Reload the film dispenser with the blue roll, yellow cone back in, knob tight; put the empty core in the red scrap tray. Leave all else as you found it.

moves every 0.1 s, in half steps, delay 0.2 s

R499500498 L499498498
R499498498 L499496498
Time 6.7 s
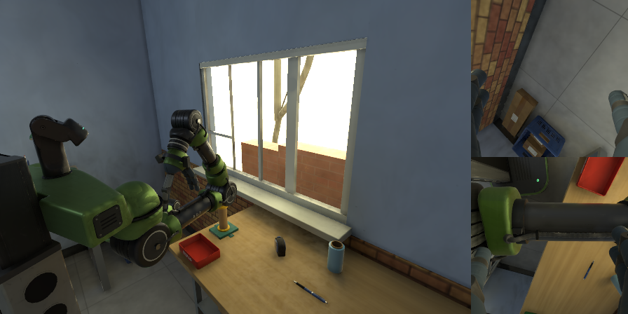C518 R453589426500600500544500590126t500425646i512574647m488574647e481610473 L403737587521588543461548421126t500575645i512426647m488426647e360674499

R499492498e500496500 L499490498e502490503
R499482498e498488501 L500482500e502480503
R498474497e498478501 L500472500e502470503
R498464497e498470501 L499464498e502460503
R498456497e498462501 L499454498e501452502
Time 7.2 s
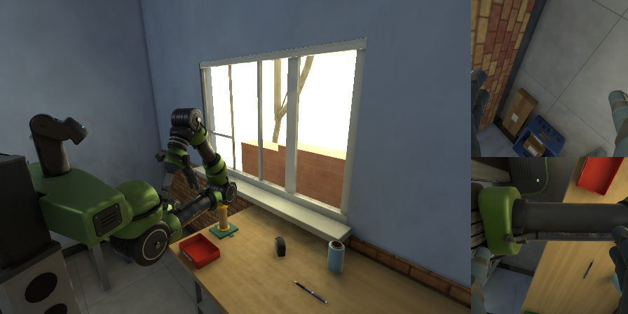C518 R453586426500600500544500590126t500425646i512574647m488574647e481608473 L403734587521588543461548421126t500575645i512426647m488426647e360672500

R499448498e500452500 L499446498e501446502
R499440498e500444500 L499438498e501444502
R499434498e500440500 L499434498e501444502
R499438498e498442501 L499438498e501444502
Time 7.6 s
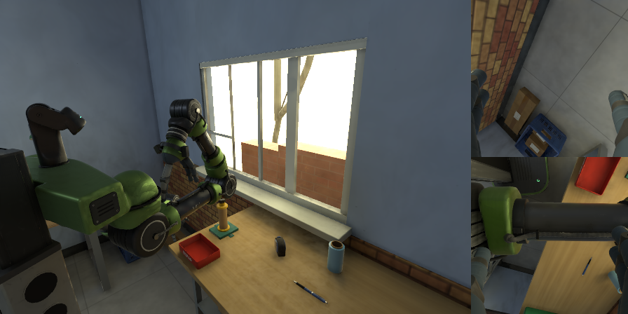C518 R453578426500600500544500590126t500425646i512574647m488574647e481599473 L403726587521588543461548421126t500575645i512426647m488426647e360664499

R498444497e498448501 L499444498e502444503
R499448498e498452501 L499446498e502444503
R499446498e498452501 L499446498e502444503
R499444498e498450501 L499444498e501444502
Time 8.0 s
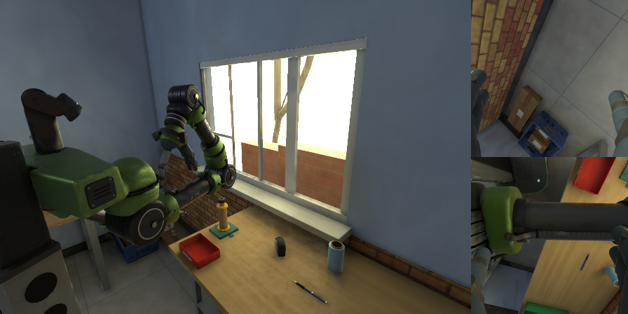C518 R453568426500600500544500590126t500425646i512574647m488574647e481589473 L403716587521588543461548421126t500575645i512426647m488426647e360655499

R498446497e498452501 L499446498e502444503
R498450497e498454501 L499448498e502444503
R498448497e498452501 L499446498e502444503
R499448498e498452501 L499446498e502444503
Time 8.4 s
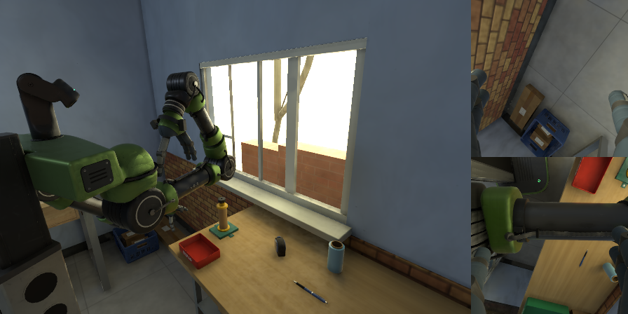C518 R453560426500600500544500590126t500425646i512574647m488574647e481583473 L403708587521588543461548421126t500575645i512426647m488426647e360648499

R499448498e498452501 L499446498e502444503
R499448498e498454501 L499448498e502444503
R499448498e498454501 L499448498e502444503
R498446497e498450501 L499444498e502444503
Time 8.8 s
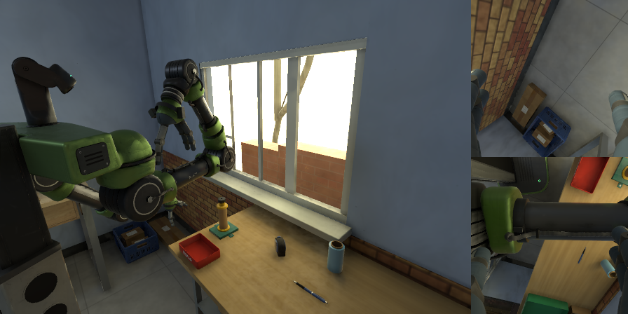C518 R453551426500600500544500590126t500425646i512574647m488574647e481572473 L403699587521588543461548421126t500575645i512426647m488426647e360638499

R498446497e498450501 L499444498e502444503
R498446497e500452500 L499446498e502444503
R499448498e500454500 L499448498e502444503
R499450498e498456501 L499448498e502444503
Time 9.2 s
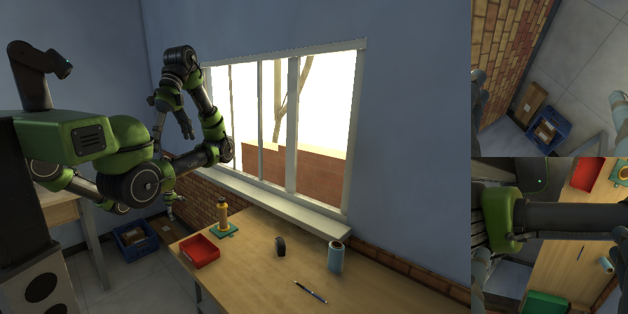C518 R453542426500600500544500590126t500425646i512574647m488574647e481563473 L403690587521588543461548421126t500575645i512426647m488426647e360629499

R499446498e498452501 L499446498e502444503
R498448497e498452501 L499446498e502444503
R498448497e498454501 L499448498e502444503
R496448498e498454501 L499448498e502444503
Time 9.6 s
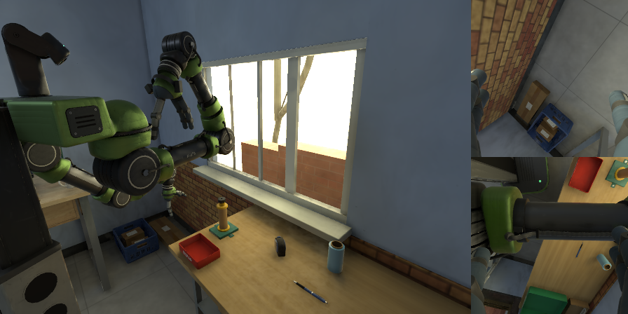C518 R453534426500600500544500590126t500425645i512574647m488574647e481557473 L403682587521588543461548421126t500575645i512426647m488426647e360622499

R496448498e498454501 L499446498e502444503
R497448499e498452501 L499446498e502444503
R499448498e500454500 L499446498e502444503
R498446497e500452500 L498446497e502444503
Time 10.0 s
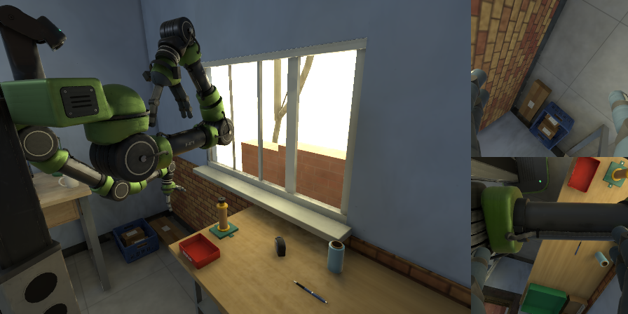C518 R453526426500600500543500590126t500425646i512574647m488574647e481548473 L403674587521588543461548421126t500575645i512426647m488426647e360614499

R498446497e500452500 L498446497e502444503
R498446497e500452500 L499444498e502444503
R496450498e498456501 L499448498e502444503
R496448498e498454501 L499446498e502444503
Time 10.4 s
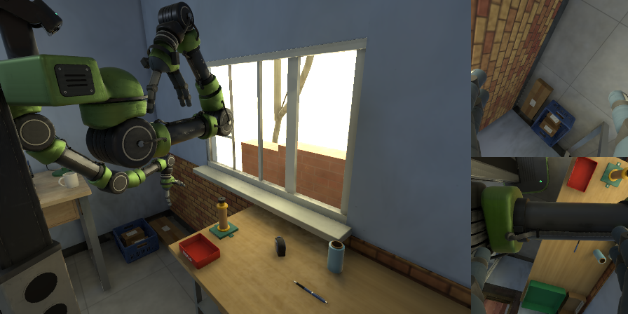C518 R453516426500600500543500590126t500425646i512574647m488574647e481537473 L403664587521588543461548421126t500575645i512426647m488426647e360603499

R497450499e498456501 L499448498e502444503
R498500497500500500500e497506499 L499498498e503478505
Re500522500 Le502514503
R499520498
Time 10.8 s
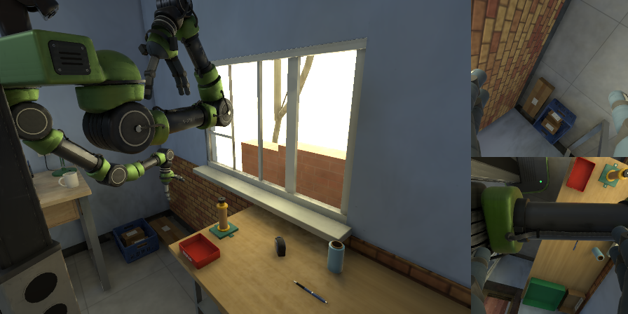C518 R453509426500600500543500590126t500425646i512574647m488574647e481530473 L403656587521588543461548421126t500575645i512426647m488426647e360596499

hold
hold
hold
hold
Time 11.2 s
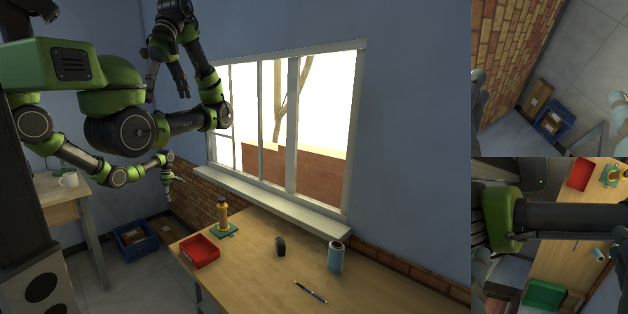C518 R454512426500600500543500590126t500425646i512574647m488574647e481533473 L403660588521588543461548421126t500575645i512426647m488426647e360599499

hold
hold
hold
hold
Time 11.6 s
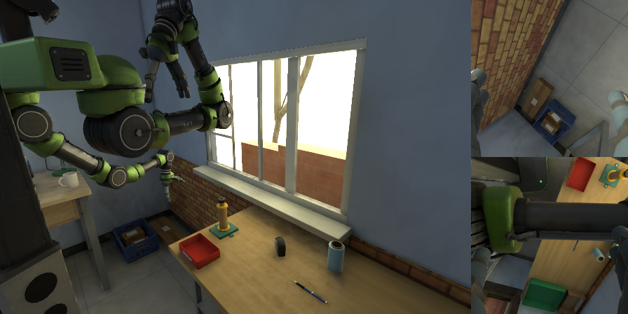C518 R453512426500600500543500590126t500425646i512574647m488574647e481533473 L403660587521588543461548421126t500575645i512426647m488426647e360599499

hold
R498498497500500500500t500501500i500499500m500499500
R500494500497500502500t500509500i500491500m500491500
R502488503493500505500t500512500i500488500m500488500
R508480512487500509500t500511500i500489500m500489500
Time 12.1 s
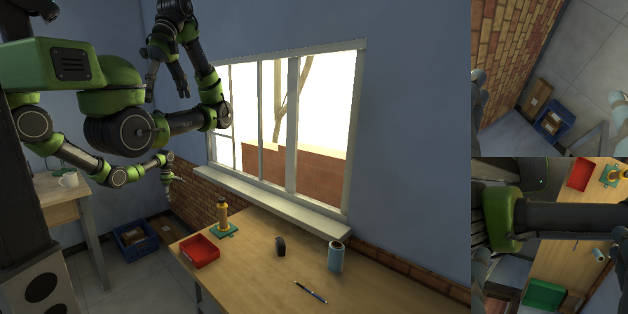C518 R453512426500600499543501590126t500426646i512573647m488573647e481533473 L403660587521588543461548421126t500575645i512426647m488426647e360599499

R511472519479500512500t500511499i500490499m500490499
R515464526472500516500t500511500i500489500m500489500
R519460531469500519500t500511500i500489500m500489500
R522460536468500520500t500503500i500497500m500497500
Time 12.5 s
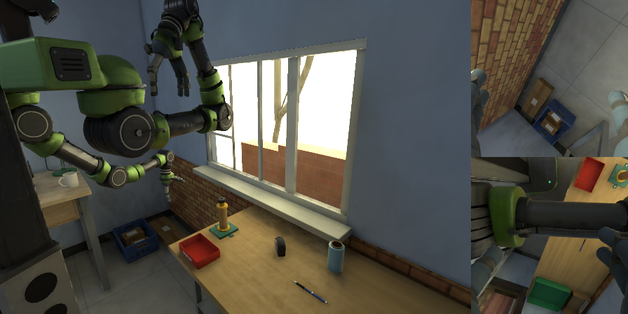C518 R455508428494599491543511590099t500441646i512558647m488558647e481534473 L403660587521588543461548421126t500575645i512426647m488426647e360599499

R524462539468500520500t500512500i500491500m500491500
R524466539469500519500t500501500i500499500m500499500
R522472536474500518500t500511500i500491500m500491500
R516480528479500515500t500498500i500501500m500501500
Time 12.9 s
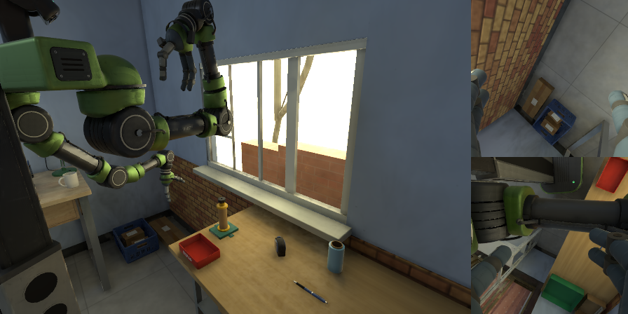C518 R458502434483595472540533586080t500452646i512548647m488548647e480539473 L403660587521588543461548421126t500575645i512426647m488426647e360599499

R514486520485500510500i500501500m500501500
R507492510492500506500
hold
hold
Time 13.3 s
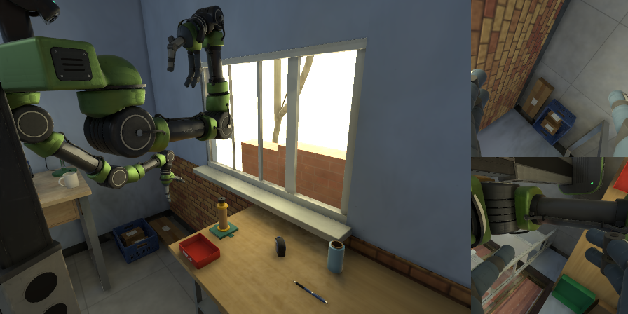C518 R462498439475589461537546581078t500452646i512547647m488547647e480542472 L403660587521588543461548421126t500575645i512426647m488426647e360599499

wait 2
R498498497
R497496495
hold
R497498495
hold
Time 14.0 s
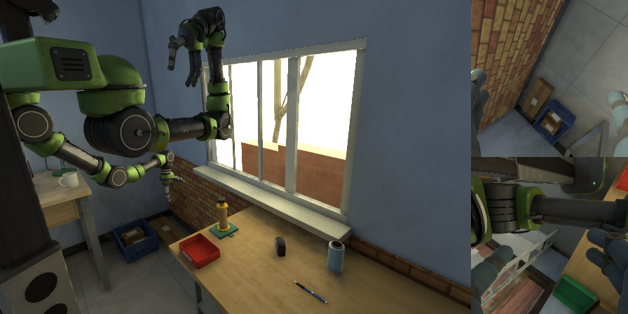C518 R462498439475588460536547580080t500451646i512548647m488548647e480542472 L403660587521588543461548421126t500575645i512426647m488426647e360599499

hold
hold
R498496497 L499494498
R498484497e498488501 L499484498e503480505
R498466497e498470501 L499466498e503462505
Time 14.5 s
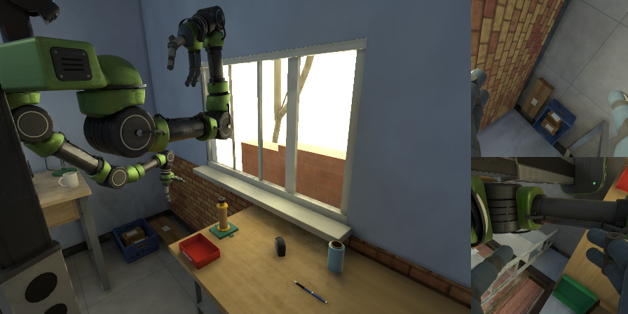C518 R461498439475588460537547581080t500451646i512548647m488548647e480542472 L403659587521588543461548421126t500575645i512426647m488426647e360599499

R498448497e498452501 L499448498e502448503
R498436497e498440501 L498434497e502442503
R498434497e498438501 L498432497e502440503
R498436497e498440501 L498436497e503440505
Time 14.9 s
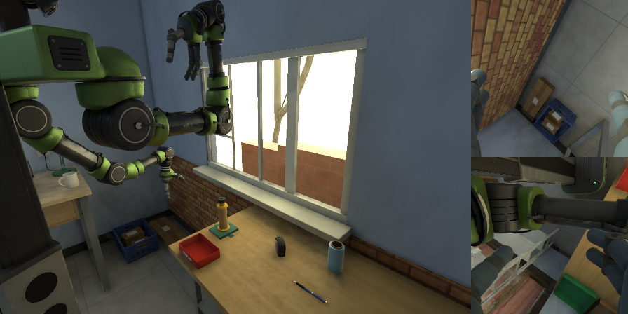C518 R461490439475588460536547581080t500451646i512548647m488548647e480535472 L403652587521588543461548421126t500575645i512426647m488426647e360592499

R499444498e498448501 L499444498e503440505
R499448498e498452501 L499448498e503442505
R499450498e498454501 L499448498e503442505
R498450497e498454501 L499448498e503442505
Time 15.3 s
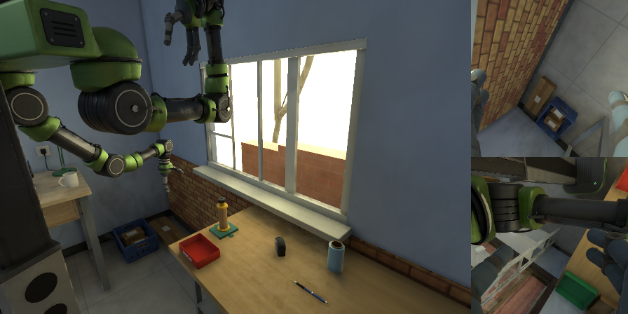C518 R461481439475588460536547581080t500451646i512548647m488548647e480527473 L403643587521588543461548421126t500575645i512426647m488426647e360585499

R498456497e497460499 L498456497e503442505
R498470497 L498470497e503454505
hold
hold
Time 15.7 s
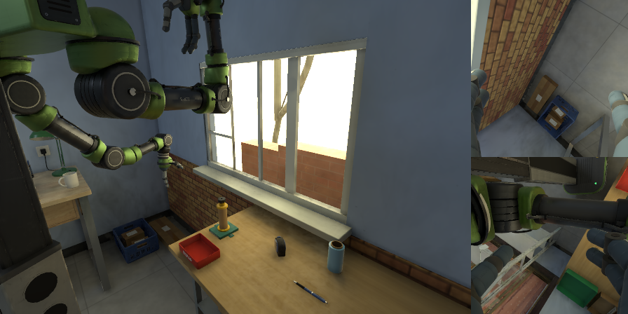C518 R462474439475588460536547580080t500451646i512548647m488548647e480519472 L403635587521588543461548421126t500575645i512426647m488426647e360577499

R499498498
hold
hold
hold
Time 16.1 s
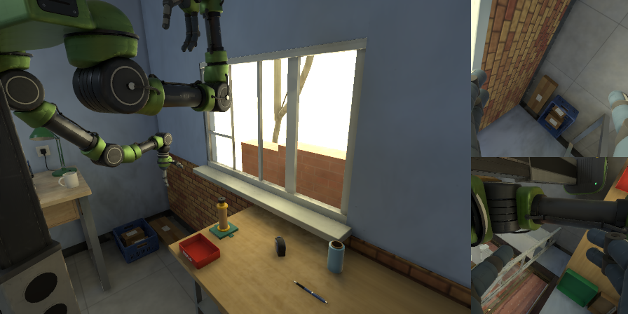C518 R462473439475588460536547580080t500451646i512548647m488548647e480517472 L403635587521588543461548421126t500575645i512426647m488426647e360574499

hold
R498500497499500498500
R501500494495502496500
R504504492489502495500
R508506490485502493500
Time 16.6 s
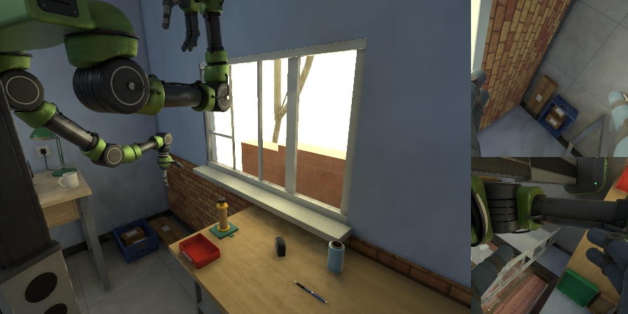C518 R462473439475588460537547580080t500451646i512548647m488548647e480518472 L403635587521588543461548421126t500575645i512426647m488426647e359574499

R512508489482502491500
R515508487477502487500
R520508484471502483500
R524510481466500479500
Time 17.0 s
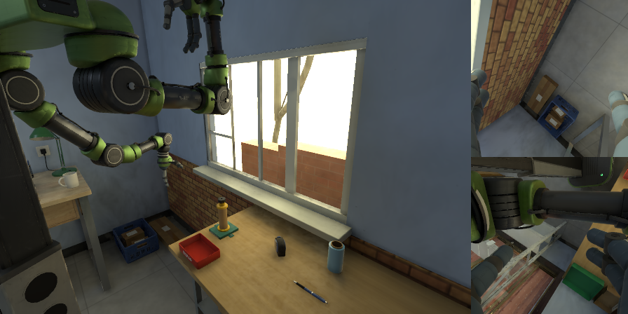C518 R463474438478586454539551576080t500451646i512548647m488548647e480520472 L403635587521588543461548421126t500575645i512426647m488426647e359574499

R528510481463500477500
R531508478457498473500
R537506480452496470500
R541504479447494466500
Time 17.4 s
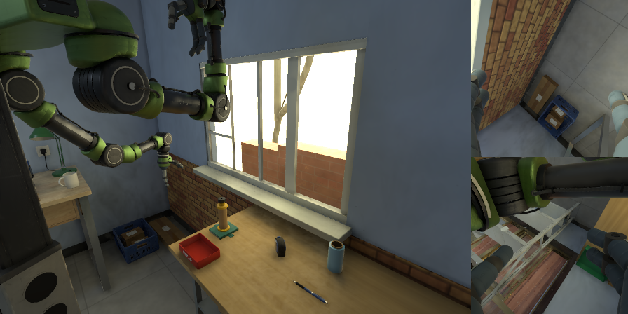C518 R468475434488576437547561564080t500451646i512548647m488548647e477530471 L403635587521588543461548421126t500575645i512426647m488426647e360574499

R546502483445490462500
R550498488443484459500
R553494493441480456500
R557490502438474453500
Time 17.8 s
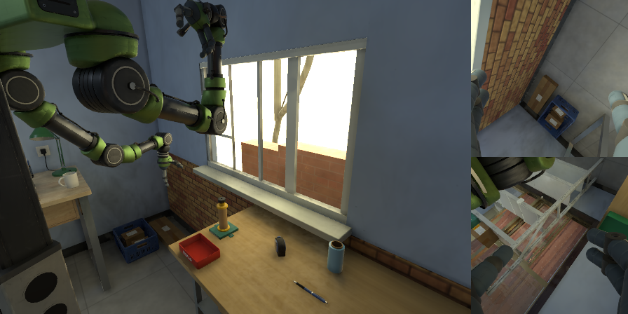C518 R476476431504555416558567547080t500451646i512548647m488548647e474542468 L403635587521588543461548421126t500575645i512426647m488426647e360574499

R558488511439468450500
R560486524438460448500
R559486537438452448500
R559488551438446445500
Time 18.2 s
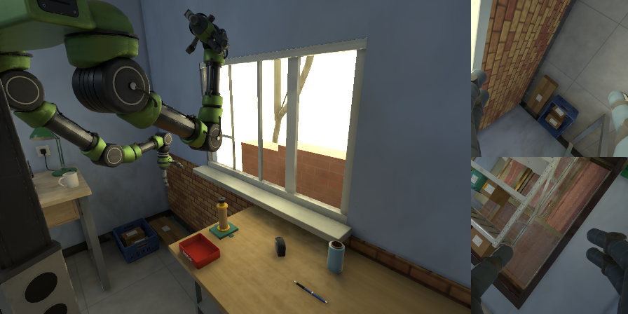C518 R485474431524524406568565534080t500451646i512548647m488548647e469553464 L403635587521588543461548421126t500575645i512426647m488426647e360574499

R555494566441438446500
R551500581442430448500
R541510595444422451500
R531522609448414453500
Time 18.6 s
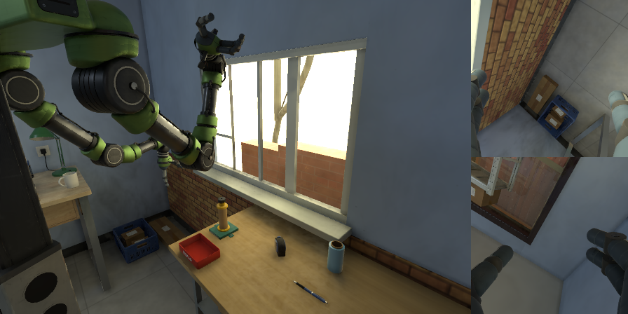C518 R497471441554473420577552536080t500451646i512548647m488548647e460572452 L403635587521588543461548421126t500575645i512426647m488426647e360574499

R518536618453406457500
R504550623457400462500
R490564623461394468500
R473578620466390475500
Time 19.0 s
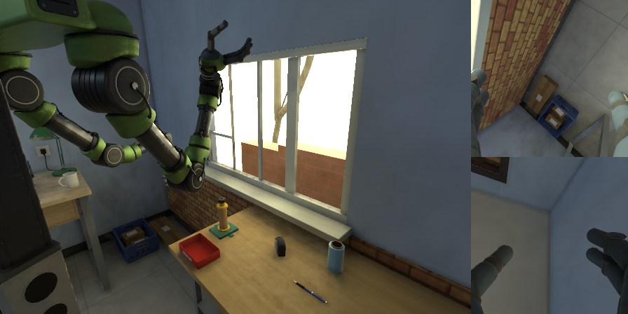C518 R503474461571438466567546558080t500451646i512548647m488548647e451585438 L403635587521588543461548421126t500575645i512426647m488426647e360574499

R458594619469384483500
R445620628466378497500
R434672662451372514500
R432728697429382531500
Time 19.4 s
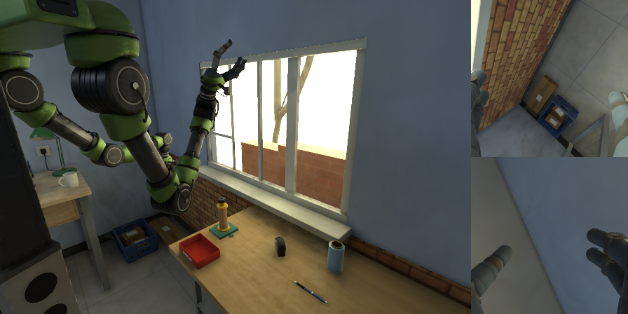C518 R499487483564427525529553579080t500451646i512548647m488548647e441594420 L403635587521588543461548421126t500575645i512426647m488426647e360574499

R432772709408404539500
R431790696397428534500
R432788666393444525500
R431776630395454514500
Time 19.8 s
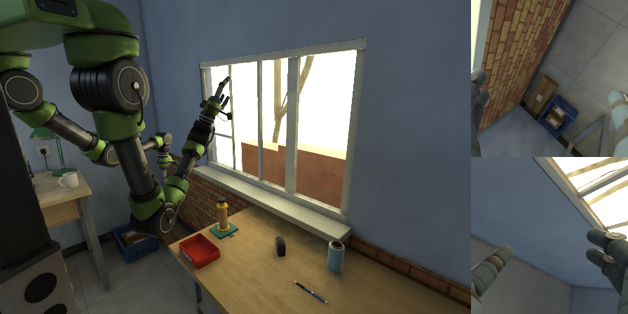C518 R489519512541453578477578559080t500451646i512548647m488548647e435597406 L403634587521588543461548421126t500575645i512426647m488426647e360574499

R435762596400458506500
R436752563405460502500
R439744532407462503500
R441732506412464502500
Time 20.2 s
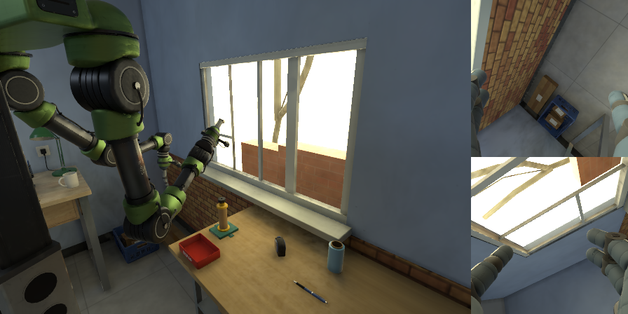C518 R477567538516510598458591497080t500451646i512548647m488548647e434598403 L403635588521588543461548421126t500575645i512426647m488426647e360573499

R447716483415466503500
R454690468419468502500
R466658461425470500500
R480624460433474498500
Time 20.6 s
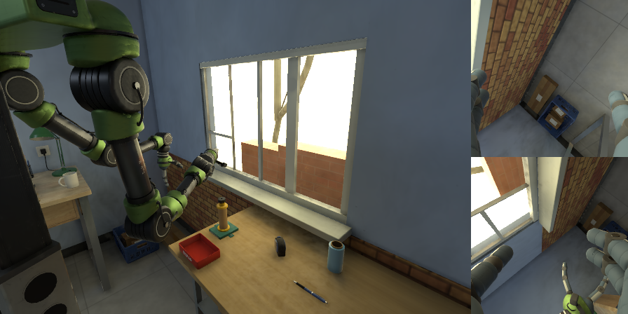C518 R466608541496558582463575445080t500451646i512548647m488548647e434598404 L403635587521588543461548421126t500575645i512426647m488426647e360574499

R498590465439478493500
R515560473444482490500
R529536475449488486500
R537518480454492486500
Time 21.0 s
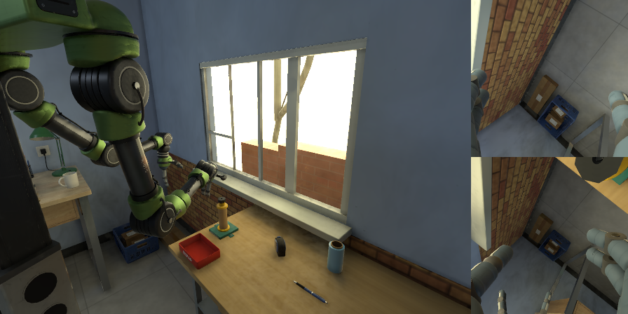C518 R462632534487585551475547415080t500451646i512548647m488548647e436597409 L403635587521588543461548421126t500575645i512426647m488426647e360574499

R541506479458494485500
R541498482464496486500
R541494482468498488500
R536490482472500490500
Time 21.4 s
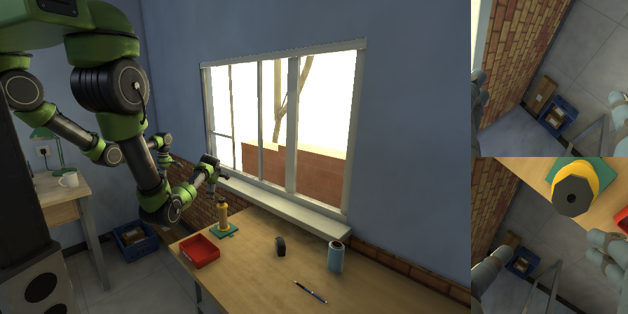C518 R467638530491596525483523404080t500451646i512548647m488548647e439595418 L403635587521588543461548421126t500575645i512426647m488426647e360574499

R530490484475502493500
R524488486480502492500
R518490488485502493500
R513492491489500495500
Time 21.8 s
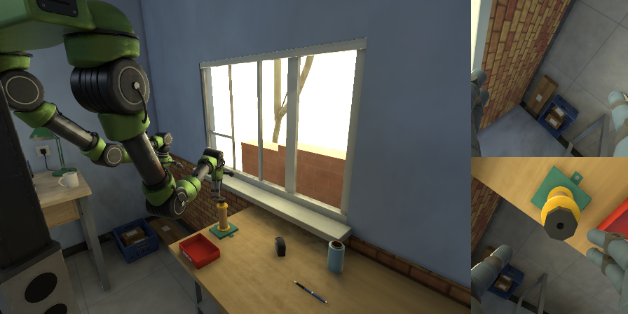C518 R474637527497600506484506401080t500451646i512548647m488548647e443592426 L403635587521588543461548421126t500575645i512426647m488426647e360574499

R507496493
R504496495497500499500
R501498497
hold
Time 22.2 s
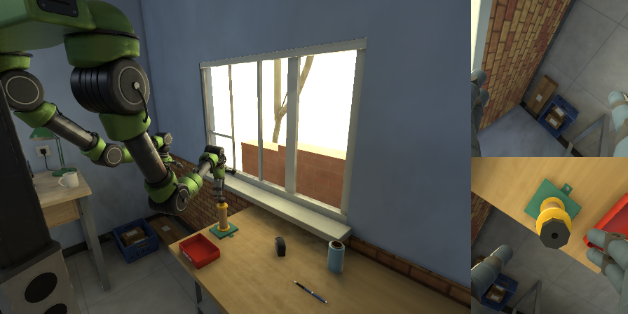C518 R477636525500600500484500401080t500451646i512548647m488548647e443591427 L403635587521588543461548421126t500575645i512426647m488426647e360574499

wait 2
R501514494500498500500t500502500i500498500m500498500
R503528491500494500500t500510500i500490500m500490500
R502540489t500511500i500489500m500489500
R500538493t500511500i500489500m500489500
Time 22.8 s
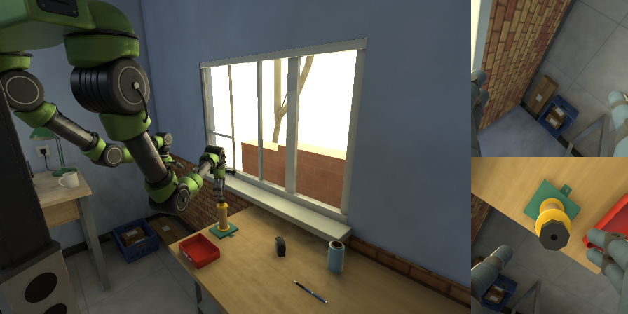C518 R477638525500600500485500401075t500454646i512546647m488546647e443591427 L403635587521588543461548421126t500575645i512426647m488426647e360574499

R499528496t500503499i500497499m500497499
Rt500512498i500491499m500491499
Rt500503500i500498500m500498500
Rt500511498i500491499m500491499
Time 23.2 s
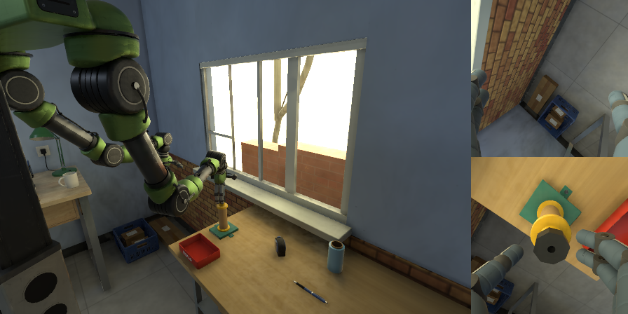C518 R477643524500600500487500401054t500464645i512536646m488536646e443592426 L403635587521588543461548421126t500575645i512426647m488426647e360574499

Rt500498500i500500501m500500501
Ri500501500m500501500
Rt500505501i500494500m500494500
R501500497t500511501i500488500m500488500
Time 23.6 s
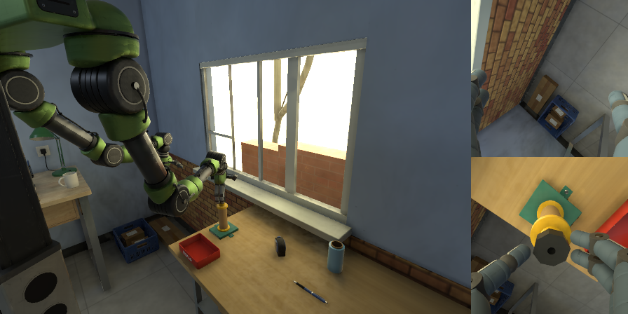C518 R477643524500600500487500401044t500470644i512531647m488531647e443592426 L403635587521588543461548421126t500575645i512426647m488426647e360574499

R501502497
Rt500501500i500499500m500499500
R499500498500496500500t500510496i500494497m500494497
R499502498500488500500t500519492i500486495m500486495
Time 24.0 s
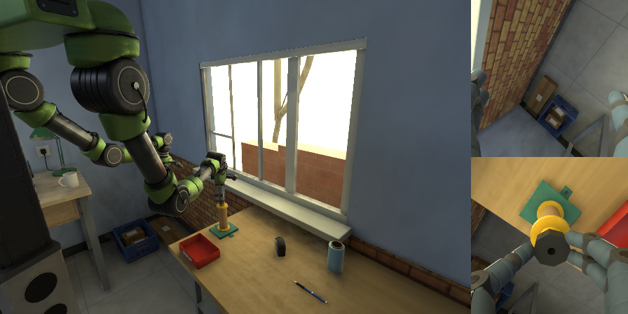C518 R477643524500600500487500401033t500475646i512525647m488525647e443592426 L403634587521588543461548421126t500575645i512426647m488426647e360574499

R498500497500462500500t500524490i500482494m500482494
R498500497500424500500
R499498496500392500500t500524490i500480494m500482494
R501498497502372499500
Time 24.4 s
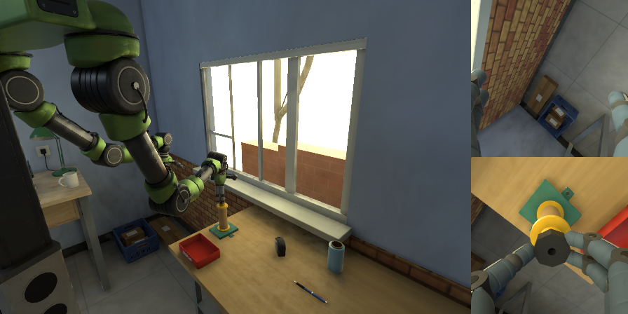C518 R477644524500600499505499400029t500477644i512524646m488522646e444591427 L403635588521588543461548421126t500575645i512426647m488426647e360574499

R501498497503366501500 L501498497
R501498497503364501500
R501498497501364502500
R501498497499364503500
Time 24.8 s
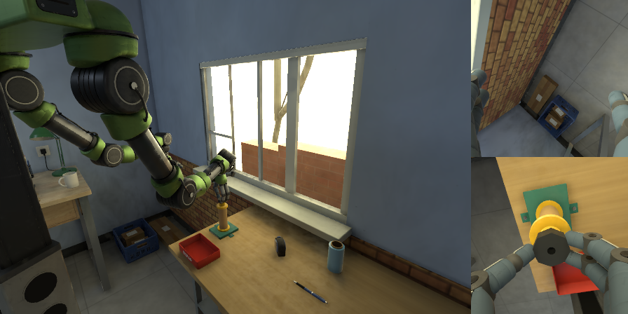C518 R477644524501600499564499423029t500477644i512524646m488522646e449589431 L403635587521588543461548421126t500575645i512426647m488426647e359574499

R501498497499370503500
R501498497499384503500
R499498498499414503500
R500498500499448503500
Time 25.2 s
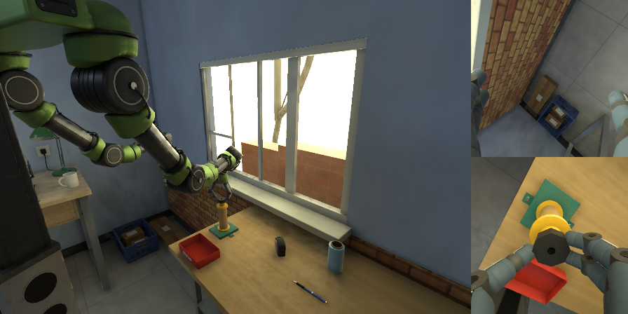C518 R477644523501600500600499496028t500477644i512524646m488522646e456579445 L403635587521588543461548421126t500575645i512426647m488426647e360574499

hold
hold
hold
hold
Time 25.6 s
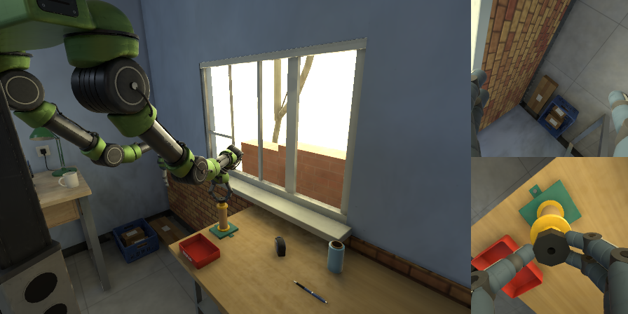C518 R477644523500600500598500518029t500477644i512524646m488522646e457576449 L403635587521588543461548421126t500575645i512426647m488426647e360574499

R514496503500512500500t500518493i500485495m500488496
R529494500500520500500t500506498i500495499m500496499
R536494485500520500500t500499500i500501500m500501500
R540494470t500501500i500504501m500504501
R547496463t500503499i500507501m500506501
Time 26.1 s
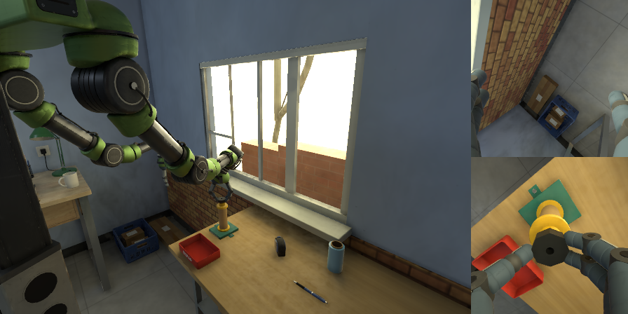C518 R478643523499600500599501512031t500472645i512521646m488520645e458576448 L402635587521588543461548421126t500575645i512426647m488426647e359574499

R552498467t500505498i500507500m500506500
R555496489t500503499i500508500m500509500
R550498512
R537496533m500506501
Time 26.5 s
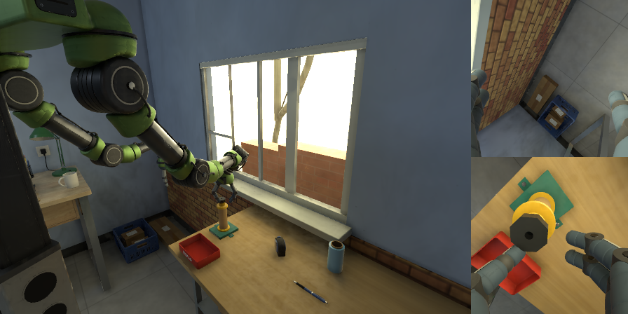C518 R483643519499600500600501509043t500466646i512527646m488525646e460578445 L402634587521588543461548421126t500575645i512426647m488426647e360574499

R523496547t500499500
R502496557
R485496556t500496501
R467498544t500494501
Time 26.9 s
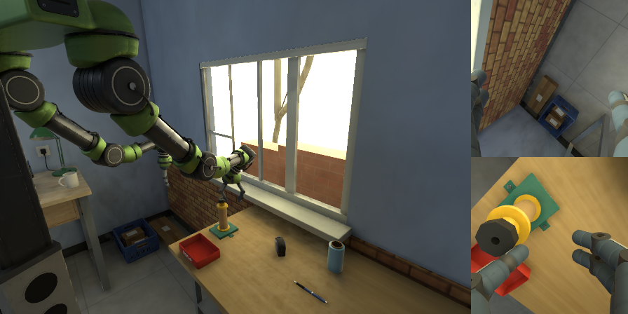C518 R491643522499600500600501509046t500470645i512532646m488532647e465571450 L403634587521588543461548421126t500575645i512426647m488426647e360574499

R454498529t500492502
R450498505t500492501
R451498485t500492501
R460498462t500493501
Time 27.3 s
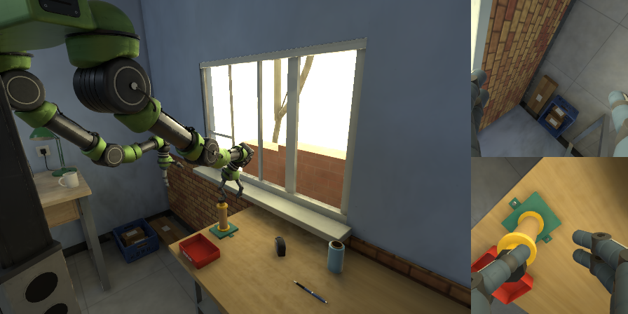C518 R488643531499600500600501509046t500470645i512533646m488533647e466562458 L403635588521588543461548421126t500575645i512426647m488426647e360574499

R473498446
R493498437
R510498437t500501500
R528498449t500503499
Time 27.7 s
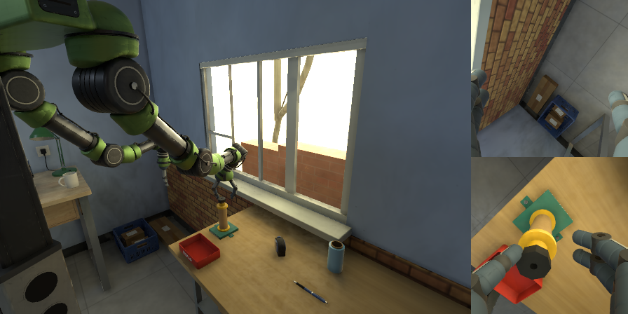C518 R481643526500600500600500508056t500460646i512533646m488533647e459574449 L402635588521588543461548421126t500575645i512426647m488426647e359574499

R539500466t500505499
R545498488t500506499
R546498510t500507499
R536498531t500507499
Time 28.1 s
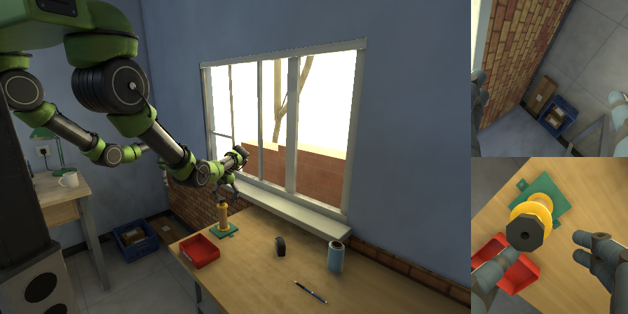C518 R484643519499600500600501509056t500460646i512533646m488533647e460578445 L403634587521588543461548421126t500575645i512426647m488426647e360574499

R523496547t500507500
R505496560t500505500
R486496561
R467498547t500497501
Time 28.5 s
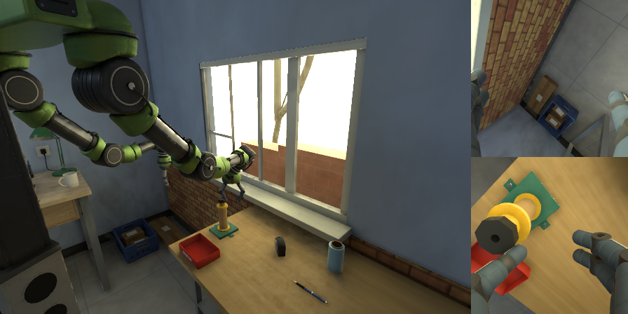C518 R492643522499600500600501509045t500470645i512533646m488533647e466568453 L403634587521588543461548421126t500575645i512426647m488426647e360573499

R455496531t500495501
R450498505t500493501
R453496484t500493501
R460498462t500493501
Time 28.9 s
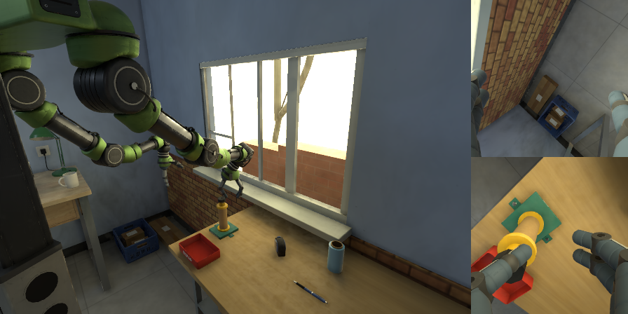C518 R487643531499600499600501509045t500470645i512533646m488533647e465564458 L403635588521588543461548421126t500575645i512426647m488426647e359574499

R474498448
R492500435t500497500
R512500436
R528500449t500503499
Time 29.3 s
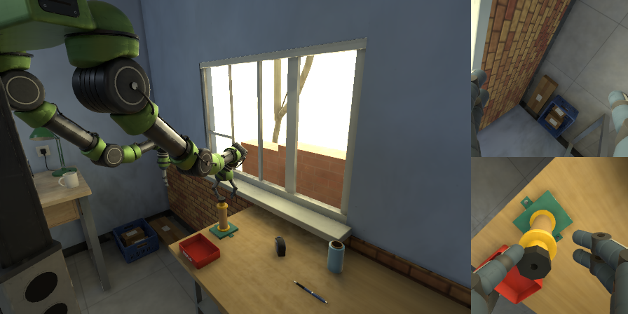C518 R481642528500600500600500508054t500462646i512533646m488533647e460572452 L402635588521588543461548421126t500575645i512426647m488426647e359574499

R539498466t500505499
R545498488t500507499
R546498510t500507499
R537498533t500507500
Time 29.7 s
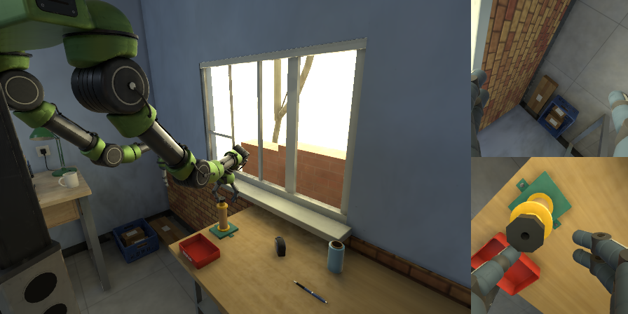C518 R484643519499600500600501508055t500460646i512533646m488533647e460578445 L403634587521588543461548421126t500575645i512426647m488426647e360574499

R526496548t500507500
R506496561
R486498558t500499500
R468498546t500496501
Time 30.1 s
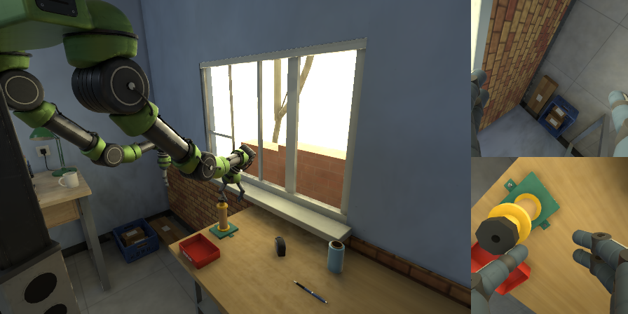C518 R491643521499600500600501509046t500470645i512533646m488533647e465571450 L403634587521588543461548421126t500575645i512426647m488426647e360574499

R454496529t500494501
R450496505t500493501
R453496484t500492501
R460498462t500492501
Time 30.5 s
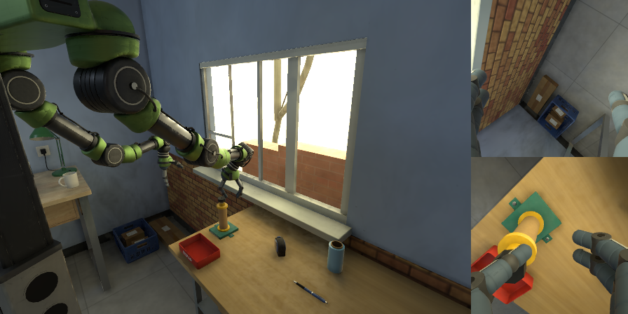C518 R487642531499600500600501509044t500471645i512533646m488533647e465564458 L403635588521588543461548421126t500575645i512426647m488426647e359574499

R469500451t500493501
R469502451t500496500
R467500467
R473498485t500502499
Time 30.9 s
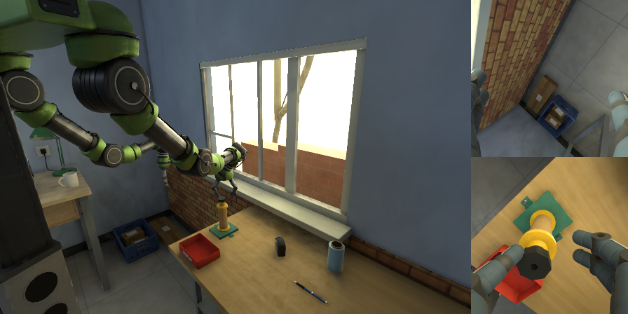C518 R481642526500600500600500508054t500461646i512533646m488533647e459574450 L402635588521588543461548421126t500575645i512426647m488426647e359574499

Rt500504500
R492500498t500504500
hold
hold
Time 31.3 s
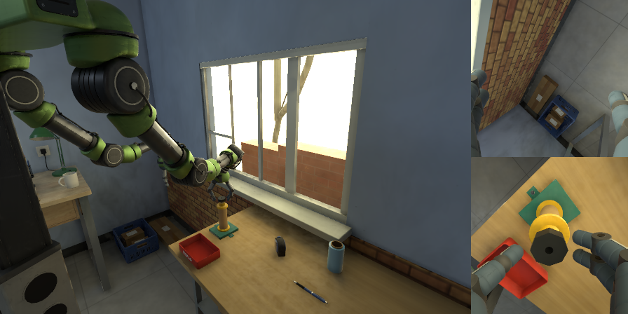C518 R477642523500600500600500508053t500463646i512533646m488533647e457577447 L403634587521588543461548421126t500575645i512426647m488426647e360574499

hold
R513496498502500499500
R528496498
R535496483
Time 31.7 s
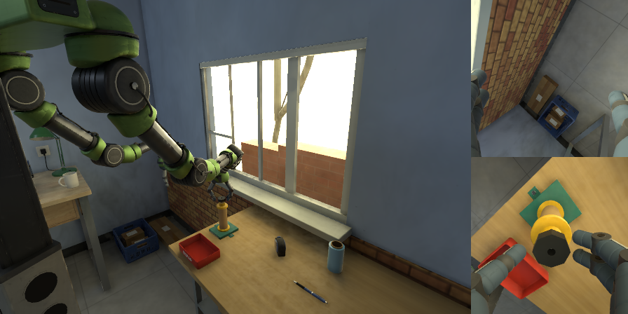C518 R477643524500600500600500508050t500466646i512533646m488533647e457577447 L403635587521588543461548421126t500575645i512426647m488426647e360574499

R532498466
R536498461
R542498466t500505499
R547498487t500506499
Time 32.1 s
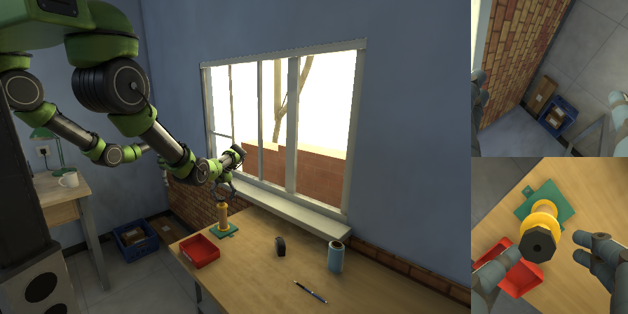C518 R481642521500600500600500509054t500461646i512533646m488533647e459578445 L403635588521588543461548421126t500575645i512426647m488426647e359574499

R547498509t500507499
R537498533t500507499
R524498549
R505496560t500503500
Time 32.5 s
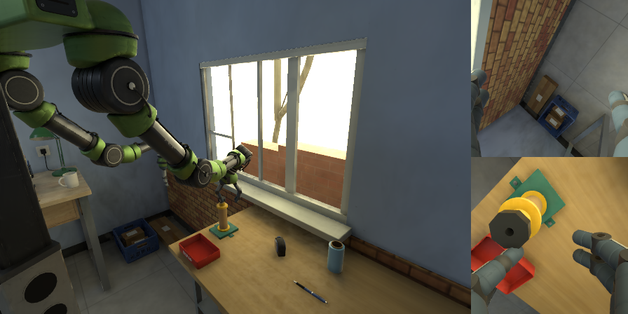C518 R489642519500600500600500509051t500465645i512533646m488533647e463574447 L403634587521588543461548421126t500575645i512426647m488426647e360574499

R485498559t500498501
R467498544t500496501
R454496529t500494501
R450496505t500493501
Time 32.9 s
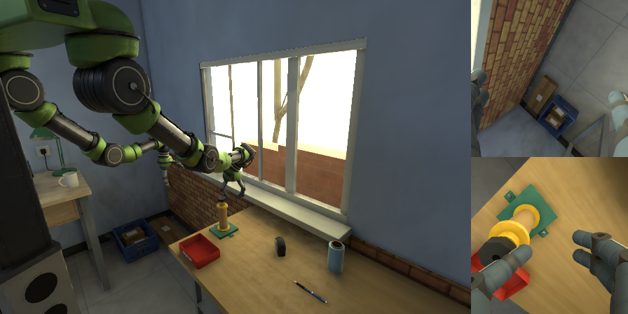C518 R491642527500600500600500509043t500473644i512533646m488533647e466566455 L403635587521588543461548421126t500575645i512426647m488426647e360574499

R451498485t500492501
R460500462t500492501
R470500450500502500500
R471500454498516501500
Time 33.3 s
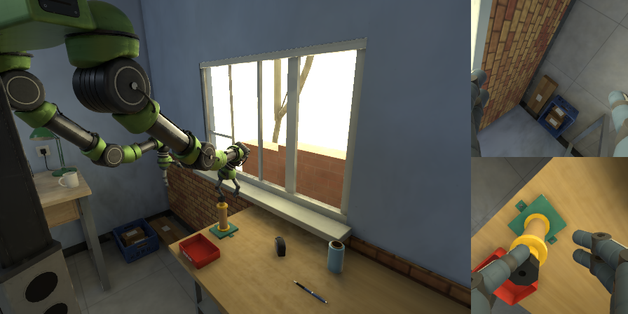C518 R483642530500600501600500508048t500468645i512533646m488533647e461570454 L403635588521588543461548421126t500575645i512426647m488426647e359574499

R470502470500536500500
R475500488500572500500t500502500
R485500496500606500500t500503500
R492498498500628500500t500503500
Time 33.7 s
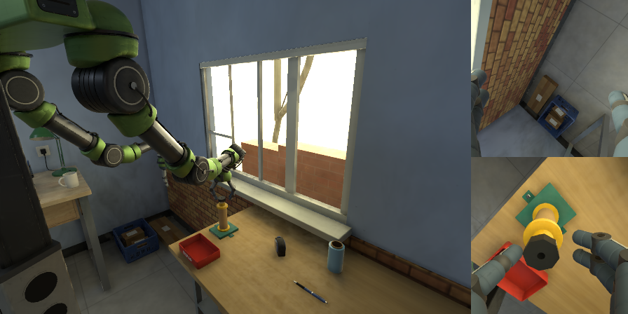C518 R478642524500600500600500496053t500462646i512533646m488533647e456579445 L403634587521588543461548421126t500575645i512426647m488426647e359574499

R496498498501638502500
R496498498501640502500
R496498498503642501500
R496498498502642499500
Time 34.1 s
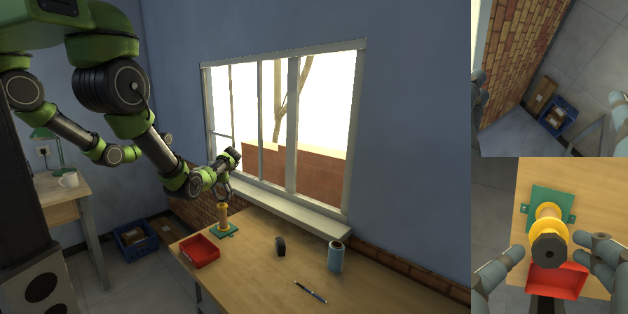C518 R478642524501600499579499438051t500465646i512533646m488533647e452586436 L403635587521588543461548421126t500575645i512426647m488426647e360574499

R497496499504634499500
R497496502504596499500
hold
hold
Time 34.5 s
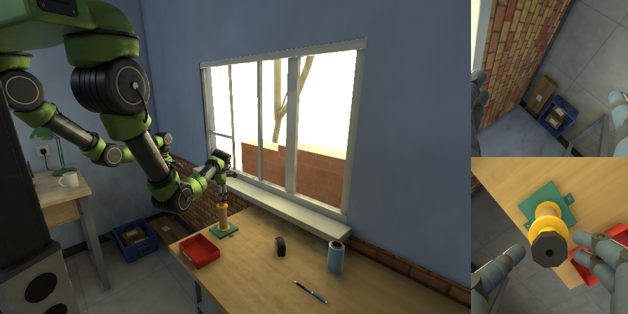C518 R477642524500600499501499400050t500465646i512533646m488533647e444591426 L403634587521588543461548421126t500575645i512426647m488426647e360574499

hold
hold
hold
R499500496t500509500i500492501m500491500
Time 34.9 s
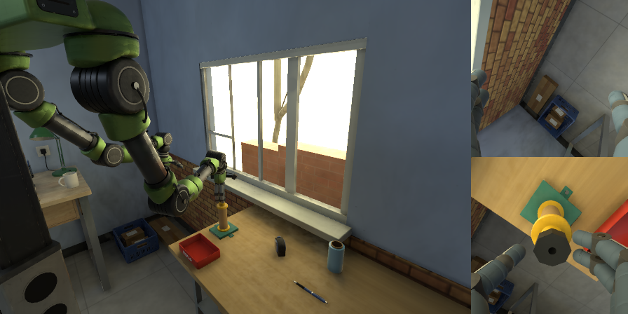C518 R477642524500600500487500401050t500465646i512533646m488533647e443592426 L403635587521588543461548421126t500575645i512426647m488426647e360574499

R499502496t500513500i500489501m500488500
Rt500513500i500488500m500488500
Rt500504499i500497499m500497499
R499500498500488500500t500511496i500492497m500492497
R499500498500470500500t500520492i500485495m500485495
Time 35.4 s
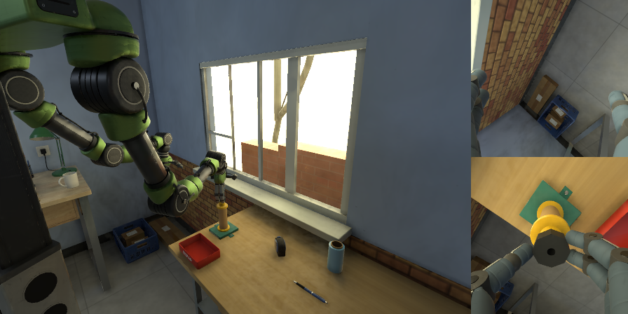C518 R477643524500600500487500401032t500475646i512525647m488524647e443592426 L403635587521588543461548421126t500575645i512426647m488426647e360574499

R498498497500436500500t500525489i500480493m500481493
R498498497500404500500
R498498497500382500500t500524490i500479493m500481494
R498496497501372502500
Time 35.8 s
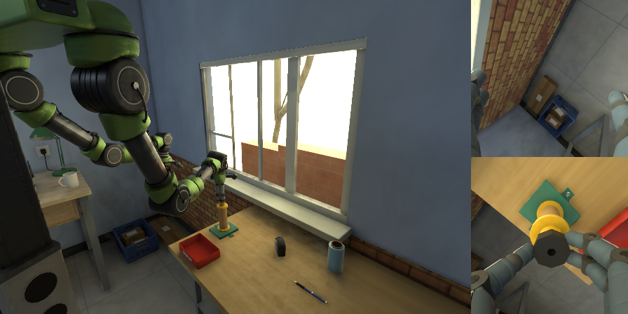C518 R477643524501600500509500400029t500477645i512524646m488522646e445591427 L403635587521588543461548421126t500575645i512426647m488426647e360574499

R499494496501370502500
R499492496501368502500
R499492498499368503500
R499490498499370503500
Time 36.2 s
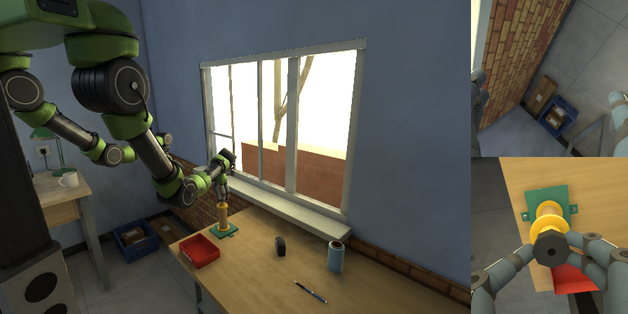C518 R477643524501600500566499425029t500477644i512524646m488522646e450588433 L403635587521588543461548421126t500575645i512426647m488426647e360574499

R499490498499382503500
R498490497499400503500
R498492497498434501500
hold
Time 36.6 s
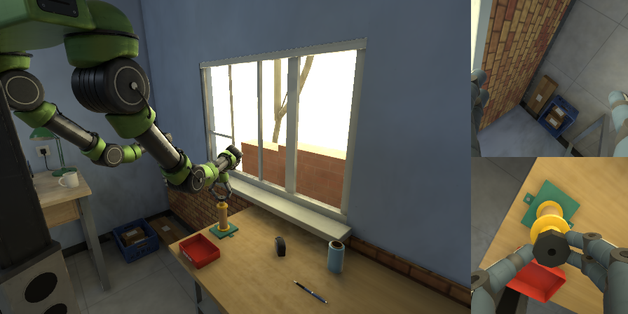C518 R477642524500600501600500496029t500477644i512524646m488522646e456578446 L403635587521588543461548421126t500575645i512426647m488426647e360574499

hold
hold
hold
hold
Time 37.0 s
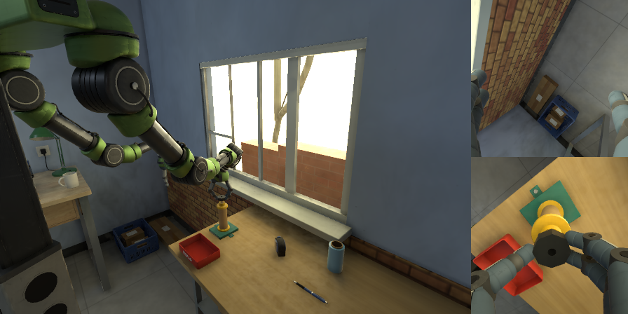C518 R477641524500600500598500517029t500477644i512524646m488522646e457576448 L403635587521588543461548421126t500575645i512426647m488426647e360574499

hold
R500478493509506496500
R501458484517514493500
R504456461522520492500
R510470437520522494500
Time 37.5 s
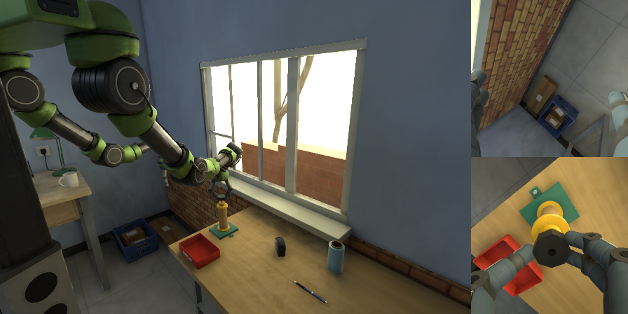C518 R477639523502600504599498515029t500477644i512524646m488522646e456579445 L403635588521588543461548421126t500575645i512426647m488426647e360574499

R517500411514518495500
R522528395508516497500
R525550388502512499500
R525560388497510499500
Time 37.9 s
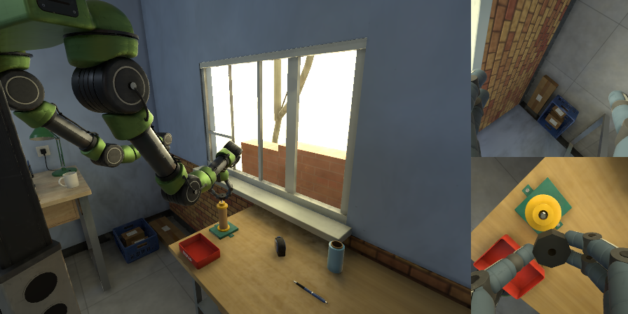C518 R479636513506599512600494504029t500477644i512524646m488522646e452587433 L403634587521588543461548421126t500575645i512426647m488426647e359574499

R525566388494508499500
R525568388493508500500
R523568389491508501500
R523570389492506503500
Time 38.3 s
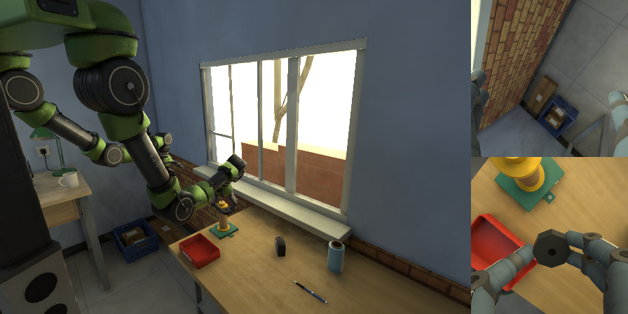C518 R483646495507599511600494498029t500477644i512524646m488522646e448593419 L403635587521588543461548421126t500575645i512426647m488426647e360574499

R522576395489502505500t500523491m500480493
R521584400488500508500
R520594416488500508500
R516604431488500508500
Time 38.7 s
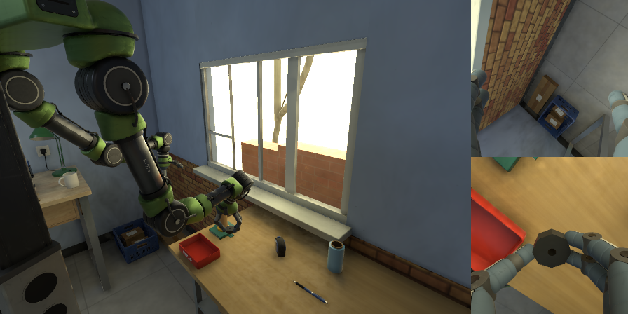C518 R488659477504600506600496496029t500477644i512524646m488522646e445596409 L403634587521588543461548421126t500575645i512426647m488426647e360574499

R509608453
R505602472
R500582486
R500556493
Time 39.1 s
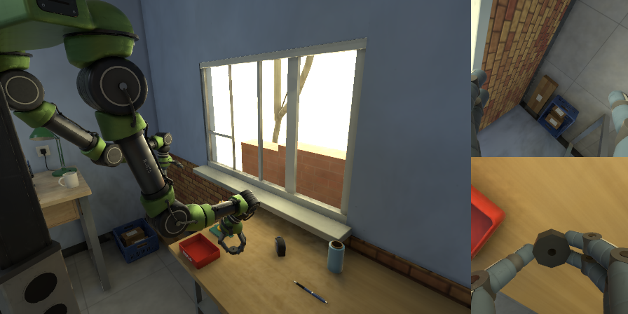C518 R490679465500600500600500496029t500477644i512524646m488522646e447596409 L403635587521588543461548421126t500575645i512426647m488426647e360573499

R498530497
hold
hold
hold
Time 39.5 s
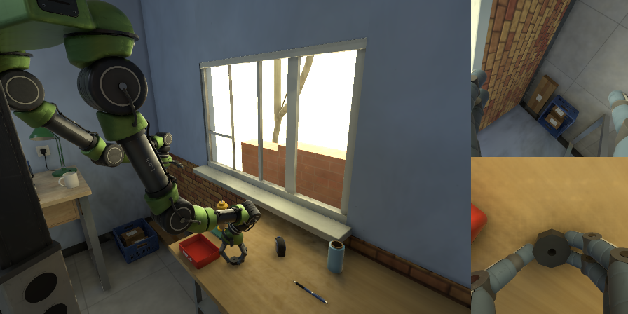C518 R490686465500600500600500496029t500477644i512524646m488522646e449595410 L403635587521588543461548421126t500575645i512426647m488426647e360574499

hold
Rt500517494i500484495m500485495
Rt500506499i500494499m500495499
Rt500499500i500501500m500501500
R499496498t500498500i500502500m500502500
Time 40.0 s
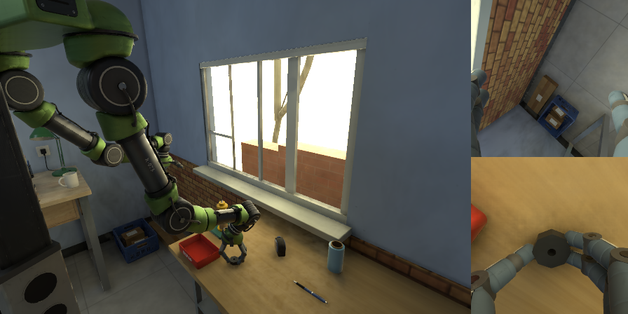C518 R490686465501600500600499496029t500477645i512524646m488522646e449595410 L403635587521588543461548421126t500575645i512426647m488426647e360573500

R497472499t500498500i500503500m500503500
R498444504t500497500i500504500m500504500
R495412521500502500500t500493500i500506500m500508500
R488394540500506500500m500506500
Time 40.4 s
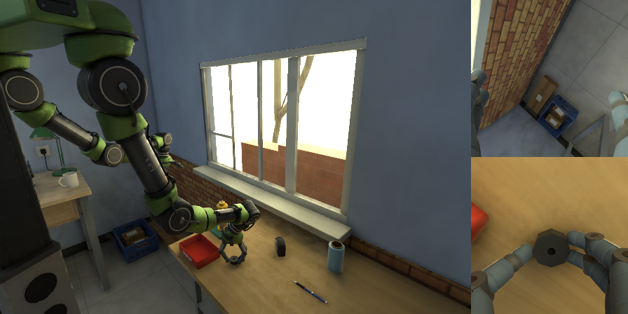C518 R490682465500600500600500496036t500474645i512527647m488526646e448595409 L403635587521588543461548421126t500575645i512426647m488426647e360573499

R483390563500508500500
R478394581500510500500
R476402596501512502500
R475408602501514502500
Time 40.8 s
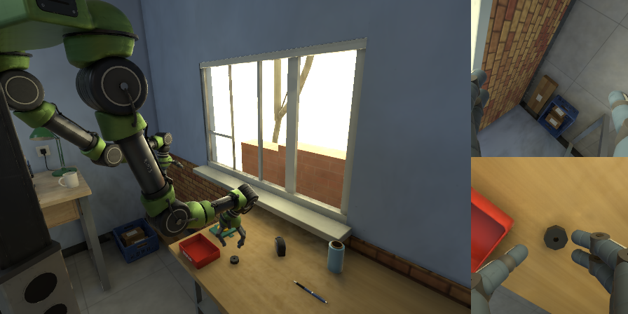C518 R488665474501600500600499492047t500467645i512532647m488532646e447596410 L403634587521588543461548421126t500575645i512426647m488426647e360574499

R475414605501514502500
R473414606500514500500
R473414606500514500500
R471414607500514500500
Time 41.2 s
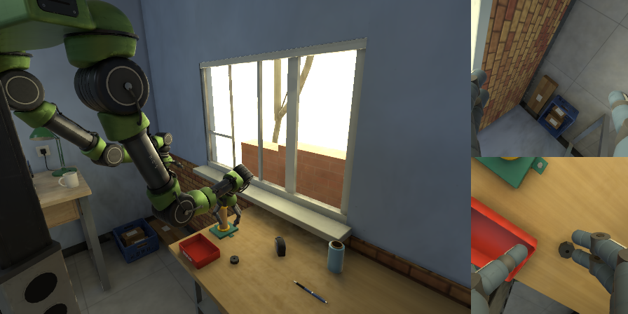C518 R484650492500600500599500484047t500467645i512532647m488532646e450593419 L403635587521588543461548421126t500575645i512426647m488426647e360574499

R471418607501514502500
R473424609501514502500
R475448602503514501500
R478476588502512499500
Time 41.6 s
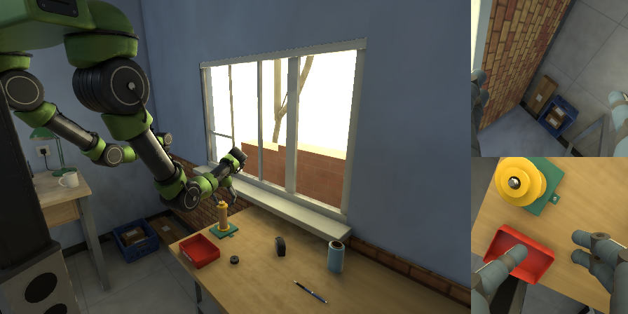C518 R481638508500600500597500477047t500467645i512532647m488532646e452589428 L403635587521588543461548421126t500575645i512426647m488426647e360574499

R484522565502510499500
R488558542
R494576519
R497572507
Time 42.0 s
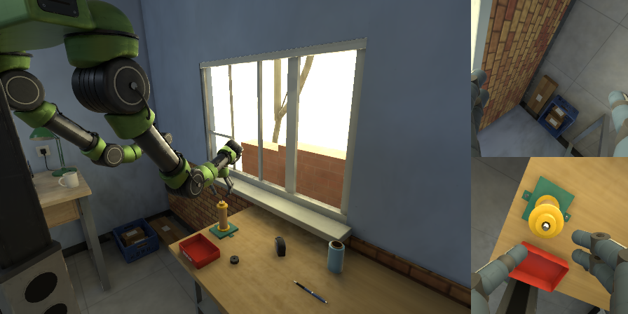C518 R477636522500600500596499470047t500467645i512532647m488532646e454583439 L403635587521588543461548421126t500575645i512426647m488426647e360574499

R499550498
hold
R498508497
hold
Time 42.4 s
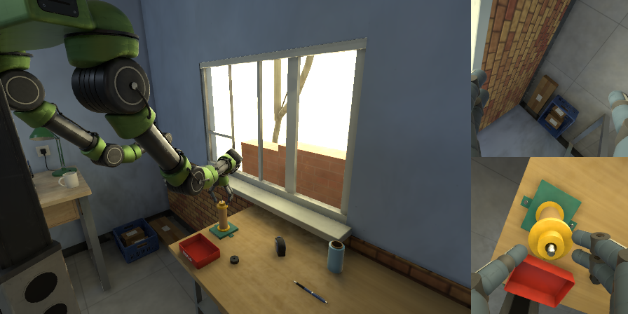C518 R477647524500600500595500470047t500467645i512532647m488532646e455582441 L403635587521588543461548421126t500575645i512426647m488426647e360574499

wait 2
R499500498t500508500i500492500m500492500
Rt500511500i500488500m500488500
Rt500511500i500488500m500488500
Rt500511500i500488500m500488500
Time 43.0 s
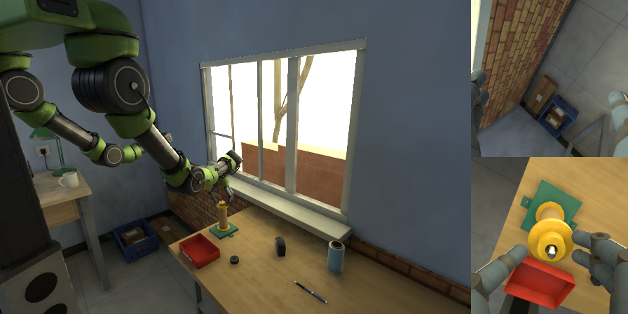C518 R477648524501600500595499470045t500469645i512531647m488530646e454582441 L403635587521588543461548421126t500575645i512426647m488426647e360574499

Rt500502500i500498500m500498500
R499494498t500506498i500495498m500495498
R499472498t500512495i500491496m500491496
R499442498t500515494i500489496m500489496
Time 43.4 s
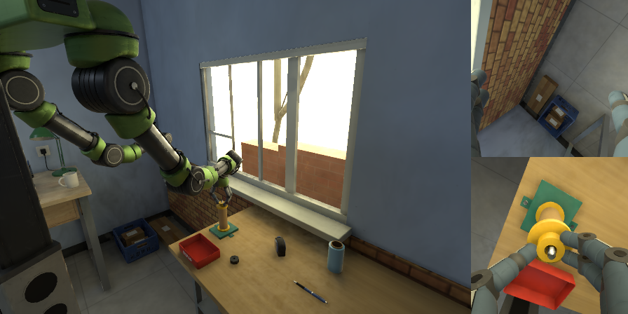C518 R477648524501600500595499470023t500479646i512520647m488519647e454582441 L403635587521588543461548421126t500575645i512426647m488426647e360574499

R499408498t500515494i500488496m500488496
R499388496t500514495
R502398492
R504426485
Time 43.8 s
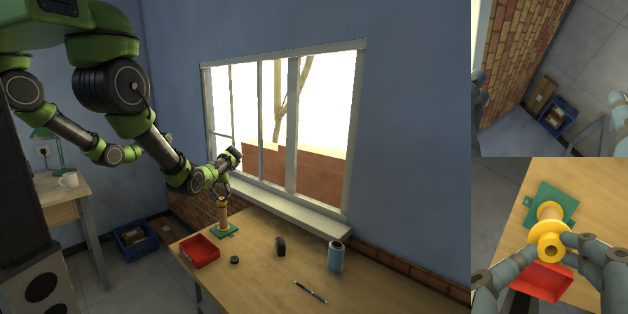C518 R477638524501600500595500470021t500481644i512519646m488518646e454582440 L403635587521588543461548421126t500575645i512426647m488426647e360574499

R512474465498500501500
R522520444
R531560425
R535584413
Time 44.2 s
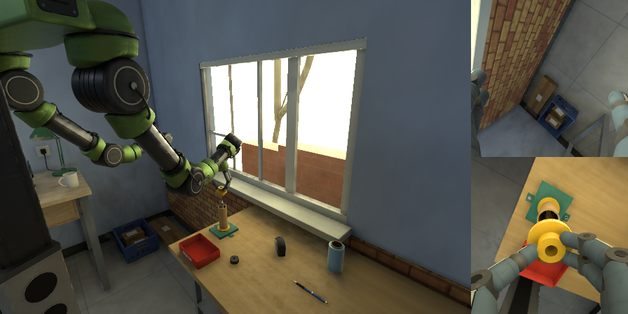C518 R478628521501600500595500470021t500481644i512519646m488518646e454584438 L403635587521588543461548421126t500575645i512426647m488426647e360574499

R537596409
R536602407
R535606410
R533608417
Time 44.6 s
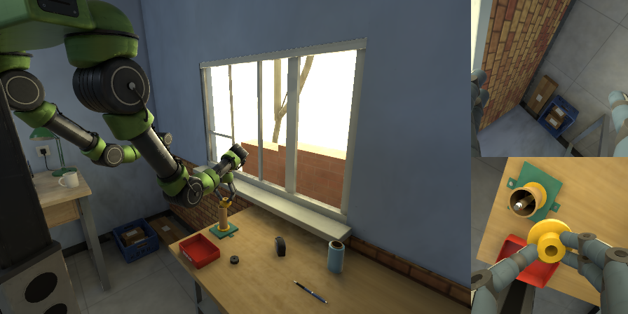C518 R484641507500600500595500470021t500481644i512519646m488518646e453589427 L403634587521588543461548421126t500575645i512426647m488426647e360574499

R525608434
R518606451
R510606472
R503604486
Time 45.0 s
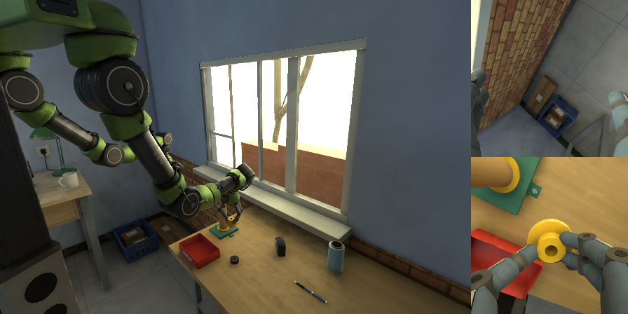C518 R489660494500600500595500470021t500481644i512519646m488518646e453591421 L403634587521588543461548421126t500575645i512426647m488426647e360574499

R499586496
R499562498
R499536498
hold
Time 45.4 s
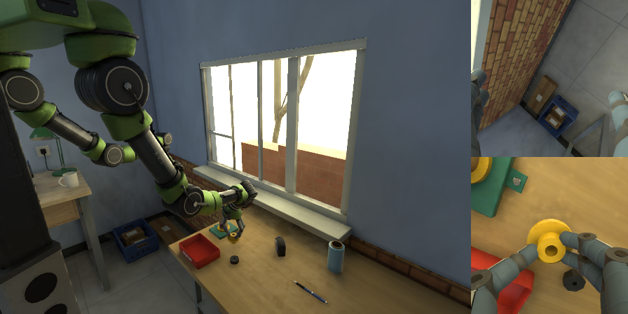C518 R490675492500600500595500470021t500481644i512519646m488518646e455590423 L403635587521588543461548421126t500575645i512426647m488426647e360574499

hold
hold
hold
hold
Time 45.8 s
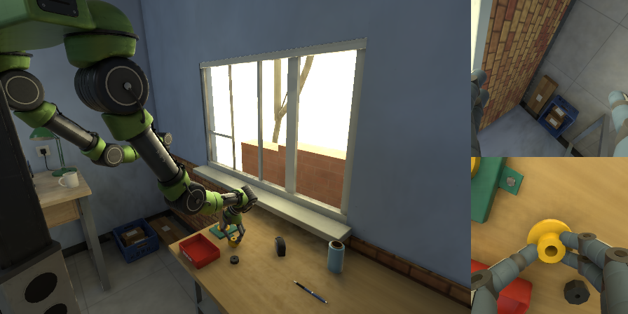C518 R490679492500600500595500470020t500481644i512519646m488518646e456589425 L403634587521588543461548421126t500575645i512426647m488426647e360574499

R498500497t500507498i500494498m500494498
R498498497t500501500i500500501m500500501
Rt500499500i500502500m500502500
R499494498t500498500i500503500m500503500
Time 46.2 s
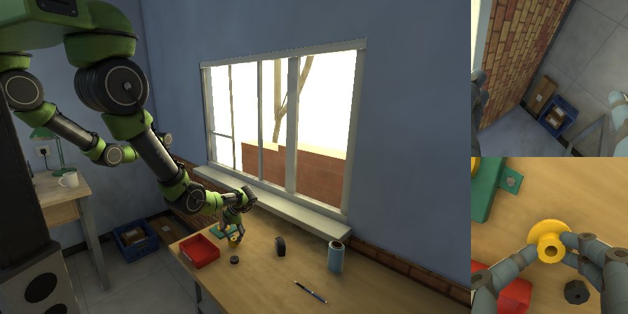C518 R490679492500600500595500470021t500480644i512519646m488519646e456589425 L403635587521588543461548421126t500575645i512426647m488426647e360573499

R499472498t500497500i500504500m500504500
R498442501t500491500i500509500m500509500
R492408510500502500500t500483501i500516500m500516500
R487384523500506500500i500515500m500515500
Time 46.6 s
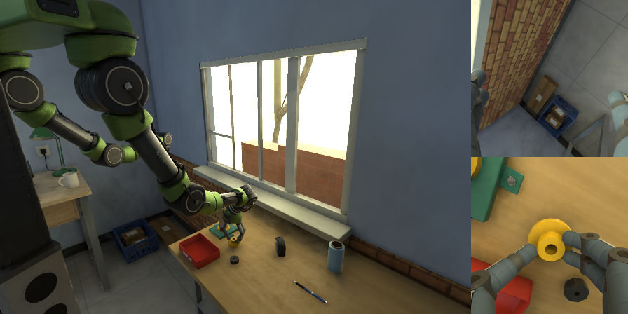C518 R490676492500600500595500470031t500476645i512524647m488524647e455590423 L403635587521588543461548421126t500575645i512426647m488426647e360574499

R478376539500508500500t500490501
R474376554500510500500t500495500
R470384569500514500500
R465390580500516500500
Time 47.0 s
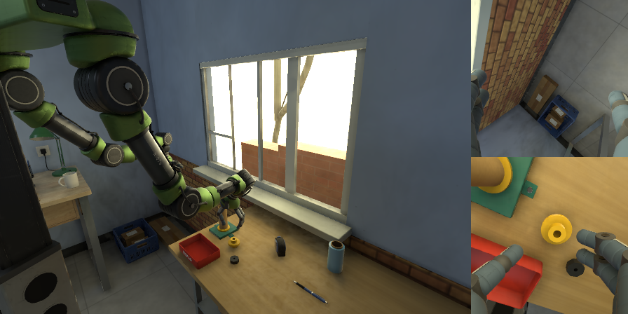C518 R488659496500600500594500467059t500462646i512538647m488537647e453591422 L403634587521588543461548421126t500575645i512426647m488426647e360574499

R462396586501516502500
R459406589501516502500
R461428585501516502500
R464460575500516500500
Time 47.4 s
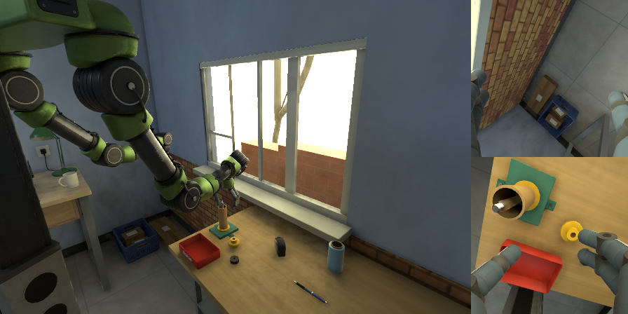C518 R482639512500600500591500458062t500460646i512539647m488538646e453588430 L403635587521588543461548421126t500575645i512426647m488426647e360574499

R474508557500512500500
R483552536
R491592518
R496612505
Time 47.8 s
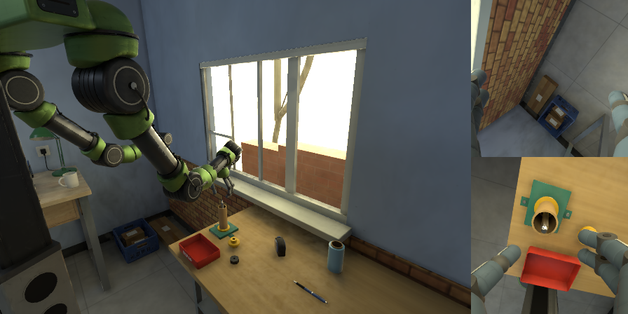C518 R477636522500600500587500451062t500460646i512539647m488538646e453585436 L403635587521588543461548421126t500575645i512426647m488426647e360574499

R497608499
R499588498
R498556497
hold
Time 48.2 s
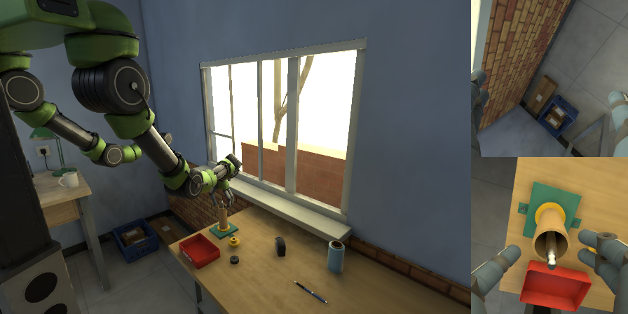C518 R477654524500600500587500451062t500460646i512539647m488538646e453584439 L403635587521588543461548421126t500575645i512426647m488426647e360574499

hold
hold
hold
hold
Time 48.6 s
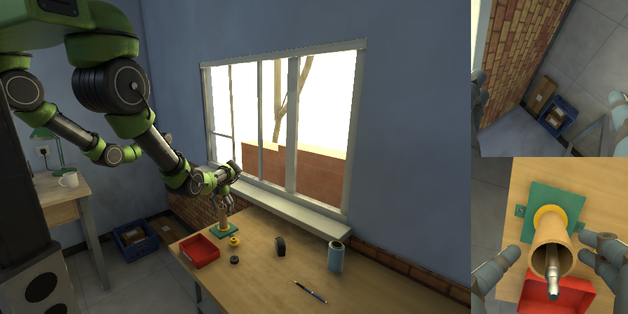C518 R477659524500600500587500451062t500460646i512539647m488538646e454583439 L403635587521588543461548421126t500575645i512426647m488426647e360574499

hold
hold
R500498500
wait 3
Rt500504500i500496500m500496500
R501500497t500512500i500488500m500488500
Rt500512500i500488500m500488500
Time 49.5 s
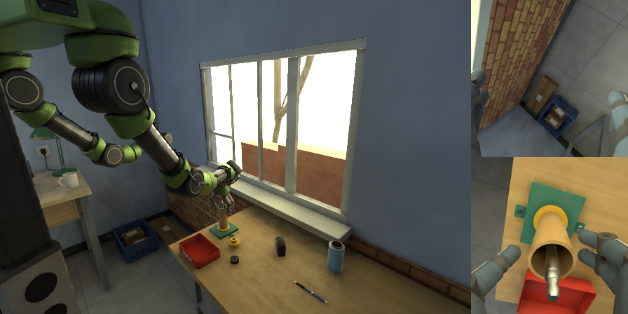C518 R477659524500600500587500451062t500460646i512539647m488538646e454583440 L403635587521588543461548421126t500575645i512426647m488426647e360574499

Rt500512500i500488500m500488500
Rt500504499i500496499m500497499
R499494498t500509497i500494498m500493498
R499472498t500515495i500490497m500489497
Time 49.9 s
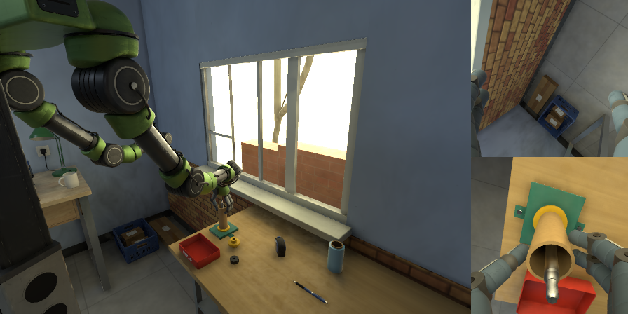C518 R477659524500600500587500451040t500471646i512528647m488528647e454583440 L403635587521588543461548421126t500575645i512426647m488426647e360574499

R499444498t500516495i500488497m500488497
R499410498i500487497m500487497
R498386497m500486497
R498372497
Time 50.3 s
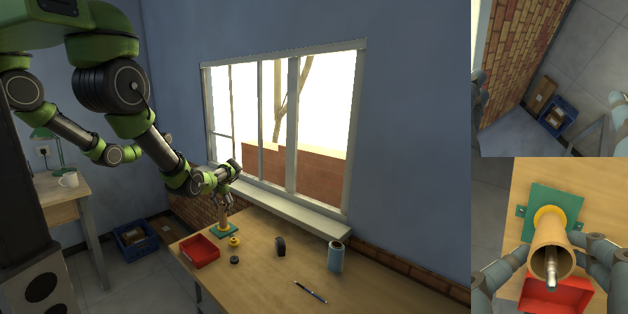C518 R477655524500600500587500451037t500473645i512527646m488527646e454583439 L403635587521588543461548421126t500575645i512426647m488426647e360574499

R499366498
R499368498
R498372497
R494396487
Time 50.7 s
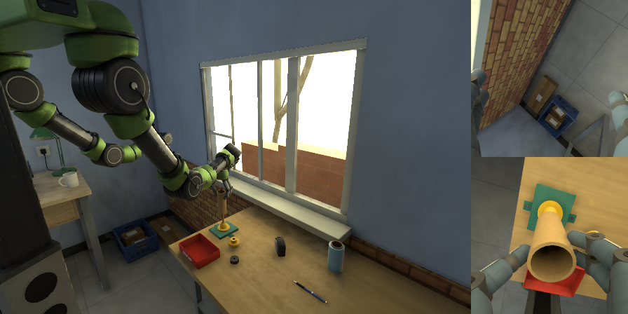C518 R477636524500600501587500451037t500473645i512527646m488527647e453584438 L403635587521588543461548421126t500575645i512426647m488426647e360574499

R486424476498502501500
R471468454
R459504433
R448538417
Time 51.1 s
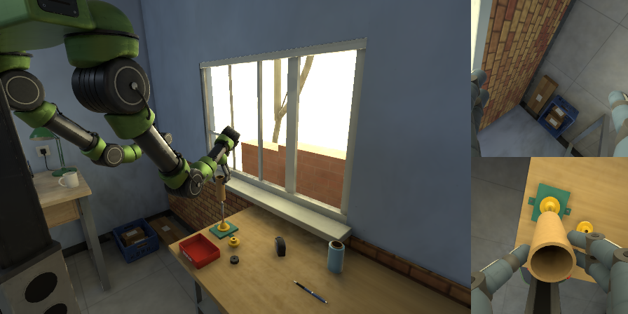C518 R476617522500600500587500450037t500473645i512527646m488527647e453585437 L403635588521588543461548421126t500575645i512426647m488426647e360574499

R442558409
R441572407500502500500
R443578406
R443580406
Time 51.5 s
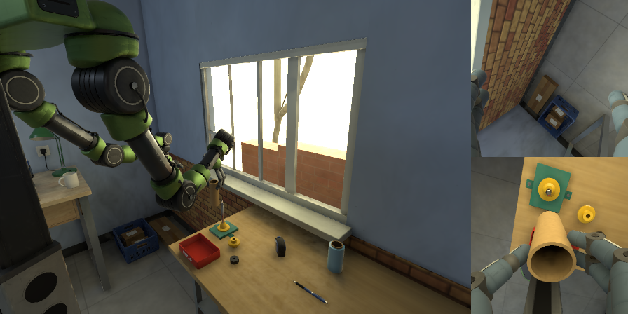C518 R469621511500600500587500450037t500473645i512527646m488527647e447591427 L403635587521588543461548421126t500575645i512426647m488426647e360574499

R444582408
R446584411498502501500
R449586419
R459578433
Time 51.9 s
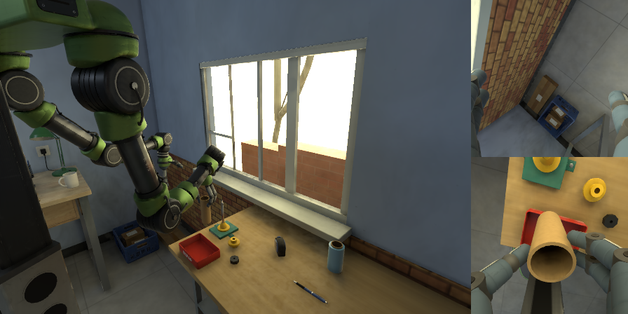C518 R459635496500600500586500449037t500473645i512527646m488527647e438597410 L403635587521588543461548421126t500575645i512426647m488426647e360574499

R471566454
R485542474
R492522488
hold
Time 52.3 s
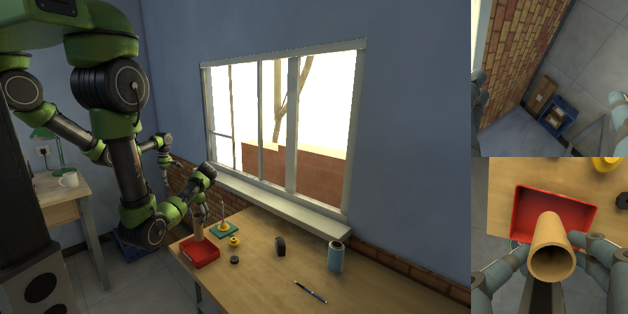C518 R451649483500600500586500449037t500473645i512527646m488527647e431598395 L403634587521588543461548421126t500575645i512426647m488426647e360573500

hold
hold
R501498497502500499500
hold
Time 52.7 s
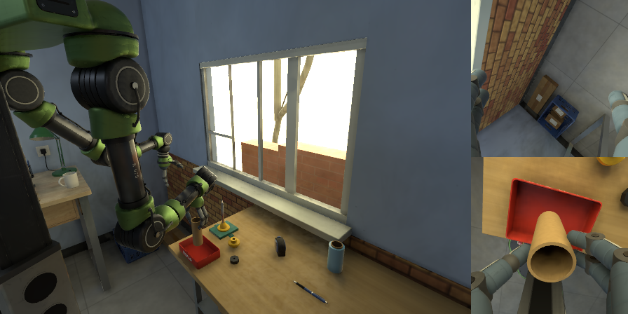C518 R451651483500600499586500449037t500473645i512527646m488527647e431598395 L403635587521588543461548421126t500575645i512426647m488426647e360573500

hold
R499518498
R499538498
R499554498
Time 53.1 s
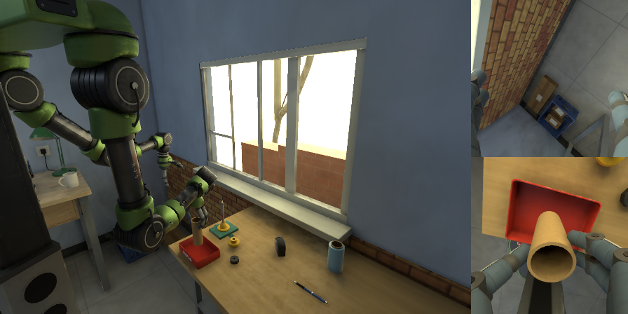C518 R451652483500600500586500449037t500473645i512527646m488527647e431598394 L403635587521588543461548421126t500575645i512426647m488426647e360573500

R499560498
R499552498
R499538498
R499520498
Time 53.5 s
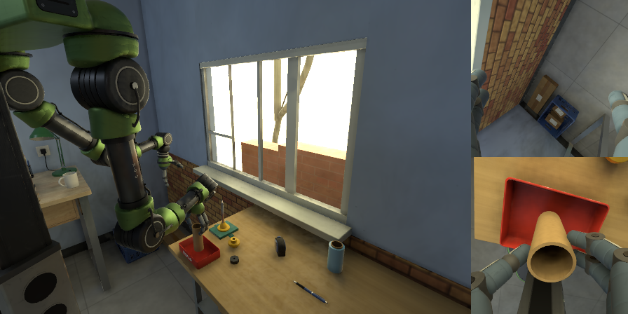C518 R451660483500600500586500448037t500473645i512527646m488527647e431598394 L403635587521588543461548421126t500575645i512426647m488426647e360573500

hold
hold
hold
hold
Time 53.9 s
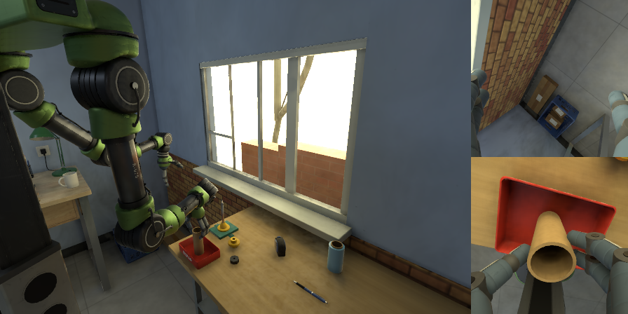C518 R451664483500600500586500449037t500473645i512527646m488527647e431598395 L403635587521588543461548421126t500575645i512426647m488426647e360573500

L499502498
Re501510502 L499508498e502508503
R499498498e501520502 L499516498e502516503
Re500530500 L499524498e502526503
Re500536500 L499532498e502532503
Re501542502 L499538498e502540503
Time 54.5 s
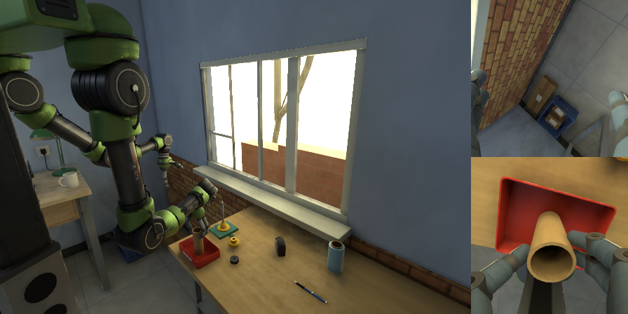C518 R451664483500600500586500449037t500473645i512527646m488527647e431601394 L403637587521588543461548421126t500575645i512426647m488426647e360576500

Re501548502 L501544497e501544502
Re502550503 L501548497e501548502
Re502552503 L501550497e501550502
Re502554506 L498550497e501550502
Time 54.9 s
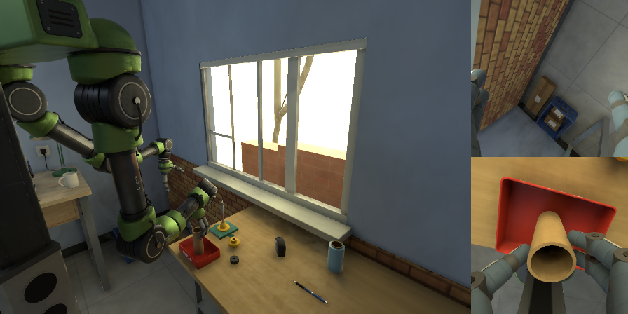C518 R451664483500600500586500449037t500473645i512527646m488527647e431608394 L403645587521588543461548421126t500575645i512426647m488426647e360583500

Rt500514497m500486496e503552508 L498550497e501550502
Re503548508 L499546498e502546503
Re504544509 L499542498e502540503
Re504538509 L499534498e502534503
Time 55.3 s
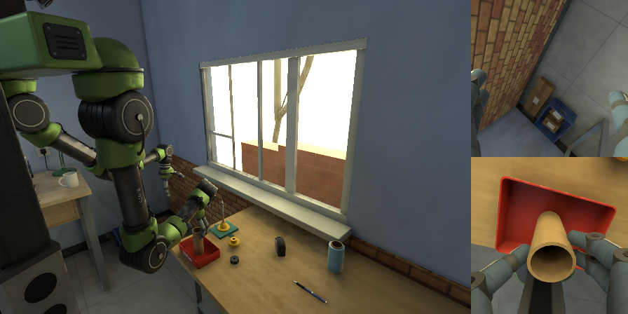C518 R451664483500600500586500448037t500473645i512527646m488527646e431615394 L403652587521588543461548421126t500575645i512426647m488426647e360590499

Re503530508 L499528498e502528503
R499500498 L499520498e502520503
hold
hold
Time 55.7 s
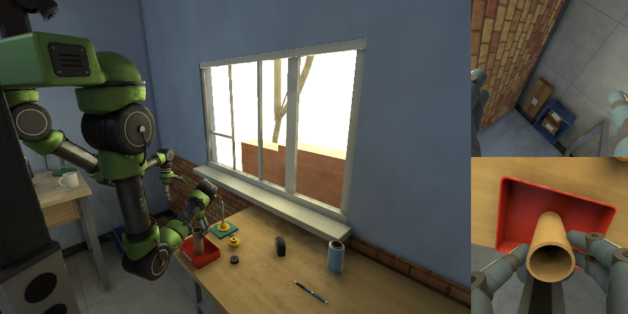C518 R451664483500600500586500449037t500472645i512526646m488527646e431622395 L403658587521588543461548421126t500575645i512426647m488426647e360597500

hold
Rt500513496i500489497m500488496
R501498497t500506499i500495499m500494499
Rt500499500i500501500m500501500
R501492497t500498500i500502500m500502500
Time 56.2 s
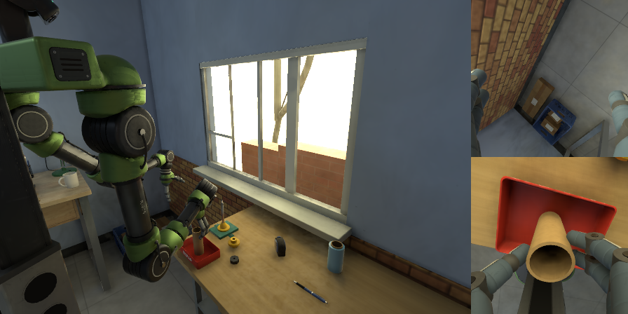C518 R451664483500600500586500448037t500472645i512526646m488527646e432624396 L403659587521588543461548421126t500575645i512426647m488426647e360598500

R499470498t500497500i500503500m500503500
R500440500t500497500i500504500m500504500
R504404499500502500500t500491500i500509500m500509500
R511380495500504500500t500484500i500517500m500517500
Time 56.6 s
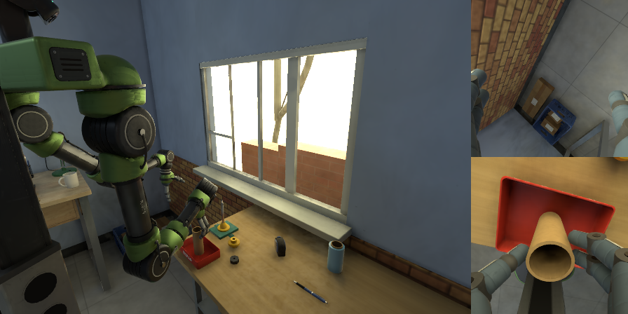C518 R451662483500600500586500449042t500470645i512528646m488529646e432624396 L403659587521588543461548421126t500575645i512426647m488426647e360598500

R530370491500512500500t500480500i500520500m500520500
R551376487501522502500
R583402479503534501500
R606434474503542501500
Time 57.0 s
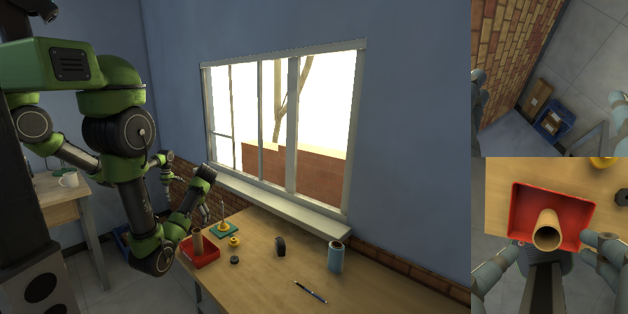C518 R454642482500600501584500445078t500452646i512546647m488547647e435623403 L403659587521588543461548421126t500575645i512426647m488426647e360598500

R622468470500546500500
R629490469497546499500i500501500
R634504469496548501500
R634510469497550499500
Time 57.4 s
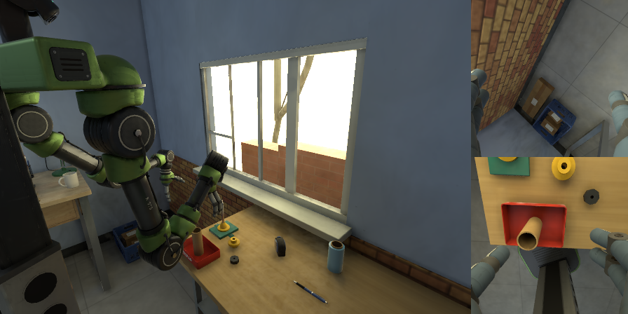C518 R472631478499600502568502427087t500447645i512551647m488552646e441622406 L403659587521588543461548421126t500575645i512426647m488426647e360598500

R634514469499550498500
R634514469499550498500
R634514469499550498500
R632512470499550498500
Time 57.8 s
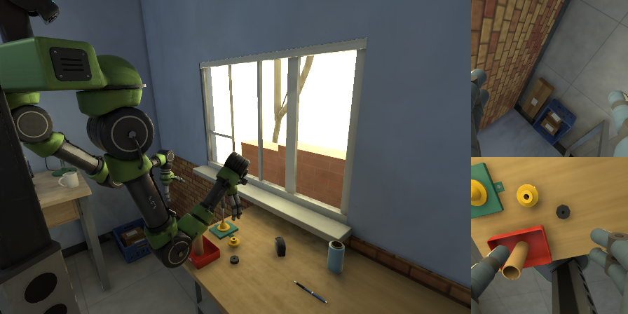C518 R491633474499600501548501412087t500447645i512552647m488552646e446621408 L403659587521588543461548421126t500575645i512426647m488426647e360598500

R632512470501550497500
R632512470501550497500
R634512469501550497500
R632512470499550498500
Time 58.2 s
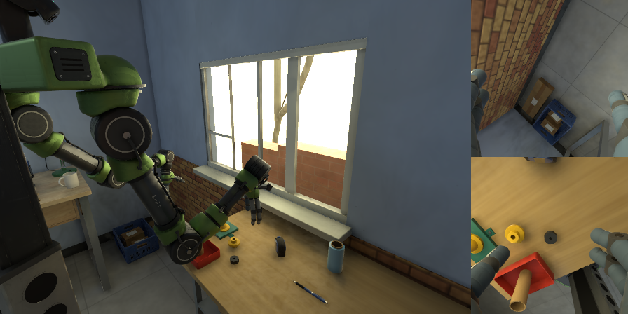C518 R514635469499600500521501402087t500447645i512552647m488552646e454619409 L403659587521588543461548421126t500575645i512426647m488426647e360598500

R632512470499550498500
R632512470499550498500
R633512472501550497500
R633512472499550496500
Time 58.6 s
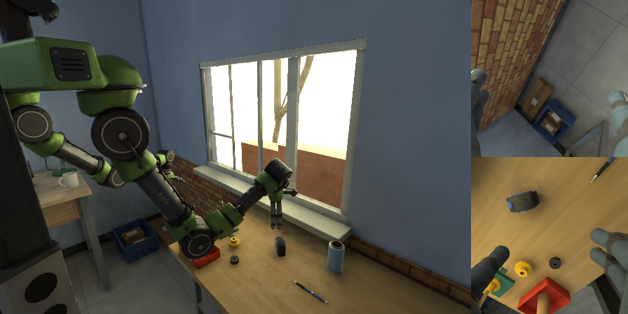C518 R539637464499600500488500401087t500447645i512552647m488552646e468614411 L403659587521588543461548421126t500575645i512426647m488426647e360599500

R632512470499550496500
R631512471501550497500
R631514471501550497500
R632520473499550498500
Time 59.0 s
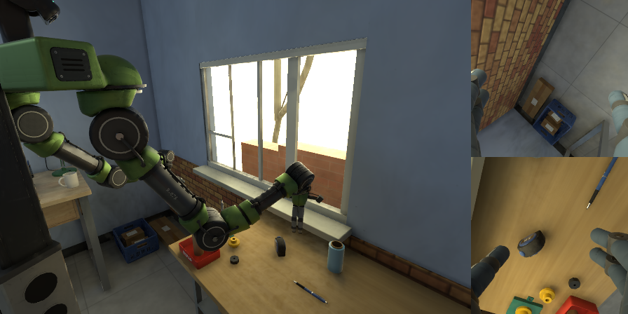C518 R562640459499600500460500408087t500447645i512552647m488552646e480608412 L403659587521588543461548421126t500575645i512426647m488426647e360599499

R626534474499548498500
R612550476499544498500
R578562483499532496500
R545564491499518496500
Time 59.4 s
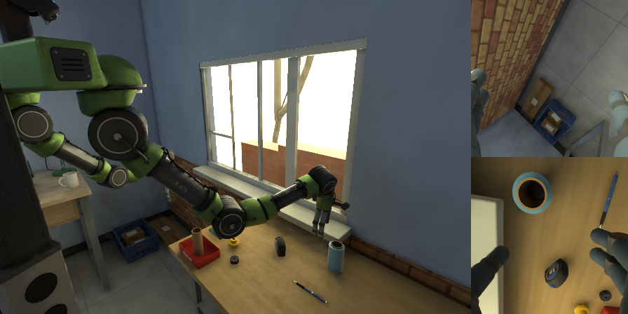C518 R584644454498600500436499423087t500447645i512552647m488552646e493597413 L403659587521588543461548421126t500575645i512426647m488426647e360599499

R517546496
L496500498
hold
hold
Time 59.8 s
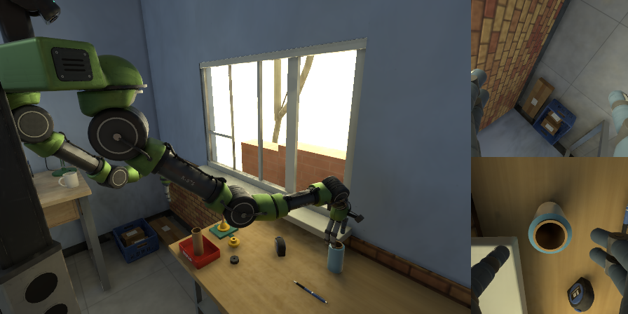C518 R592654452499600500428500431087t500447645i512552647m488552646e497593414 L403659587521588543461548421126t500575645i512426647m488426647e360599499

hold
hold
R497498499
R497502499t500504500i500496500m500495500
R499520498t500512500i500488500m500488500
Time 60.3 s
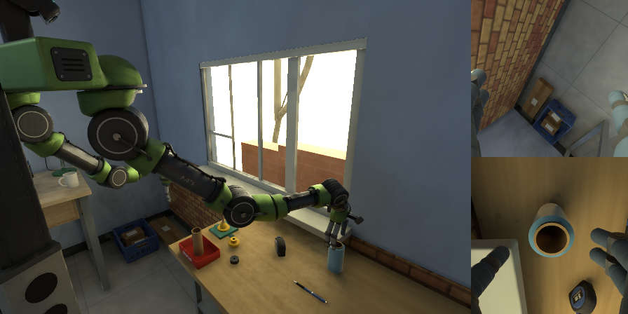C518 R593654452500600500428500431087t500447645i512552647m488552646e497593414 L403660587521588543461548421126t500575645i512426647m488426647e360599499

R501538497t500512500i500488500m500488500
R499550496500502500500t500512500i500488500m500488500
R498550497t500512500i500488500m500488500
R496536498t500512500i500488500m500488500
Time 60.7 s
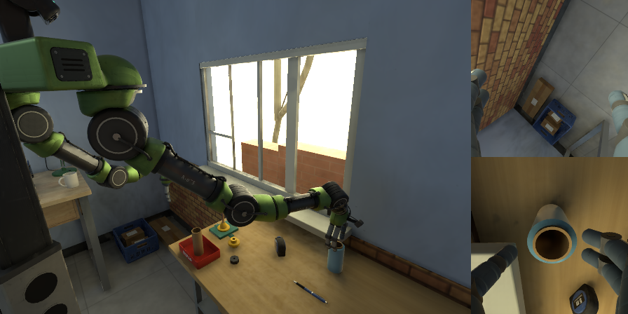C518 R593659452500600500428500431067t500458645i512541647m488541646e498592414 L403660587521588543461548421126t500575645i512426647m488426647e360599499

Rt500504500i500497500m500497500
Rt500509498i500493499m500494499
Rt500517495i500487497m500488497
Rt500519494i500486497m500486497
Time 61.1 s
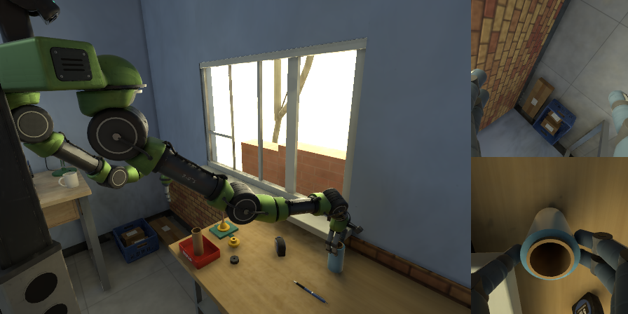C518 R593664452500600500427500431052t500465646i512534647m488534647e499591414 L403659587521588543461548421126t500575645i512426647m488426647e360599499

Rt500522494i500481496m500482496
R496486498
R494460499
R497424499
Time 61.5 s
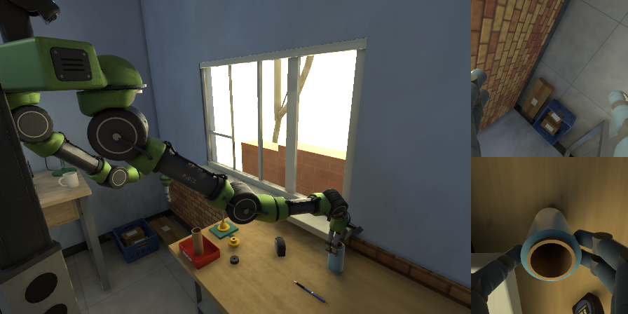C518 R593664452500600500427500431049t500467644i512534646m488533646e499591414 L403660587521588543461548421126t500575645i512426647m488426647e360599499

R497390499
R486378505500496500500
R467382515500488500500
R441400534501478502500
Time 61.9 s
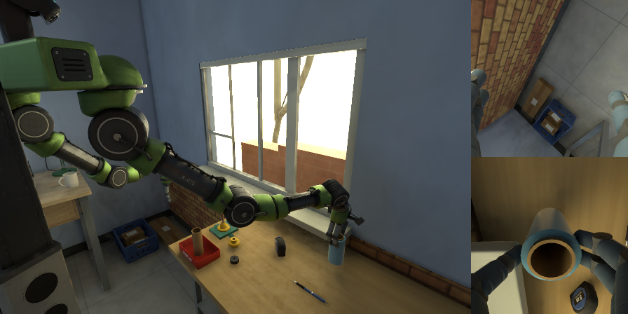C518 R593650452500600500428500431049t500467644i512534646m488533646e497593414 L403660587521588543461548421126t500575645i512426647m488426647e360599499

R415422549501470502500
R397440561500462500500
R383456570498458501500
R380464573498456501500
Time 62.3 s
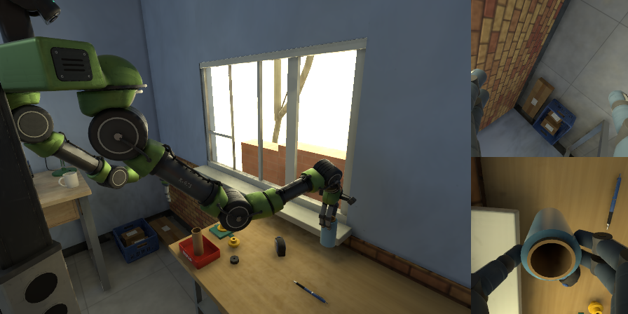C518 R581636459500600500439501421049t500467644i512534646m488533646e491598415 L403660587521588543461548421126t500575645i512426647m488426647e360599499

R378470574499456503500
R378472574501456502500
R377472575501454502500
R376474573500454500500
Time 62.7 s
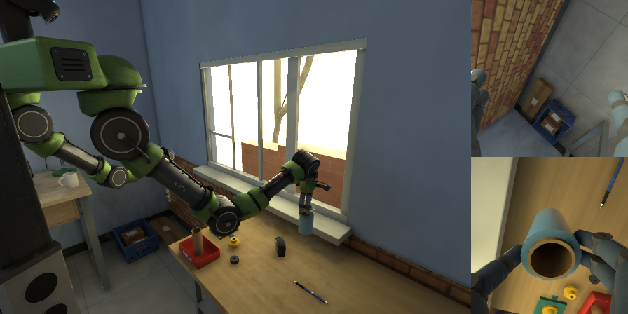C518 R562630472500600500461500408049t500467644i512534646m488533646e482604419 L403660587521588543461548421126t500575645i512426647m488426647e360599499

R376474573498454501500
R378472574498456501500
R378472574499456503500
R378472574501456502500
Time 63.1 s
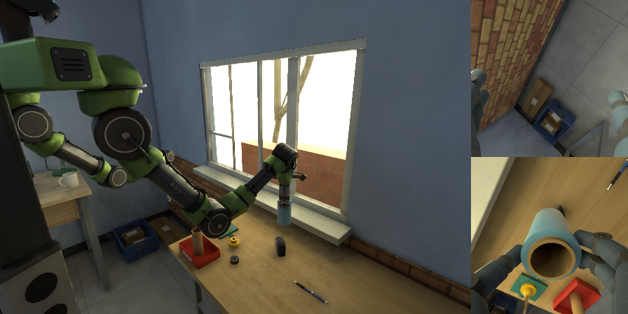C518 R544627482501600499483499402049t500467644i512534646m488533646e476607422 L403660587521588543461548421126t500575645i512426647m488426647e360599499

R378472574501454502500
R377472572501456502500
R379472571498456501500
R379472571498456501500
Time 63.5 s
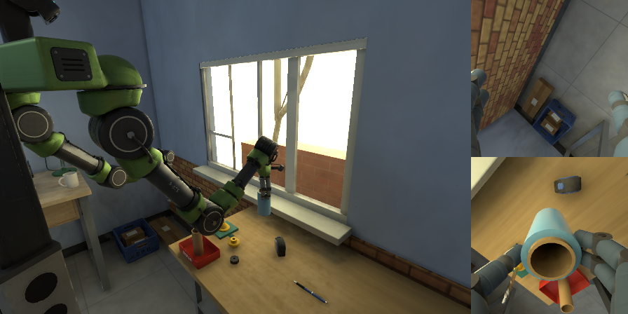C518 R521622497500600499512499401049t500467644i512534646m488533646e468609428 L403660587521588543461548421126t500575645i512426647m488426647e360599499

R380472573500456500500
R380474573501456502500
R380474573501454502500
R381478570500456500500
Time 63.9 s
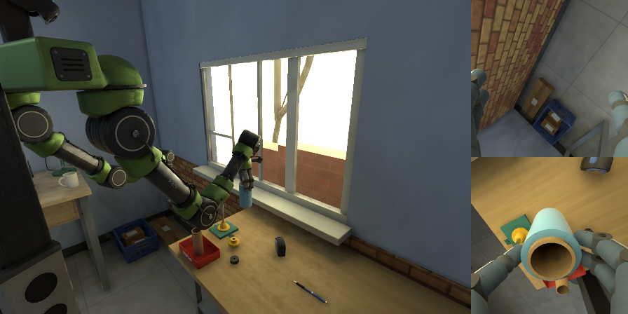C518 R504618507501600499534498406049t500467644i512534646m488533646e464608433 L403660587521588543461548421126t500575645i512426647m488426647e360599499

R382484569500456500500
R398496560500464500500
R424510545501472502500
R454518524501484502500
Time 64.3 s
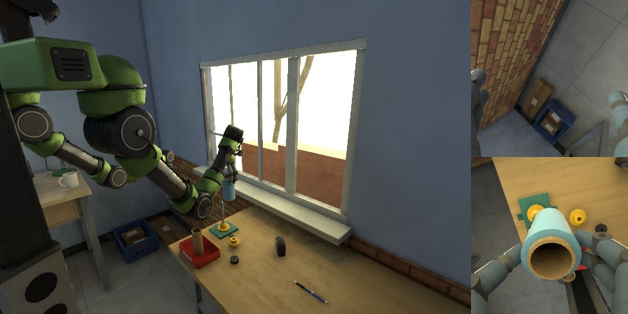C518 R484615520501600499556498417049t500467644i512534646m488533646e459606441 L403660587521588543461548421126t500575645i512426647m488426647e360599499

R478514510501492502500
hold
hold
hold
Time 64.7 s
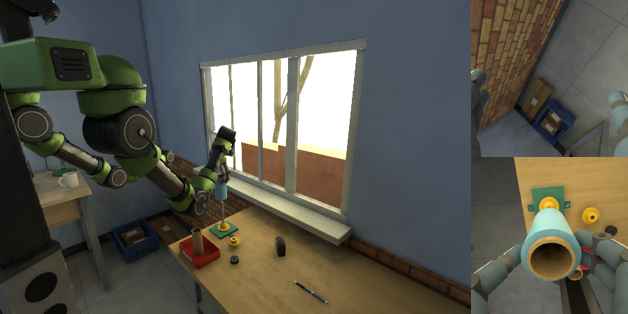C518 R477618524501600499564499423049t500467644i512534646m488533646e455605444 L403660587521588543461548421126t500575645i512426647m488426647e360599499

hold
R501524497
R502552496
R501586494
R502606496
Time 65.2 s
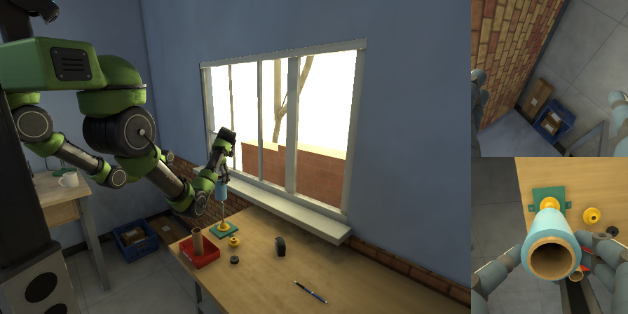C518 R477620525500600499564499423049t500467644i512534646m488533646e455605443 L403660587521588543461548421126t500575645i512426647m488426647e360599499

R499624496
R499628498
R498624497
R498610497
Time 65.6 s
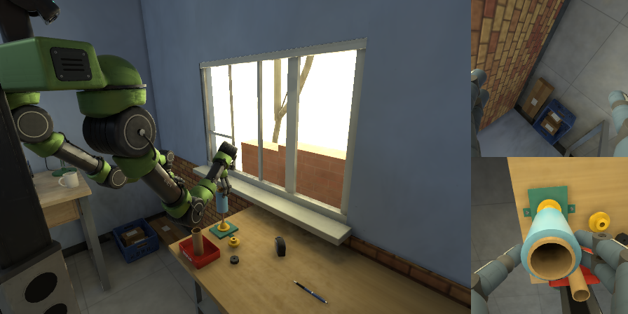C518 R477638524500600499564499423049t500467644i512534646m488533646e452609438 L403660587521588543461548421126t500575645i512426647m488426647e360599499

R498584497
R499558498
R499532498
hold
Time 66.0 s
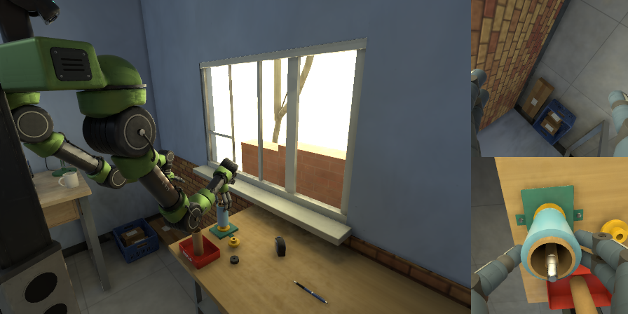C518 R477657524500600499564499423049t500467644i512534646m488533646e450612434 L403660587521588543461548421126t500575645i512426647m488426647e360599499

hold
hold
hold
R501500497t500516497i500486497m500486497
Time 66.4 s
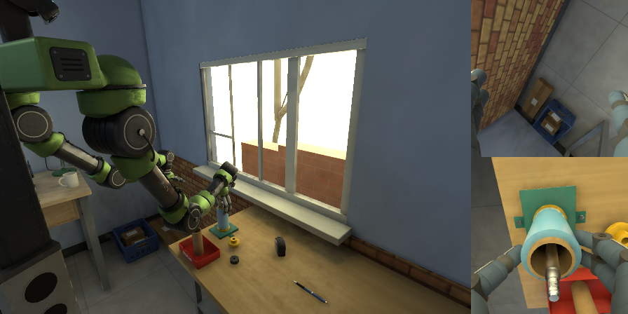C518 R477659524501600499564499423049t500467644i512534646m488533646e450612434 L403660587521588543461548421126t500575645i512426647m488426647e360599499

Rt500505499i500495499m500495499
R501498497t500499500i500501500m500501500
R501494497t500498500i500502500m500502500
R499472498t500497500i500503500m500503500
R501444497t500497500i500504500m500504500
R502412492t500492500i500507500m500507500
R506396481
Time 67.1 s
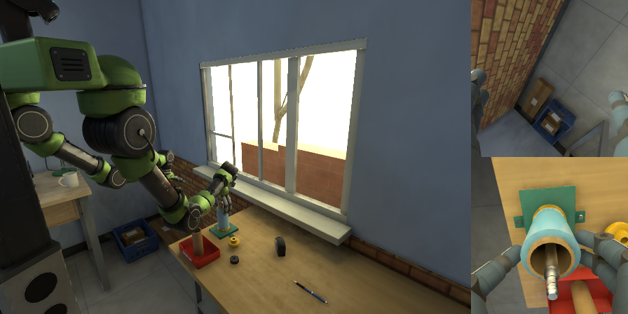C518 R477658524500600499564499423055t500464645i512536646m488535646e450612434 L403660587521588543461548421126t500575645i512426647m488426647e360599499

R517402457
R526424431t500498501
R536460405t500500501
R545492389
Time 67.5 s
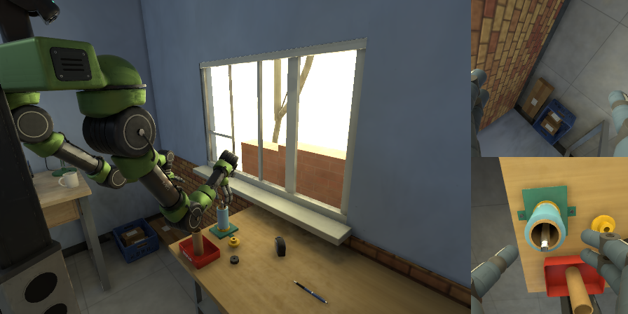C518 R478643522501600500564499423068t500457645i512542646m488541646e451612434 L403660587521588543461548421126t500575645i512426647m488426647e360599499

R545530389
R540562400501500502500
R532592420
R523610441
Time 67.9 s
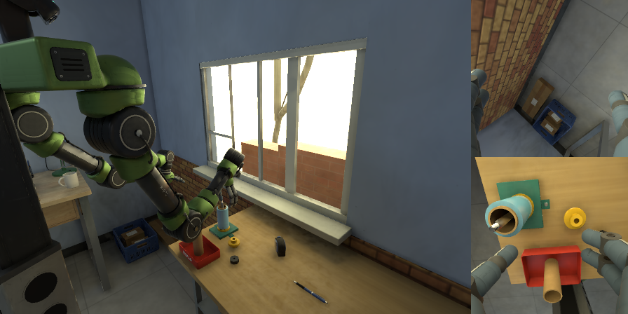C518 R485639505501600500564499423069t500456646i512542646m488542646e451616425 L403660587521588543461548421126t500575645i512426647m488426647e360599499

R513622459
R508624473
R504610485 L499498498
R502588492
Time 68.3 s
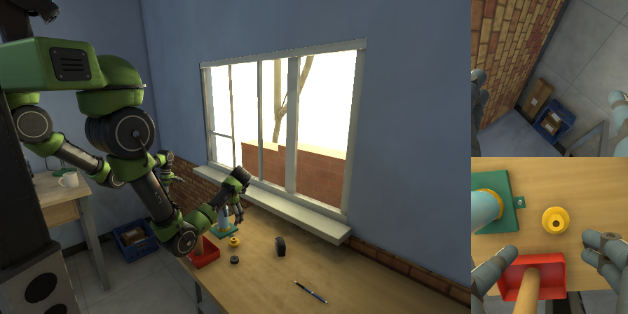C518 R490659493500600500564500423068t500457646i512542646m488542646e447620413 L403660587521588543461548421126t500575645i512426647m488426647e360599499

R499552496
R499524498
hold
hold
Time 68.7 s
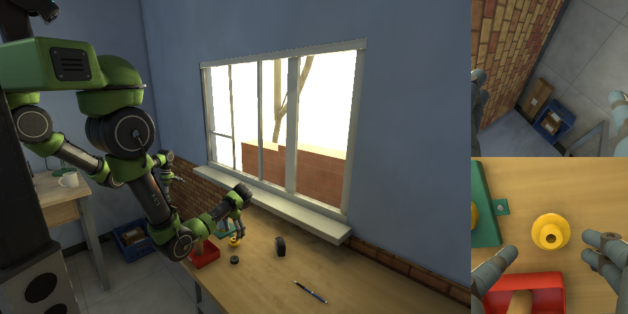C518 R490672492500600500564500423068t500457646i512542646m488542646e446620412 L403660587521588543461548421126t500575645i512426647m488426647e360599499

hold
R499500498
L499494498
Re502488503 L499488498e502486503
Re502480503 L499480498e502476503
R499500498e502470503 L499470498e502466503
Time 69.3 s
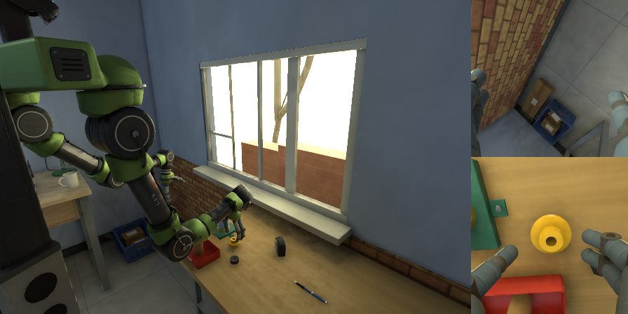C518 R490674492500600500564500423068t500457646i512542646m488542646e446620412 L403659587521588543461548421126t500575645i512426647m488426647e360598499

Re502462503 L499464498e502460503
Re503456505 L499458498e502454503
Re503450505 L499452498e502448503
Re505448507 L498448497e502446503
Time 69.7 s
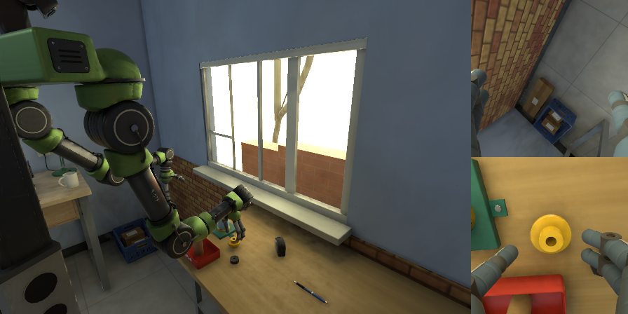C518 R490674492500600500564500423068t500457646i512542646m488542646e446616412 L403655587521588543461548421126t500575645i512426647m488426647e360595499

Re506446508 L498446497e502444503
Re506444508 L498446497e502444503
Re507444510 L499448498e502444503
Re507448510 L499450498e502446503
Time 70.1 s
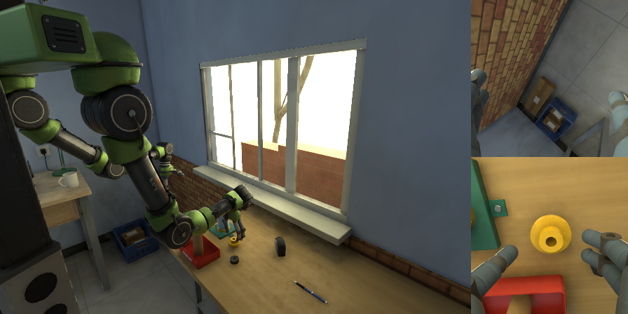C518 R490674492500600500564500423068t500457646i512542646m488542646e447606413 L403646587521588543461548421126t500575645i512426647m488426647e360584499

R499496498e508452512 L499456498e502452503
Re507458510 L499460498e502458503
Re507466510 L499468498e502466503
L499476498e502474503
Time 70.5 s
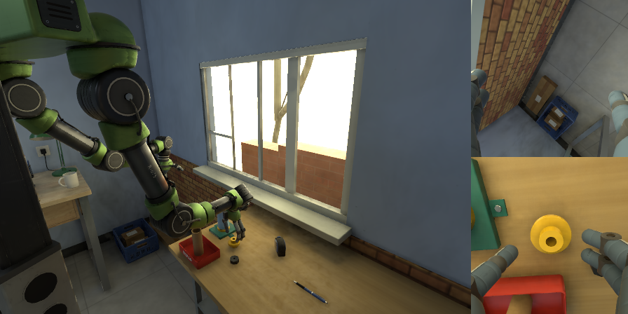C518 R490674492500600500564500423068t500457646i512542646m488542646e447599414 L403639587521588543461548421126t500575645i512426647m488426647e360578499

Le502482503
hold
hold
L498496497
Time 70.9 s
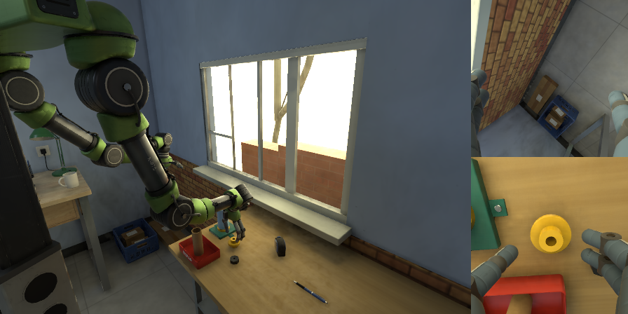C518 R490674492500600500564500423068t500457646i512542646m488542646e448594414 L403635587521588543461548421126t500575645i512426647m488426647e360573499

hold
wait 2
R499508498t500506500i500494500m500494500
R499520498t500512500i500488500m500488500
R499528498t500512500i500488500m500488500
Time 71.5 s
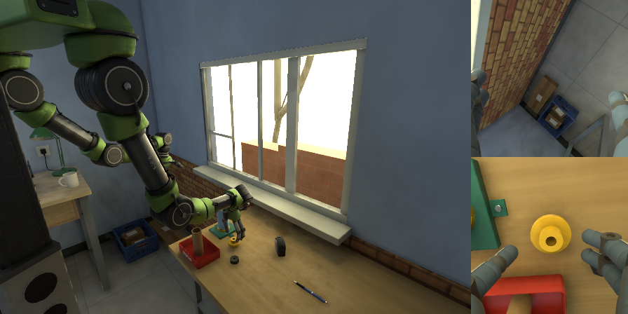C518 R490674492500600500564500423068t500457646i512542646m488542646e448594414 L403635587521588543461548421126t500575645i512426647m488426647e360574499

R499526498t500512500i500488500m500488500
R499518498t500512500i500488500m500488500
Rt500513500i500488500m500488500
Rt500512500i500488500m500489500
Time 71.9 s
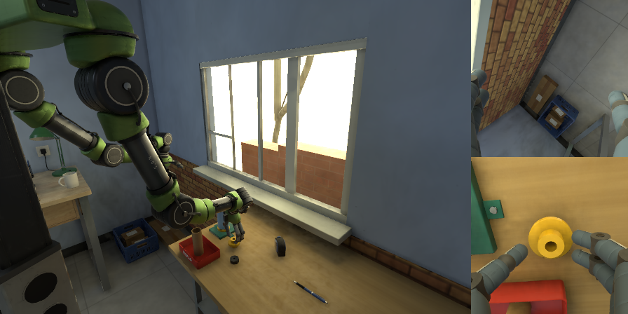C518 R490678492500600500564500423044t500469646i512531647m488530646e449594415 L403635587521588543461548421126t500575645i512426647m488426647e360574499

Rt500503499i500498500m500499500
Rt500507497i500495498m500496498
Rt500513494i500491496m500491496
R497486499t500515494i500488496m500488496
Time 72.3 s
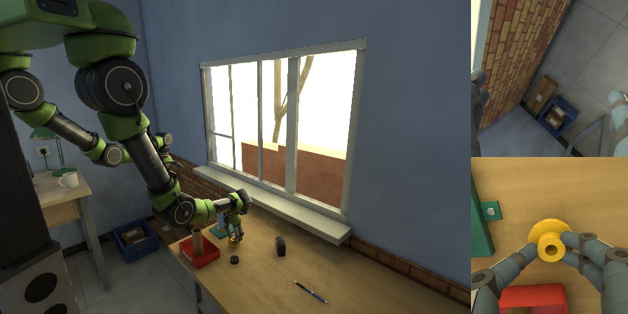C518 R490679492500600500564500423023t500480646i512520647m488520647e449594416 L403635587521588543461548421126t500575645i512426647m488426647e360574499

R497462499
R498430501i500488496m500488497
R498400504
R494382512499500498500
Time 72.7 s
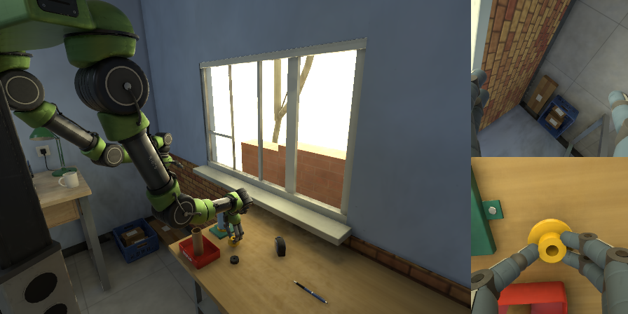C518 R490677492500600500564500423021t500482644i512520646m488520646e449594415 L403635587521588543461548421126t500575645i512426647m488426647e360574499

R489376520
R484376533
R478380546497500499500
R473388560
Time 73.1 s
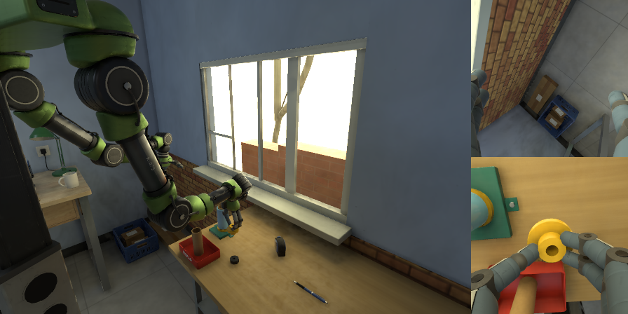C518 R490659494501600500564500423020t500482644i512520646m488519646e446595413 L403634587521588543461548421126t500575645i512426647m488426647e360574499

R467398571497500499500
R463408584497500499500
R460418590496500498500
R460434590
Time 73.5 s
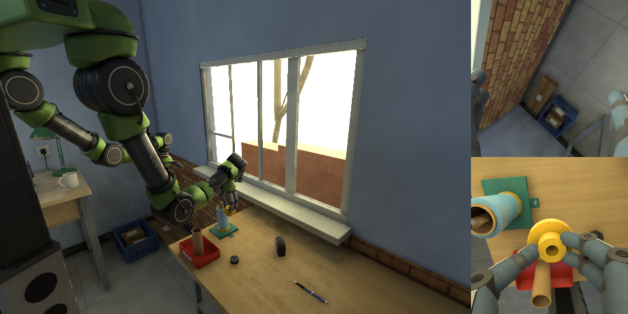C518 R485639505501600498564498424020t500482644i512520646m488519646e449592422 L403635587521588543461548421126t500575645i512426647m488426647e360574499

R462458582
R469486565499500498500 L499498498
R478514542
R489526522
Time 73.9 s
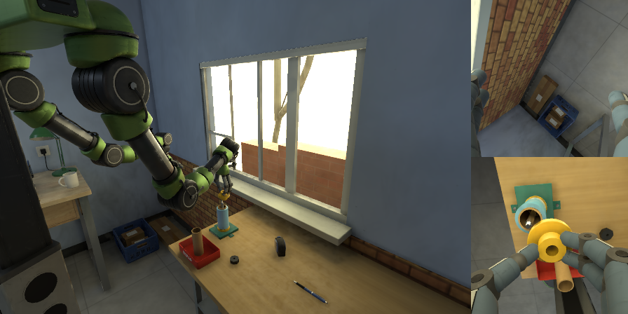C518 R479629518502600497564496424020t500482644i512520646m488519646e450588431 L403635587521588543461548421126t500575645i512426647m488426647e360574499

R496520508
hold
hold
hold
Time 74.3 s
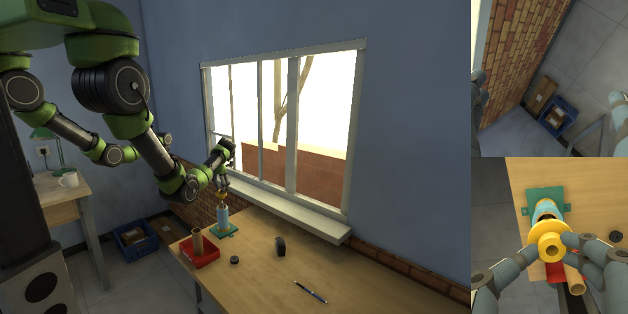C518 R477632524503600496564495424020t500482644i512520646m488519646e450587435 L403635587521588543461548421126t500575645i512426647m488426647e360574499

hold
R499506498
R498514501
R498532501m500488495
R499546498
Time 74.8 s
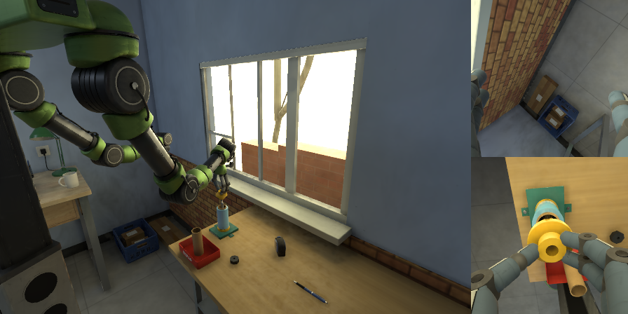C518 R477633524503600496564495424020t500482644i512520646m488519646e450587435 L403635587521588543461548421126t500575645i512426647m488426647e360574499

R499558498
R499562496
R499554498
R499542498
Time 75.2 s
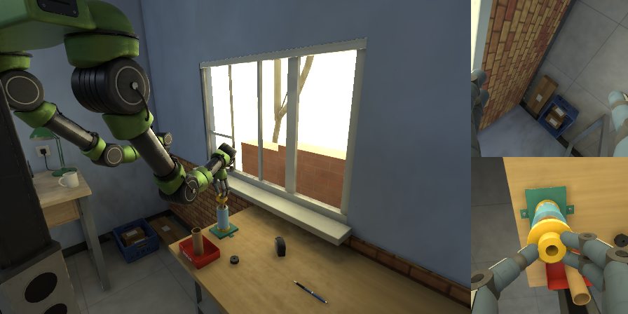C518 R477639525503600496564495424020t500482644i512519646m488519646e450587434 L403635587521588543461548421126t500575645i512426647m488426647e360574499

R499526498
hold
hold
hold
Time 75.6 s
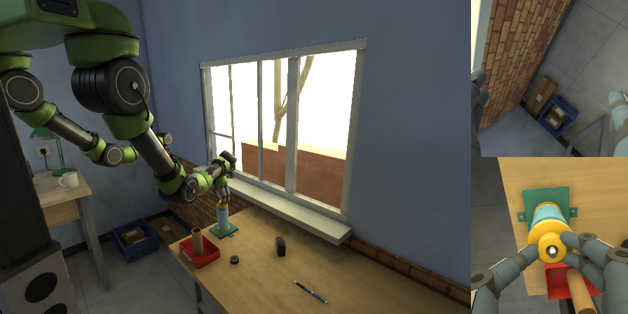C518 R477648524503600496564495424020t500482644i512519646m488519646e450587434 L403635587521588543461548421126t500575645i512426647m488426647e360574499

hold
hold
R499496498t500506498i500494498m500494498
Rt500500499i500499500m500499500
Rt500499500i500502500m500501500
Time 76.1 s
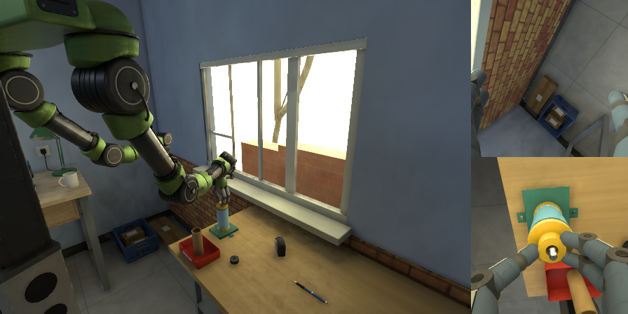C518 R477648524503600496564495424020t500482644i512519646m488519646e450587434 L403635587521588543461548421126t500575645i512426647m488426647e360574499

R499492498t500498500i500503500m500503500
R499470498t500497500i500504500m500504500
R501446494t500491500i500508500m500508500
R504432481t500483500i500515500m500516500
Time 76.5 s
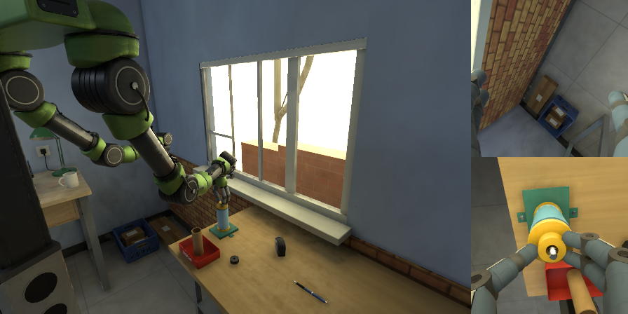C518 R477647525503600497564496424026t500479645i512523646m488522646e450587434 L403635587521588543461548421126t500575645i512426647m488426647e360574499

R507436464t500482501i500516500m500516500
R512466436t500487501i500512500
R519500412501500502500m500506500
R524536396t500497500
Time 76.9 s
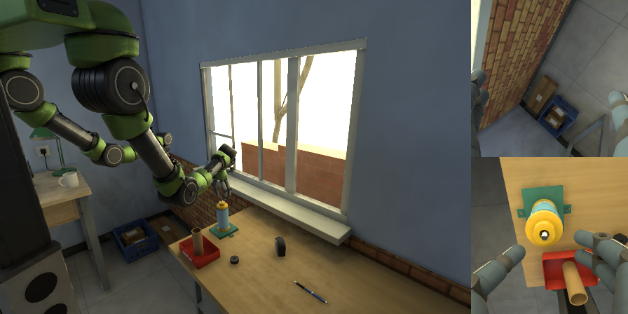C518 R478637521503600497564496424057t500463645i512536647m488537646e449588432 L403635587521588543461548421126t500575645i512426647m488426647e360574499

R526558390
R525572388501500502500
R522578388
R523580389501500502500
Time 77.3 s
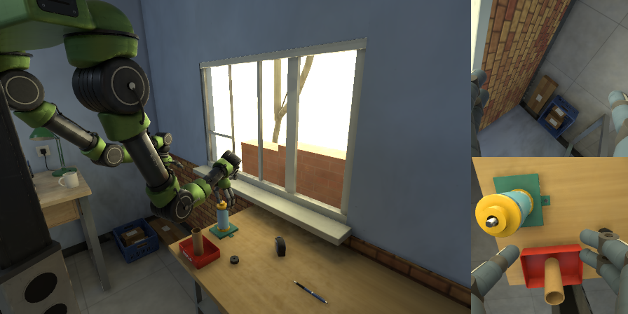C518 R482643505502600498564497424065t500458645i512540647m488540646e447593421 L403635587521588543461548421126t500575645i512426647m488426647e360574499

R523580389
R523580389503500501500
R523582392
R522586395
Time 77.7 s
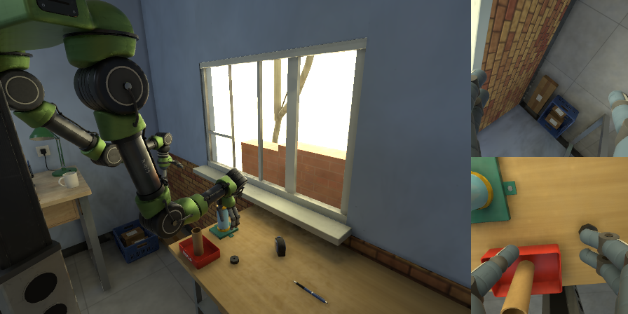C518 R486658484501600499564499424065t500458645i512540647m488540646e441597405 L403635587521588543461548421126t500575645i512426647m488426647e360573499

R519588404501502502500
R513582428
R509570453
R503546476
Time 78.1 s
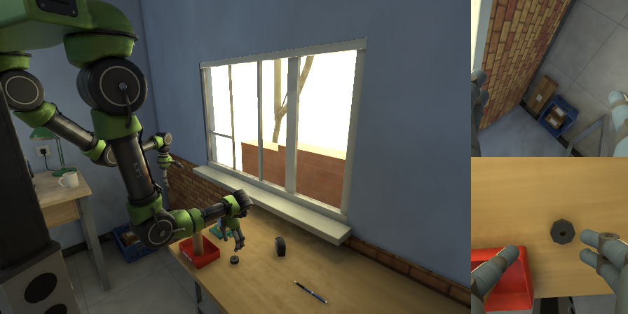C518 R490673468500600500564500423065t500458645i512540647m488540646e437598399 L403634587521588543461548421126t500575645i512426647m488426647e360573499

hold
hold
hold
R499498498
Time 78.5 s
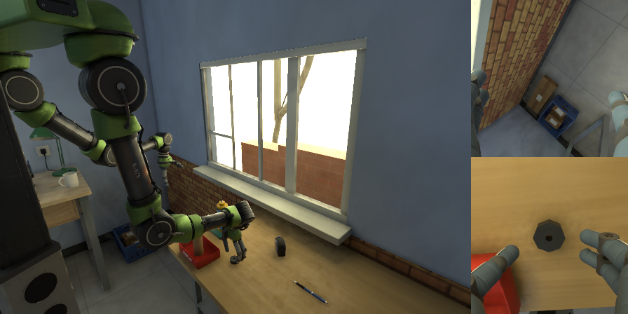C518 R490679465500600500564500423065t500458645i512540647m488540646e438598399 L403635587521588543461548421126t500575645i512426647m488426647e360573500

hold
R501506502t500508500i500492500m500491500
R502518503t500512500i500488500m500488500
R502528506t500512500i500488500m500488500
R501532504t500512500i500488500m500488500
R501528502t500512500i500488500m500488500
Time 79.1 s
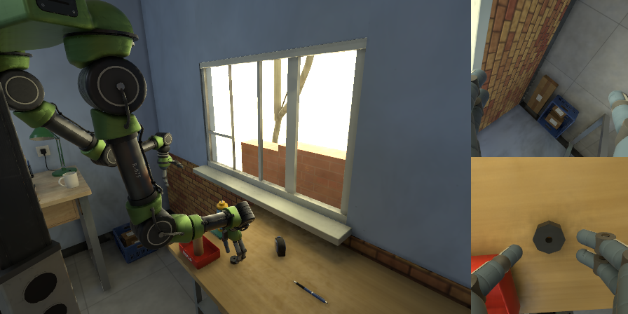C518 R491680466500600500564500423053t500464646i512535647m488534646e438598400 L403635587521588543461548421126t500575645i512426647m488426647e360573500

Rt500503499i500498499m500498500
Rt500510497i500492498m500493498
Rt500519492i500485495m500487495
Rt500525490i500481494m500482494
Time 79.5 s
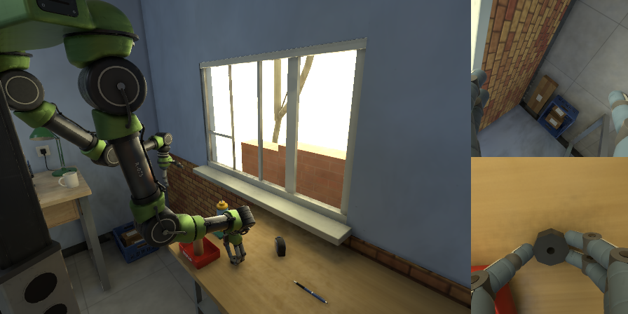C518 R491685466500600500564500423032t500475646i512524647m488523647e440598401 L403634587521588543461548421126t500575645i512426647m488426647e360573500

Rt500523490
R499496498i500480493m500482494
R497476499t500522491
R497448502500498500500t500522492
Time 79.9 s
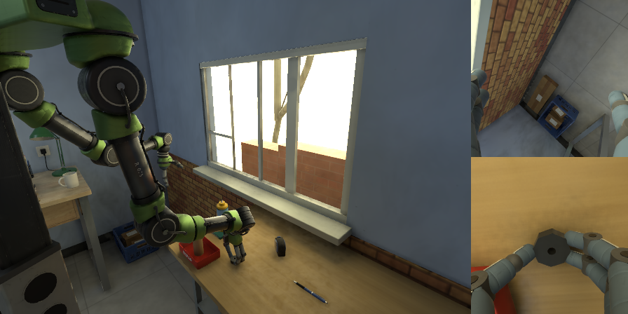C518 R491685466500600500564500423029t500477644i512524646m488523646e440598401 L403635587521588543461548421126t500575645i512426647m488426647e360573500

R494418516500490500500
R490400536499480498500
R485400559499470498500
R480408574499462498500
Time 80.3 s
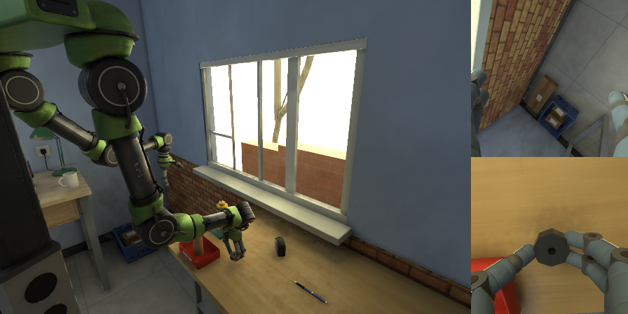C518 R490676468500600500566500425029t500477644i512524646m488523646e439598400 L403634587521588543461548421126t500575645i512426647m488426647e360573499

R477422584499456498500
R477430586499454498500
R475438587500454500500
R475440587500454500500
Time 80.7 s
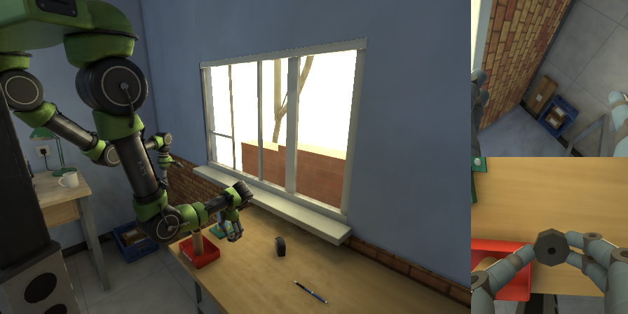C518 R488663478502600499579498438029t500477644i512524646m488523646e442597405 L403635587521588543461548421126t500575645i512426647m488426647e360573500

R477440586500454500500
R477440586499454498500
R477440586499456498500
R475440587499456498500
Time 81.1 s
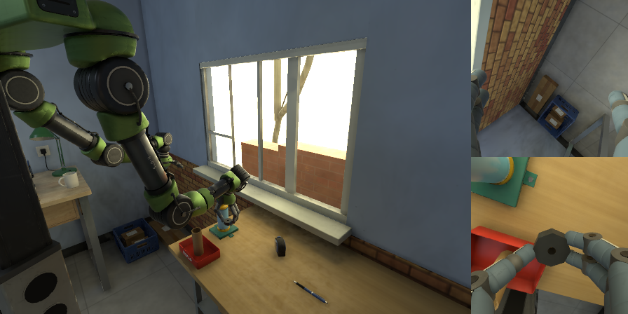C518 R484653493502600499592498462029t500477644i512524646m488523646e448594417 L403635587521588543461548421126t500575645i512426647m488426647e360574499

R475442587500454500500
R477444586502454499500
R478452581503458498500
R479464572503464498500
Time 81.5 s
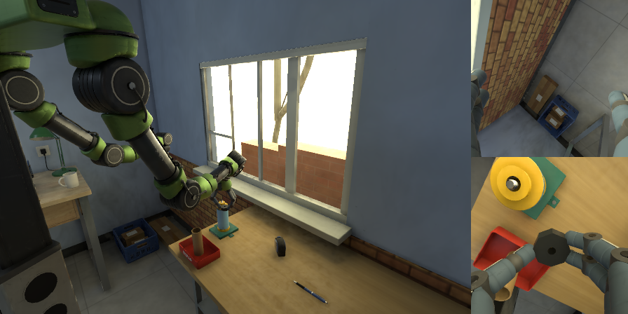C518 R481643508504600499599496487029t500477644i512524646m488523646e452588431 L403635587521588543461548421126t500575645i512426647m488426647e360574499

R482486556502472499500
R489502537500478500500
R494508519
R497506507500494500500
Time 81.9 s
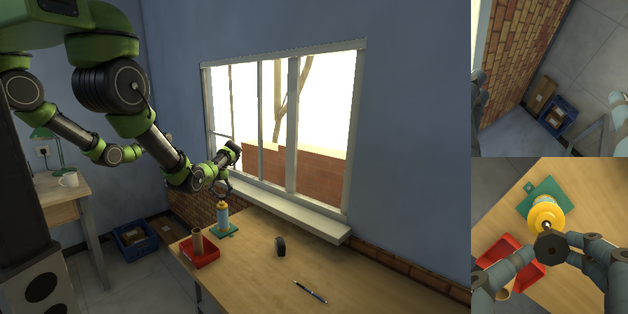C518 R477637522505600501599495511029t500477644i512524646m488523646e455579445 L403635587521588543461548421126t500575645i512426647m488426647e360574499

hold
hold
hold
R499500498
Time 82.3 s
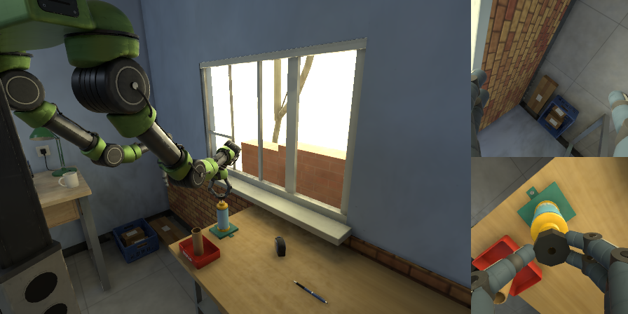C518 R477639524504600501599495515029t500477644i512524646m488523646e455578447 L403635587521588543461548421126t500575645i512426647m488426647e360574499

R498504497
R498510497
R498514497
R498516497500510500500
R499516498500524500500
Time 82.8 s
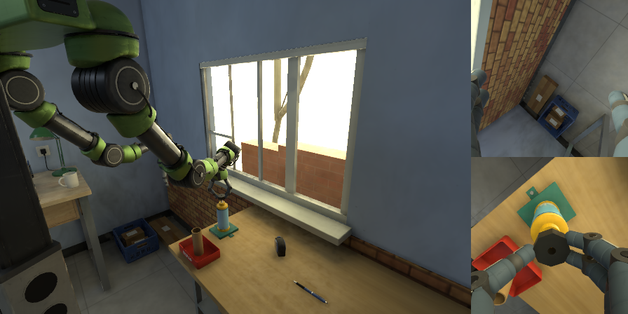C518 R477640524504600501599495515029t500477644i512524646m488523646e455578446 L403635587521588543461548421126t500575645i512426647m488426647e360574499

R499512498500558500500
R498506501500592500500
R499502503500616500500
R499502503500628500500t500521492i500479492m500481493
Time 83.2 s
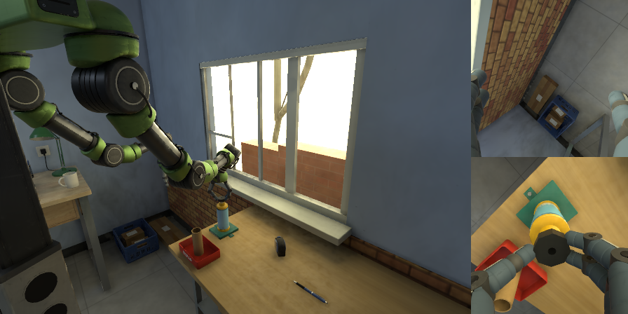C518 R477642524505600500600495502029t500478644i512524646m488523646e455579445 L403635587521588543461548421126t500575645i512426647m488426647e360574499

R501502502500632500500
R501502502502632499500
R503502501502632499500
R503502501502630499500
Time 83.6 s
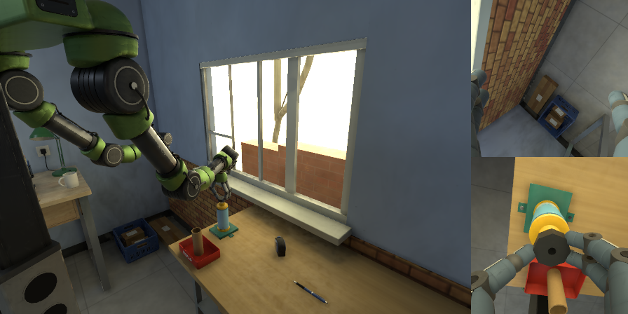C518 R477642524504600496578495438029t500477644i512524646m488523646e451585437 L403634587521588543461548421126t500575645i512426647m488426647e360574499

R503502501503618501500
R502502499502600499500
R502498499502566499500
R502494499
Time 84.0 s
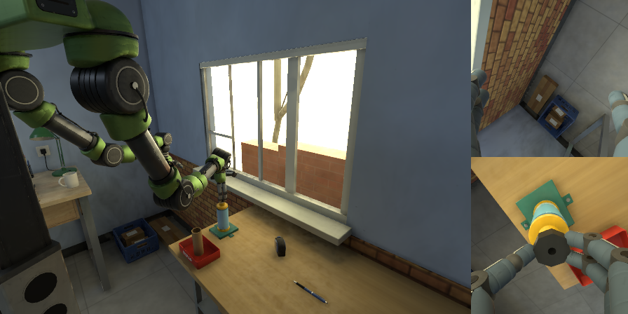C518 R477642524501600495516495401029t500478644i512524646m488523646e446590430 L403635587521588543461548421126t500575645i512426647m488426647e360573499

R499492498
hold
hold
hold
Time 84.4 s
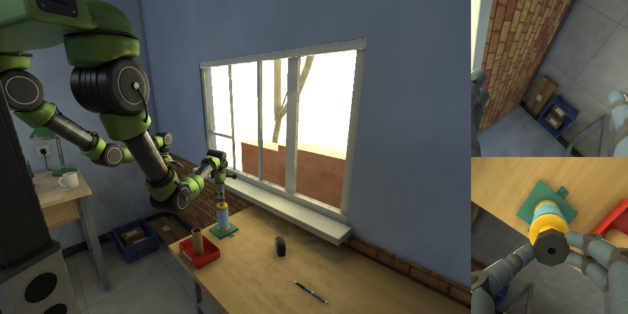C518 R477642524499600495488495401029t500478644i512524646m488523646e444591429 L403635587521588543461548421126t500575645i512426647m488426647e360574499

R499494481504494499500t500516495i500484495m500485495
R501496466509486499500t500505499i500494499m500495499
R518496459509480499500t500500499i500501500m500501500
R535498459504478499500t500501499i500505500m500505500
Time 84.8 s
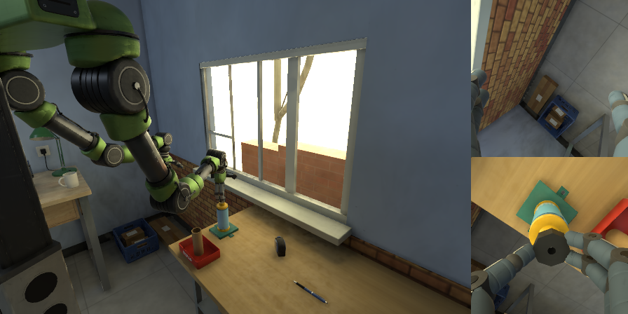C518 R477642524500600496488496401029t500477644i512523646m488522646e444591428 L403635588521588543461548421126t500575645i512426647m488426647e360574499

R543500456500476500500t500504499i500508501m500507501
R539502454498476501500t500505498i500507500m500507500
R520502452498476501500t500503499i500507501m500508501
R500502451498476501500t500502499
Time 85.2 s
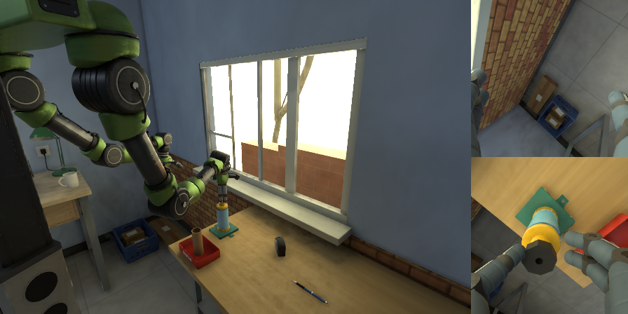C518 R481642520501600500500500400042t500465646i512525646m488524646e444593423 L403635588521588543461548421126t500575645i512426647m488426647e359574499

R482500459500476500500i500504500
R466500468500476500500t500499500i500502500m500503500
R453500481498476501500
R451500495498476501500t500496501
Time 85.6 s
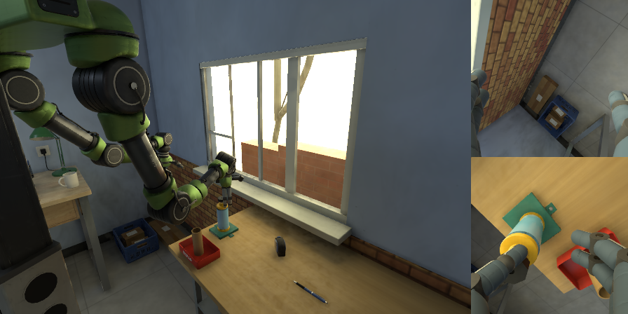C518 R483642511500600500514500401046t500469644i512532647m488531647e444594417 L403634587521588543461548421126t500575645i512426647m488426647e360574499

R452500511498476501500t500494502
R462502526500476500500t500493502
R480500538500476500500t500492502
R499500544500476500500t500492501
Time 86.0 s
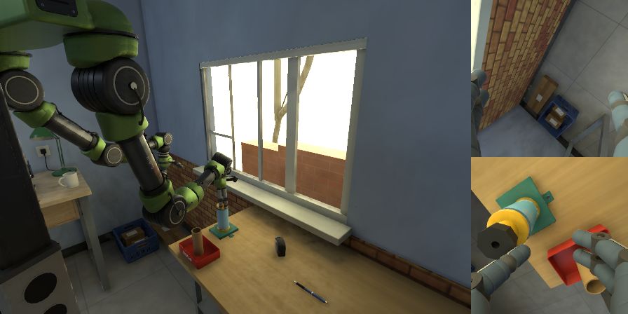C518 R476642510500600500527500404046t500470645i512533647m488533646e442595417 L403634587521588543461548421126t500575645i512426647m488426647e360573499

R521500544500476500500t500493501
R537500543500476500500
R551498533500478500500
R558498521500478500500t500501499
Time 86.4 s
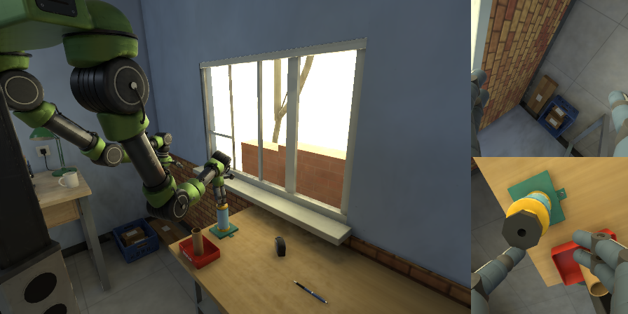C518 R475642518500600500541500409054t500462646i512533647m488533646e446592425 L403635588521588543461548421126t500575645i512426647m488426647e360573500

R557498505500478500500t500503499
R554498490500478500500t500505499
R539498476500478500500t500507499
R526498463500476500500t500508499
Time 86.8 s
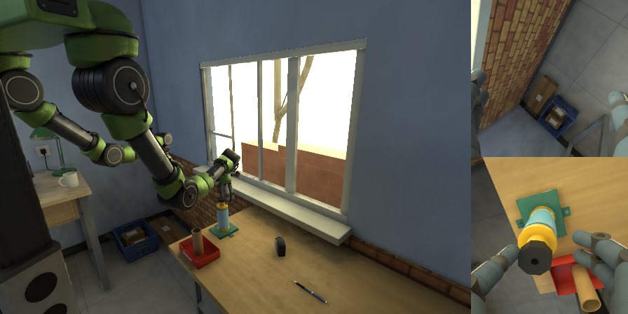C518 R484642521500600499553500415057t500459646i512533647m488533646e452588431 L403635588521588543461548421126t500575645i512426647m488426647e360574499

R504500456500476500500t500508499
R486500451500476500500t500507499
R467500455498476501500t500505500
R456500467500476500500t500500501
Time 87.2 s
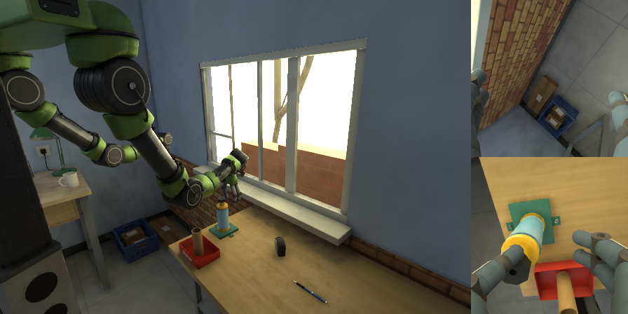C518 R489642517500600500563500422048t500468645i512533647m488533646e453589428 L403635588521588543461548421126t500575645i512426647m488426647e360574499

R452500487500474500500t500497501
R455502504498474501500t500495501
R464502522498476501500t500493501
R476500536498476501500t500494501
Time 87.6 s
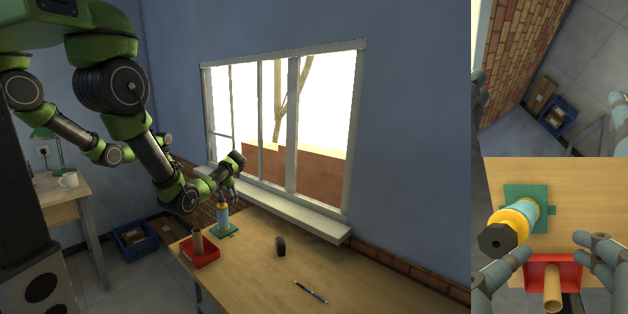C518 R484642512500600500571500430044t500472645i512533647m488533646e450591425 L403634587521588543461548421126t500575645i512426647m488426647e360574499

R492500549500478500500t500493501
R509498555502478499500t500493501
R527498557502478499500
R541500549500478500500
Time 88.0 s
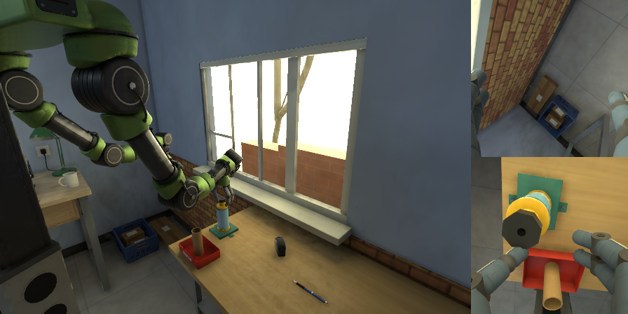C518 R478642517500600499582500443051t500464646i512533647m488533646e452587433 L403634587521588543461548421126t500575645i512426647m488426647e360573499

R548498535500478500500
R550498517500478500500t500504499
R545496496502478499500t500505499
R537496480502478499500t500506499
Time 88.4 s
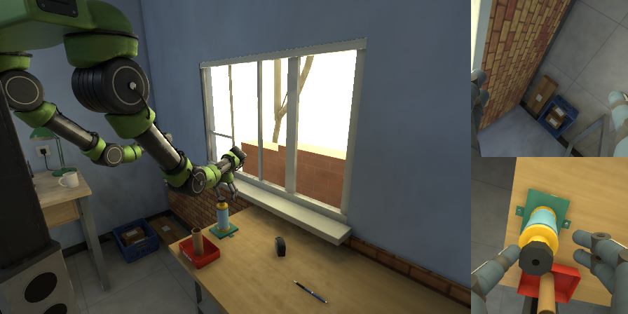C518 R484643526500600499589500454056t500460646i512533647m488533646e459580443 L403635588521588543461548421126t500575645i512426647m488426647e360574499

R524496464500478500500t500507499
R512498453500476500500t500507499
R491500445498474501500
R477500448498474501500
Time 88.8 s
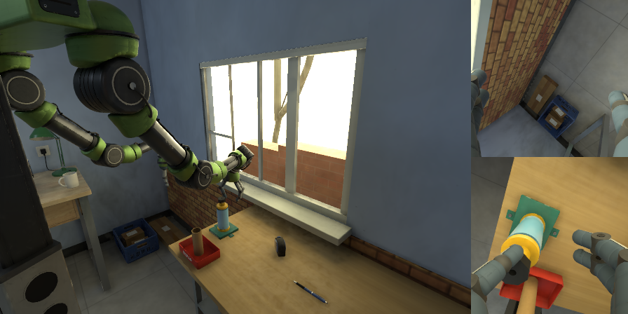C518 R491642525501600501593500463051t500464645i512533647m488533646e461578444 L403635588521588543461548421126t500575645i512426647m488426647e360574499

R464500462498476501500t500497501
R458502478499476498500t500495502
R457502501499476498500t500494502
R459500521499476498500t500495501
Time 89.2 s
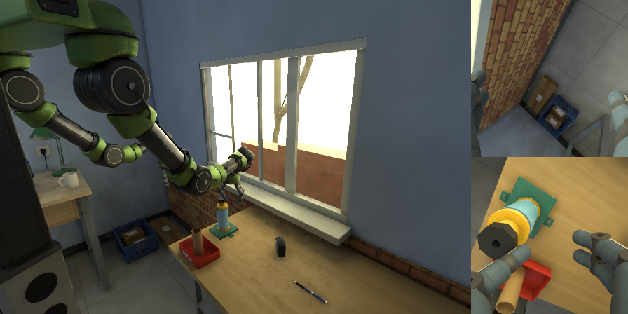C518 R488642516500600500598500478045t500471644i512533647m488533646e459582438 L403634587521588543461548421126t500575645i512426647m488426647e360574499

R468498539500476500500t500495501
R472498548500478500500t500495500
R472498544500478500500t500497500
R468500527500480500500
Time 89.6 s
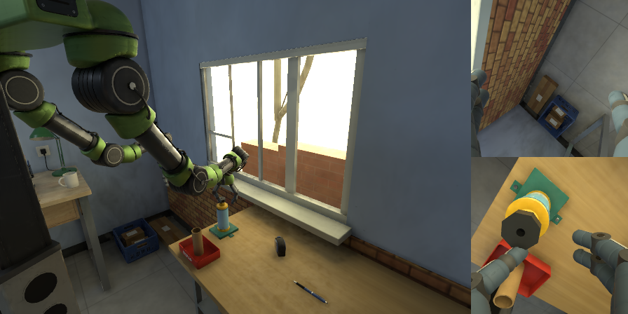C518 R482643518500600499600500491050t500466646i512533647m488533646e457581441 L403634587521588543461548421126t500575645i512426647m488426647e360574499

R472500509500486500500t500502500
Rt500503500
R492496496
hold
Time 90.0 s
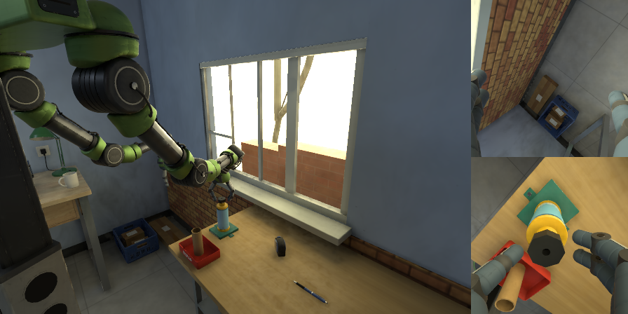C518 R477643524500600499600500503052t500463646i512533647m488533646e456578447 L403635588521588543461548421126t500575645i512426647m488426647e360574499

hold
hold
R514498500
R528498502501498502500
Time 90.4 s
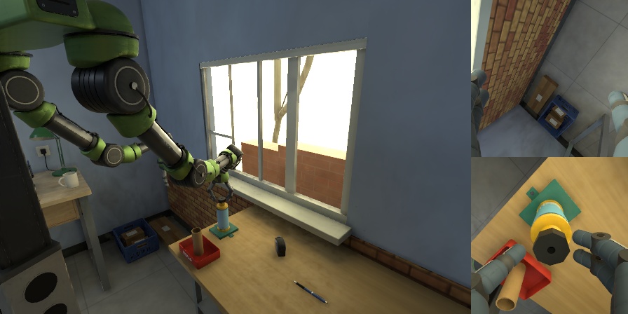C518 R477643524500600500600500503050t500465646i512533647m488533646e456578447 L403634587521588543461548421126t500575645i512426647m488426647e360574499

R531496517
R527498532
R530496540t500503499
R537498533t500506499
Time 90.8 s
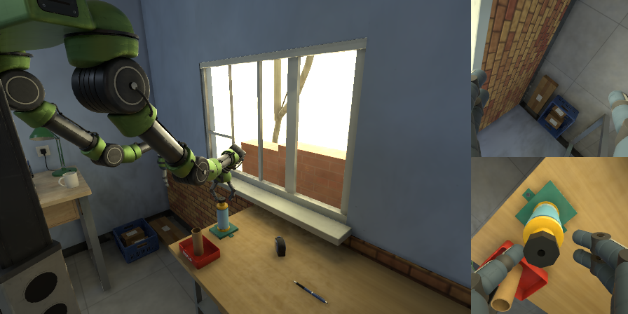C518 R480643525499600500600501504054t500462646i512533647m488533646e460573451 L403634587521588543461548421126t500575645i512426647m488426647e360574499

R543498514
R546498490t500506499
R541498467501498497500t500506499
R529498451
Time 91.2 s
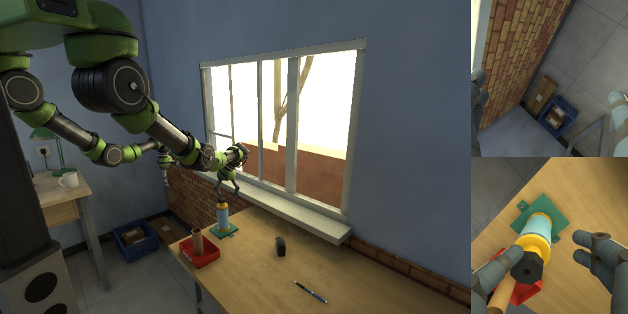C518 R486643531499600500600501504052t500464646i512533647m488533646e465565457 L403635588521588543461548421126t500575645i512426647m488426647e360574499

R511498439
R493500437
R474500445498498501500t500497501
R462500458t500495501
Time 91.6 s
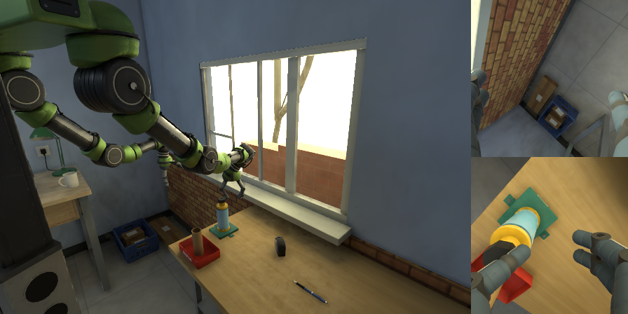C518 R491642524500600500600500505044t500472644i512533647m488533646e464572450 L403635587521588543461548421126t500575645i512426647m488426647e360574499

R453500481t500493502
R451502502500498500500t500492502
R457502525t500491502
R465500544t500492501
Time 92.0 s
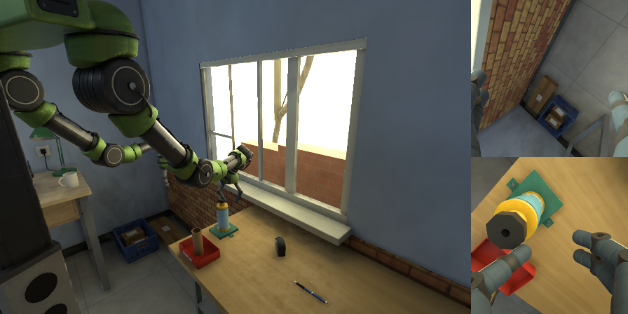C518 R487642518500600500600500505044t500472644i512533647m488533646e461577445 L403634587521588543461548421126t500575645i512426647m488426647e360574499

R483500560502500499500t500494501
R501500565
R519498552t500503500
R534498535t500505499
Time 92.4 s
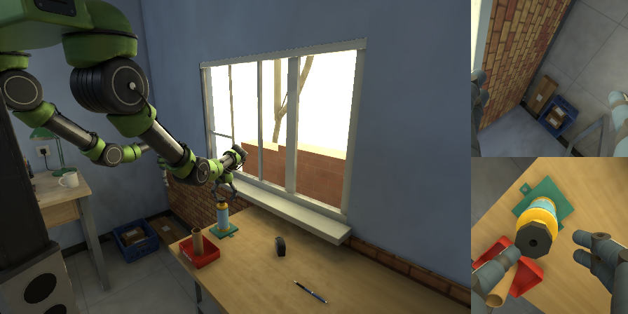C518 R481643523500600500600500507056t500460646i512533647m488533646e459575448 L403634587521588543461548421126t500575645i512426647m488426647e360573499

R541496511t500506499
R542496491502498499500t500504499
R536496468t500504499
R528498452500498500500t500504499
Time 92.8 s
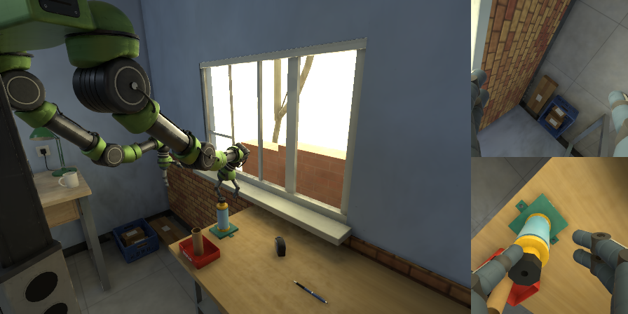C518 R486643531500600500600500506053t500463646i512533647m488533646e465564458 L403635588521588543461548421126t500575645i512426647m488426647e359574499

R511500439t500502500
R494500434
R475502442t500496501
R460502452t500493501
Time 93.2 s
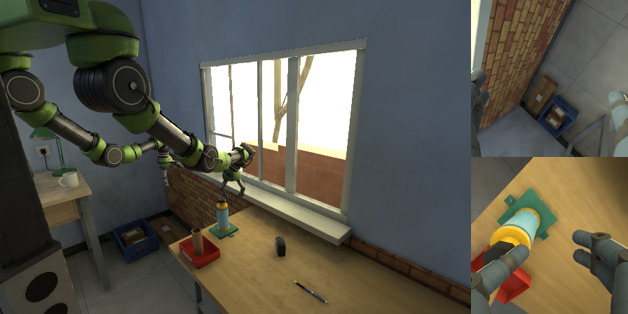C518 R492642525500600501600500507045t500471644i512533647m488533646e465571451 L403635588521588543461548421126t500575645i512426647m488426647e360574499

R444500471500496500500t500493501
R430500487t500492501
R432500518500486500500t500494501
R443500541500480500500t500497500
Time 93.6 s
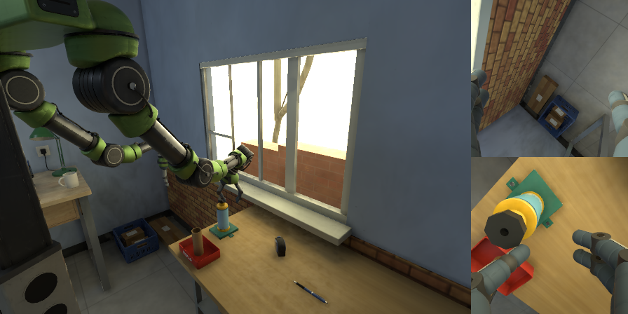C518 R487643518500600501600500507048t500468645i512533647m488533646e461577444 L403634587521588543461548421126t500575645i512426647m488426647e360574499

R465498541500480500500t500501500
hold
Rt500502500
Rt500502500
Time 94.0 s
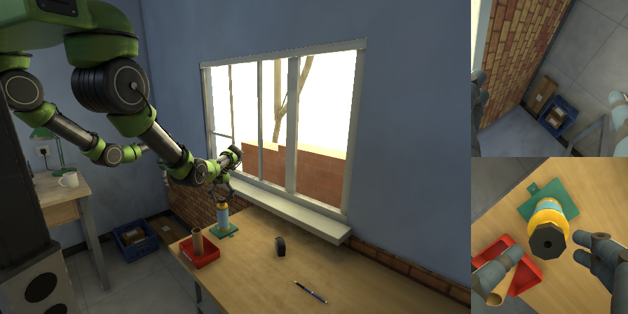C518 R477643523500600500599500516052t500463646i512533647m488533646e457577448 L403635587521588543461548421126t500575645i512426647m488426647e360574499

R499498496500500500500t500501500
hold
hold
R499500498t500509500i500492500m500492500
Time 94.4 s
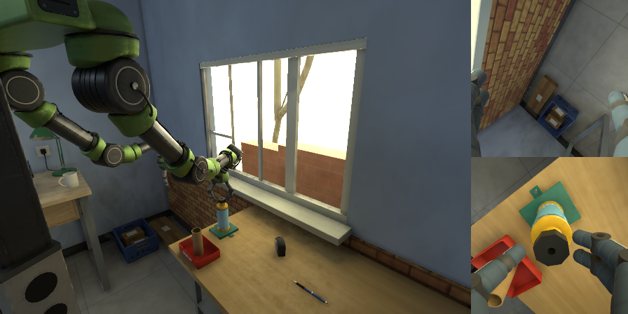C518 R477643524500600500598500519050t500466646i512533647m488533646e457576449 L403634587521588543461548421126t500575645i512426647m488426647e360574499

R499504498t500512500i500488500m500488500
Rt500512500i500488500m500488500
R499500498500502500500t500503499i500498499m500498499
R498500497500514500500t500508497i500493498m500494498
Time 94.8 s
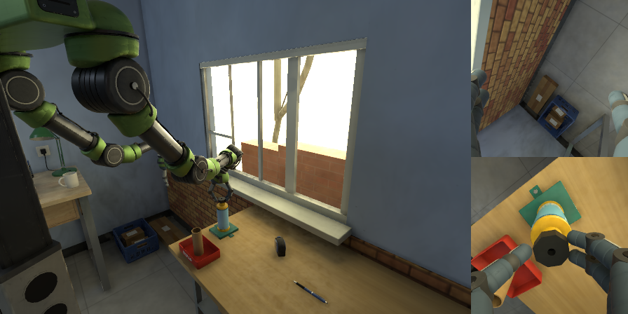C518 R477644524500600500598500518033t500475646i512525647m488525647e457575449 L403635587521588543461548421126t500575645i512426647m488426647e360574499

R498500497500532500500t500518492i500486495m500487495
R499500498500564500500t500524490i500481494m500482494
R500498500500596500500t500522491i500481494
R500498500500618500500t500523491i500480494m500482495
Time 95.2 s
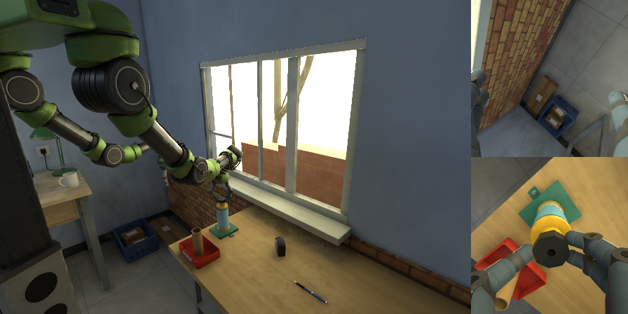C518 R477644524500600500600500508030t500477644i512524646m488524646e457576448 L403635587521588543461548421126t500575645i512426647m488426647e360574499

R500498500501628502500
R500498500503632501500
R500498500503634501500
R500498500502632499500
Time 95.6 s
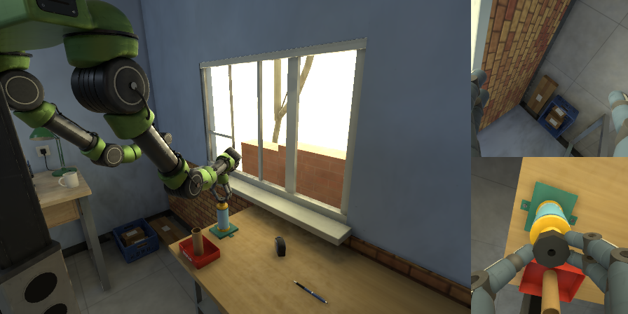C518 R477644524500600499584499446029t500477644i512524646m488523646e453584439 L403634587521588543461548421126t500575645i512426647m488426647e360574499

R502498499503630501500
R502498499503618501500
R502498499503600501500
R499498498503566501500
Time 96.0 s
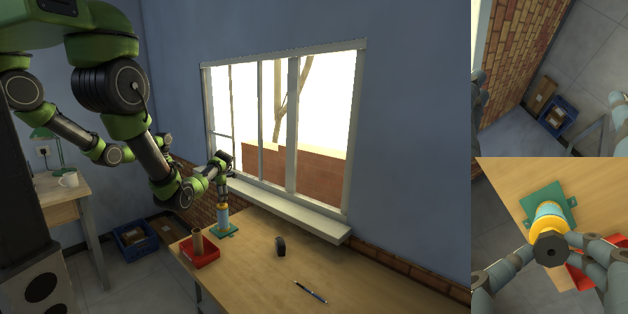C518 R477644524500600499524499403029t500477644i512524646m488523646e447590429 L403635587521588543461548421126t500575645i512426647m488426647e360574499

R499498498503536501500
hold
hold
hold
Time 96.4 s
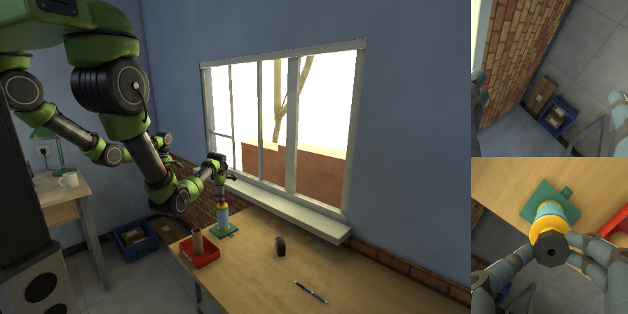C518 R477644524500600500488500401029t500477644i512524646m488523646e443592426 L403635587521588543461548421126t500575645i512426647m488426647e360574499

hold
R501496497500500500500t500512496i500490497m500491497
R501494497500496500500t500499500i500499500m500499500
R499494498500482500500t500499500i500501500m500502500
R499494498502462499500t500498500i500503500m500503500
R499496498500432500500t500497500i500504500m500504500
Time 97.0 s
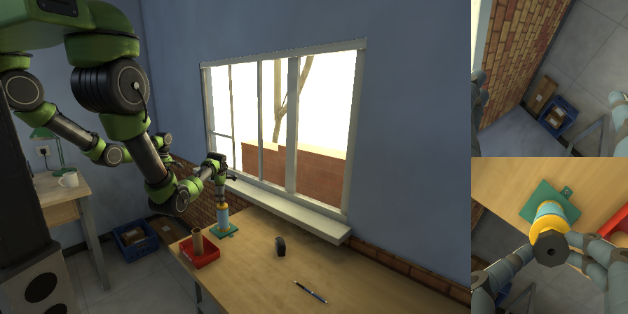C518 R477644524500600500489500401030t500476644i512524646m488523646e443592426 L403635587521588543461548421126t500575645i512426647m488426647e360574499

R498498497500404500500t500495500i500505500m500506500
R499498498500386500500t500495500
R499498498501376502500t500496501
R497498499501374502500
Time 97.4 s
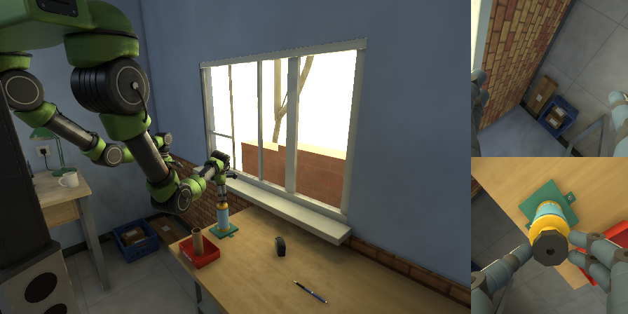C518 R477644524500600499530499405040t500472645i512529647m488529646e447590429 L403635587521588543461548421126t500575645i512426647m488426647e360574499

R497498499501374502500
R497496499501374502500t500499500
R498496497501376502500
R498496497499386503500
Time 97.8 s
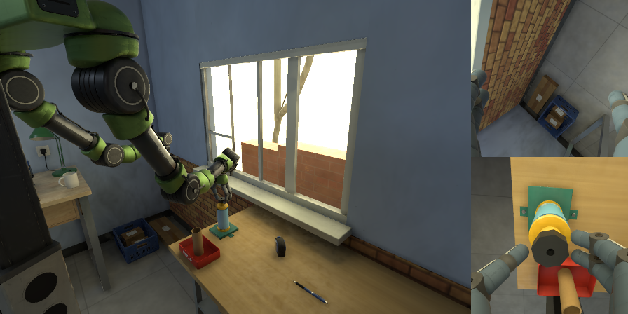C518 R477644524501600499586499449045t500469646i512531647m488531646e453584439 L403635587521588543461548421126t500575645i512426647m488426647e360574499

R498496497499404503500
R496496498499438503500
R498496497500468500500
R498498497500488500500
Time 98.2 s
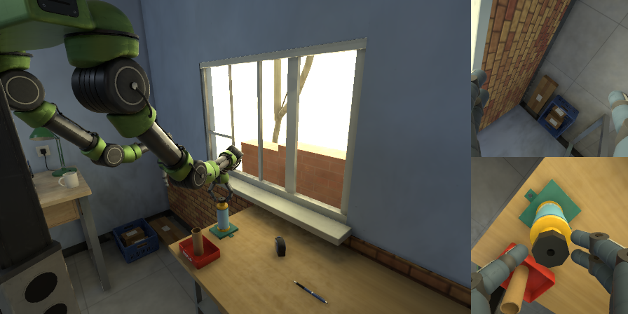C518 R477644524500600500600500504046t500468645i512531647m488531646e456577447 L403635587521588543461548421126t500575645i512426647m488426647e360574499

hold
hold
hold
R501500497t500508500i500492500m500492500
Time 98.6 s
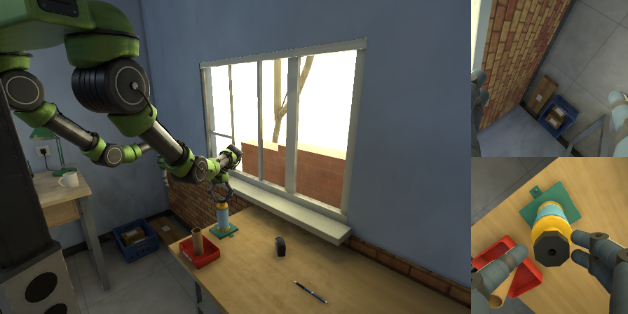C518 R477643524500600500598500518046t500468645i512531647m488531646e457576449 L403635587521588543461548421126t500575645i512426647m488426647e360574499

R501500497500504500500t500512500i500488500m500489500
R499500496500514500500t500512500i500488500m500489500
R498500497500530500500t500501499i500499499m500499499
R498500497500564500500t500509496i500493497m500493497
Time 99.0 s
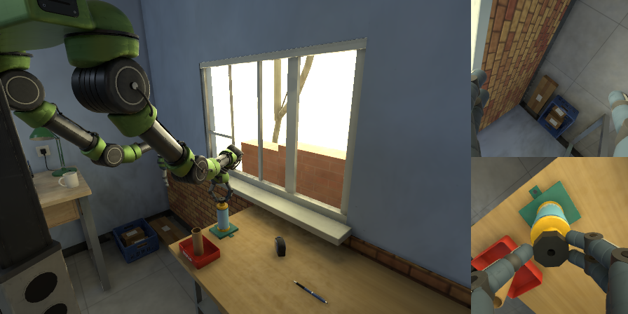C518 R477644524500600500599500517032t500475646i512524647m488525647e457575449 L403635587521588543461548421126t500575645i512426647m488426647e360574499

R499500498500596500500t500518491i500486494m500485494
R499498498500620500500t500522490i500483493m500483494
R500498500502628499500t500523490i500480493m500483495
R502496503503632501500t500523491
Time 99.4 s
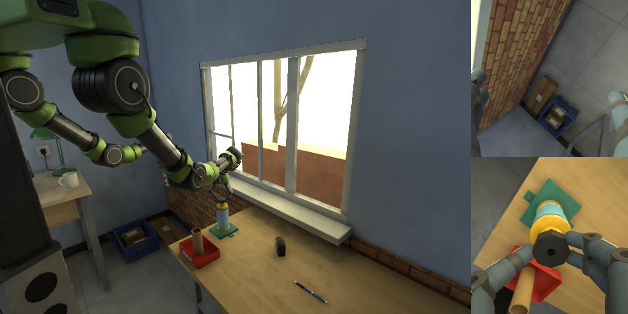C518 R477644524500600499598500479029t500477644i512524646m488523645e456580444 L403635587521588543461548421126t500575645i512426647m488426647e360574499

R502496503503634501500
R504496502503636501500
R503496501502634499500
R498498497503622501500i500484494m500481494
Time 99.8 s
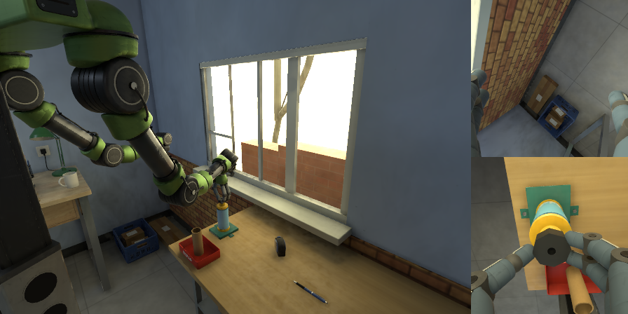C518 R477644524500600499551499414028t500477644i512522646m488524646e449589431 L403635588521588543461548421126t500575645i512426647m488426647e360574499

R494498495504604499500i500487495m500478493
R489496495503570501500i500489496m500476492
R486496497502538499500t500522491i500489496m500477493
hold
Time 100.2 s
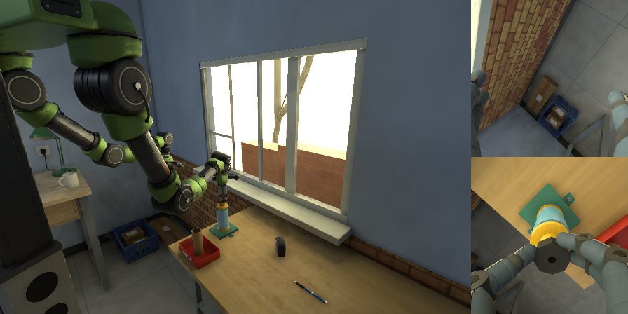C518 R479644524500600500497500400024t500479643i512515644m488527646e445591427 L404635588521588543461548421126t500575645i512426647m488426647e360574499

hold
hold
hold
Rt500511496i500495497m500488497
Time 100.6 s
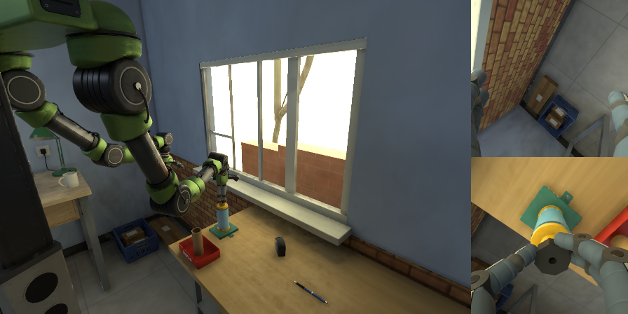C518 R480644524501600500488500401023t500480643i512513645m488527646e444592426 L404635587521588543461548421126t500575645i512426647m488426647e360574499

R482494498t500499500i500500499m500499500
Rt500498500i500502500m500501500
R480490499t500497500i500503500m500502500
R480468499t500497500i500505500m500503500
R480440499t500492501i500515501m500508500
R479418495t500483501i500524501m500515500
R487410487t500476501i500534499m500522500
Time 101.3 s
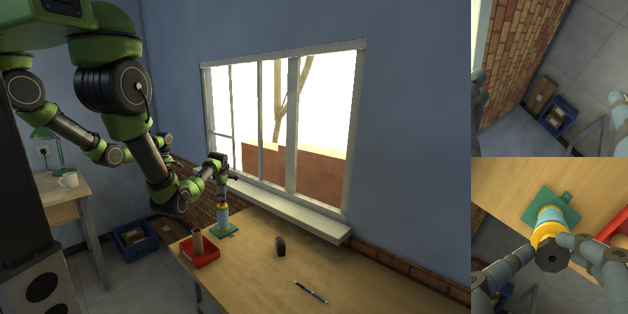C518 R479642524500600500487500401031t500476644i512518646m488530647e444592426 L404635587521588543461548421126t500575645i512426647m488426647e359574499

R484420460t500472501i500532500m500526500
R482432435m500517500
R477448421i500510500m500507499
R478464425
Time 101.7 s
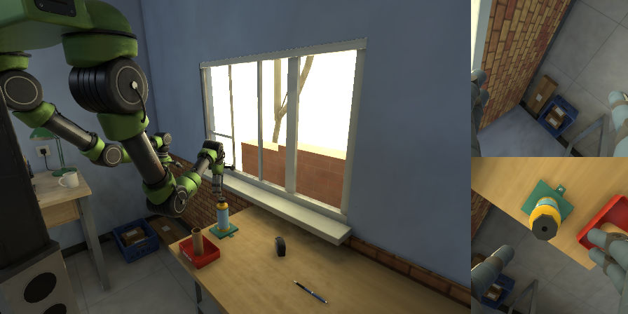C518 R475628521500600500487500401088t500448646i512553646m488555647e443592425 L402635587521588543461548421126t500575645i512426647m488426647e359574499

R484478448
Rt500499500
hold
hold
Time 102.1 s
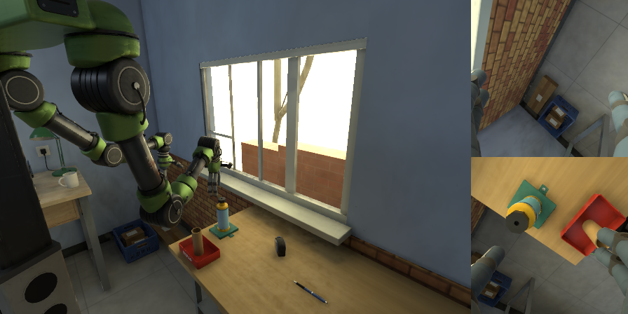C518 R473622510500600500486500401099t500442646i512558646m488558646e440595417 L403634587521588543461548421126t500575645i512426647m488426647e360574499

R499500498
hold
hold
hold
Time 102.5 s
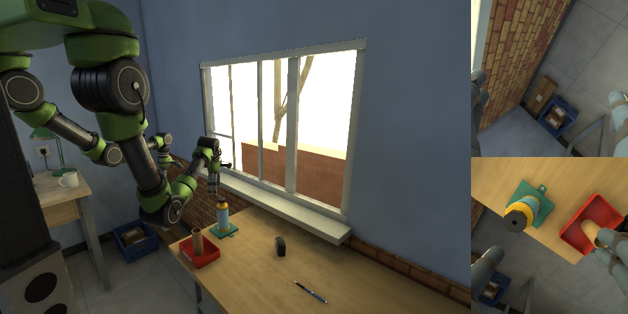C518 R472622510500600500486500401100t500441646i512558646m488558646e440595416 L403635588521588543461548421126t500575645i512426647m488426647e360573499

hold
hold
hold
L499498498
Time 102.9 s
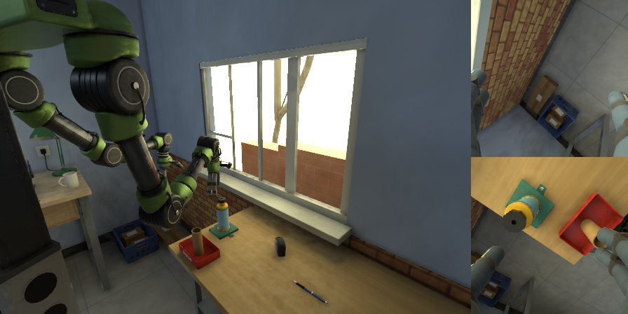C518 R472622509500600500486500401100t500441646i512558646m488558646e440595416 L403635587521588543461548421126t500575645i512426647m488426647e360574499

hold
hold
hold
hold
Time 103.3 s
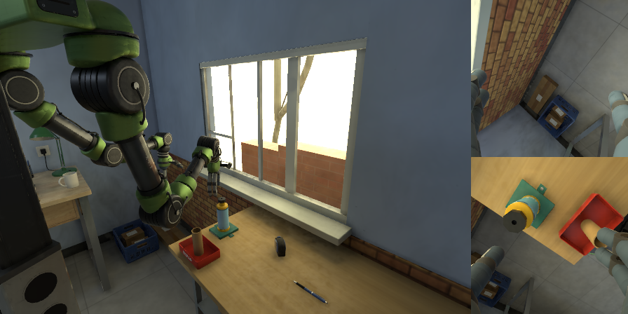C518 R472622510500600500486500401100t500441646i512558646m488558646e440595416 L403635587521588543461548421126t500575645i512426647m488426647e360573499

hold
hold
hold
hold
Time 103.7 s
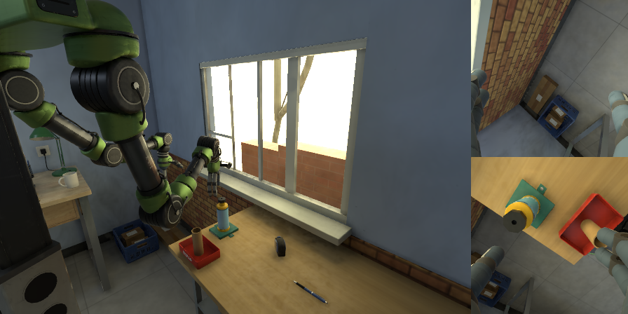C518 R472622510500600500486500401100t500441646i512558646m488558646e440595416 L403635587521588543461548421126t500575645i512426647m488426647e360574499

done
